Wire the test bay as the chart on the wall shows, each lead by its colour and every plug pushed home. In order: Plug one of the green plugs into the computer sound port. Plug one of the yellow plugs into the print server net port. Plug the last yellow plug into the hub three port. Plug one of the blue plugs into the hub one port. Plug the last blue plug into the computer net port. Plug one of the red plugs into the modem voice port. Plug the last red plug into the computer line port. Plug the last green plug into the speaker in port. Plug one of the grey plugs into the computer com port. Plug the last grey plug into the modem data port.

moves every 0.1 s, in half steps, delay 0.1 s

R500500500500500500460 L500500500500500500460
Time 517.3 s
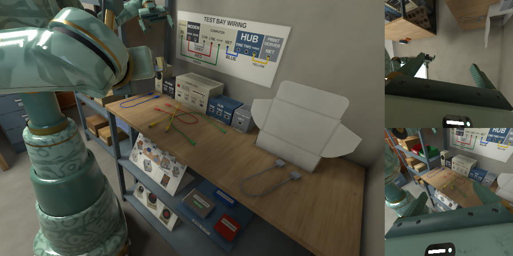C534 R470538357504536593598479504110e396523302 L469527476538541417592477531110e397528475

R502502514500498506460 L496508500508500500500
R505504536502496516460 L492524502522500502500
R509506562503494528482 L488542506538500505500
R514510586503492536500 L484558508550502507500
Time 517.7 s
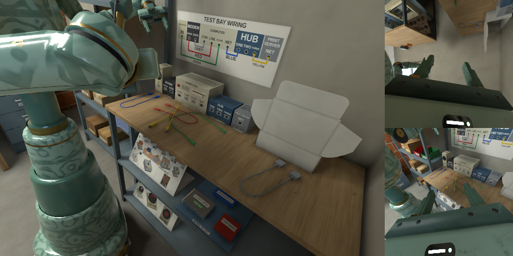C534 R471539362499535594599486506062e399523302 L468531476537550422593475529070e396529475

R514510600501490542500 L476570511558502507500
R512508604497488546500e585528534 L468576515562502505500
R508504606489488546500e589526540 L456580517562502505500
R504502608483488546500e593520544 L442586517560502505500
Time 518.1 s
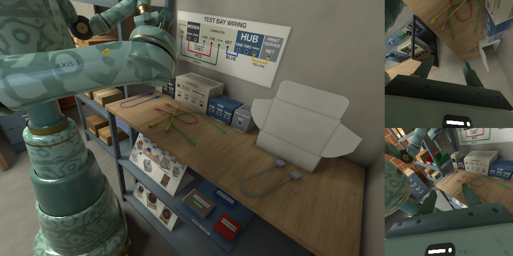C534 R473541383480533592597518514062e414529307 L463546478534580450594470516070e389534475

R502502606475490545500e597510548 L430586516550502507500
R500502602465490545500e601504556 L424580514540502507500
R500502594455494541500e599498560 L418576512530500509500
R502504582449500537500e591490562 L414574508522498510500
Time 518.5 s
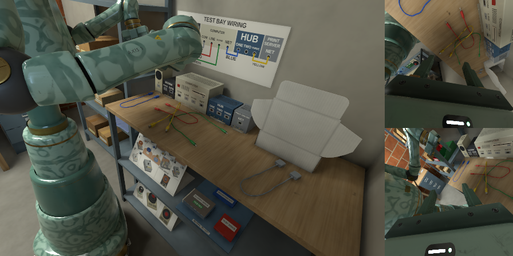C534 R473541405461541582585551515062e434531317 L448563482530593480595470505070e373543470

R507508564445506531500e581484558 L408570506516496514500
R509512548443512523500 L408564502510496514500
R517514534442518517500 L404562500506496516500
R524514521444524511500 L402558498504494516500
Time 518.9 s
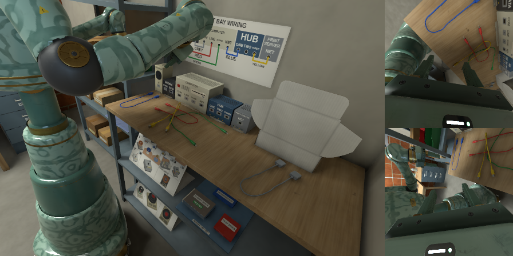C534 R475544418454562563572568486062e452528329 L429578483522597490598479505070e356548463

R532514507444530507500 L398554494502492518500
R538514495446534503500 L398550492500492518500
R544510487450536497500 L396548488498492520500e433492473
R550508479452540493500 L394544484496492522500e437490471
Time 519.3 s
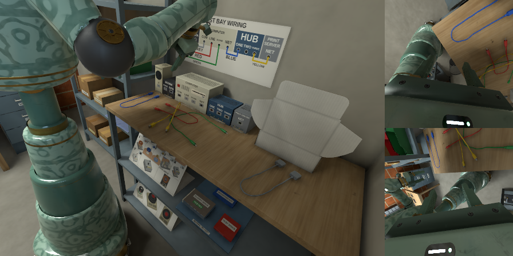C534 R482547419462582543562557445062e463522336 L408589482510599492599491510070e339548457

R557506471456544491500e538452499 L396538480494490522500
R561502463458546489500e538444491 L398534478494490522500
R563496457462548487500e534440487 L414528480494492520500
R565494453466550485500e530438485 L434520485496496516500
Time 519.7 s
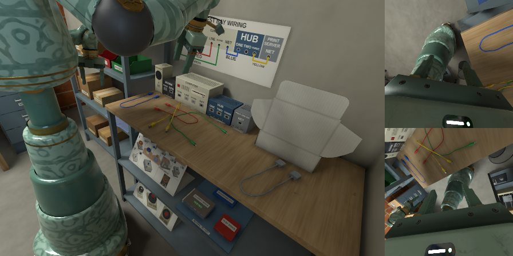C534 R494548412480595523542530414062e471512337 L387598478495599488598507517070e326545451

R567490447468552483500e526436481 L460512489498498510500
R567486441470552481500e522438480 L484504496
R567482437474554477500e516442478
R565478433476554477500e512442478
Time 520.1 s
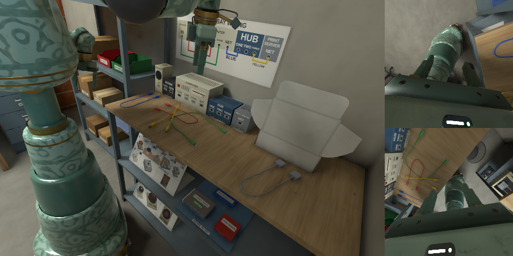C534 R509546401498600505508505400062e477499334 L380600476490598486597513518070e321544449

R564474429480554478500e508446478
R564470427483554476500e506448480
R560468423485556474500e503446476
R558464419485556472500e500456480
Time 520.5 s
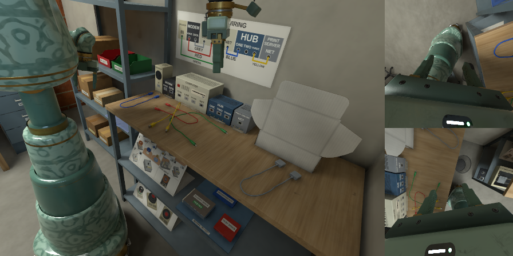C534 R522541386514598488468493405062e479488329 L380600476490598486597513518070e321544449

R554462419489554472500e496460478
R548462421491552472500e496460480
R540468431493544476500e496466484
R529476447494532482500e496476488
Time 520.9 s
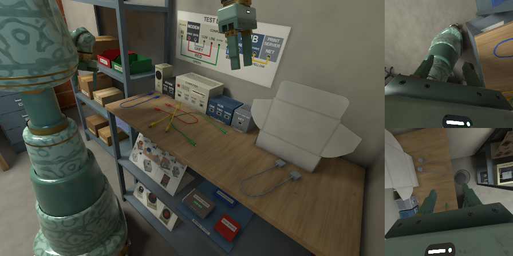C534 R534533369527592472434497425062e478478324 L380600476490598486597513518070e321544449

R517484468496520490500e498482494
hold
R500498498
hold
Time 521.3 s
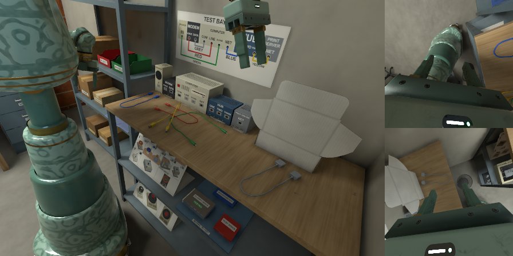C534 R537530363529590467425500434062e478475323 L380600476490598486597513518070e321544450

hold
B500499504
B500496514
B500492529
B499488543
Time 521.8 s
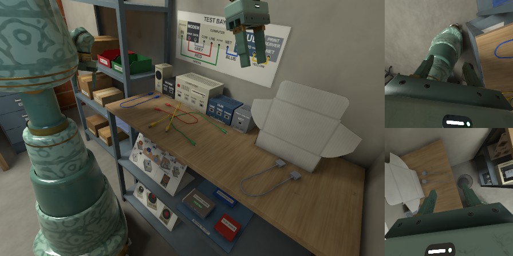C534 R538530367530590468427500432062e479475324 L378600475490598486597513521070e321544448

B499485555
B499482564
B500481571
B500480574
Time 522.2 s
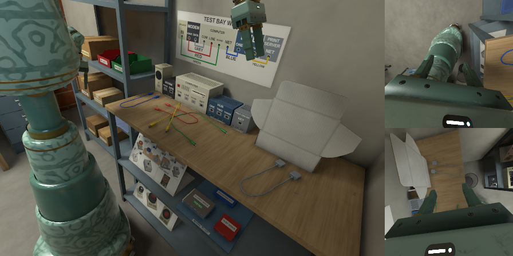C534 R546530389535590473439500421062e494475336 L370600469493598484592513537070e318544435

B500480575
B500480573
B500482567
B499484558
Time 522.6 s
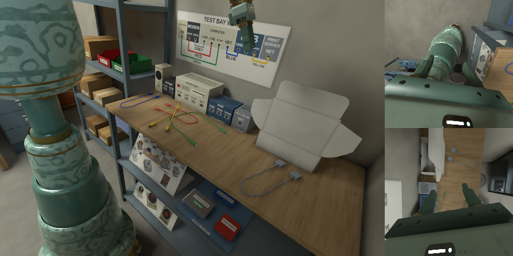C534 R551530420539590481458500409062e511475357 L362600461496598483582513556070e318544415

B499487547
B499490534
B500495519
hold
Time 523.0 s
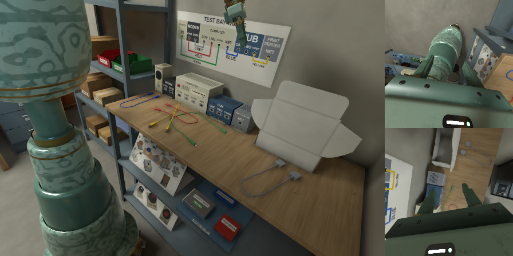C534 R550530438541590486469500405062e520475373 L358600455498598483574513566070e320544402

hold
hold
hold
hold
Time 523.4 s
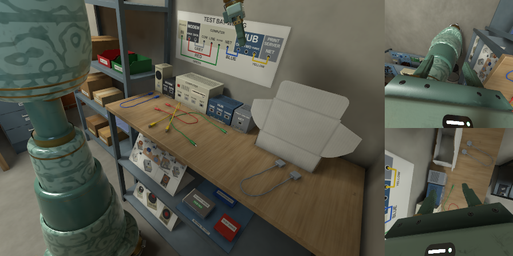C534 R550530439542590487470500405062e520475374 L357600455498598483574513566070e321544402

hold
hold
hold
hold
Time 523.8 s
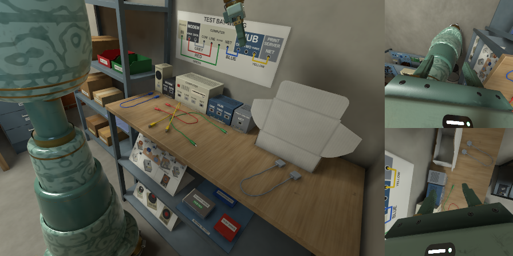C534 R550530439542590487470500405062e520475374 L358600455498598483574513566070e321544402

R500506500e500508500 L500506500e494506504
R500514500e500518500 L500514500e488514508
R500522500e500526500 L500522500e486522510
R500526500e500532500 L500528500e486528508
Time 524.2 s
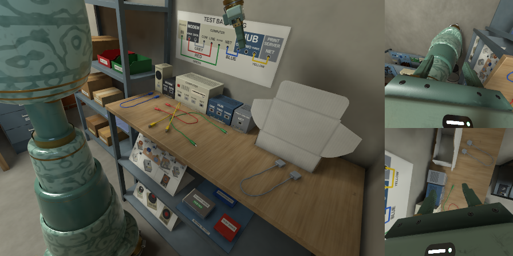C534 R550533439541590487470500405062e520476374 L358602455498598483574513566070e320545402

R500534500e500538500 L500534498e488536508
R500542498e502544500 L498542498e488542508
R500550500e502550500 L498548500e490544508
R498554500e500552500 L500554500e494542506
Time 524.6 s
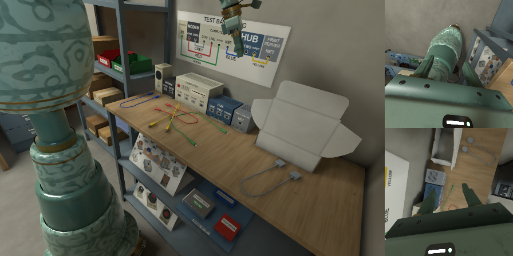C534 R550541439541590487470500405062e521484374 L357610454498598483574513566070e317552404

R498550500e502548500 L500550500e496542504
R500544500e502546500 L500544500e494542504
R500542500e502546500 L500540500e492542506
R500542500e502546500 L500542500e494542506
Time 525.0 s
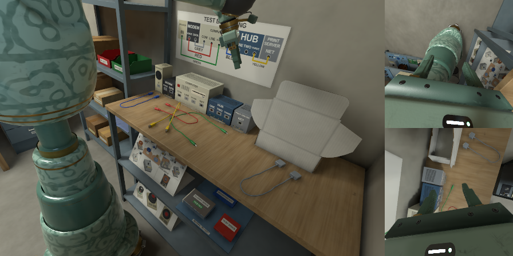C534 R550552439541590487470500405062e521495374 L358621454498598483574513566070e316561405

R500542500e502544500 L498542500e494542506
R500544500e502546500 L498544498e494542504
R500544500e502546502 L500544498e496542504
R500544500e502546502 L500546500e496542506
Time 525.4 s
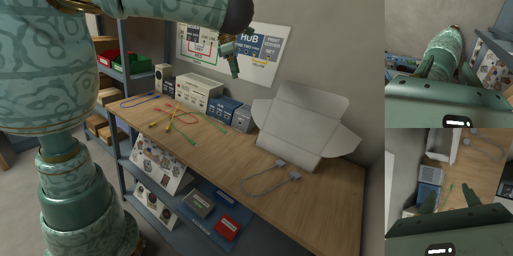C534 R550561439541590487470500405062e521504374 L357630454498598483574513566070e314570406

R500542500e502546500 L500544500e496542506
R498544500e502546500 L500544500e496542506
R498544498e504546500 L500542500e496542506
R500544498e504546500 L500544500e496542506
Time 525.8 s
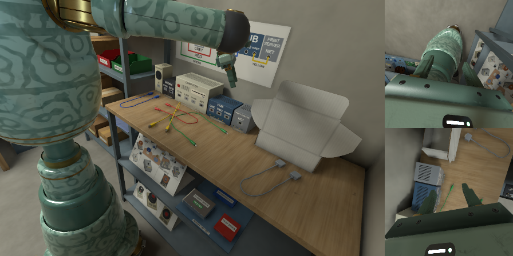C534 R550572439542590487470500405062e522517374 L357641454498598483574513566070e313581407

R500546500e504548502 L500546498e496542504
R500544502e504546502 L498542498e496540504
R500544500e504546502 L498542500e496540506
R500540500e504546500 L500542500e496540506
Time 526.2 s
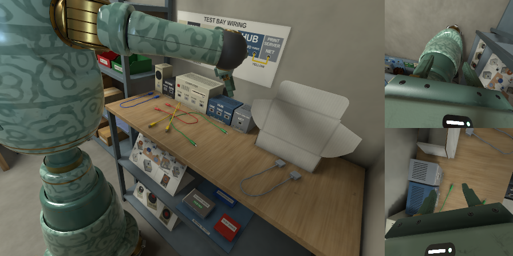C534 R550580439541590487470500405062e523524374 L357649454498598483574513566070e312588408

R500544498498500500500e504546500 L500544500e496540506
R500546498e504546502 L500544500498500500500e498540506
R500542500e504544500 L500542500e498538506
R498540500e504542500 L500540500500500500500e496536504
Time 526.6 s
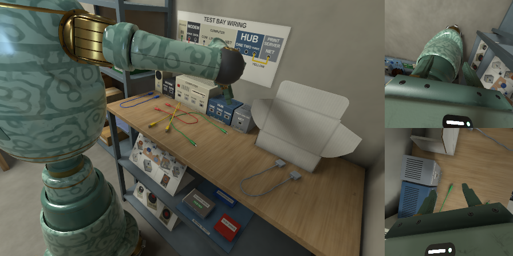C534 R550590439541590486470499405062e524534374 L357658454498598482574513566070e311596409

R498540500e504542500 L498540500e496536504
R500540500e504544500 L498540498e496536504
R500538500e504542498 L500540500e494536506
R500542500e504544498 L500540500e494536506
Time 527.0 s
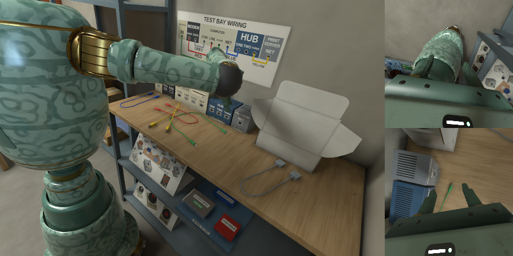C534 R550598439541590486470499405062e525543374 L357667454498598482574513566070e311604410

R500540500e504544498 L500540500e496536506
R500540500e506544498 L500540498e496536506
R500542498e506544498 L500544500e494536508
R500542500e506546498 L500544500e494536508
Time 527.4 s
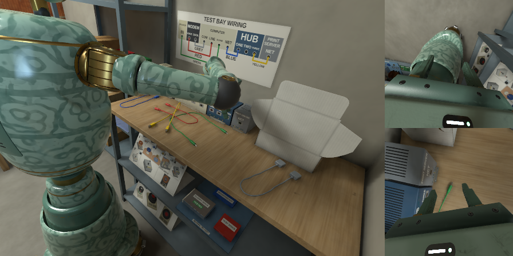C534 R550607439541590486470499405062e526552374 L357676454498598482574513566070e309612411

R500536500e506544498 L500538500e490534510
R498530500e506540498 L500530500e488532512
R498522498e504532498 L500522500e488526512
R500514498e502522498 L500514500e488514510
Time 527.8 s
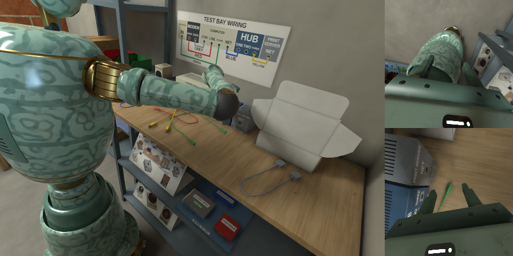C534 R550614439541590486470499405062e527561374 L357683454498598482574513566070e307619413

R500504500502500500500 Le490504510
hold
L500502500
hold
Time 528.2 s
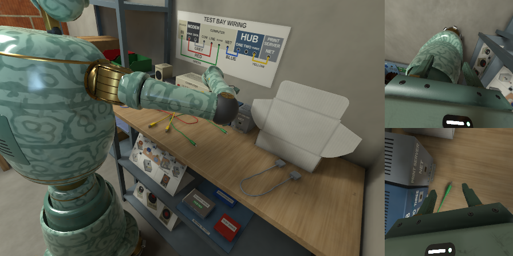C534 R550615439541590487470500405062e527564373 L357684454498598482574513566070e306621415

hold
R502518502500502498479
R502536504500504498500
R504548506500504500500
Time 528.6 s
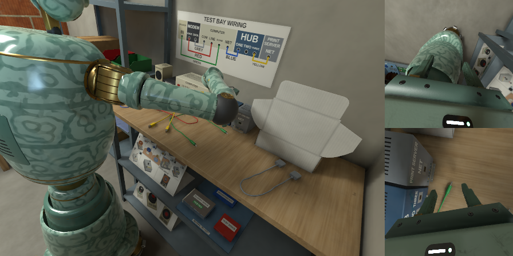C534 R550618439542590486469500405045e527565374 L358685455498598482574513566070e306621415

R504550506500504500500
R504544502500504500500
R500534502
R500522500
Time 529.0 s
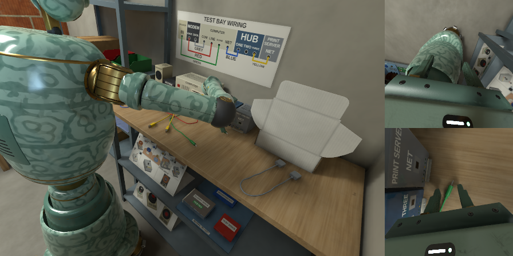C534 R551627440541590485466500406041e527569376 L358685455498598482574513566070e306621415

R500514500
hold
R498502500500500500460
hold
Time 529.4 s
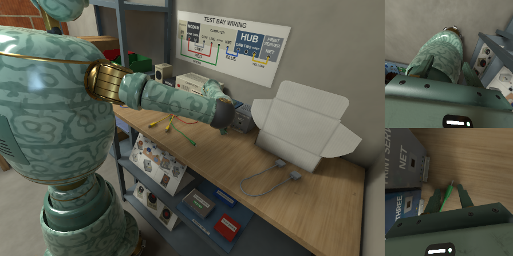C534 R551630440541590485466500406041e527570376 L358685455498598482574513566070e306621415

R500500500
hold
R500498500
R494478500
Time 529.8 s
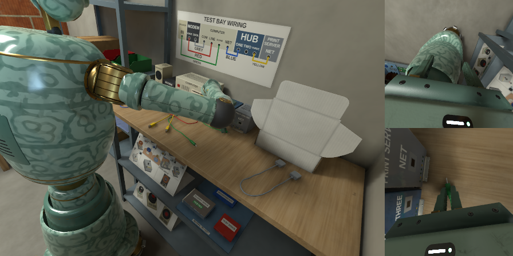C534 R551630440541590485466500406011e527570376 L358685455498598482574513566070e306621415

R488454504
R476436507500492500500 L498500500
R462432513500482500500
R441430523498468500500e504470502
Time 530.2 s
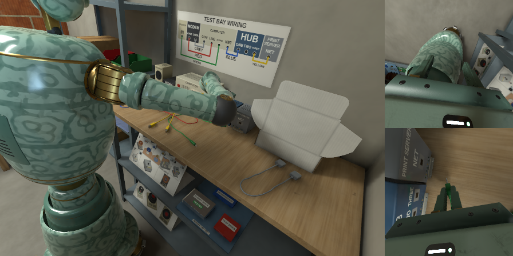C534 R548620441542590487470500405011e527567376 L358685455498598482574513566070e306621415

R425436534498456500500e506464508
R417448550500448500500e503474526
R419466564500444500500e503484538
R422484580500444500500e501488558
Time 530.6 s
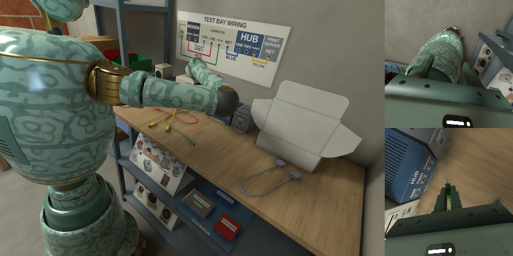C534 R532607450544590501502500400011e528561378 L357685455498598482574513566070e306621415

R426498592500444502500e498496570
R428504596500446502500
R430508596500446500500e490502576
R436514591502448500500e486500570
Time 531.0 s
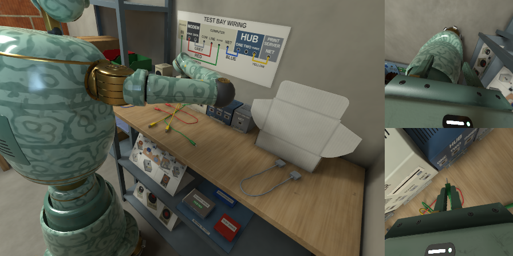C534 R517607469540590517541499409011e527560392 L358685455498598482574513566070e306621415

R444520583502454500500e487506558
R461534565502462502500
R477548550500470502500
R491552532502478500500
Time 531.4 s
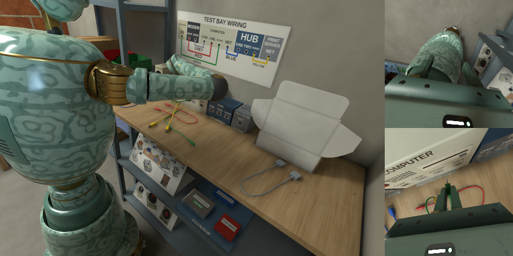C534 R506613484533590529567499426011e525561405 L357685455498598482574513566070e306621415

R496546522502484500500
R500528510
R500510504
R502502500500500500500
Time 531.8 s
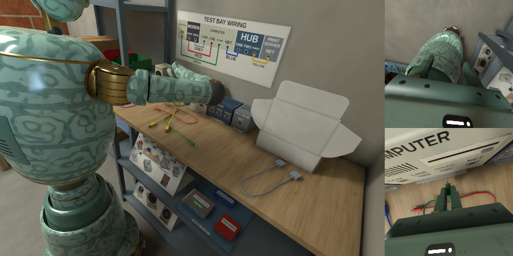C534 R505620489530590532574500433011e524566407 L357685455498598482574513566070e306621415

hold
hold
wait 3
R504498500
R506498502500498500500
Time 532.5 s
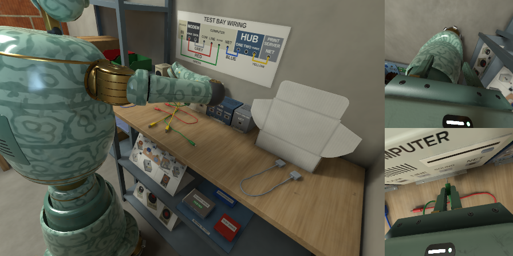C534 R506621489530590532574500433011e524566407 L357685455498598482574513566070e306621415

R508496504
R508498504500498500500
R508498502500498500500
R506498502
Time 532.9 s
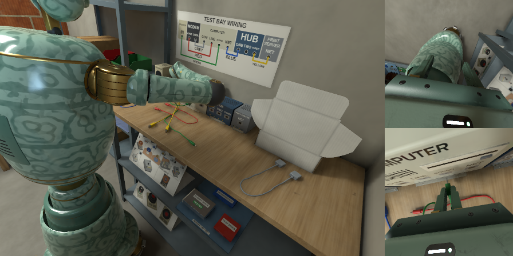C534 R507620489529590532575500434011e524566407 L357685455498598482574513566070e306621415

R506498506
R506498508
R508500508
R508498508
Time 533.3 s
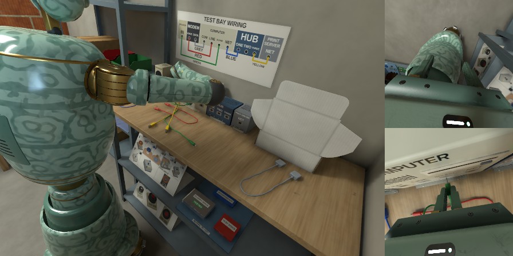C534 R509620491529590532575500434011e524566407 L357685455498598482574513566070e306621415

R506498506
R508500508
R510500508
R510500508
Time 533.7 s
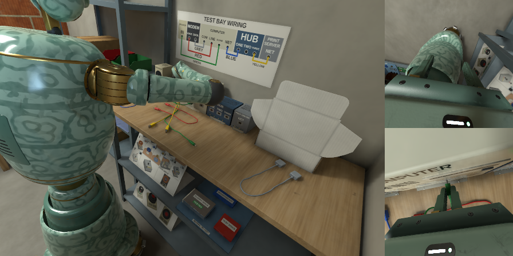C534 R510620492529590533576500434011e523566408 L357685455498598482574513566070e306621415

R510500508
R510500510
R512500512502500498500
R514500512
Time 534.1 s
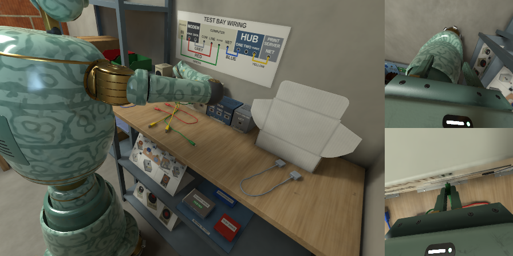C534 R511620493528590532575500434011e523566408 L357685454498598482574513566070e306621415

R514500512
R518500514
R520500518
R524500521
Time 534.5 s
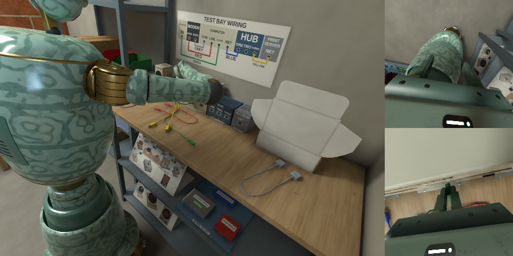C534 R511620494528591531576500435011e523567409 L357685454498598483574513566070e306621415

R525500525 L502500502500500500500
hold
R504504504500500500500
hold
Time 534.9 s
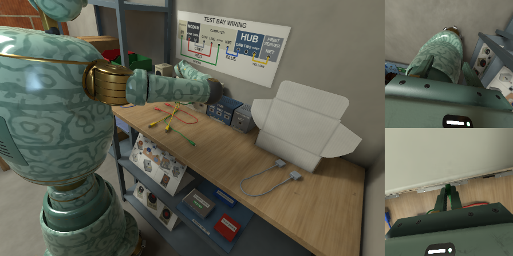C534 R511620494526592530576500434011e522566410 L357685454499599483574513566070e306621415

hold
hold
hold
hold
R504504504502500500512
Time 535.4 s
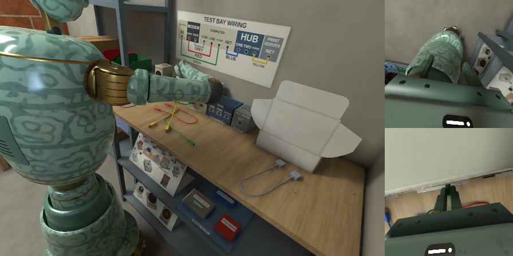C534 R511620494526592530575500434011e523566410 L357685454498598483574513566070e306621415

R502502502
hold
R496494494
R492476490500498498500
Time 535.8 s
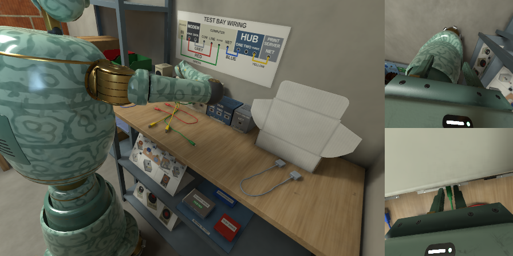C534 R512621494526592530575500434023e523567409 L357685455498598482574513566070e306621415

R488458484500492498500
R481458474502470498500
R475470463504444498500
R473484457504428498500
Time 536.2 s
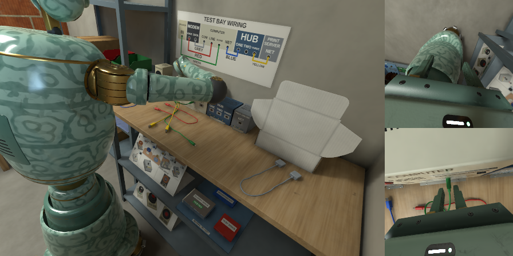C534 R509613490523591535584500446023e524563405 L357685455498598482574513566070e306621415

R473496455504422498540
R471502455504420498500
R471500455506418500500
R471500453506418500500
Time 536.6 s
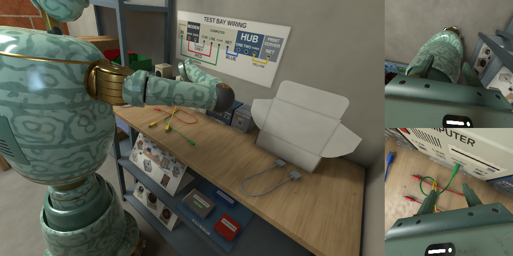C534 R503612480501590544600499500063e527563390 L357685455498598482574513566070e306621415

R471500451506418500500
R469502449504418502500
R469502447502418502500
R471502447502420504500
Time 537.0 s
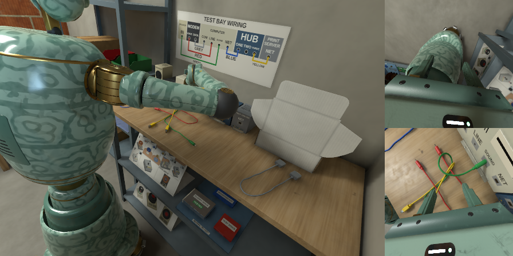C534 R497613470474588540583499556063e528563378 L357685455498598483574513566070e306621415

R473502447502420504500
R473502445502418504500
R473504443502418504500e502492508
R475506443500420506500
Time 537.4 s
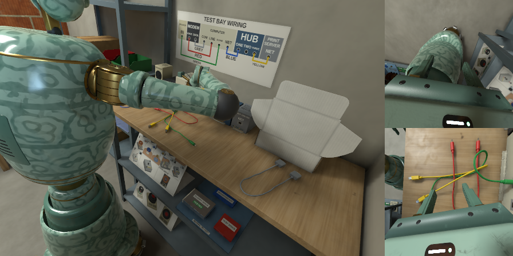C534 R490613457452586517531499595063e528562376 L357685455498598483574513566070e306621415

R479510444498418504500
R479516446498418504500
R481520448498418504500
R485524450496420504500
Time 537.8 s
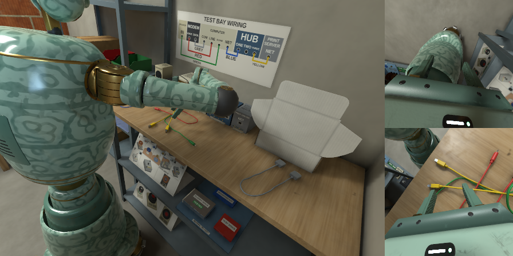C534 R487616447447584490480499598063e528562380 L357685455498598483574513566070e306621415

R489524454496426504500
R491520464498440502500
R495514476498458502500
R496508486498478500500
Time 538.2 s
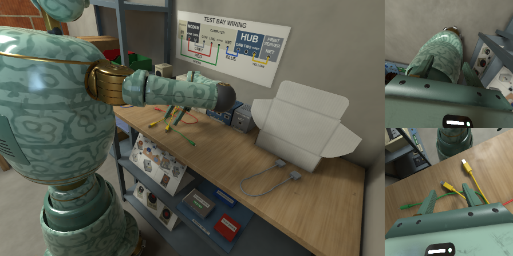C534 R485620438456583465436499577063e528562388 L357685455498598483574513566070e306621415

hold
hold
R500500500500500500500
hold
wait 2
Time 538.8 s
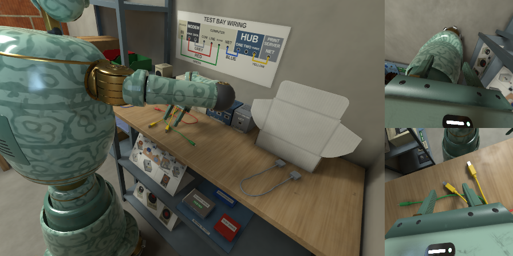C534 R484621437458582461432500573063e528562390 L357685455498598483574513566070e306621415

hold
hold
R500498498
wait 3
R500506484500494500483
R501512470500488500500
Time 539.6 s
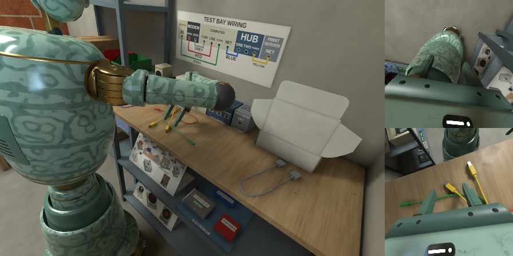C534 R484621437458582461432500573063e528562390 L357685455498598483574513566070e306621415

R501514470500488500500
R502514478500492500500
R502512488500494500500
R500512496
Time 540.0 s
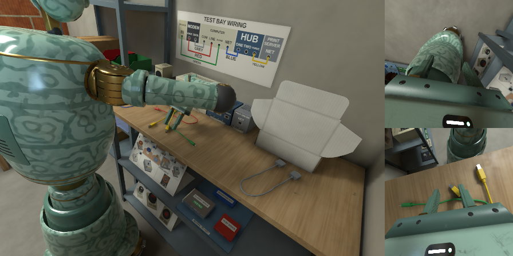C534 R485623432461582458427500568046e528562387 L357685455498598483574513566070e306621415

R500512500
R500510500
hold
hold
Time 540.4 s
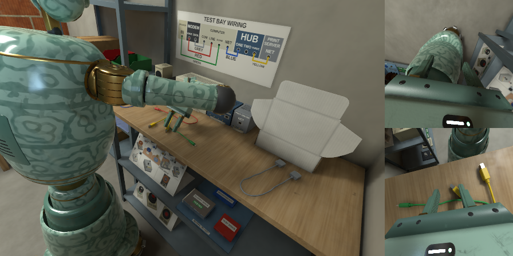C534 R485626431462582458426500567046e528563387 L357685455498598483574513566070e306621415

R496502500
R492502500
R490502500
R490504500
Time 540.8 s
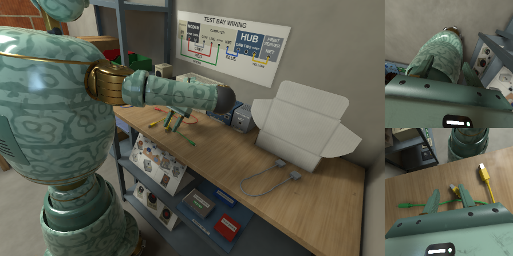C534 R484626431462582458426499567046e528563387 L357685455498598483574513566070e306621415

R490504500
R492504500
R492504500
R492504500
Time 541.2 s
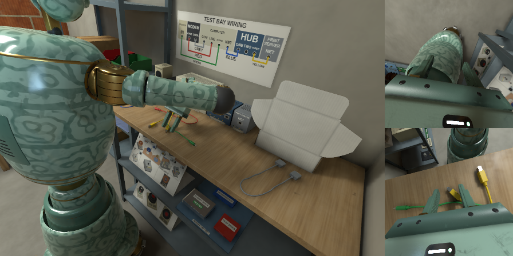C534 R482627431462582458426500567046e528564388 L357685455498598483574513566070e306621415

R490502502
R490500504
R492494508
R492490514
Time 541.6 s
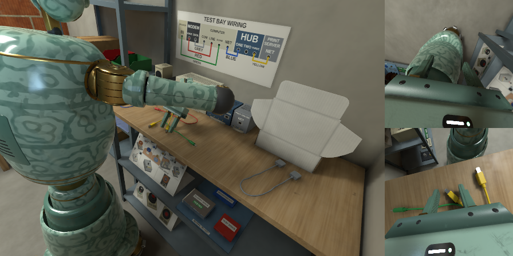C534 R480627432462582458426500567046e527565390 L357685455498598483574513566070e306621415

R494486522
R495484524
R498488516
R500496506
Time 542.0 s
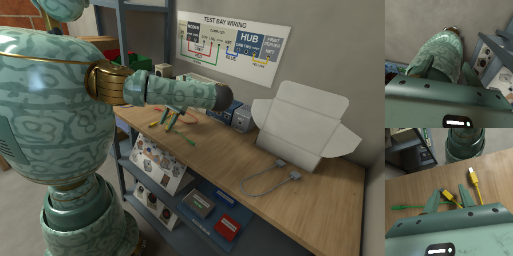C534 R479625436462582458426500567046e527564393 L357685455498598483574513566070e306621415

hold
hold
hold
R500484500494510494504
R502470500488524484500
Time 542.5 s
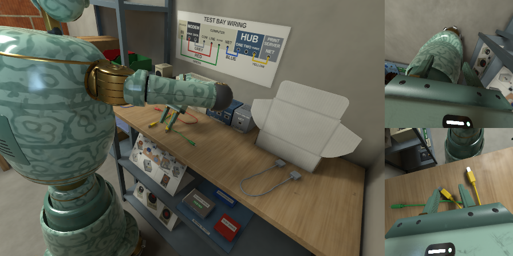C534 R479624437462582458426500567046e527564394 L357685455498598483574513566070e306621415

R504472502479546470500
R506484504469564455500
R508490506465576449500
R508492506467582445500
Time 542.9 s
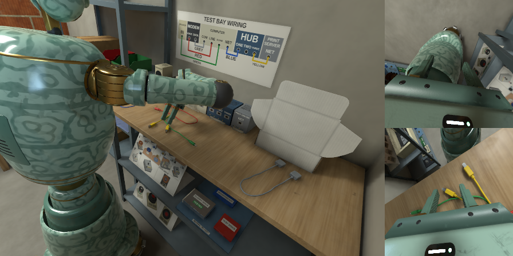C534 R480619437466584457452524584050e527562395 L357685455498598483574513566070e306621415

R508492504469584443500
R508492504471584443500
R506492506475584443500
R506494504479584444500
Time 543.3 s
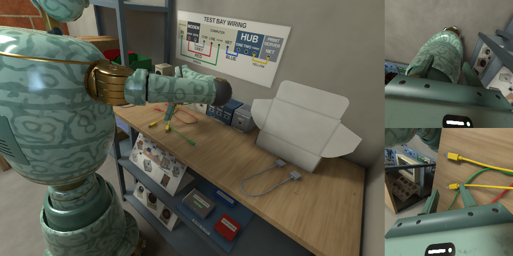C534 R482618438475586455521550584050e526562398 L357685455498598483574513566070e306621415

R506494502481584444500
R504496502481586444500
R504496502485586444500
R504496500489588444500
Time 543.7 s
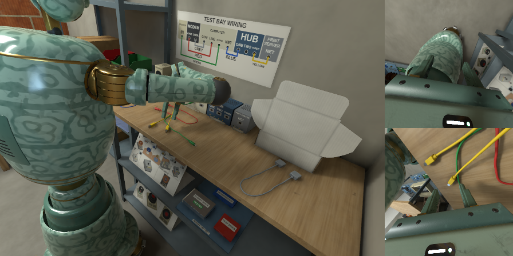C534 R483617439484588455581537545050e526562400 L357685455498598483574513566070e306621415

R502498500491588444500
R500498500493588444500
R500500498495588446500
R500500498499590446500
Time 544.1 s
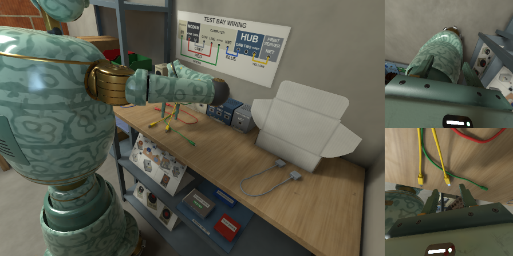C534 R484616440494590456599499483050e525564402 L357685455498598483574513566070e306621415

R500500496501590446500
R500500498503590448500e498500506
R498502496505590450500e500490504
R498504496507590450500e500490506
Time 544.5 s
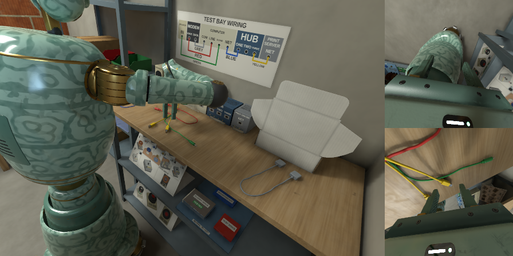C534 R484616439502591459561466428050e525565403 L357685455498598483574513566070e306621415

R496504496511592450500e500494504
R496504496513592450500e498494506
R496504494515592452500e498492506
R494504494517592454512e500492506
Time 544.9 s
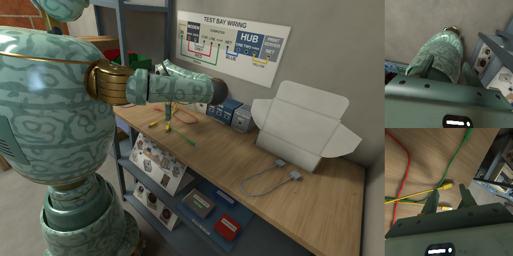C534 R483617438510592462490463407050e525564404 L357685455498598482574513566070e306621415

R494504496519590456500e500494506
R496504496517584460500
R496504494515568470500
R498502496512548478500
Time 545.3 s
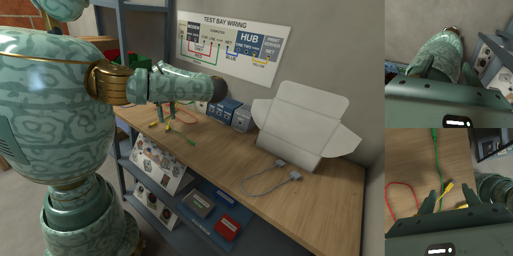C534 R482618437517592466428488432062e525563405 L357685455498598483574513566070e306621415

R500500498506524488500e500496502
R498500500502508496500
hold
hold
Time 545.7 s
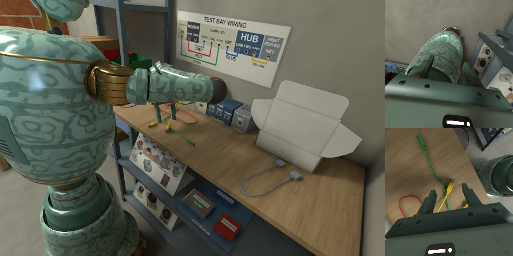C534 R482619437519593467414500449062e524564405 L357685455498598483574513566070e306621415

hold
R502516496500500500482
R502532492500502500500
R502538494
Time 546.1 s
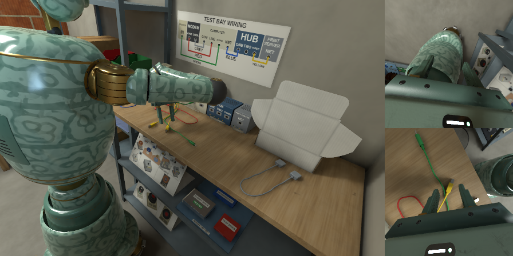C534 R482621436519593467414500450044e525564405 L357685455498598483574513566070e306621415

R502532496
R500524498
R500516500
hold
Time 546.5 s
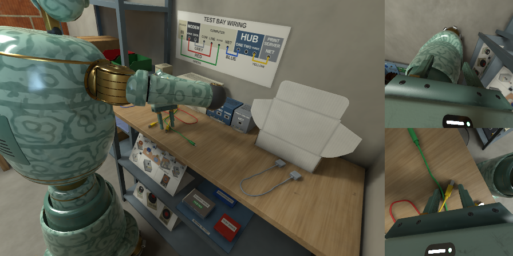C534 R483627436519593467413500450044e524568404 L357685455498598483574513566070e306621415

R498500500500500502460
R498498498500500502460
R500500498500500500468
hold
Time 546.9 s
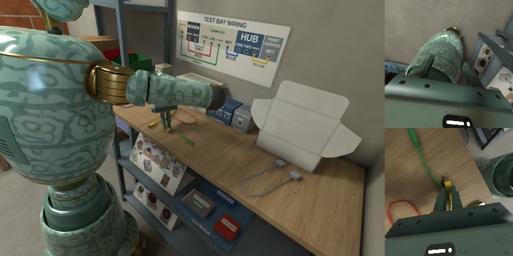C534 R482628436518593467413499450012e524569403 L357685455498598483574513566070e306621415

R502498500
R514484498500498502500
R530470499498492504500
R548474499492480508500
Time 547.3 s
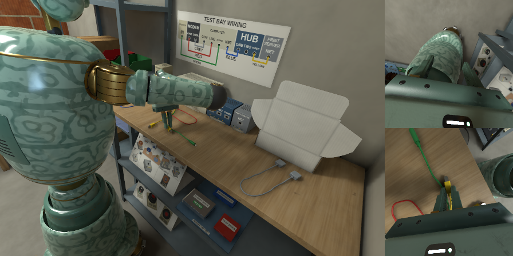C534 R486625436518593467415498448012e525566401 L357685455498598483574513566070e306621415

R562484499486470512500
R570492502484462516500
R572494504482458518500
R574496504482458516500
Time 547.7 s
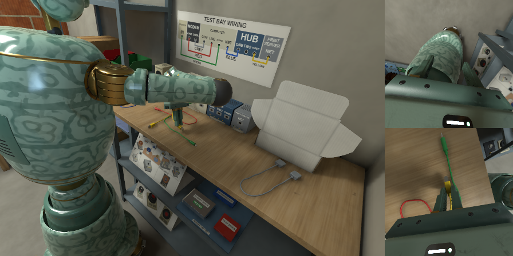C534 R498623436516591462429484432012e527561397 L357685455498598483574513566070e306621415

R574496502482458516500
R574496500482458516500
R574496498482460514500
R574498492480462508500
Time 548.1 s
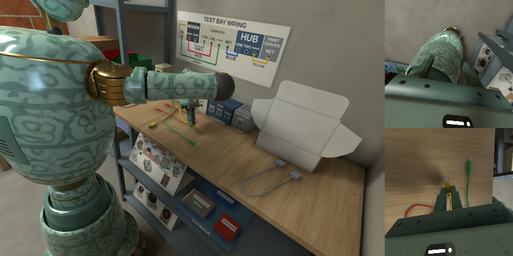C534 R513622436518587454454466418012e527556395 L357685455498598483574513566070e306621415

R574500486478462504500
R574502482478462504500
R574502482478462504500
R574502482478462502500
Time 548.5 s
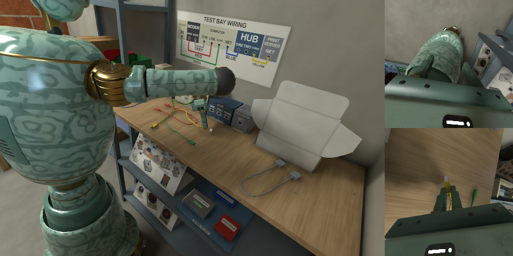C534 R529623433527580447479451415012e527552396 L357685455498598483574513566070e306621415

R574502484478464502500
R572502484480464502500
R568504483480466502500
R554506487484472502500
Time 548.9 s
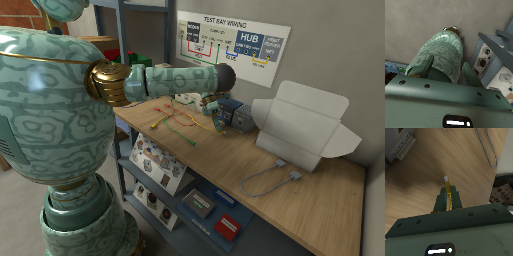C534 R545623430539573444501438421012e527550396 L357685455498598483574513566070e306621415

R536510493490482500500
R516518498496490500500
R504520498498496500515
R500512500
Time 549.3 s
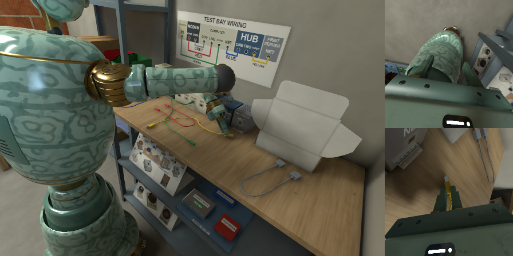C534 R552626428545569443511433427012e527550397 L357685455498598483574513566070e306621415

R500500500
R500504502
R500500504502500500500
R492486512
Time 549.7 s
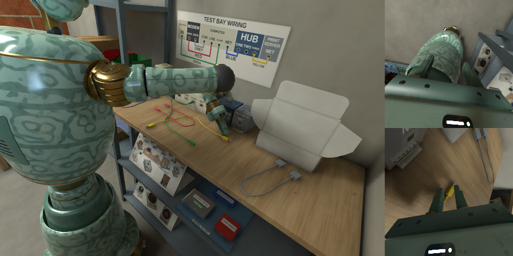C534 R552626428545569443511432427026e527551397 L357685454498598483574513566070e306621415

R486474520506498500528
R488474514518492500500
R496482504532488501500
R504490494542484501500
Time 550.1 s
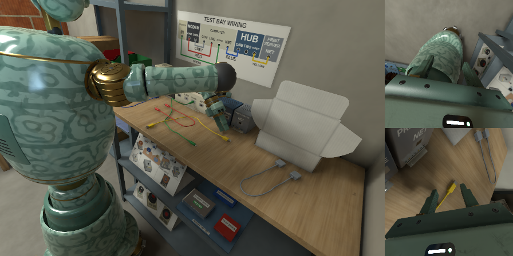C534 R549622431547573451514439422054e527548395 L357685455498598482574513566070e306621415

R508496490548480501500
R508496490550480499500
R508494490550480499500
R506494490548480501500
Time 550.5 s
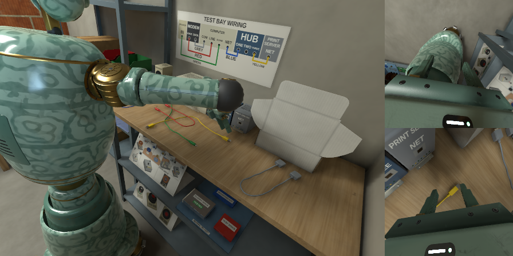C534 R551621429551585491528473408054e526554364 L357685455498598482574513566070e306621415

R506494490544482501500
R504494492536484499500
R502494496526488499500
R500496498514494500500
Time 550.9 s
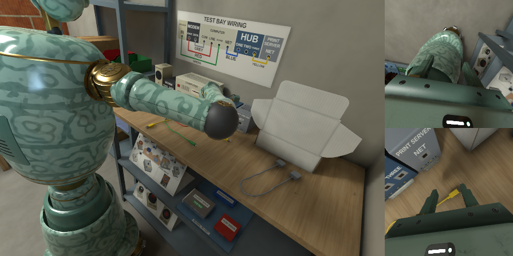C534 R552620428550585517538497407054e520560349 L357685454498598483574513566070e306621415

hold
hold
hold
hold
R500500498500512500483
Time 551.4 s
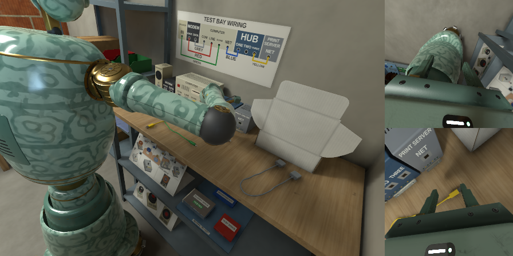C534 R552619428550584521539500408054e518561345 L357685455498598483574513566070e306621415

R500502496500524498500
R500504496500536498500
R498504494500544498500
R498504494498550496500
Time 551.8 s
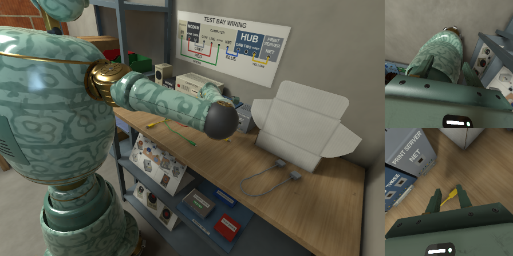C534 R552620427554583511520500402037e520560348 L357685455498598483574513566070e306621415

R496506494498552496500
R496506494500552498500
R496508492500550498500
R494512492498544498500
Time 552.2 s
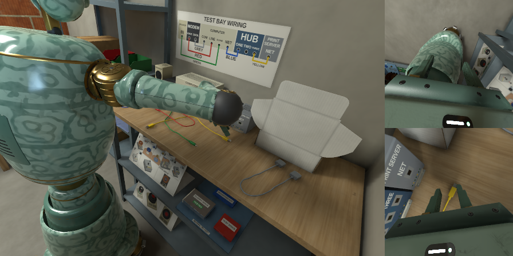C534 R552621426556582490483500401037e524557360 L357685455498598483574513566070e306621415

R494516496498534498500
R498524498500520498500e507492532
R500530498e504496520
R500526498e502502512
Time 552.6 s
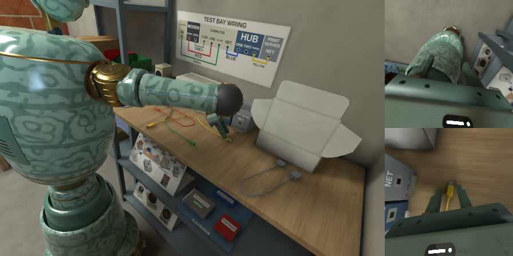C534 R551626425555581478463500407037e527555369 L357685455498598483574513566070e306621415

R498518500e500508502
Re500504502
R500502498500500500463
hold
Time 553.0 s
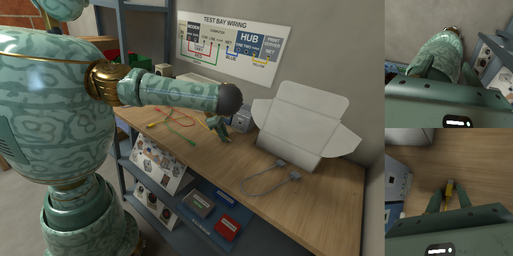C534 R551629425555581478463500407037e527556370 L357685454498598483574513566070e306621415

hold
hold
R500496500
R502476502
R508456504500498500500
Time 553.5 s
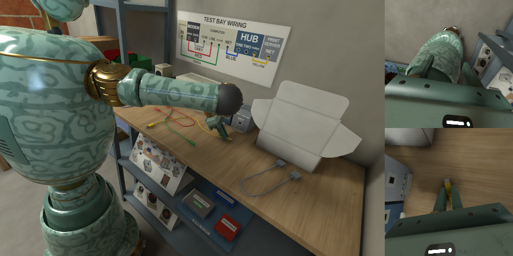C534 R551628425555581478463500407013e527556370 L357685455498598483574513566070e306621415

R514450510500484500500
R518456514500468500500
R520472516500456500500
R520486516500448498500
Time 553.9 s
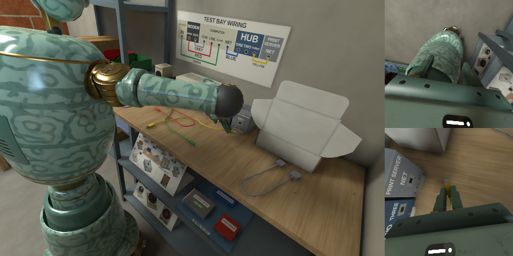C534 R554619427557581487478500403013e526554366 L357685455498598482574513566070e306621415

R518496518500446498500
R516500518500446498500
R514502518500444500500
R514502516502444500500
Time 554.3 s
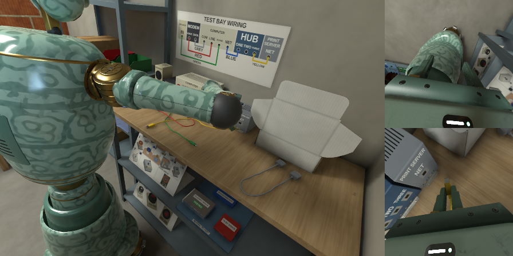C534 R558619431558581509517499401013e523557357 L357685455498598482574513566070e306621415

R514502516502446500500
R516502516502446498500
R514502516500448498500
R512500516500450500500
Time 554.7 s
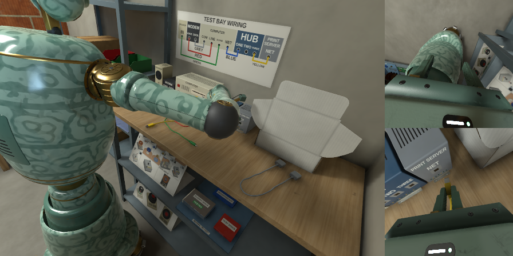C534 R561619435550581531554500416013e520559349 L357685455498598483574513566070e306621415

R508500512500460500500
R506500508502472500500
R504500504502486500500e494508496
hold
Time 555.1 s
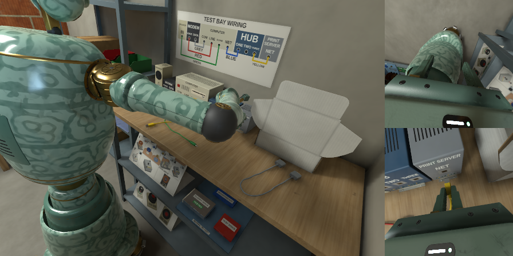C534 R562620437540581543574500432013e519560346 L357685455498598483574513566070e306621415

hold
hold
hold
hold
hold
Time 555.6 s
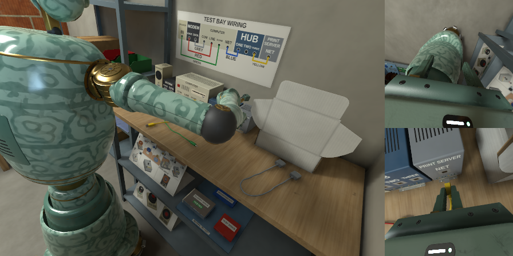C534 R562620437540581544574500433013e518561346 L357685455498598483574513566070e306621415

hold
R500498500500498500500
R502500504
R504500506
R504500506
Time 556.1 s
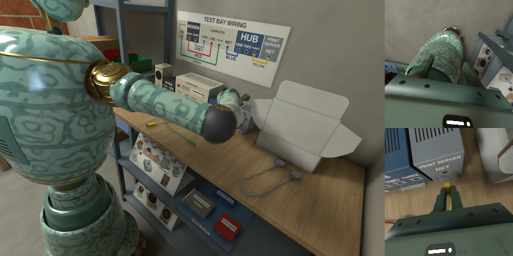C534 R563620438539581544574500433013e518561346 L357685455498598483574513566070e306621415

R504500506500498500500
R504500506
R504498506
R504498508
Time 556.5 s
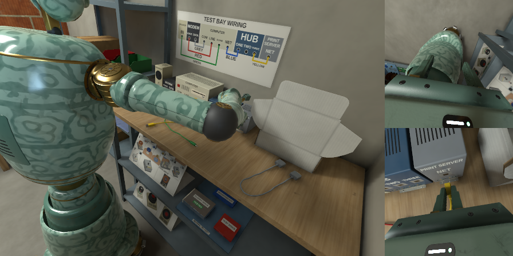C534 R564620439539581544575500434013e519560347 L357685455498598483574513566070e306621415

R506498508
R508500506
R508500506
R506500508
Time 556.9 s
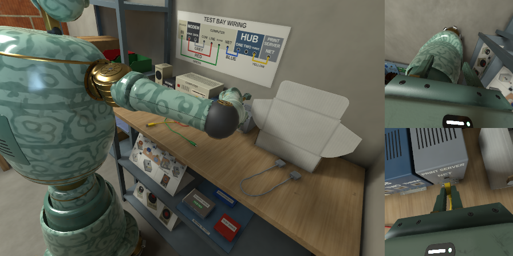C534 R565620441539581544575500434013e521559350 L357685455498598483574513566070e306621415

R506498508
R506500508
R508500510
R508500510
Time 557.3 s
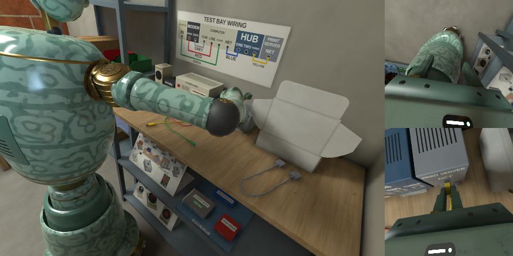C534 R566620442539581544575500434013e521559351 L357685454498598483574513566070e306621415

R510500512
R512500514
R512500514
R512500514
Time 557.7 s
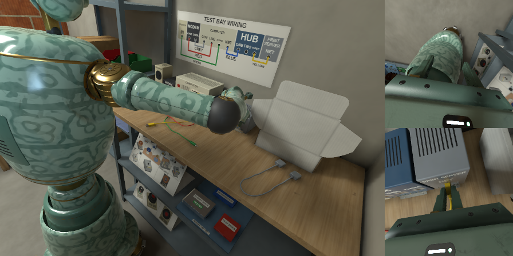C534 R567620443539581544575500434013e522558353 L357685454498598483574513566070e306621415

R514500516
R518500520
R520500522
R523500527
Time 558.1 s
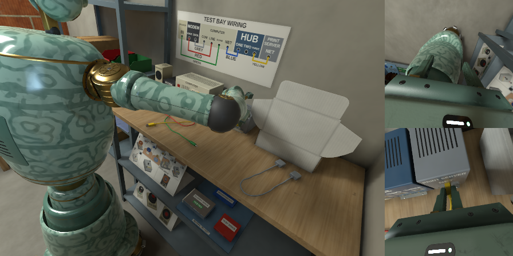C534 R567620443538582543575500434013e522558354 L357685454499598483574513566070e306621415

hold
R504504504502500498500 B500500500
R504502506
R504502506
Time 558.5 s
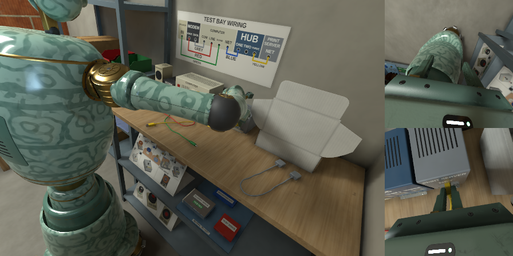C534 R567620443537583542575500434013e522558354 L357685454499598483574513566070e306621415

hold
hold
hold
R504500506504498496512
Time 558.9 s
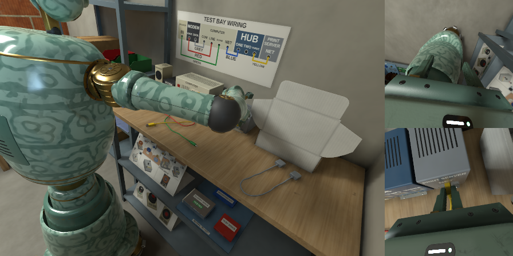C534 R567620443538582543575500434013e522558354 L357685454498598483574513566070e306621415

R504498504
R500500500
R496494494
R486480484
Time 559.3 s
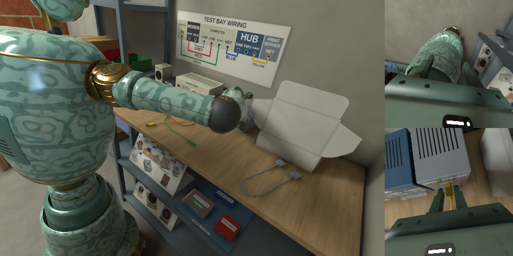C534 R568620444539581544575500434025e522558353 L357685455498598483574513566070e306621415

R475468475500498500500
R457464475498486500500
R438466483496470500500
R418480496496450500500
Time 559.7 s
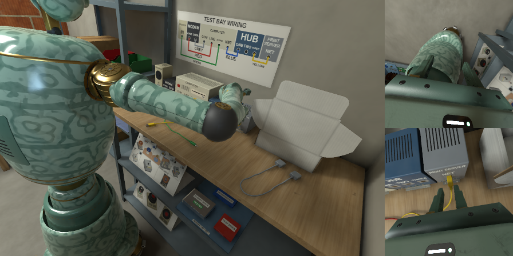C534 R561614439536581546580499439025e519560346 L357685454498598483574513566070e306621415

R406496508496434500500
R398502514494424500500
R396502514494422500521e496506498
R396504512494424500500
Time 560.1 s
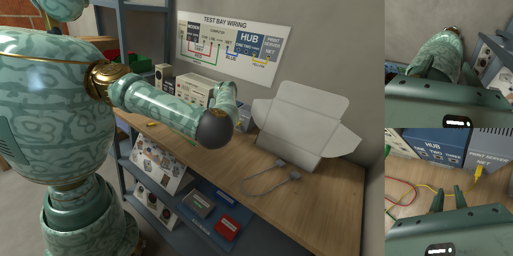C534 R538612441508583555599498489025e515562340 L357685454498598483574513566070e306621415

R398502510494424500500
R396502508494422498500
R398502508496422498500
R398504506494422498500
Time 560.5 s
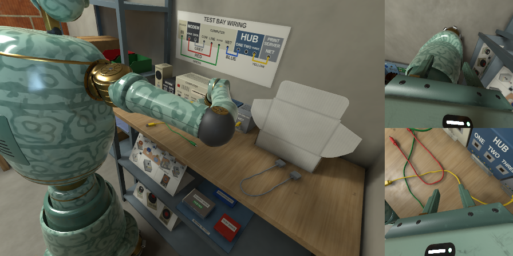C534 R520613442484585549593497537046e517561343 L357685455498598483574513566070e306621415

R400504504494424498500
R398502504496424498500
R400502504496424496500
R404502502496424496500
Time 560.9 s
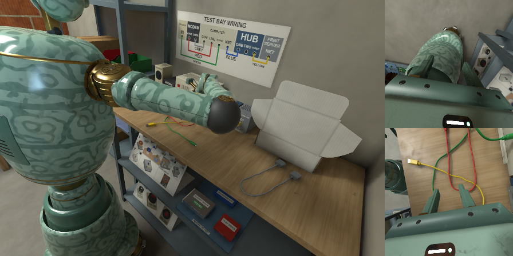C534 R499613443462587531559497580046e521558352 L357685454498598483574513566070e306621415

R406504502496426496500e526474585
R408506502496426494500e522468597
R412512500498426494500e514470608
R418524500498428496500
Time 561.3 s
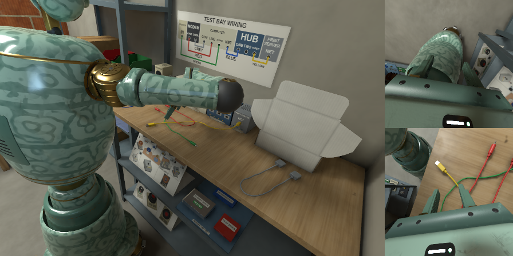C534 R477615443456590502502498600046e527551375 L357685455498598483574513566070e306621415

R426532500498432496500
R444530501500446496500
R464522499500462498500
R482512498500480500500
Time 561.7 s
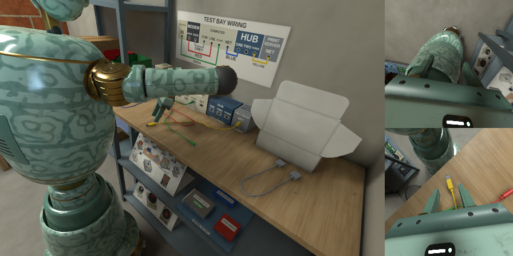C534 R466621443461591485464500593046e527550392 L357685455498598482574513566070e306621415

R494504500
hold
hold
hold
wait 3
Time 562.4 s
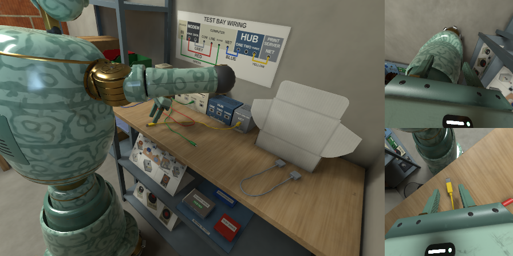C534 R464622443461591483459500591046e526550396 L357685455498598483574513566070e306621415

hold
R498512500500500502480
R496526500498502502500
R496530500498502502500
R498526498
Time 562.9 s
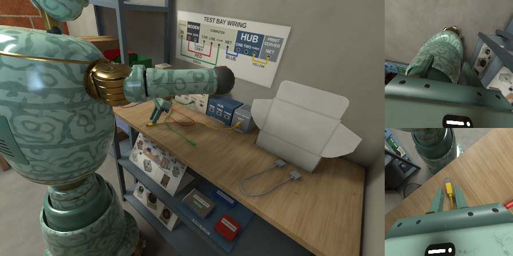C534 R464625443460590482460500592026e526551397 L357685455498598483574513566070e306621415

R500518498
R500512500
hold
R500502500500500500474
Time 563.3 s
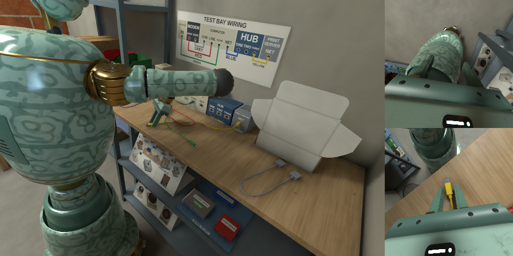C534 R464629443460590482460500592026e526554398 L357685455498598483574513566070e306621415

hold
hold
hold
R500494500
R504474498
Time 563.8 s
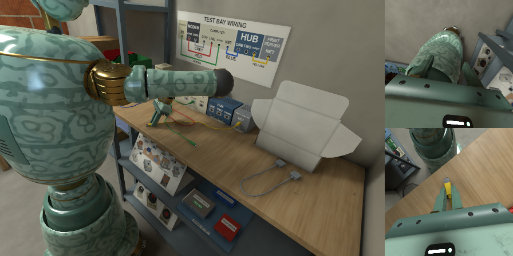C534 R464629443460590482460500592013e526554398 L357685455498598483574513566070e306621415

R512454496500502500500
R528446493500518500500
R544450491500536500500
R560466489500556500500
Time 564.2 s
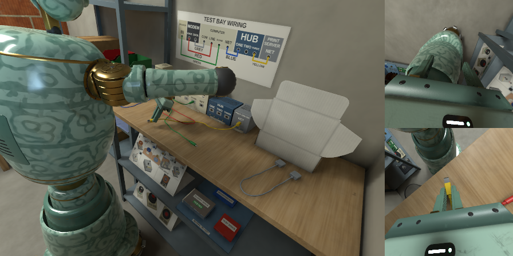C534 R467621442459590485465500594013e527551392 L357685455498598482574513566070e306621415

R572482490500568500500
R578490490500576502500
R578492490500578502500
R578494490500578500500
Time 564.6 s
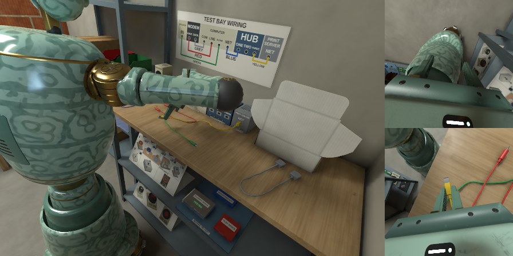C534 R481616440456590505511500599013e527553369 L357685455498598482574513566070e306621415

R580494488500576500500
R582494488500576500500
R582492490500576500500e469522437
R582492496498578500500e473520453
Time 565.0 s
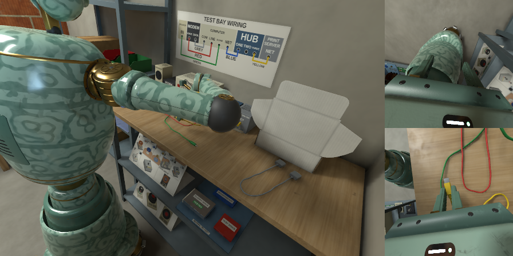C534 R498615438465590528563500578013e521557351 L357685454498598482574513566070e306621415

R582492504500578500500e483516470
R582492516500578500500e492506488
R581494524500578500500
R579492532500578500500
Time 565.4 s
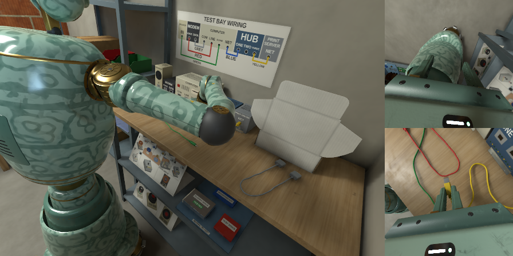C534 R516614439486590542595500531013e517561344 L357685454498598483574513566070e306621415

R579494536500578500500
R577494536500578500500
R577498534500576500500
R571508528500570500500
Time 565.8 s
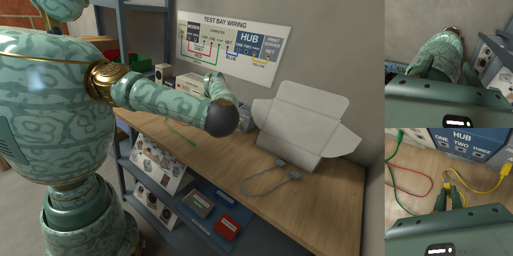C534 R532613446510590543597501475013e521558350 L357685454498598483574513566070e306621415

R564522521500558500500
R548534513500542498500
R532538505500526498500
R516524500
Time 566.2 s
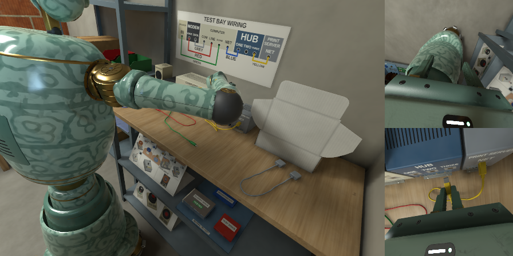C534 R546617450527590534578501437013e524556360 L357685455498598483574513566070e306621415

R504508500
hold
hold
hold
hold
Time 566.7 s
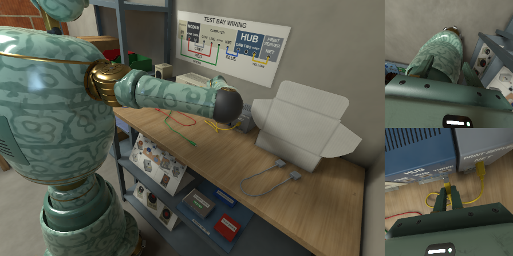C534 R548620451529590533575500433013e525556361 L357685455498598483574513566070e306621415

hold
R502500502
R504500504502502498500
R506502504504502496500
R506502506504502496500
R508500506504502496500
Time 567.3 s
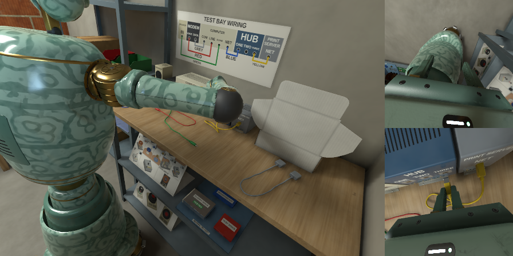C534 R549620451531589534574500433013e525556362 L357685455498598483574513566070e306621415

R508498508
R506498508
R506500508
R508500506
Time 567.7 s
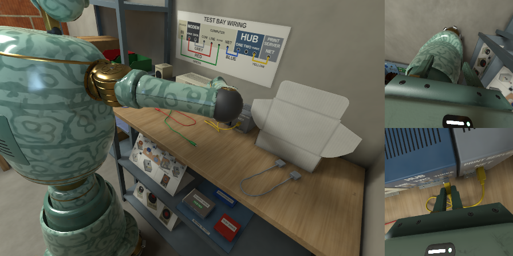C534 R550620453533588535574500432013e525556363 L357685455498598483574513566070e306621415

R508498506
R508500506
R508500510e504490512
R510500510
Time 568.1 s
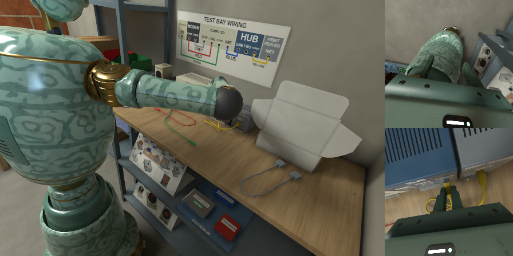C534 R552620454532588535574500432013e526556364 L357685454498598483574513566070e306621415

R510500510
R512500512
R514500514
R516500516
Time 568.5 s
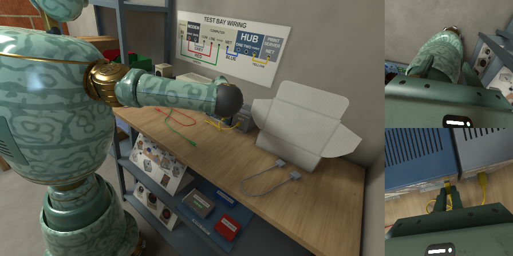C534 R552620455532588535573500432013e526554366 L357685454498598483574513566070e306621415

R518500516
R518500516
R520500520
R524500523
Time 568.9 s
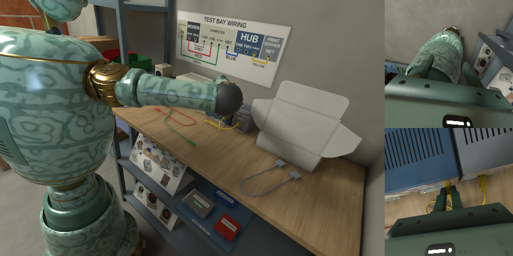C534 R553620456531589534574500432013e526554368 L357685454499598483574513566070e306621415

R525500527
R504504504500500500500
hold
hold
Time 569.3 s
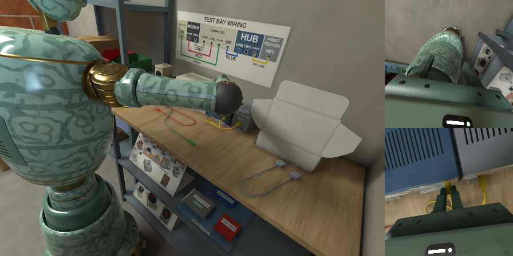C534 R553620456530589533574500433013e526554368 L357685454499598483574513566070e306621415

hold
hold
hold
R504504506500500500512
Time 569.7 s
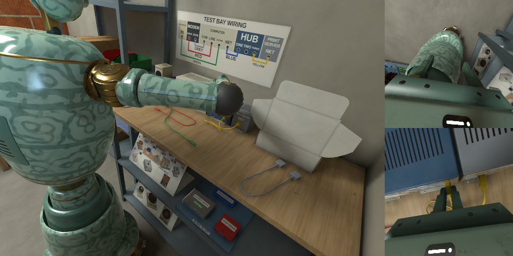C534 R553620456531589533574500432013e526554368 L357685454498598483574513566070e306621415

R504504504
R502502502
R496494494
R490474488
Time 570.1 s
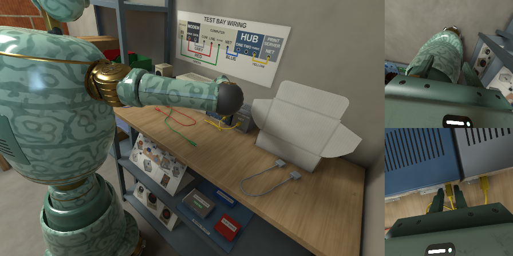C534 R553621456530589533574500432025e527554368 L357685455498598482574513566070e306621415

R482458490
R462456509
R439466533
R421480554
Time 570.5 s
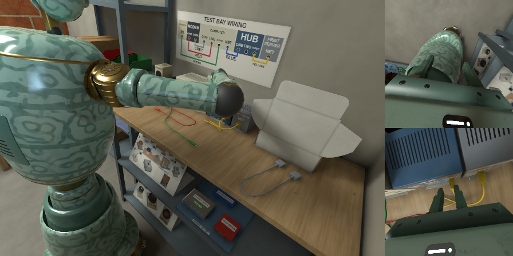C534 R548613456531589533574500432025e526553366 L357685454498598483574513566070e306621415

R413488566500500502521e508474574
R408494570
R408494568
R408496568
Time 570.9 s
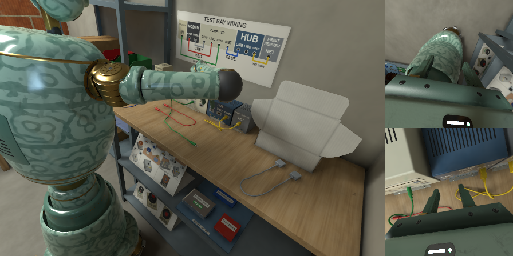C534 R529611470530589533573500432046e527549379 L357685454498598483574513566070e306621415

R410492568500500500500
R408494568e480480604
R408494570e472482605
R408494568500500502500e466482599
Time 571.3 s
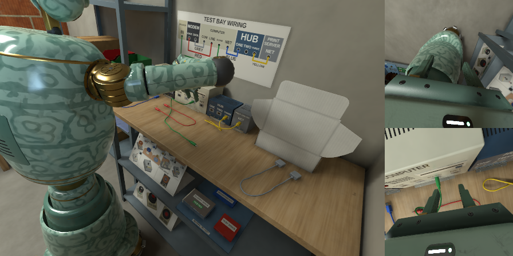C534 R510610484531589533573500432046e525545400 L357685455498598483574513566070e306621415

R408492568e458490599
R408492568500500502500e452492595
R408494568
R408494568
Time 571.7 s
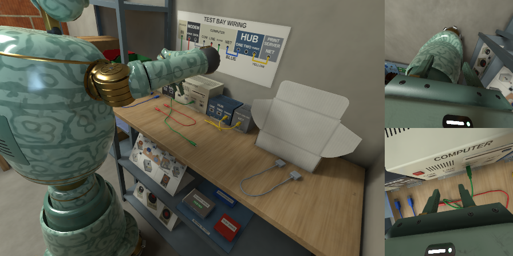C534 R491608499530590532573500431046e517542421 L357685454498598483574513566070e306621415

R408494568500500500500
R410502568
R413514566500500500500
R423536558
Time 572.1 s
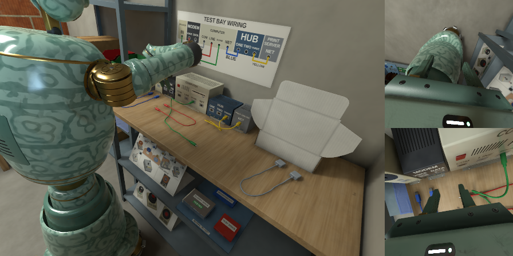C534 R472609514531590532573499431046e502542439 L357685455498598483574513566070e306621415

R435554549500502502500
R455556535
R471544523
R488524512
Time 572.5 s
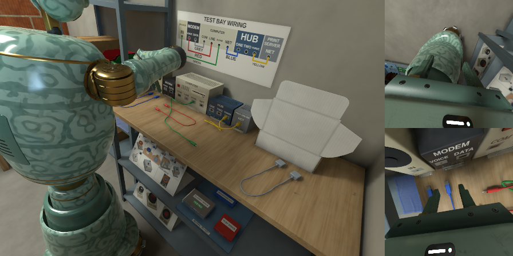C534 R459619523530590531572500430046e488550451 L357685455498598483574513566070e306621415

hold
hold
hold
hold
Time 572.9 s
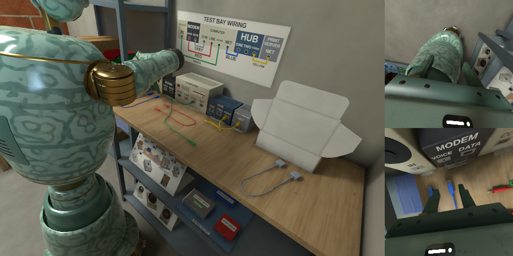C534 R458621524530590531572500431046e486552452 L357685455498598482574513566070e306621415

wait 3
R500500498
hold
hold
R500498498
hold
R500508498500496500480
R502524496500492498500
R502534496502492498500
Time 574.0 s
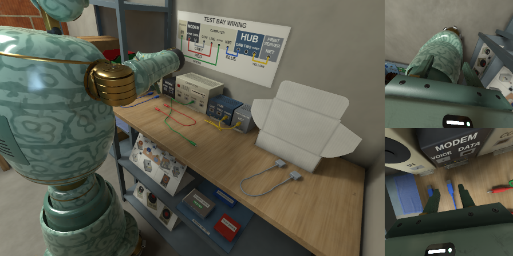C534 R459621524530590532573500431031e487552452 L357685455498598483574513566070e306621415

R502534498502494500500
R502528498
R502518498
R500510500
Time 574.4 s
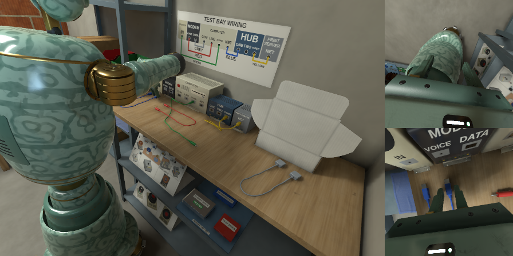C534 R459628523529590534576500435026e488557451 L357685455498598483574513566070e306621415

hold
hold
R500498498500500500474
hold
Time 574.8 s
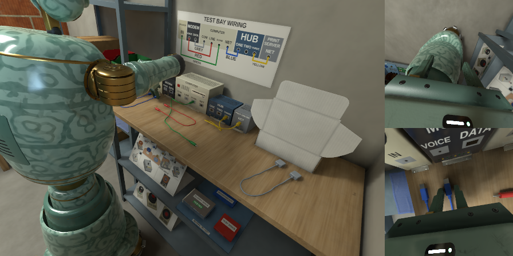C534 R459630523529590534576500435026e487558451 L357685455498598483574513566070e306621415

hold
hold
R500496500
R500478494
R500456488
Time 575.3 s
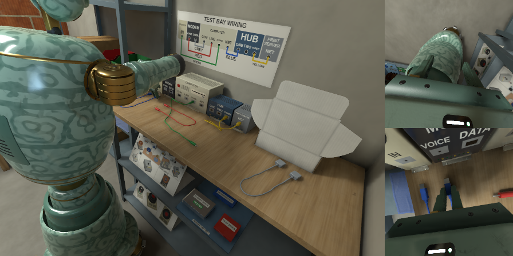C534 R459629523529590534576500435013e487557451 L357685455498598482574513566070e306621415

R505440476
R507436462
R513438440
R520446420
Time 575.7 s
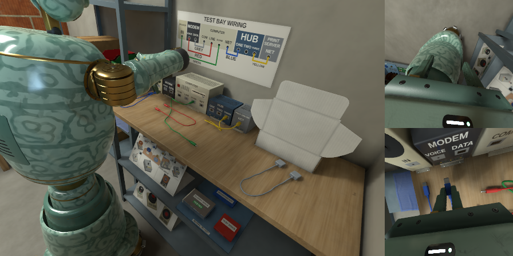C534 R460619518529589534576500435013e492550448 L357685455498598482574513566070e306621415

R534458411
R550470411
R566482415
R574490420498502500500
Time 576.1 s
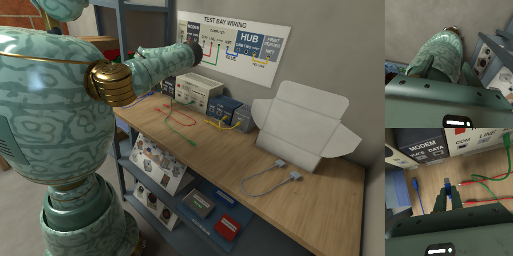C534 R467609501529589534576501435013e505541437 L357685455498598482574513566070e306621415

R576494422
R578496422
R580496424e548498399
R582496426e540498395
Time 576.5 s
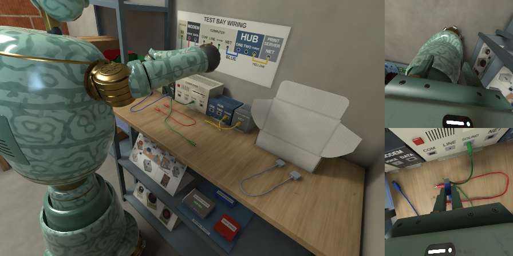C534 R482607485529590534575501434013e518540418 L357685455498598482574513566070e306621415

R585498434500502498500
R593502442
R601506458
R605510472
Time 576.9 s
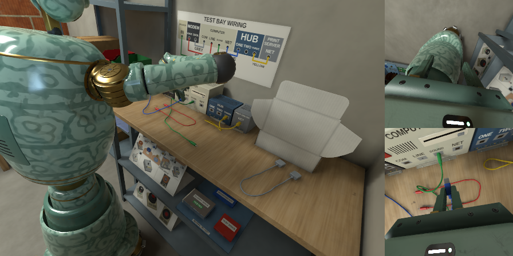C534 R501607471529590534575500434013e526542395 L357685455498598483574513566070e305621415

R600516482
R590522488
R572532492e501514476
R554538495
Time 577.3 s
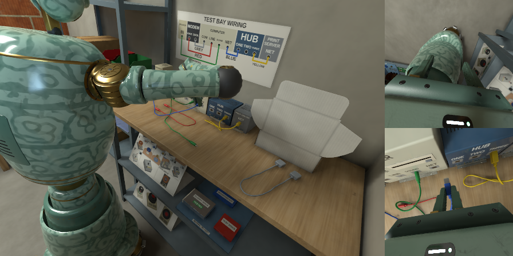C534 R521611467529590533575500434013e527548381 L357685455498598483574513566070e305621415

R538540501
R524538501
R512522500
hold
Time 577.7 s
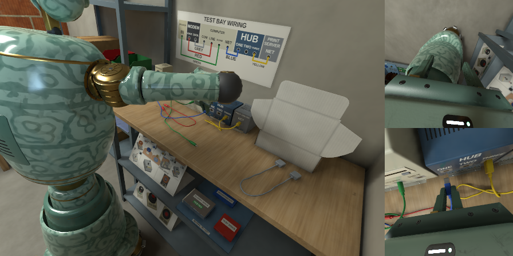C534 R530619467529590533575500434013e528550379 L357685455498598482574513566070e306621415

hold
hold
R500500500
hold
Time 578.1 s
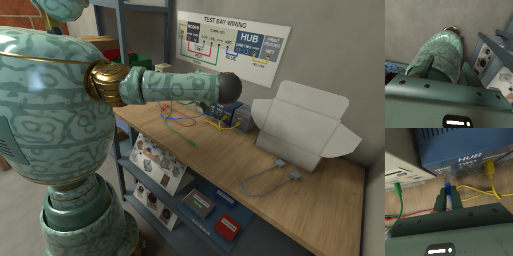C534 R531620467529590533575500434013e528551379 L357685455498598483574513566070e306621415

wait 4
R498498500
hold
hold
hold
R500500500
R502500504
R504500506500502500500
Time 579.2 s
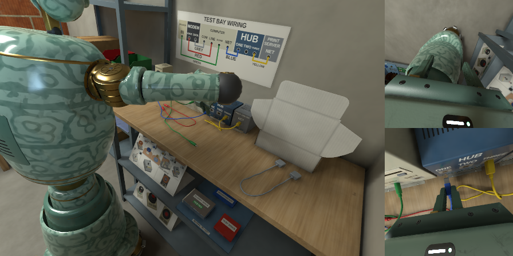C534 R531620467529590533575500434013e528551380 L357685455498598483574513566070e306621415

R506498506
R506498506
R506498508
R508500508
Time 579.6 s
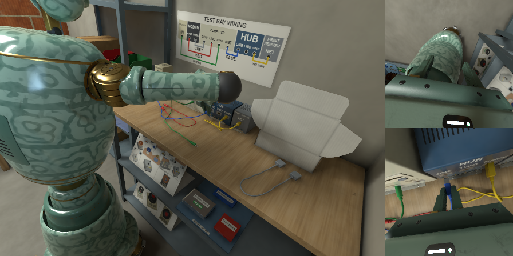C534 R532620468530590533574500433013e528551381 L357685455498598483574513566070e306621415

R508500508
R506500506
R506498506
R506498508
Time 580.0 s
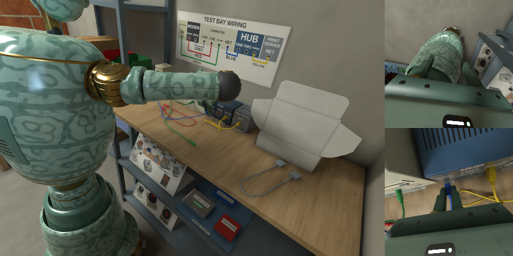C534 R533620470530590533574500433013e528551383 L357685455498598483574513566070e306621415

R508498508
R508498510
R510500512
R510500512
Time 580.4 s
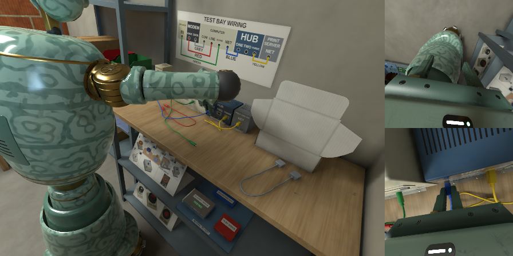C534 R534620471529590532574500433013e528550384 L357685454498598483574513566070e306621415

R512500514
R514500516
R516500518
R516500518
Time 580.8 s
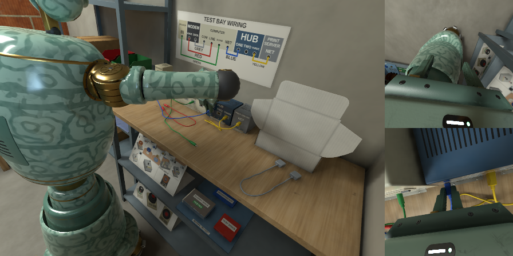C534 R535620472529590532574500433013e528550385 L357685454498598483574513566070e306621415

R516500518
R520500522
R523500527
hold
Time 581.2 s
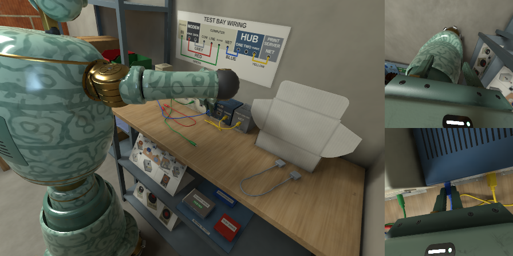C534 R535620472528591531574500433013e528550386 L357685454499599483574512566070e306621415

R504504504500500500500
hold
hold
hold
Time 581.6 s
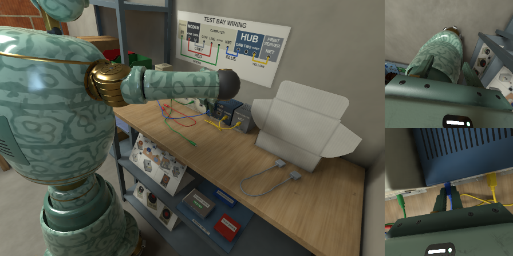C534 R535620472528591530574500433013e528550386 L357685454498598483574513566070e306621415

hold
hold
R504504506500500500512
R504504504
R502502500
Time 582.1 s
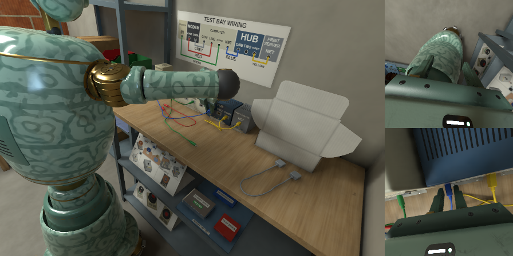C534 R536620472528591530574500433025e528550386 L357685454498598483574513566070e306621415

R496494494
R492474490
R484458492502498500500
R462456507502490500500
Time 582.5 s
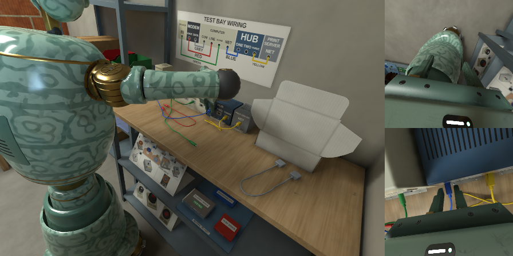C534 R535617471528591530574500433025e528550385 L357685455498598483574513566070e306621415

R439464527500482500500
R419476546500474498500
R409486560500468498528e493480562
R405492562500466500500e488480570
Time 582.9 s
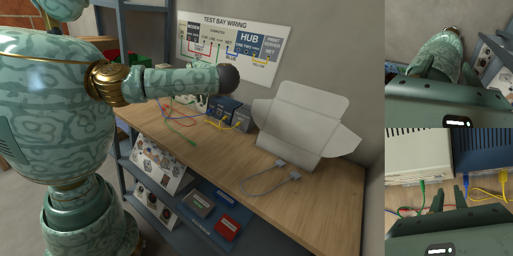C534 R521611478524591535583500445025e527547388 L357685455498598483574513566070e306621415

R403492562500468500500
R403492562502468500500
R403492562502466500500
R405492562502466500500
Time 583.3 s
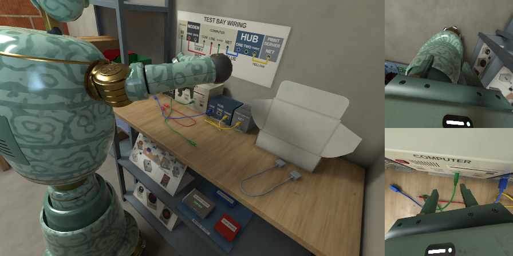C534 R501609491515591540594499466053e524544403 L357685455498598483574513566070e306621415

R405492560502468500500
R403492560502468502500e466492569
R405492560502468502500
R407500560502466500500
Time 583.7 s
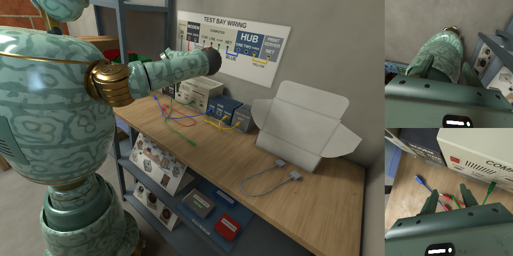C534 R481608504505590543599500489053e518543419 L357685455498598483574513566070e306621415

R409514558502466500500
R417536552502466500500
R431554542502468500500
R451554531502476500500
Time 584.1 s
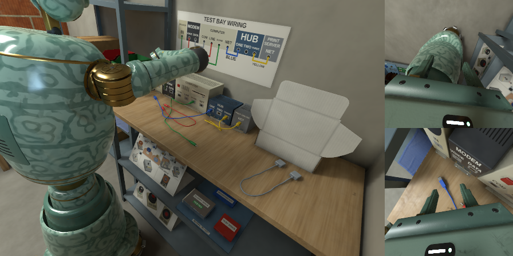C534 R462613516494590543599500514053e508546433 L357685455498598483574513566070e306621415

R470542519502484500500
R486522510502492500500
R496508502
hold
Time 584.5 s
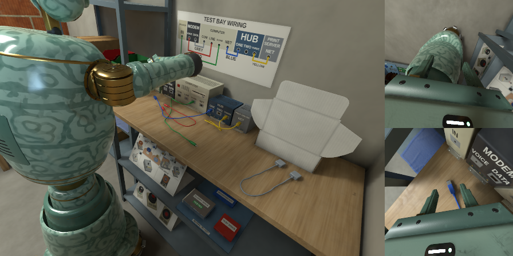C534 R456620519490590543597500524053e504552439 L357685455498598483574513566070e306621415

hold
hold
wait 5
R504516500500500500480
R508534502
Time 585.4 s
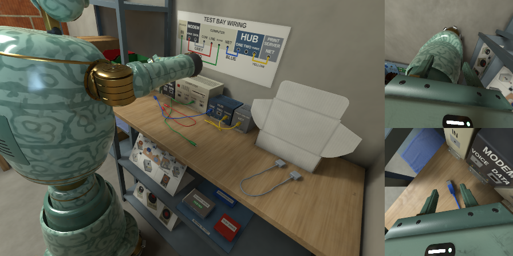C534 R456620519490590543597500524053e504552439 L357685455498598483574513566070e306621415

R506540500
R504534500500502502500
R502524500
R500516500500500500500
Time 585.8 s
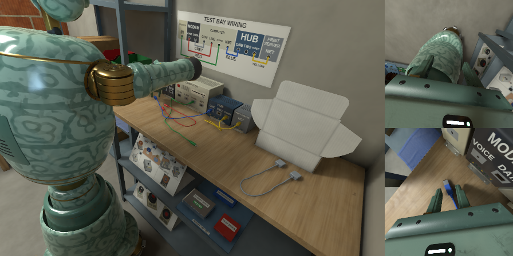C534 R458628520489590543597500524033e504557439 L357685455498598482574513566070e306621415

hold
hold
R500498498500500500467
hold
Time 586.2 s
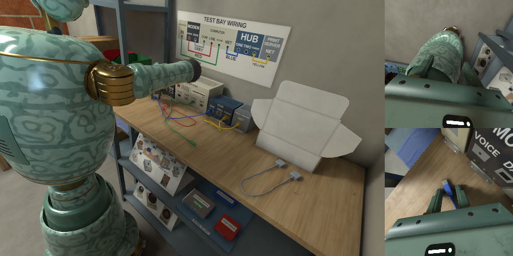C534 R458630520489590543597500524033e504558440 L357685455498598483574513566070e306621415

hold
R500500500
R500496500
R502476496
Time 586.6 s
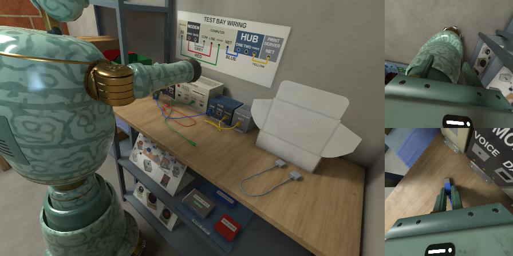C534 R458630520489590543597500524013e504558440 L357685455498598483574513566070e306621415

R504454488
R511440476500506500500
R517436464500512500500
R529438449500522500500e531448459
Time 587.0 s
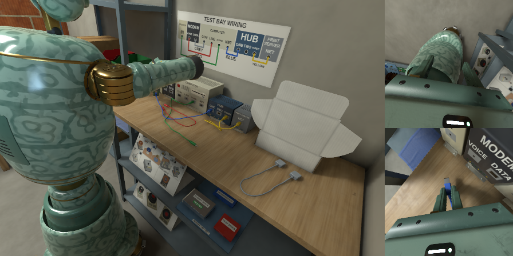C534 R459622517490590543598500522013e506553437 L357685455498598482574513566070e306621415

R541446433498532500500
R554460425498536500500
R564472423498538500500
R574486426498540500500
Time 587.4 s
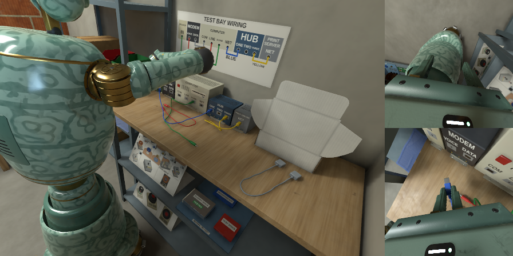C534 R467611505499590544600500502013e514544426 L357685455498598482574513566070e306621415

R580494428498540500500
R584498430498538500500
R586500432498538500500
R589502440498540500500e524502428
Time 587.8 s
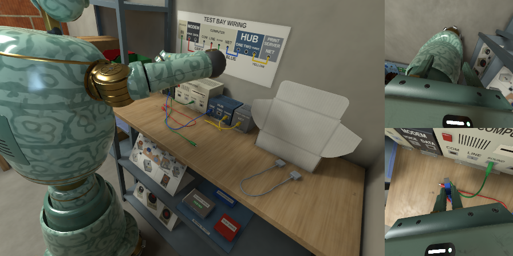C534 R483609490511590543597501475013e521543411 L357685455498598482574513566070e306621415

R593506450500540500500e515500438
R595512468500538500500
R594518480498536500500
R580530490498528498500
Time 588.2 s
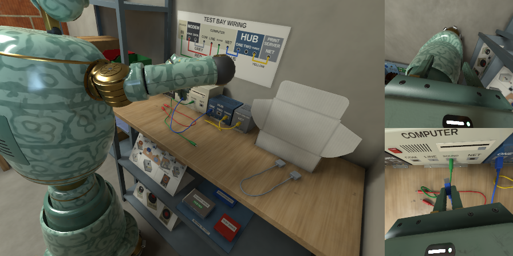C534 R505610479523590537584501446013e526544396 L357685454498598483574513566070e306621415

R562538495500522498500
R540542497500516498500
R526538499500510500500
R512524500
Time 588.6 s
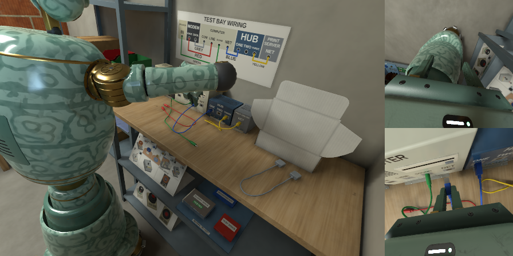C534 R516618478529590533575500434013e527549395 L357685455498598483574513566070e306621415

hold
R500498498
R500498498
hold
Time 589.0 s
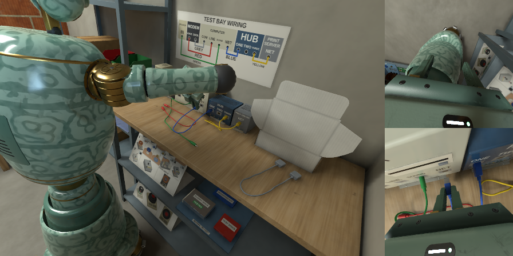C534 R518620478529590533575500434013e527549395 L357685455498598483574513566070e306621415

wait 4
R498498500
hold
R498498500
hold
hold
R500500500
R504498504
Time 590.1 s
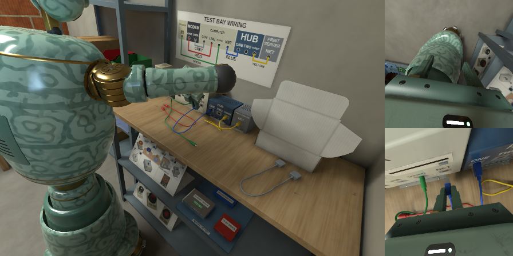C534 R517620478529590533575500434013e527549395 L357685455498598483574513566070e306621415

R506498506
R506498506
R506498506
R508498508
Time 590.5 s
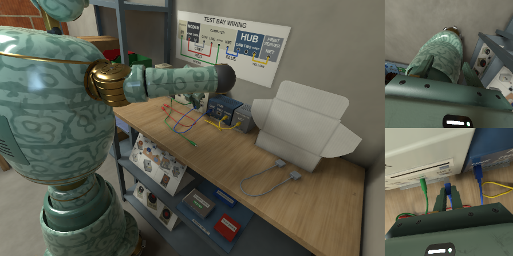C534 R519620479529590532575500434013e526549396 L357685455498598483574513566070e306621415

R508498508
R508498508
R506498506
R506498506
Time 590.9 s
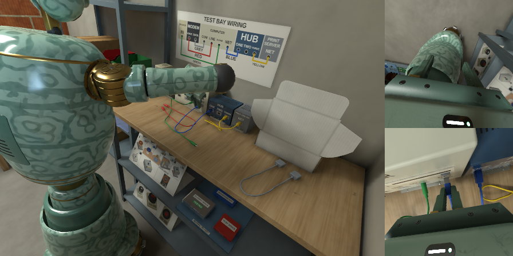C534 R520620481529590532575500434013e526549397 L357685455498598483574513566070e306621415

R508498508
R508498510
R510498510
R510498512
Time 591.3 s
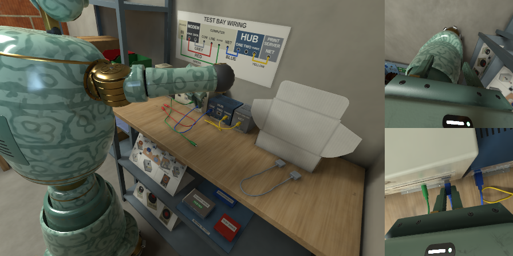C534 R521620482528590532575500434013e526549398 L357685454498598483574513566070e306621415

R512498512
R514498514
R516498518
R518498520
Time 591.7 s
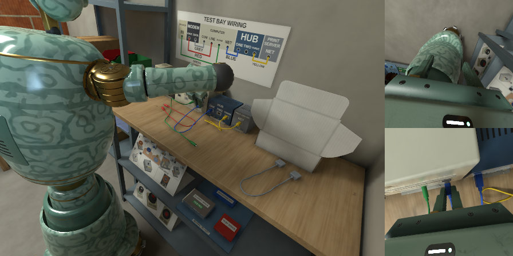C534 R522620483527591531575500434013e526549399 L357685454499598483574513566070e306621415

R522500522
R521500524
R521498524
R525498527
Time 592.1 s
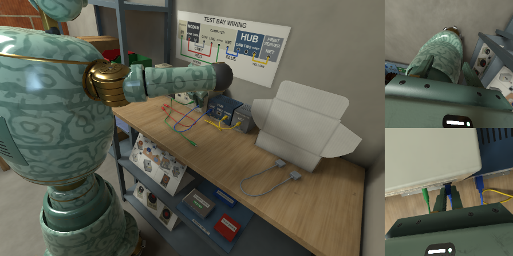C534 R522620483527591530575499434013e526550400 L357685454499599483574513566070e306621415

hold
R504504504500500500500
hold
hold
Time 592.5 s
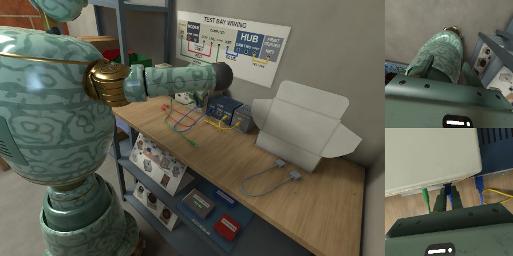C534 R522620483527592529575499433013e526550400 L357685454498598483574513566070e306621415

hold
hold
hold
R504504506500500500512
R502504504
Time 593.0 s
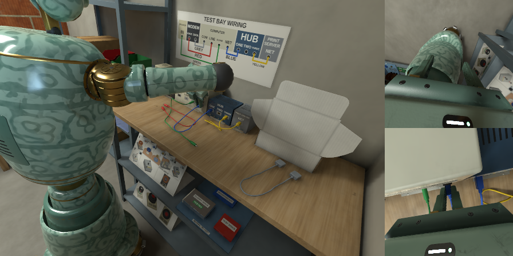C534 R522620483527592529575499433013e526549400 L357685454498598483574513566070e306621415

R500502500
R496494494
R494476490
R486460490502498500500
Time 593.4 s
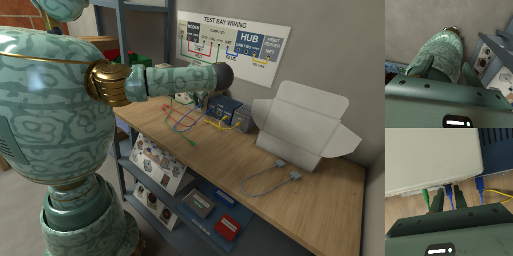C534 R522620483527592529575499433025e526549400 L357685455498598483574513566070e306621415

R468458491502488500500
R452464497500478498500
R440476503500470498500
R432486507502466500500
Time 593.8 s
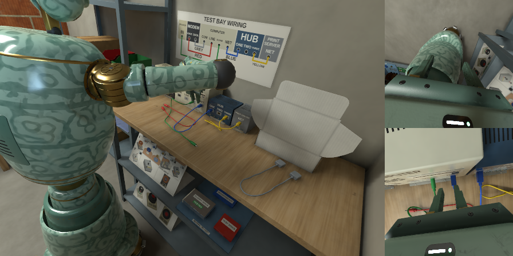C534 R515612482524591533581499442025e526546397 L357685454498598483574513566070e306621415

R428492508502464500500
R428494506502462500500e496488512
R428494508502462500500e496490514
R430496506502464500526
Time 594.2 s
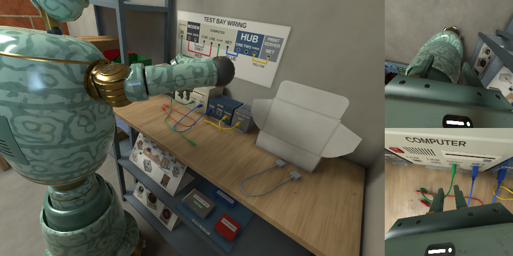C534 R500610484515591539594500466025e525545399 L357685455498598482574513566070e306621415

R432502507502464500500
R436508507502464500500
R438516507502464500500
R440526505502462500500
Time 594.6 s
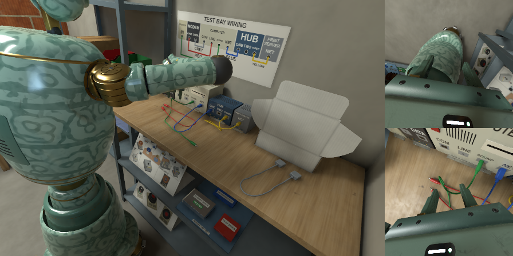C534 R486611485504590543600500491051e524545403 L357685455498598483574513566070e306621415

R448536505502464500500
R454540503502468500500
R464534503500474500500
R474522501500482500500
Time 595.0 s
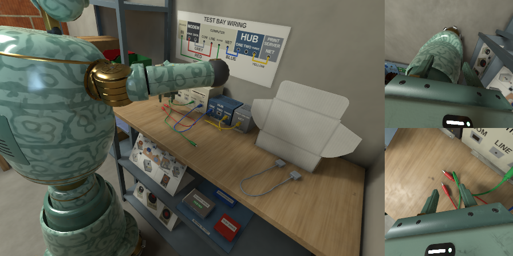C534 R475619486493590543599499516051e524549408 L357685455498598483574513566070e306621415

R486512500502490500500
hold
hold
hold
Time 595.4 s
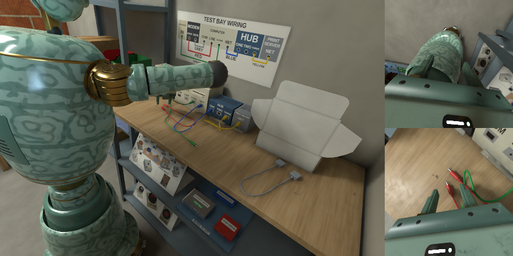C534 R473621486491590543597499523051e523551409 L357685455498598483574513566070e306621415

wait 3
R502500500
hold
hold
R500498500
hold
R500502500498500500480
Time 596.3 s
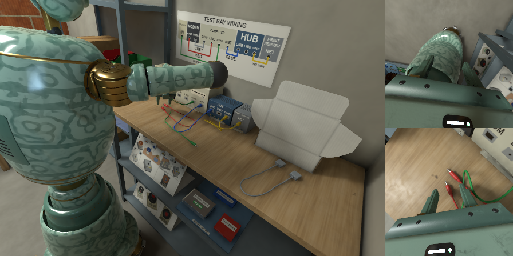C534 R473621486491590543597499523051e523551409 L357685455498598483574513566070e306621415

R498516500
R496530498498502502500e498510508
R498534498
R500532498
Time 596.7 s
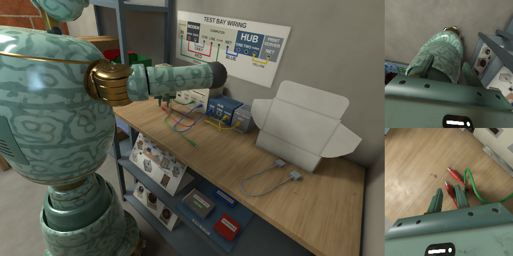C534 R473625486490590542598500522031e523552410 L357685455498598483574513566070e306621415

R500524498
R500514498
R498506500
hold
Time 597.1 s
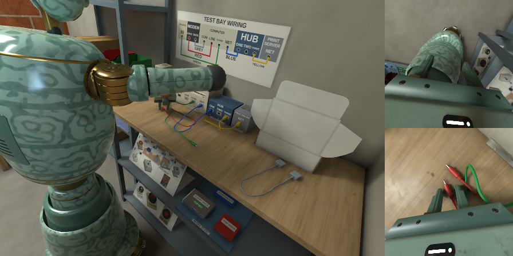C534 R473630486490590542598500522031e523555411 L357685455498598483574513566070e306621415

hold
R500498498500500500469
hold
hold
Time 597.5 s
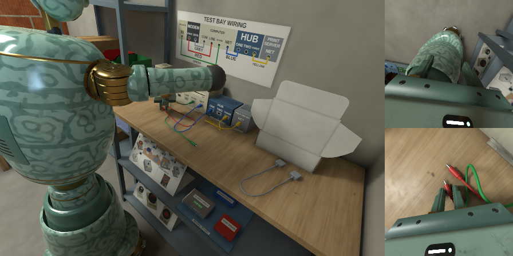C534 R473630486490590542598500522011e523555411 L357685455498598483574513566070e306621415

R500500500
R500496502
R498478504
R496456510
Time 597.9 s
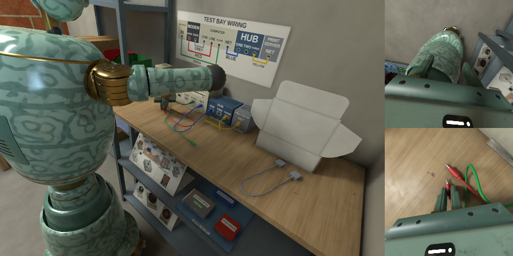C534 R473629486490590542598500522011e523555411 L357685455498598483574513566070e306621415

R494446522500508500500
R491450536500518500500
R487466546500528500500
R487482550500534500500
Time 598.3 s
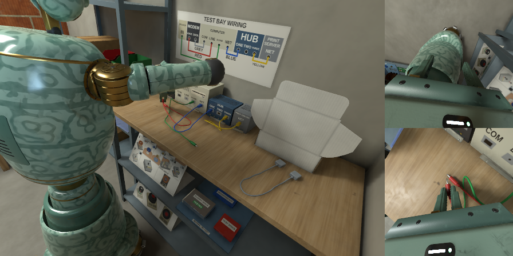C534 R471619492494590543599500513011e521550414 L357685455498598483574513566070e306621415

R487490552500538500500e465490561
R487494552500538500500e463490559
R487496552500538500500
R487496552500538500500
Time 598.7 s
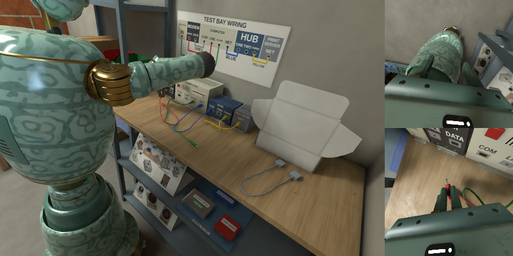C534 R469617503506590543599500486011e514548426 L357685455498598483574513566070e306621415

R487496550500536500500
R487494550500536500500
R487496550500538500500
R487498550500538500500
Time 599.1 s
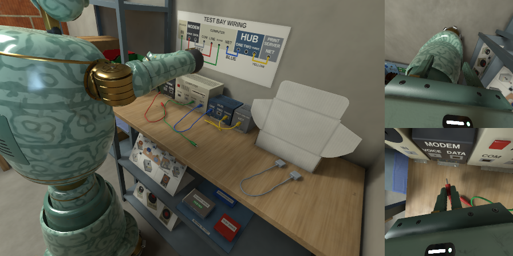C534 R466617515518590538590500457011e502548441 L357685455498598483574513566070e306621415

R487502550502536500500
R489508546502532498500
R493514540500526498500
R497520532500518500500
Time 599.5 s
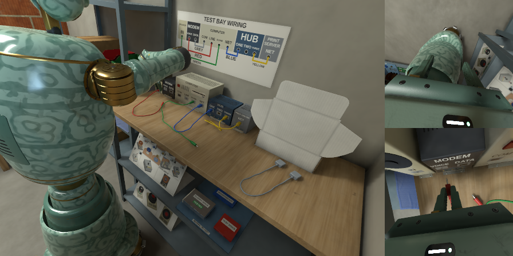C534 R464618524527590534578500438011e492550448 L357685455498598483574513566070e306621415

R500514516500510500500
hold
R500498500
hold
hold
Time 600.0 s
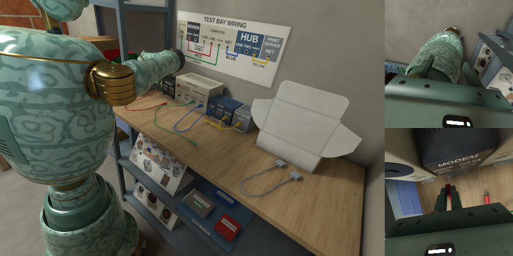C534 R463620528529590532574500433011e487552452 L357685455498598483574513566070e306621415

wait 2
R502498500502500500500
R504498504504498498500
R508498506
R508498506504498496500
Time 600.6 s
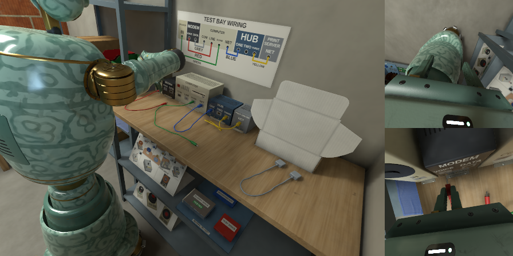C534 R464620528529590533575500433011e487552451 L357685455498598482574513566070e306621415

R508498506
R508498506
R508498506
R506500508
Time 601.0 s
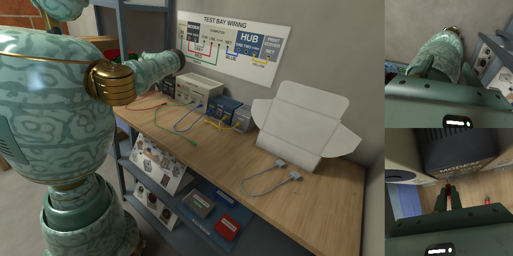C534 R466620530531588535575500434011e487553451 L357685455498598483574513566070e306621415

R506500508
R508498506
R508498508
R510500510
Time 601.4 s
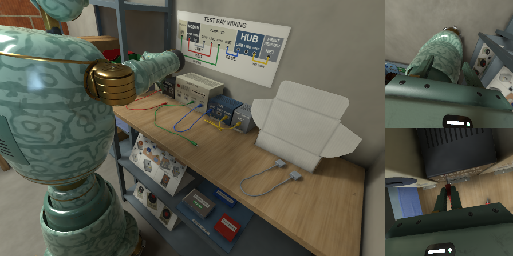C534 R467620531531589535575500434011e487553452 L357685454498598483574513566070e306621415

R510500512
R512500512
R512500512
R516500514
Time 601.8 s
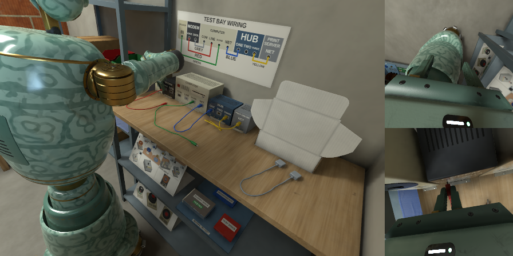C534 R468620532530589534575500434011e486553452 L357685454498598483574513566070e306621415

R518500518
R520500520
R522500522
R523500527
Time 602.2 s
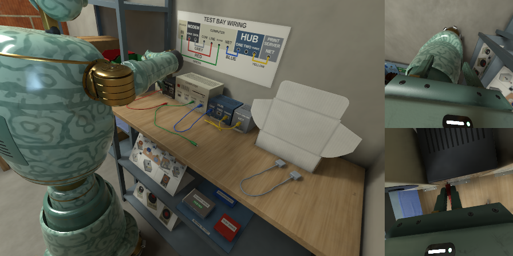C534 R468620532529590533575500434011e485554452 L357685454499598483574513566070e306621415

R527500529
R525500527
R525500527
R504504504500500500500
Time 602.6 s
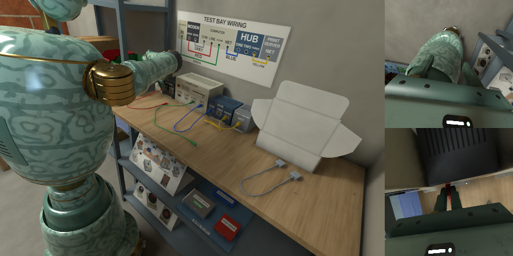C534 R469620533529590532575499434011e485554453 L357685454499599483574513566070e306621415

hold
hold
R504504506
hold
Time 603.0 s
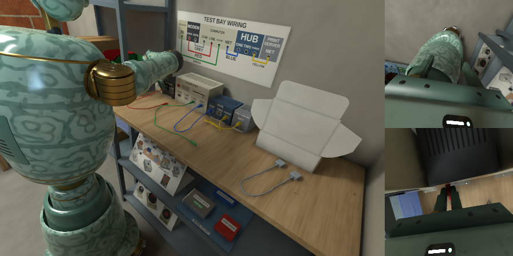C534 R469620533529590532575499434011e485554453 L357685455498598483574513566070e306621415

hold
R504504504500500500512
R504502502
hold
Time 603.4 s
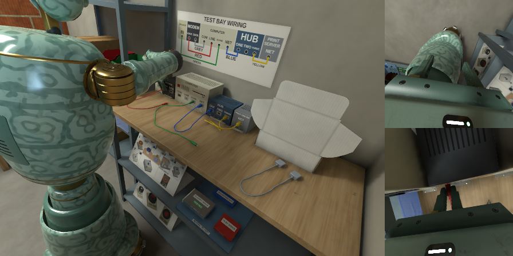C534 R469620533529590532575499434023e485554453 L357685454498598483574513566070e306621415

R498492494
R492476490
R490462484
R497460464500502500500
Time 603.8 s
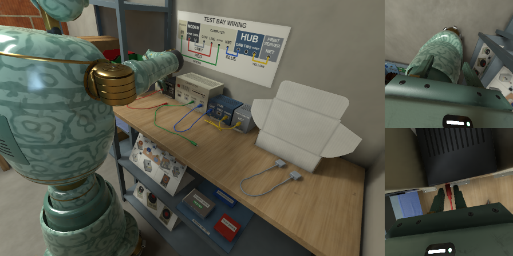C534 R468618533529590532575499434023e486553452 L357685455498598483574513566070e306621415

R505468440500506500500
R516486418502510500500
R520504406500512500521
R522524406500514500500
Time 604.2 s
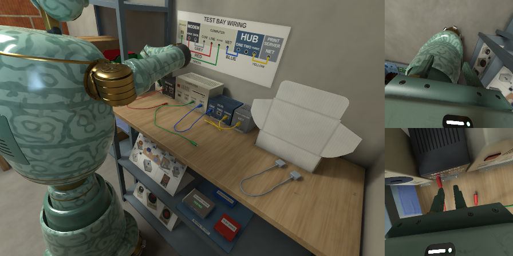C534 R469612521530590532572500431023e494546446 L357685455498598482574513566070e306621415

R520538416500514500500
R517540434500510500500
R511532456498506500500
R504516478498504500500
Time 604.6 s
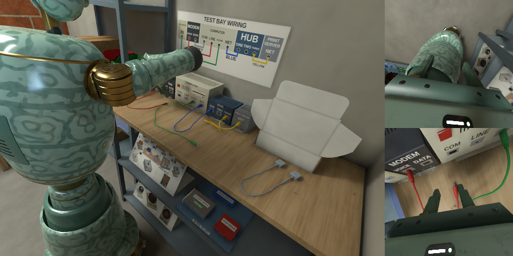C534 R474618504533590530566501425044e504547438 L357685455498598482574513566070e306621415

hold
R500500498
hold
hold
R498516498500500500480
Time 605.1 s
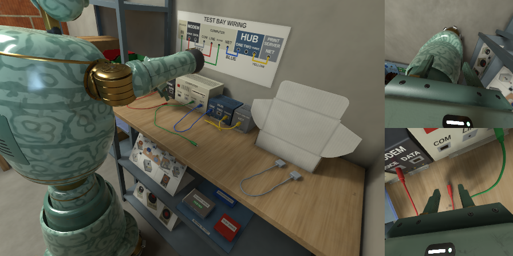C534 R474620502533590528565500424044e505548437 L357685455498598483574513566070e306621415

R498534496
R498540496
R498532500
R498524500
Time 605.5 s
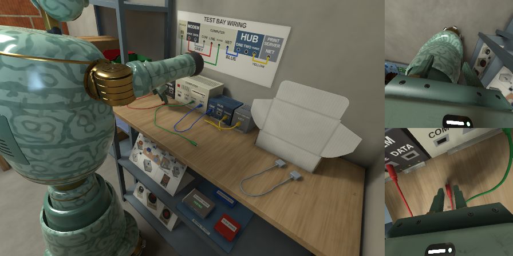C534 R474626501533590528565500424024e505551438 L357685455498598483574513566070e306621415

R498516500
hold
R500502498
R500500498500500500476
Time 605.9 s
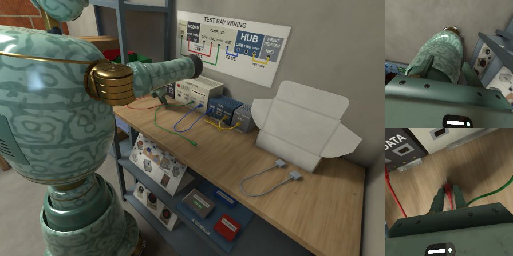C534 R474630501533590528565500424024e504554439 L357685455498598483574513566070e306621415

hold
hold
hold
R500496500
R504482500
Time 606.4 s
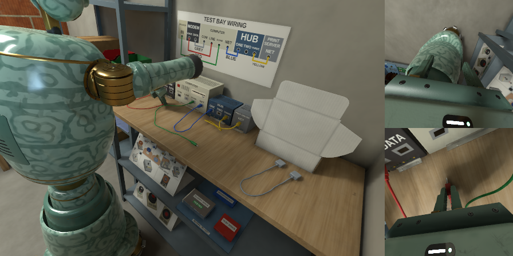C534 R474630501533590528565500424011e504554439 L357685455498598483574513566070e306621415

R510464498
R518450494500498500500
R528446491500496500500
R550460487500492500500
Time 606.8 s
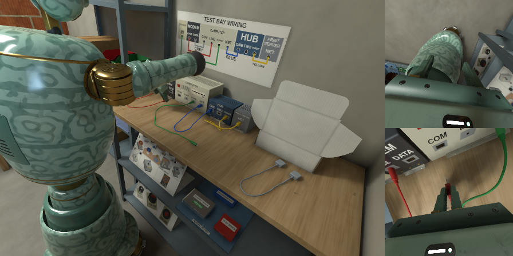C534 R476622500533590529566500424011e506550436 L357685455498598482574513566070e306621415

R568478483500488500500
R572492482500486500500
R564500485500488498500
R550508493500492498500
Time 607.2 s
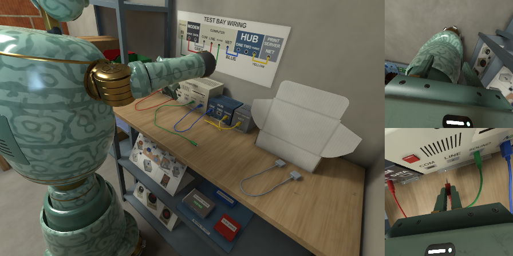C534 R490618497530590531572500430011e514547426 L358685455498598483574513566070e306621415

R538512499500494500500
R520510500
hold
hold
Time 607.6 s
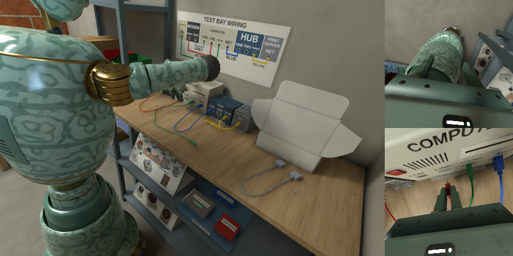C534 R496620497529590532574500433011e518549420 L357685455498598483574513566070e306621415

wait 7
R498498500
hold
hold
hold
R502500500
R506500504
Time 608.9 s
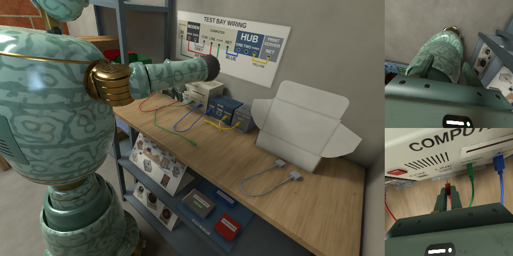C534 R496620497529590532574500433011e518549421 L357685455498598483574513566070e306621415

R508500506500498500500
R508500506
R508500506
R508498506e498494502
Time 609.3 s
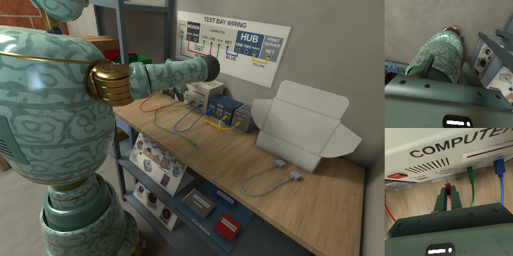C534 R498620498529590533575500434011e518549421 L357685455498598483574513566070e306621415

R506498508
R506498508
R506500506
R508498506
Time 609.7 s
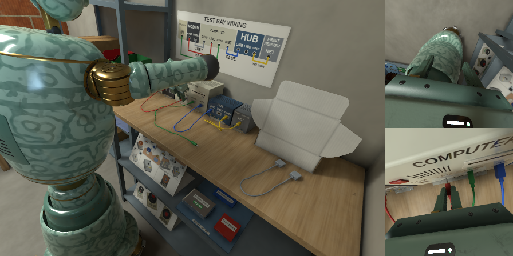C534 R499620500529590533575500434011e517549421 L357685455498598483574513566070e306621415

R508498508
R508498510
R510500510502498498500
R512500512
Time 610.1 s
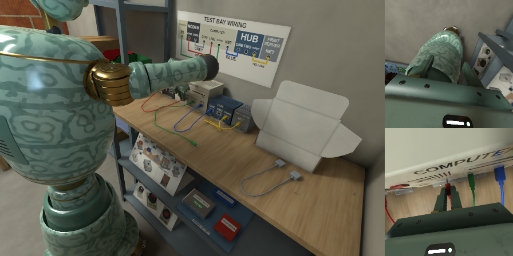C534 R500620501529590532575500433011e517549422 L357685454498598483574513566070e306621415

R512498512
R514498514
R516500516
R518500518
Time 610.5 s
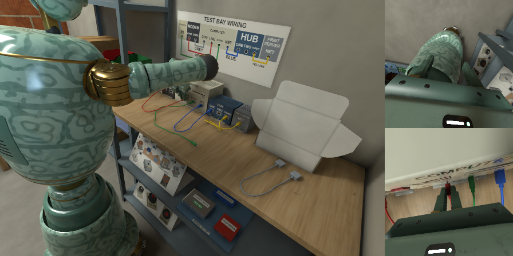C534 R501620502528591531575500434011e517549422 L357685454499598483574513566070e306621415

R520500522
R520500522
R522500522
R523498527
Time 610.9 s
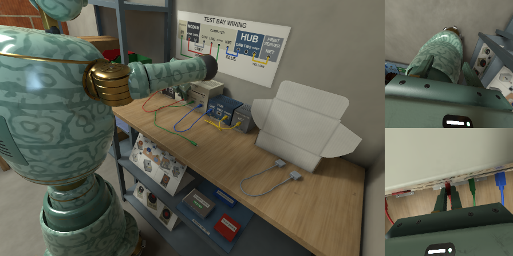C534 R502620502528591531575499434011e516549423 L357685454499598483574513566070e306621415

R525498527
R504504504500500500500
hold
hold
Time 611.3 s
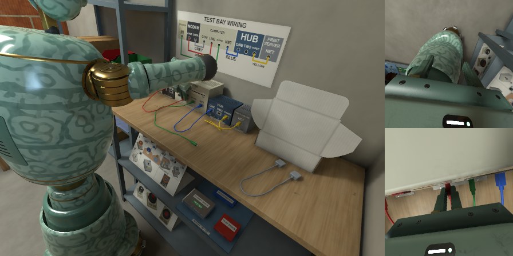C534 R502620503527592530575499434011e516549423 L357685454499598483574513566070e306621415

hold
hold
hold
R504504504502500500512
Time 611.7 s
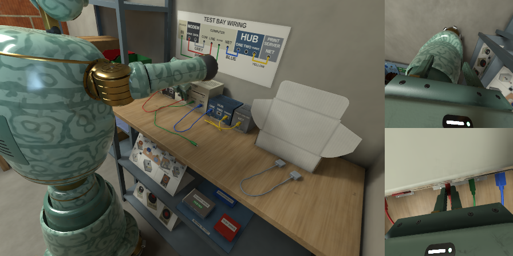C534 R502620503527592530575499434011e516549423 L357685454498598483574513566070e306621415

hold
R500502498
R496492494
R492476490
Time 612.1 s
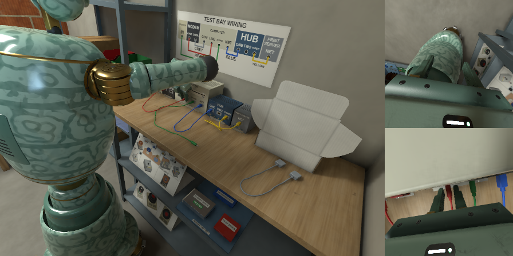C534 R502621503527591531575500434023e517550423 L357685455498598482574513566070e306621415

R490460484500502500500
R493458464500516500500
R499466444500534500500
R506480428500546500500
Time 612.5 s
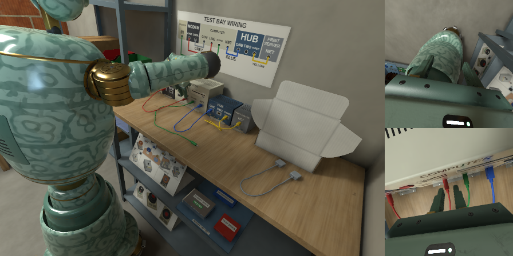C534 R501613497529591529570500428023e518546420 L357685455498598482574513566070e306621415

R508492420498554498500
R510500416498558498500
R508500416500558500500
R508500414500558500500
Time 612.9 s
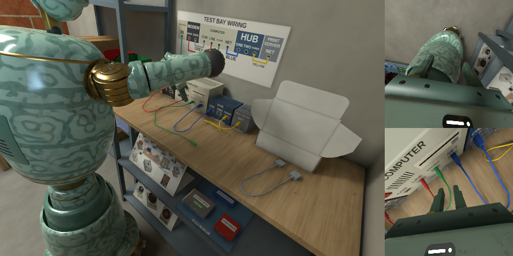C534 R503612479540591514533500405023e521543413 L357685455498598482574513566070e306621415

R508498414498558500535
R508498416498558500500e509490472
R508498414498558498500
R506500414498558498500
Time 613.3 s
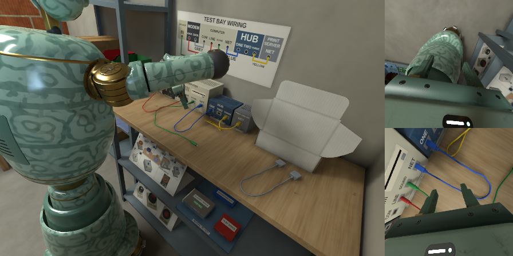C534 R504611463542591499497500400058e522542408 L357685455498598482574513566070e306621415

R506500414498560500500
R506500414498560500500
R504498414498558498500
R504500416498558498500
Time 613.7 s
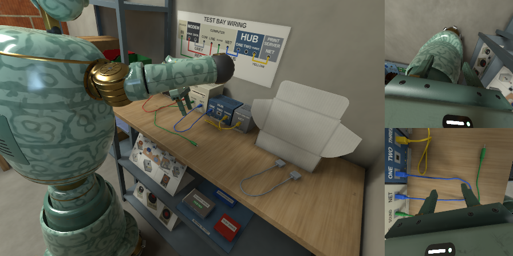C534 R506611446539590482456500410058e525543400 L357685455498598482574513566070e306621415

R502504418498558500500
R502514420498558500500
R502522426498558500500
R501532434498556500500
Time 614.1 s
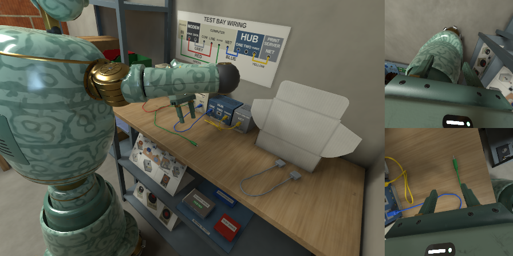C534 R506613429529590467423501436058e527546388 L357685455498598482574513566070e306621415

R499538444498552500500
R499536456498542500500
R501526470498528500500
R500512484498514500500
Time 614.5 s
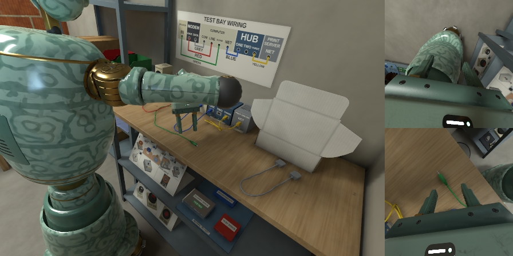C534 R506620418516589458406500465058e528553378 L357685454498598483574513566070e306621415

R498504494
hold
hold
R500498500
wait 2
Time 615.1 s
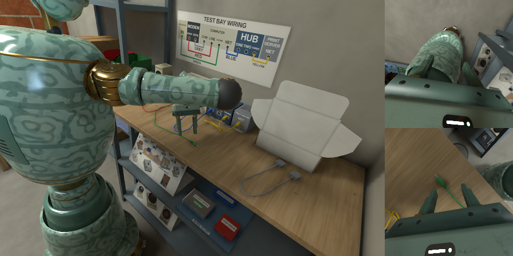C534 R506621417514589457405500469058e528554376 L357685455498598483574513566070e306621415

hold
R516502488502498500479
R533504477504494500500
R537512473502494500500
R528518479502494500500
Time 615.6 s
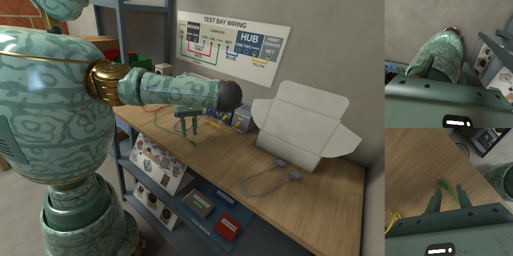C534 R509621414515590458406500467037e527554372 L357685455498598482574513566070e306621415

R518526490
R506532496
R500528500
R500518500500500500500
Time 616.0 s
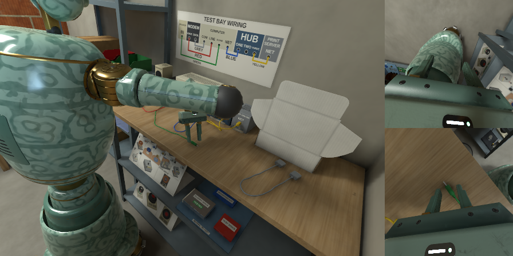C534 R513627412516590460407500464037e526556368 L357685454498598483574513566070e306621415

hold
R498502500500500500463
R498500500
hold
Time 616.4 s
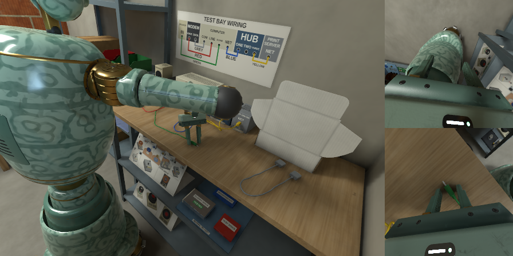C534 R513629412516590459407500464022e527557369 L357685454498598483574513566070e306621415

hold
R500494500
R496476502
R490454508
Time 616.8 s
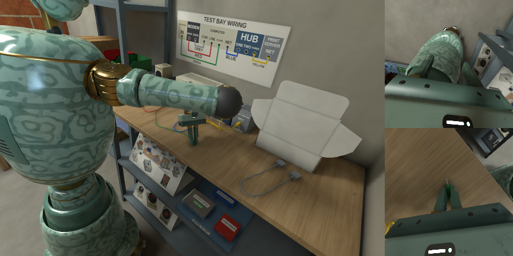C534 R513629412516590459407500464011e527557369 L357685455498598483574513566070e306621415

R480444520500492500500e504474518
R467444537500484500500e505470548
R453456561498472500500
R440470579498464500500
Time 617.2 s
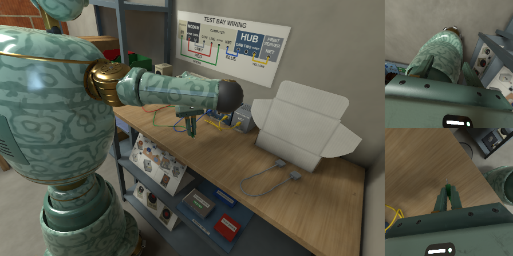C534 R509619416518590461409501459011e527552373 L357685454498598483574513566070e306620415

R430476584500458500500
R424478582500454502500
R418478574500454502500
R412478568502454502500
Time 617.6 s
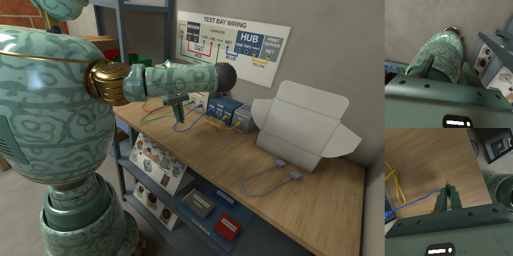C534 R496613433529590467425500434011e526548397 L357685455498598483574513566070e306620415

R412480570502452500500
R414484574500450500500
R422492584500450500500
R430496592502448502500
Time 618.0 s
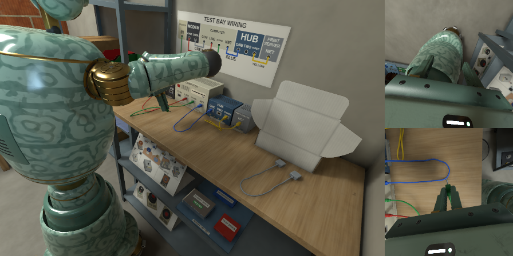C534 R478609448539589478452500413011e516544422 L357685455498598483574513566070e306620415

R438500599502446502500
R442502605502446500500
R446502607502448500500
R448502609502450500500
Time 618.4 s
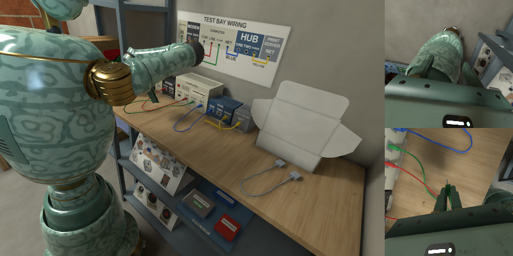C534 R464609468544589494487500401011e502541439 L357685455498598483574513566070e306620415

R454502609502450502500
R460502613502450502500
R473502615502450500500
R487502618504452500500
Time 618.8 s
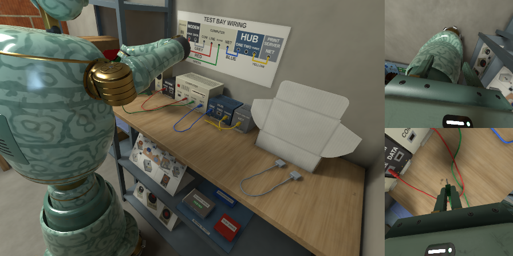C534 R454609491543590509523499403011e490540448 L357685455498598483574513566070e306620415

R497502620504452500500
R501502620504452500500
R503504618504452500500
R504508608506458502500
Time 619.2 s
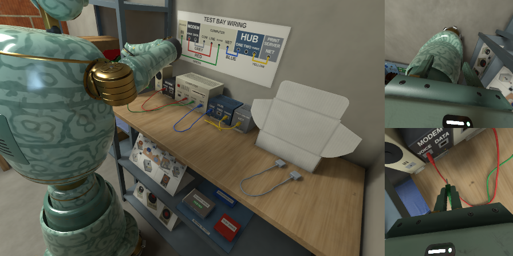C534 R452610515537590524555499416011e482543453 L357685455498598483574513566070e306620415

R502520590512468508500
R500530572516478512500
R501538550518488514500
R501538534516496516500
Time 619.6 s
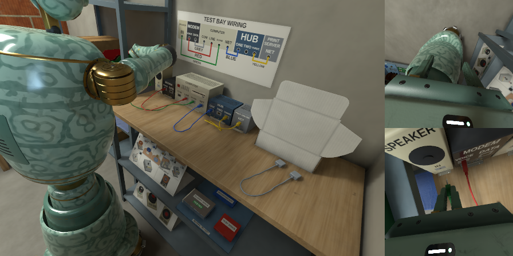C534 R451614534525590536573507432011e478551455 L357685455498598483574513566070e306620415

R504526516510500512500
R504510506
hold
hold
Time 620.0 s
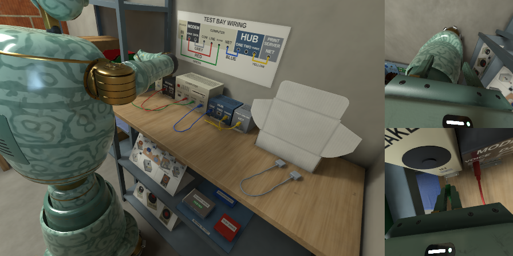C534 R451620539517589543573518434011e480558455 L357685455498598482574513566070e306620414

hold
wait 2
R502498500
R504500502
R506500504
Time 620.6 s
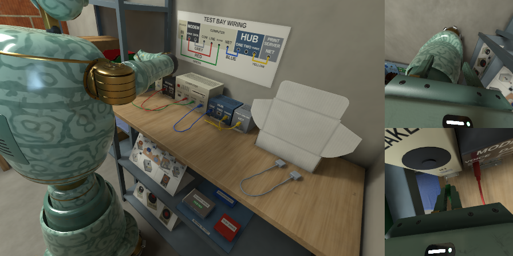C534 R451620539518589543573517434011e480558455 L357685455498598483574513566070e306620415

R508500504502498500500
R508500502
R508502502500498500500
R508500504
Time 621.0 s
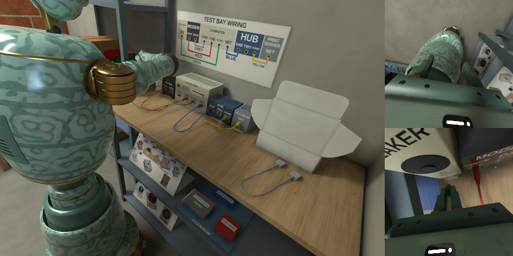C534 R453620540517588544574518435011e481558454 L357685455498598483574513566070e306620415

R506500506
R506500506
R508500508
R508498508
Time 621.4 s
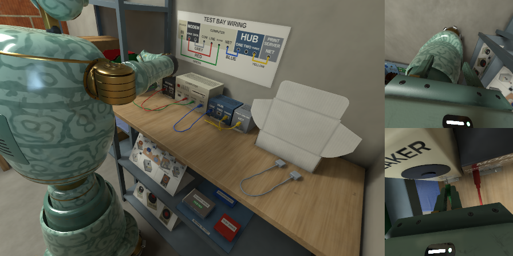C534 R454620541517588543574518435011e480558455 L357685455498598483574513566070e306620415

R506498506
R508498506
R510500508
R512500512502500498500
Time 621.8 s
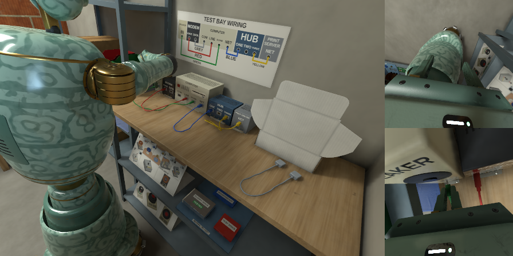C534 R455620542516589543574518435011e479559455 L357685454498598483574513566070e306620414

R512500512
R512500512
R516500514
R518500516
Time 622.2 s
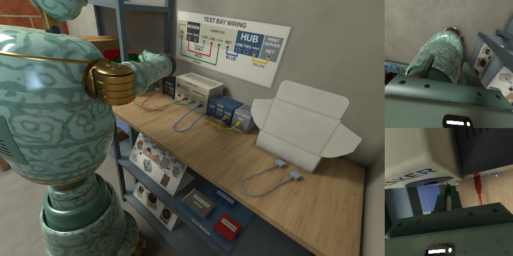C534 R456620543516589543574517435011e478559455 L357685454498598483574513566070e306620414

R520500520
R522500522
R520500520
R524500523
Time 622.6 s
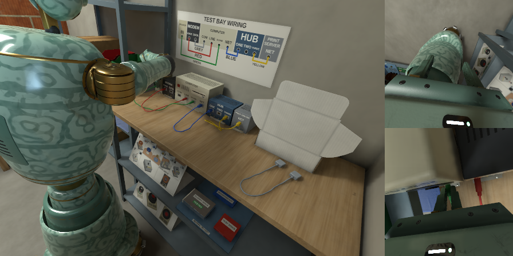C534 R457620544516589542574517435011e477560456 L357685454499598483574513566070e306620414

R527500527
hold
R504504504500500500500
hold
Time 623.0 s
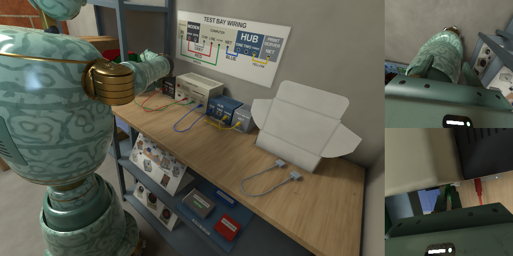C534 R457620544515590541574517435011e476560456 L357685454499599483574513566070e306620414

hold
hold
hold
R504504506
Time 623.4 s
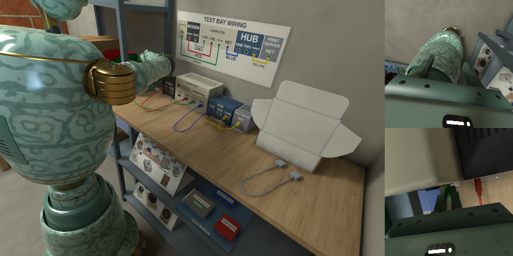C534 R457620544515590541574517435011e477560456 L357685454498598483574513566070e306620415

R504504506500500500512
R504504504
R502504502
R498498496
R498488492
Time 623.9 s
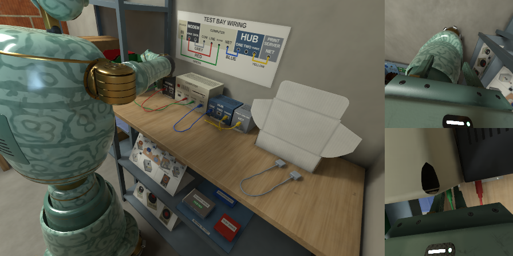C534 R457621545515590540574517435023e477560456 L358685455498598482574513566070e306620415

R496470488
R499456476
R511454452500502498500
R524462427500504498500
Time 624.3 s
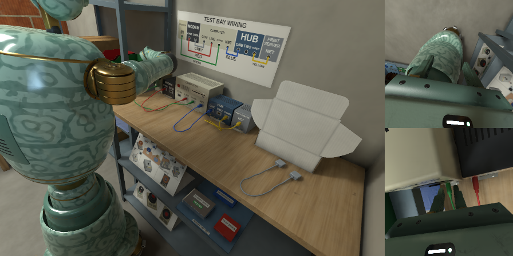C534 R457616542515590541574517435023e480556455 L357685455498598482574513566070e306620415

R538474409500504498500
R546484399498504498530
R552488397498506498500
R558490399498506496500
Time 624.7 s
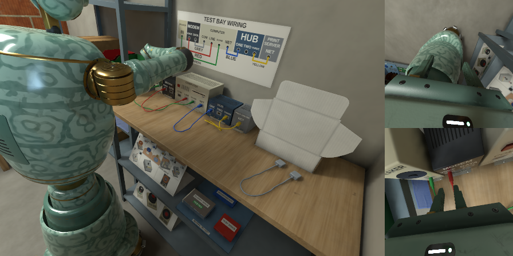C534 R464610524518589541573516433023e497549444 L357685455498598482574513566070e306620415

R568494405498506496500
R574498412498506498500
R580498414498506498500
R584500416496506496500
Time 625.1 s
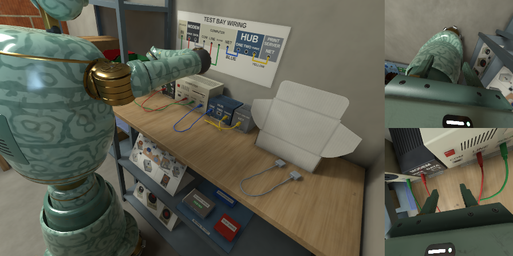C534 R477608505521589540570515430053e512546429 L357685455498598482574513566070e306620414

R584500418496506496500
R584500418498506496500e540496403
R584500416498506496500e534500399
R584500418498506498500e528504393
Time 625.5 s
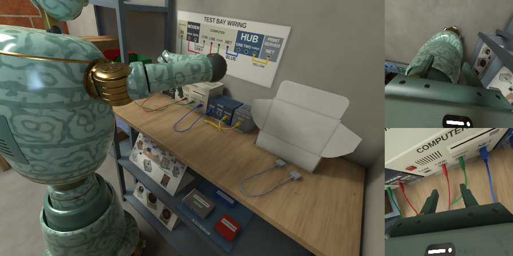C534 R495608488525589538567512427053e523545409 L357685455498598482574513566070e306620414

R584500418498506498500
R582498418498506496500
R580500418498506496500
R580500416498508496500
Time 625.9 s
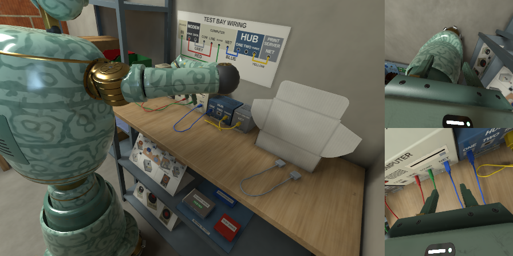C534 R512608470528589537565511425053e527547386 L357685454498598482574513566070e306620414

R578500414498508496500
R574500412498506496500
R572500410498506496500
R572502410498506498500
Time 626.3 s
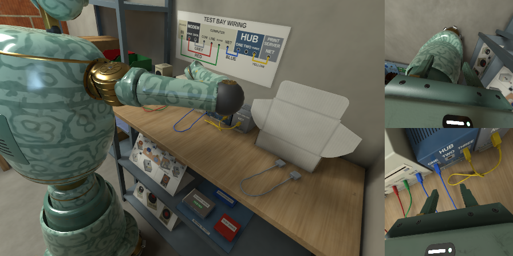C534 R528608453532588534561508422053e525553363 L357685454498598482574513566070e306620414

R572502410498506498500
R572500410498506496500e456534423
R572500410498506496500
R572500410498506496500
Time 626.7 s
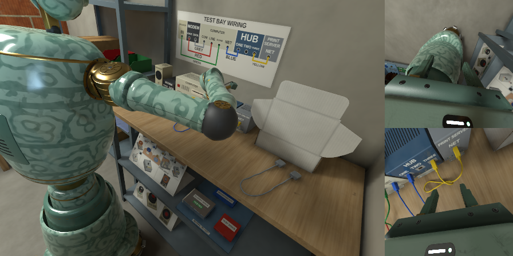C534 R543608434535588532559507419053e517559343 L357685455498598482574513566070e306620414

R570502408498506496500
R570500410498508496500
R574502416e471516469
R580504420498506498500e480516482
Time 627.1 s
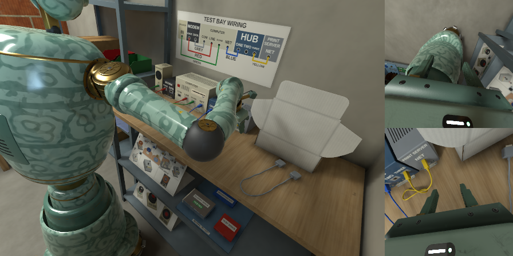C534 R559608415538588530555505417053e508564332 L357685454498598483574513566070e306620414

R588506428498508496500e492510494
R591508434498508496500
R595514440498506496500
R595522444498506496500
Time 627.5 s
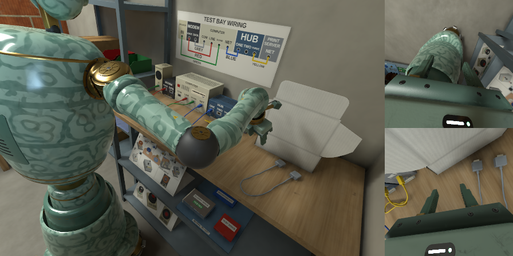C534 R577610399540587527551503414053e506566330 L357685454498598483574513566070e306620414

R589534452498506496500e521500526
R579542458498506496500
R559540469
R538530481498504498500
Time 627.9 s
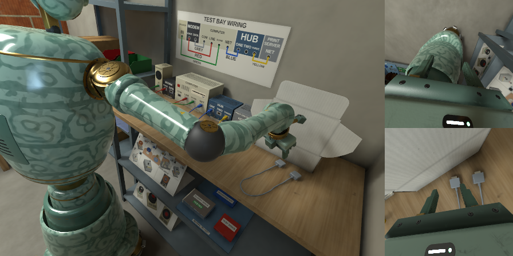C534 R595617388543587525548501412053e511565335 L357685454498598483574513566070e306620414

R516514492
hold
R500498500500500498500
hold
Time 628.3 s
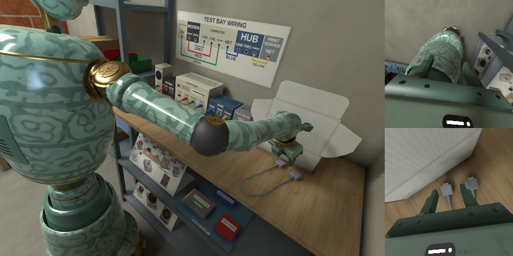C534 R600621385544587524547500412053e513564338 L357685454498598483574513566070e306620414

hold
hold
hold
R496514508500498500490
R494530514
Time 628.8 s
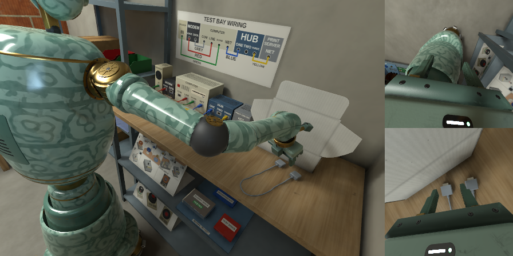C534 R600621385545586524547500412053e513564337 L357685454498598483574513566070e306620414

R494534512500498500500
R496530506
R498522500
R498514500
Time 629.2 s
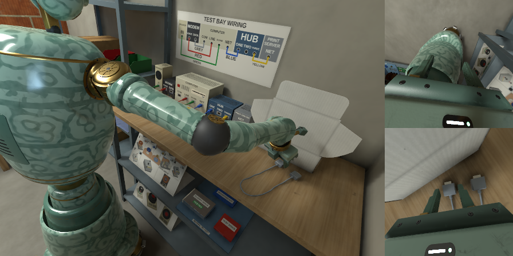C534 R599627388544586524548500412043e514564339 L357685455498598483574513566070e306620414

R500506500
hold
hold
hold
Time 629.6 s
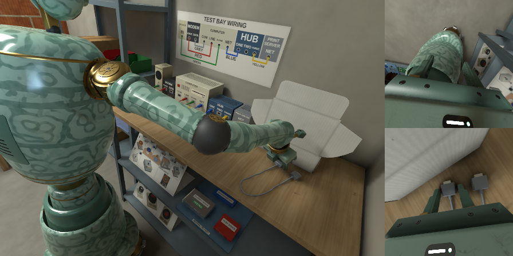C534 R599629387544586524548500412043e514564339 L357685454498598483574513566070e306620414

R498498500500500500460
R498500500500500500460
R500500500500500500490
R500500500500500500490
R498486502500500500490
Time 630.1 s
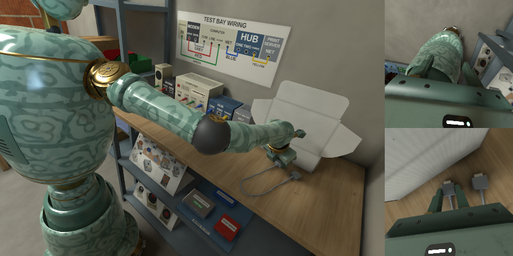C534 R599629387544586524548500412030e514564339 L357685454498598483574513566070e306620414

R492464504
R480446508500498502500e488506484
R464438513e481510476
R443438525500496500500
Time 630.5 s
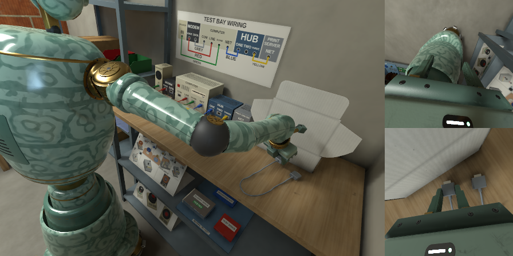C534 R597623388544587524548500412030e512564337 L357685454498598483574513566070e306620414

R421446536500494500500
R407454544500494500500
R401458548500494500500e477504475
R403466554500492502500e486502486
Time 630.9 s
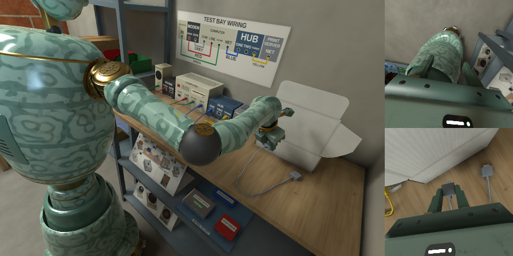C534 R582611395543586526551500414030e507565330 L357685454498598483574513566070e306620415

R409472566500492502500e500500500
R412482578500492502500
R420490588500492502500
R424494590500492502500
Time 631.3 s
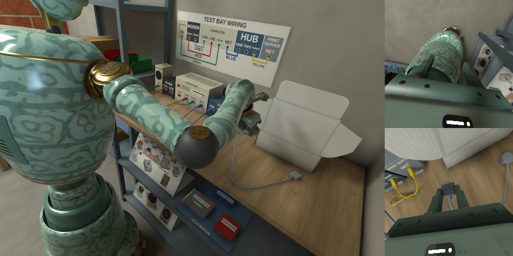C534 R563605408542586528555500417030e506565329 L357685454498598483574513566070e306620415

R426496592500492500500
R424498592500492500500
R424498590500492500500
R426496590500492502500
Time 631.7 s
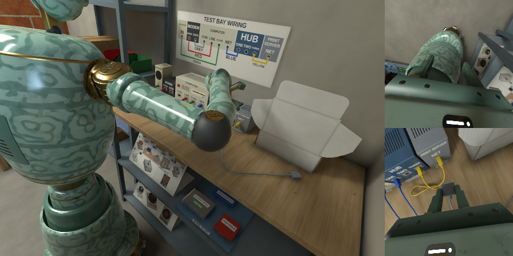C534 R547605427541586530560500420030e515560339 L357685454498598483574513566070e306620415

R426494592502494502500
R426496590502494502500
R426496590500492500500e534468607
R426498590500492500500e526462613
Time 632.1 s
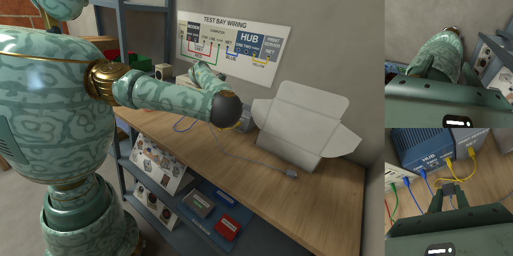C534 R532604446539587532563500422030e524555357 L357685455498598483574513566070e306620415

R426498590500492500500
R424502590500492500500
R424504590502492502500
R424506588502494502500
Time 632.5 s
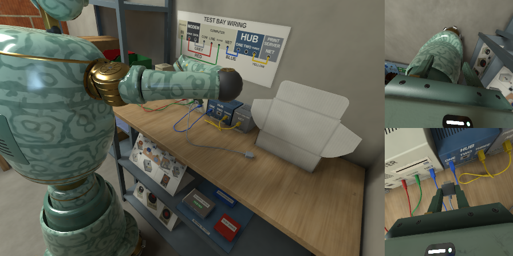C534 R516604466537587533567499426030e527548382 L357685455498598483574513566070e306620415

R424504588500494500500
R426504588500492500500e470486611
R424504588502492500500e462492607
R430508582502492500500
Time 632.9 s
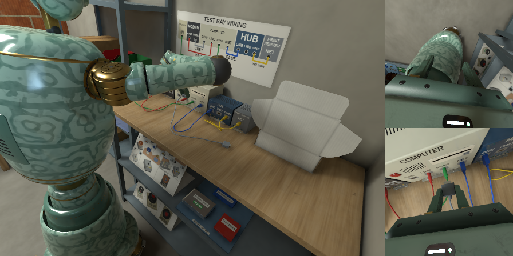C534 R500606484536587535571499429030e523545407 L357685455498598483574513566070e306620415

R438516577
R455528565502496502500
R473544549502496500500
R489550534
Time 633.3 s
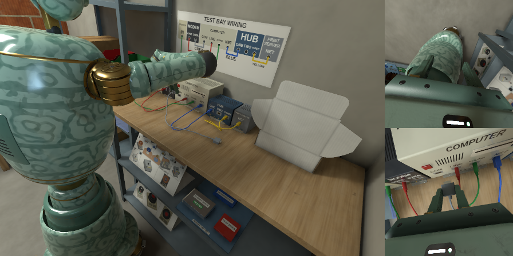C534 R487610501534587536573500432030e514547426 L357685455498598483574513566070e306620415

R497550524500498500500
R500536514
R500518504
hold
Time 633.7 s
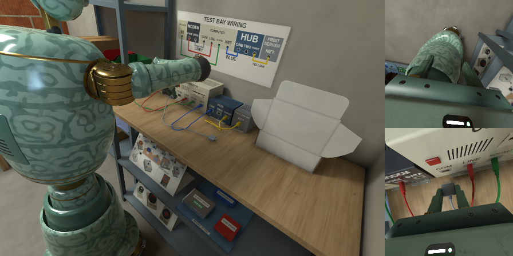C534 R485619507533587537574500433030e511554431 L357685455498598483574513566070e306621415

hold
hold
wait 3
R502498502
R506498504
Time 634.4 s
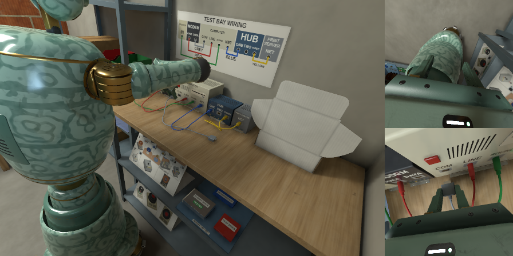C534 R485620507533587537574500433030e511554431 L357685455498598483574513566070e306620415

R508498506
R508500506
R508500506
R508498506
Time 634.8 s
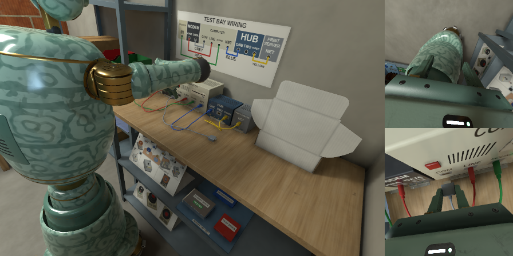C534 R487620508533587537574500433030e511554431 L357685455498598483574513566070e306620415

R508498506
R508498506500498500500
R508500506
R508500508
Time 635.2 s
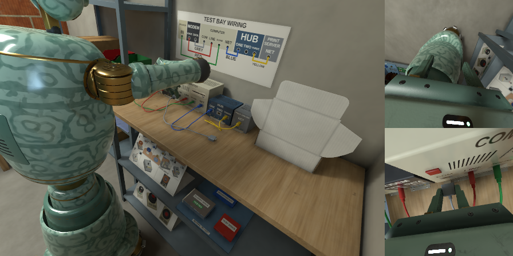C534 R489620509533587537575500434030e511554431 L357685455498598483574513566070e306620415

R508498508
R508498508
R508498508
R508498508502500500500
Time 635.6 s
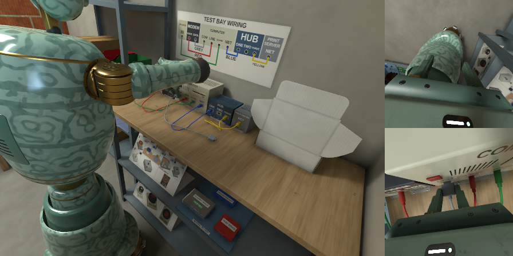C534 R490620511533587537575500434030e511555431 L357685454498598483574513566070e306620415

R512498512
R514498514
R516498514
R518498516
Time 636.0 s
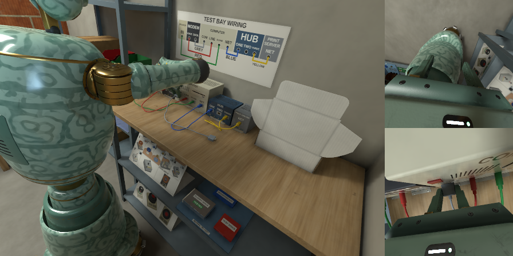C534 R491620512532587537575500434030e511555432 L357685454498598483574513566070e306620415

R518498516
R522498520
R525498525
R527500527
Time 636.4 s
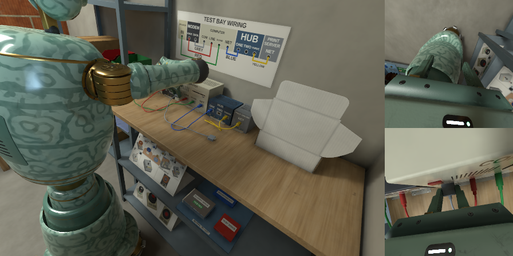C534 R491620512531588536575500434030e510556432 L357685454499599483574513566070e306620414

R504504504500500500500
hold
hold
hold
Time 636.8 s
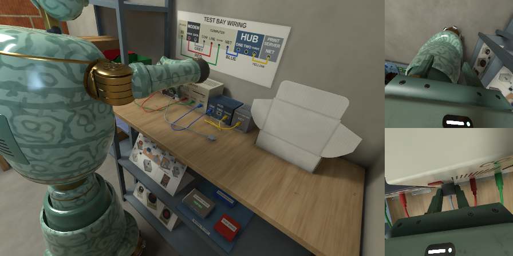C534 R491620512531588535575500434030e511555432 L358685455498598483574513566070e306620415

hold
hold
R504504504500500500512
hold
R502502502
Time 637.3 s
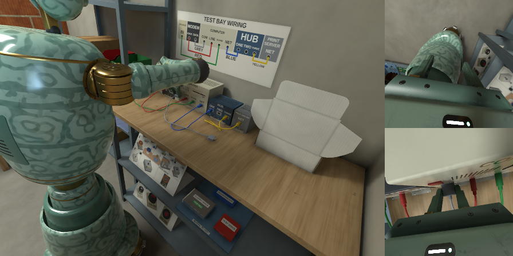C534 R491620512531588535575500434042e510556432 L357685454498598483574513566070e306621415

R496494496
R492474488
R492458480500502500500
R505456458500514500500
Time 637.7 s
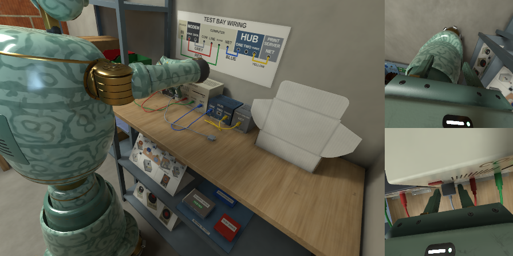C534 R491618512531588535575500434042e511554431 L357685455498598483574513566070e306621415

R525466433500528500500
R544482411498538502500
R554494399498546502518
R558498393498550502500
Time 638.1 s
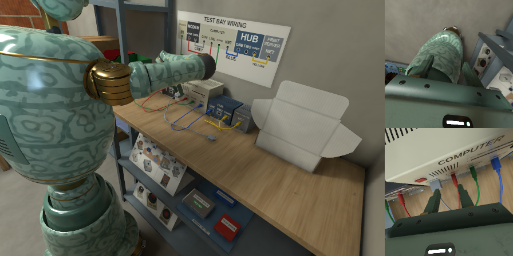C534 R495611499536588530563501422042e516549424 L357685455498598482574513566070e306620415

R556500393498550502500
R556500393498550502500
R558498393498550502500
R558498393498550502500
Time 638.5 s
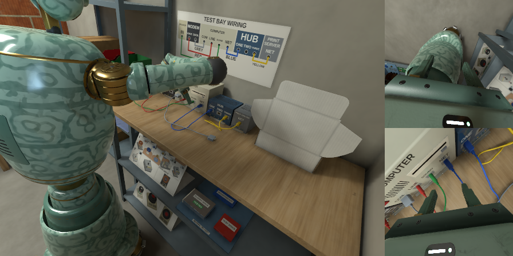C534 R507611477543589515532501405060e523548409 L357685455498598482574513566070e306620415

R556498393498550502500
R554500393498550502500
R554500393498552502500
R554502393498552502500
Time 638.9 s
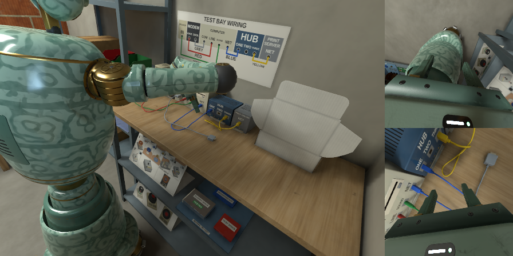C534 R519611455544590499497501400060e527549391 L357685455498598482574513566070e306620415

R554510395498550502500
R550528401498550502500
R542542413500548502500
R531544435500538500500
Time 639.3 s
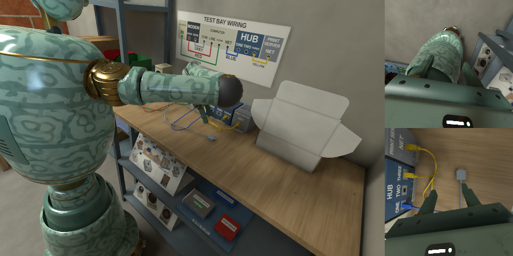C534 R530613434539590484461500408060e527552374 L357685454498598483574513566070e306620415

R521536454500526500500
R510520478500514500500
hold
hold
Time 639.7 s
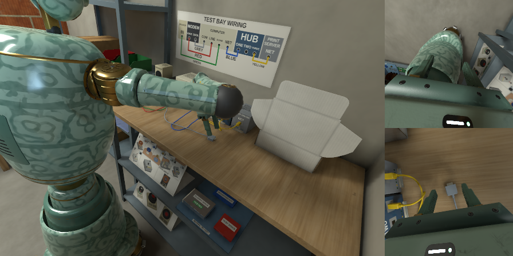C534 R535621424535591476443501418060e526555366 L357685454498598483574513566070e306620415

hold
hold
R496516500498498500485
R492530500
R492536500e502504512
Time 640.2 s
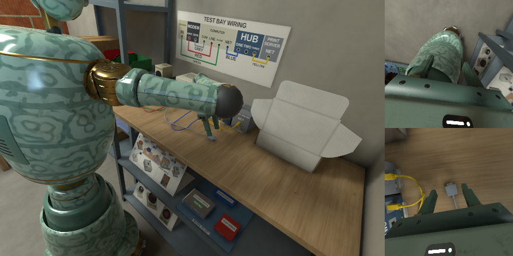C534 R535622424535591476443500418048e526555367 L357685454498598483574513566070e306620415

R494532498e502500508
R498522498
R500514500
hold
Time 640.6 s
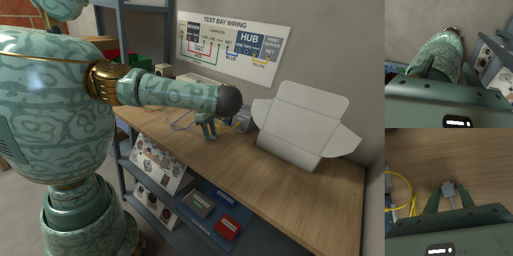C534 R534628424535590476443500418045e527556369 L357685454498598483574513566070e306621415

R498502500500500500460
R498500500500500500460
R500500500500500500469
hold
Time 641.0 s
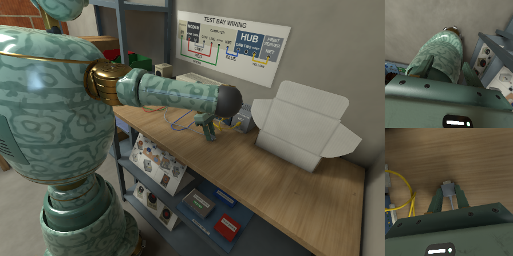C534 R534629424535590476443500418030e527556369 L357685454498598483574513566070e306621415

R500496500
R496478502
R492456508500498500500
R486440522500494500500
R477438536500488500500
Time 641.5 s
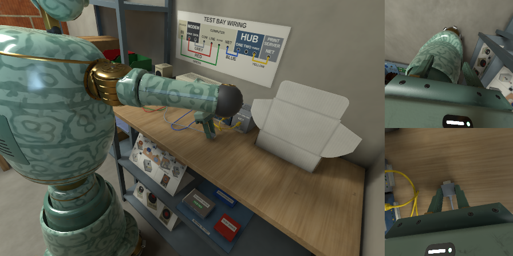C534 R533625424535591476444500417030e527555369 L357685454498598483574513566070e306621415

R463444557500476500500
R450452575500466500500
R444458585500462500500
R442460587500460500500
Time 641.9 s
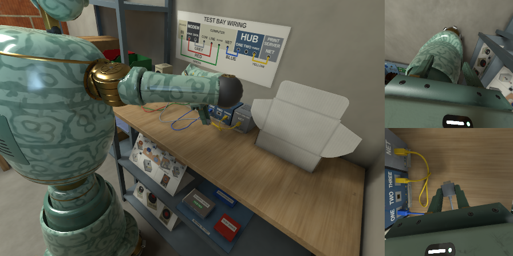C534 R526613436539590482458500409030e528551378 L357685454498598483574513566070e306621415

R438466587500458502500
R432476585500458502500e486472584
R428486584500458500500e482480586
R424492584502458500500e478486584
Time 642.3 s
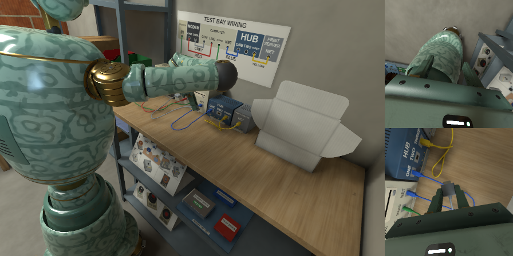C534 R513606454542591493486499401030e526545396 L357685455498598483574513566070e306620415

R422496582502458502500e474496581
R424496580502460502500
R424498582502460500500
R424500586502458500500
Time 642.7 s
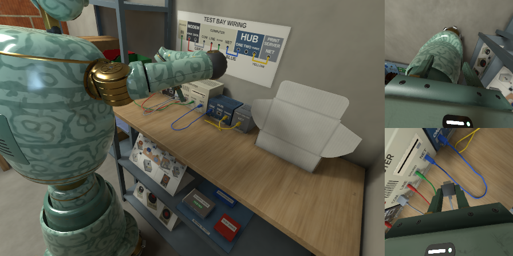C534 R497605471542591506516499401030e520543413 L357685455498598483574513566070e306621415

R432502591500458500500
R442504595500458500500
R450508599502458502500
R458512603502460502500
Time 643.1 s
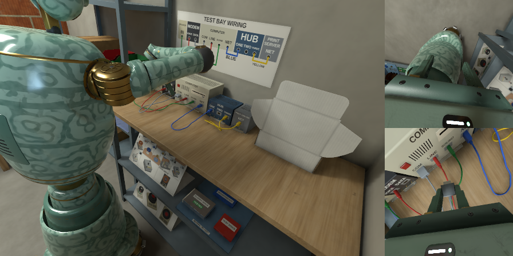C534 R482606490538591518545498411030e511544429 L357685455498598483574513566070e306620415

R466516595502464500500
R474526581502468500500
R483538562504476500500
R493548544504484500500
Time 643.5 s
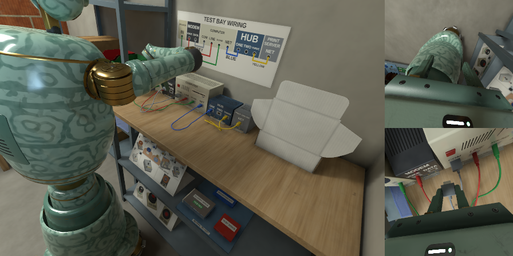C534 R473611512531591528569499427030e501550441 L357685455498598483574513566070e306620415

R497550530502488500500
R502544520500492500500
R504526508
hold
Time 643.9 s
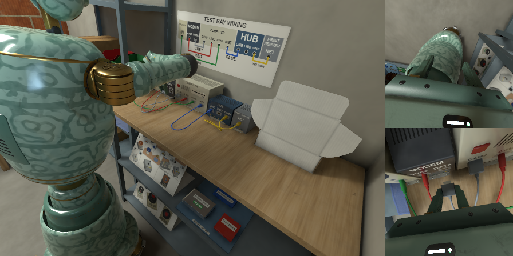C534 R472619518528591531574499433030e499555443 L357685455498598483574513566070e306620415

hold
R500500500
R500500500
hold
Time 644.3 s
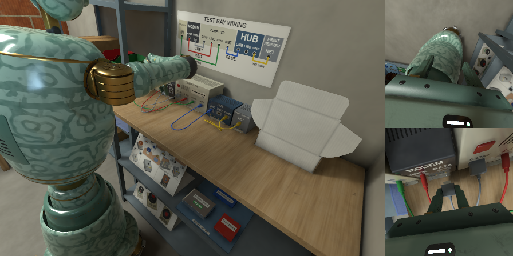C534 R473621518528591531574499433030e499556443 L357685455498598483574513566070e306620415

hold
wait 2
R504498502
R506498506
R508498508500498500500
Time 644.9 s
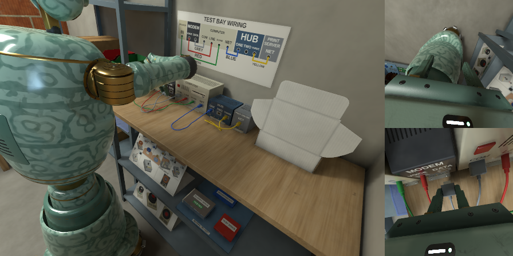C534 R473620518528591531574499433030e499556443 L357685455498598483574513566070e306620415

R508498508
R508498506
R506498506
R508498508
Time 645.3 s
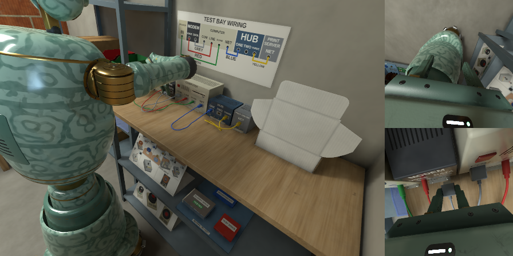C534 R475620520528591531575499434030e499556443 L357685455498598483574513566070e306620415

R508498508
R508500508
R506500508
R506498508
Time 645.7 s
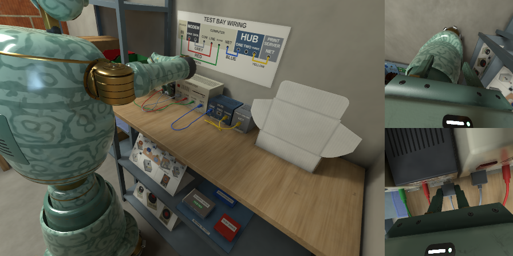C534 R477620522528591531575499434030e498556444 L357685455498598483574513566070e306620415

R508498508502500500500
R508498508
R510498508
R512498512
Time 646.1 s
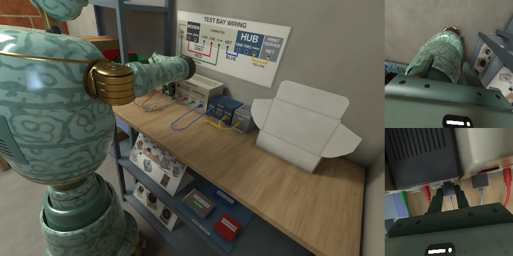C534 R477620523527591531575500434030e498557444 L357685454498598483574513566070e306620415

R516498514
R518498518
R520498520
R522500522
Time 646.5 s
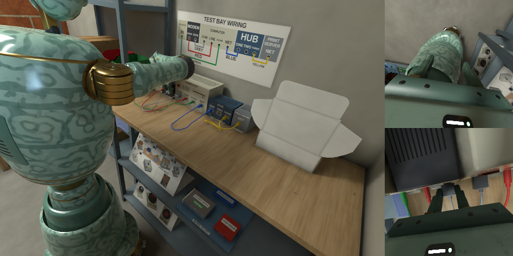C534 R478620524527592530575500434030e497557445 L357685454498598483574513566070e306620414

R522498522
R525498525
R527500529
R504504504500500500500
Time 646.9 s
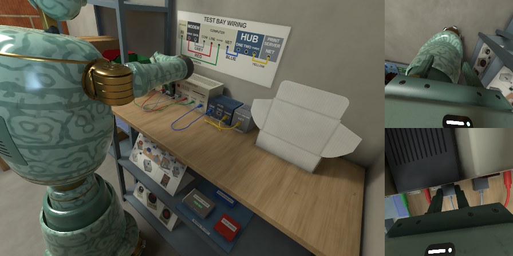C534 R478620524526592529575499434030e497557445 L357685454499599483574512566070e306620414

hold
hold
R504504506
hold
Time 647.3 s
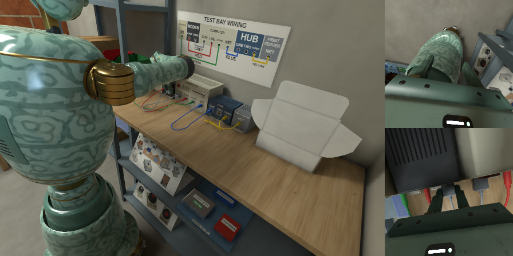C534 R478620524526592528575499433030e497557445 L357685454498598483574513566070e306620415

hold
R504504504500500500512
hold
R500502500
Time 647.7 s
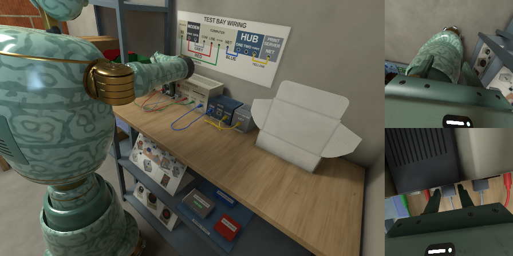C534 R479621525526592528575499433042e497557445 L357685455498598483574513566070e306621415

R496492494
R494474490
R490456486
R480440478
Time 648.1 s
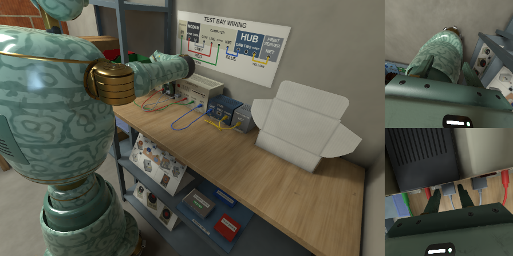C534 R478618523526592529575499433042e497556445 L357685455498598482574513566070e306621415

R471432469
R463428461500498500500
R459428455
R465440461500500502500
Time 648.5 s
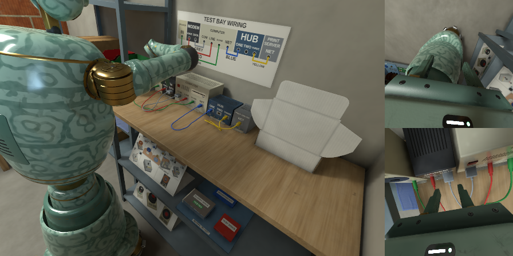C534 R472603517526592529575500434042e500547442 L357685455498598482574513566070e306620415

R473458471
R486478486
hold
R500498500500500500500
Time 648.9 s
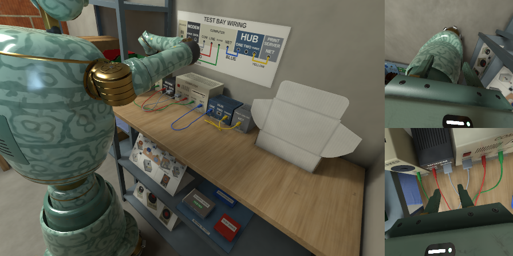C534 R467596512526592529575500434042e500541440 L357685455498598482574513566070e306620415

hold
hold
hold
hold
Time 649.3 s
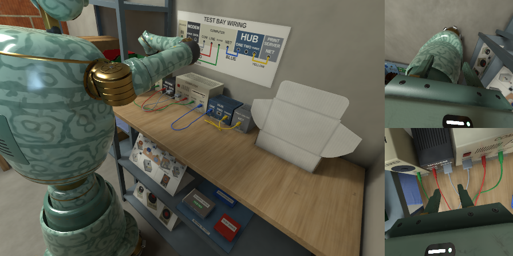C534 R467596512526592529575500434042e500541440 L357685455498598483574513566070e306620415

hold
hold
hold
hold
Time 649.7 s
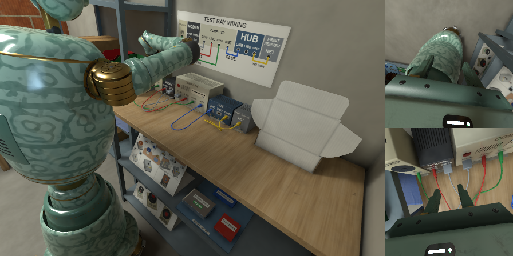C534 R467596512526592529575500434042e500541440 L357685455498598483574513566070e306620415

done
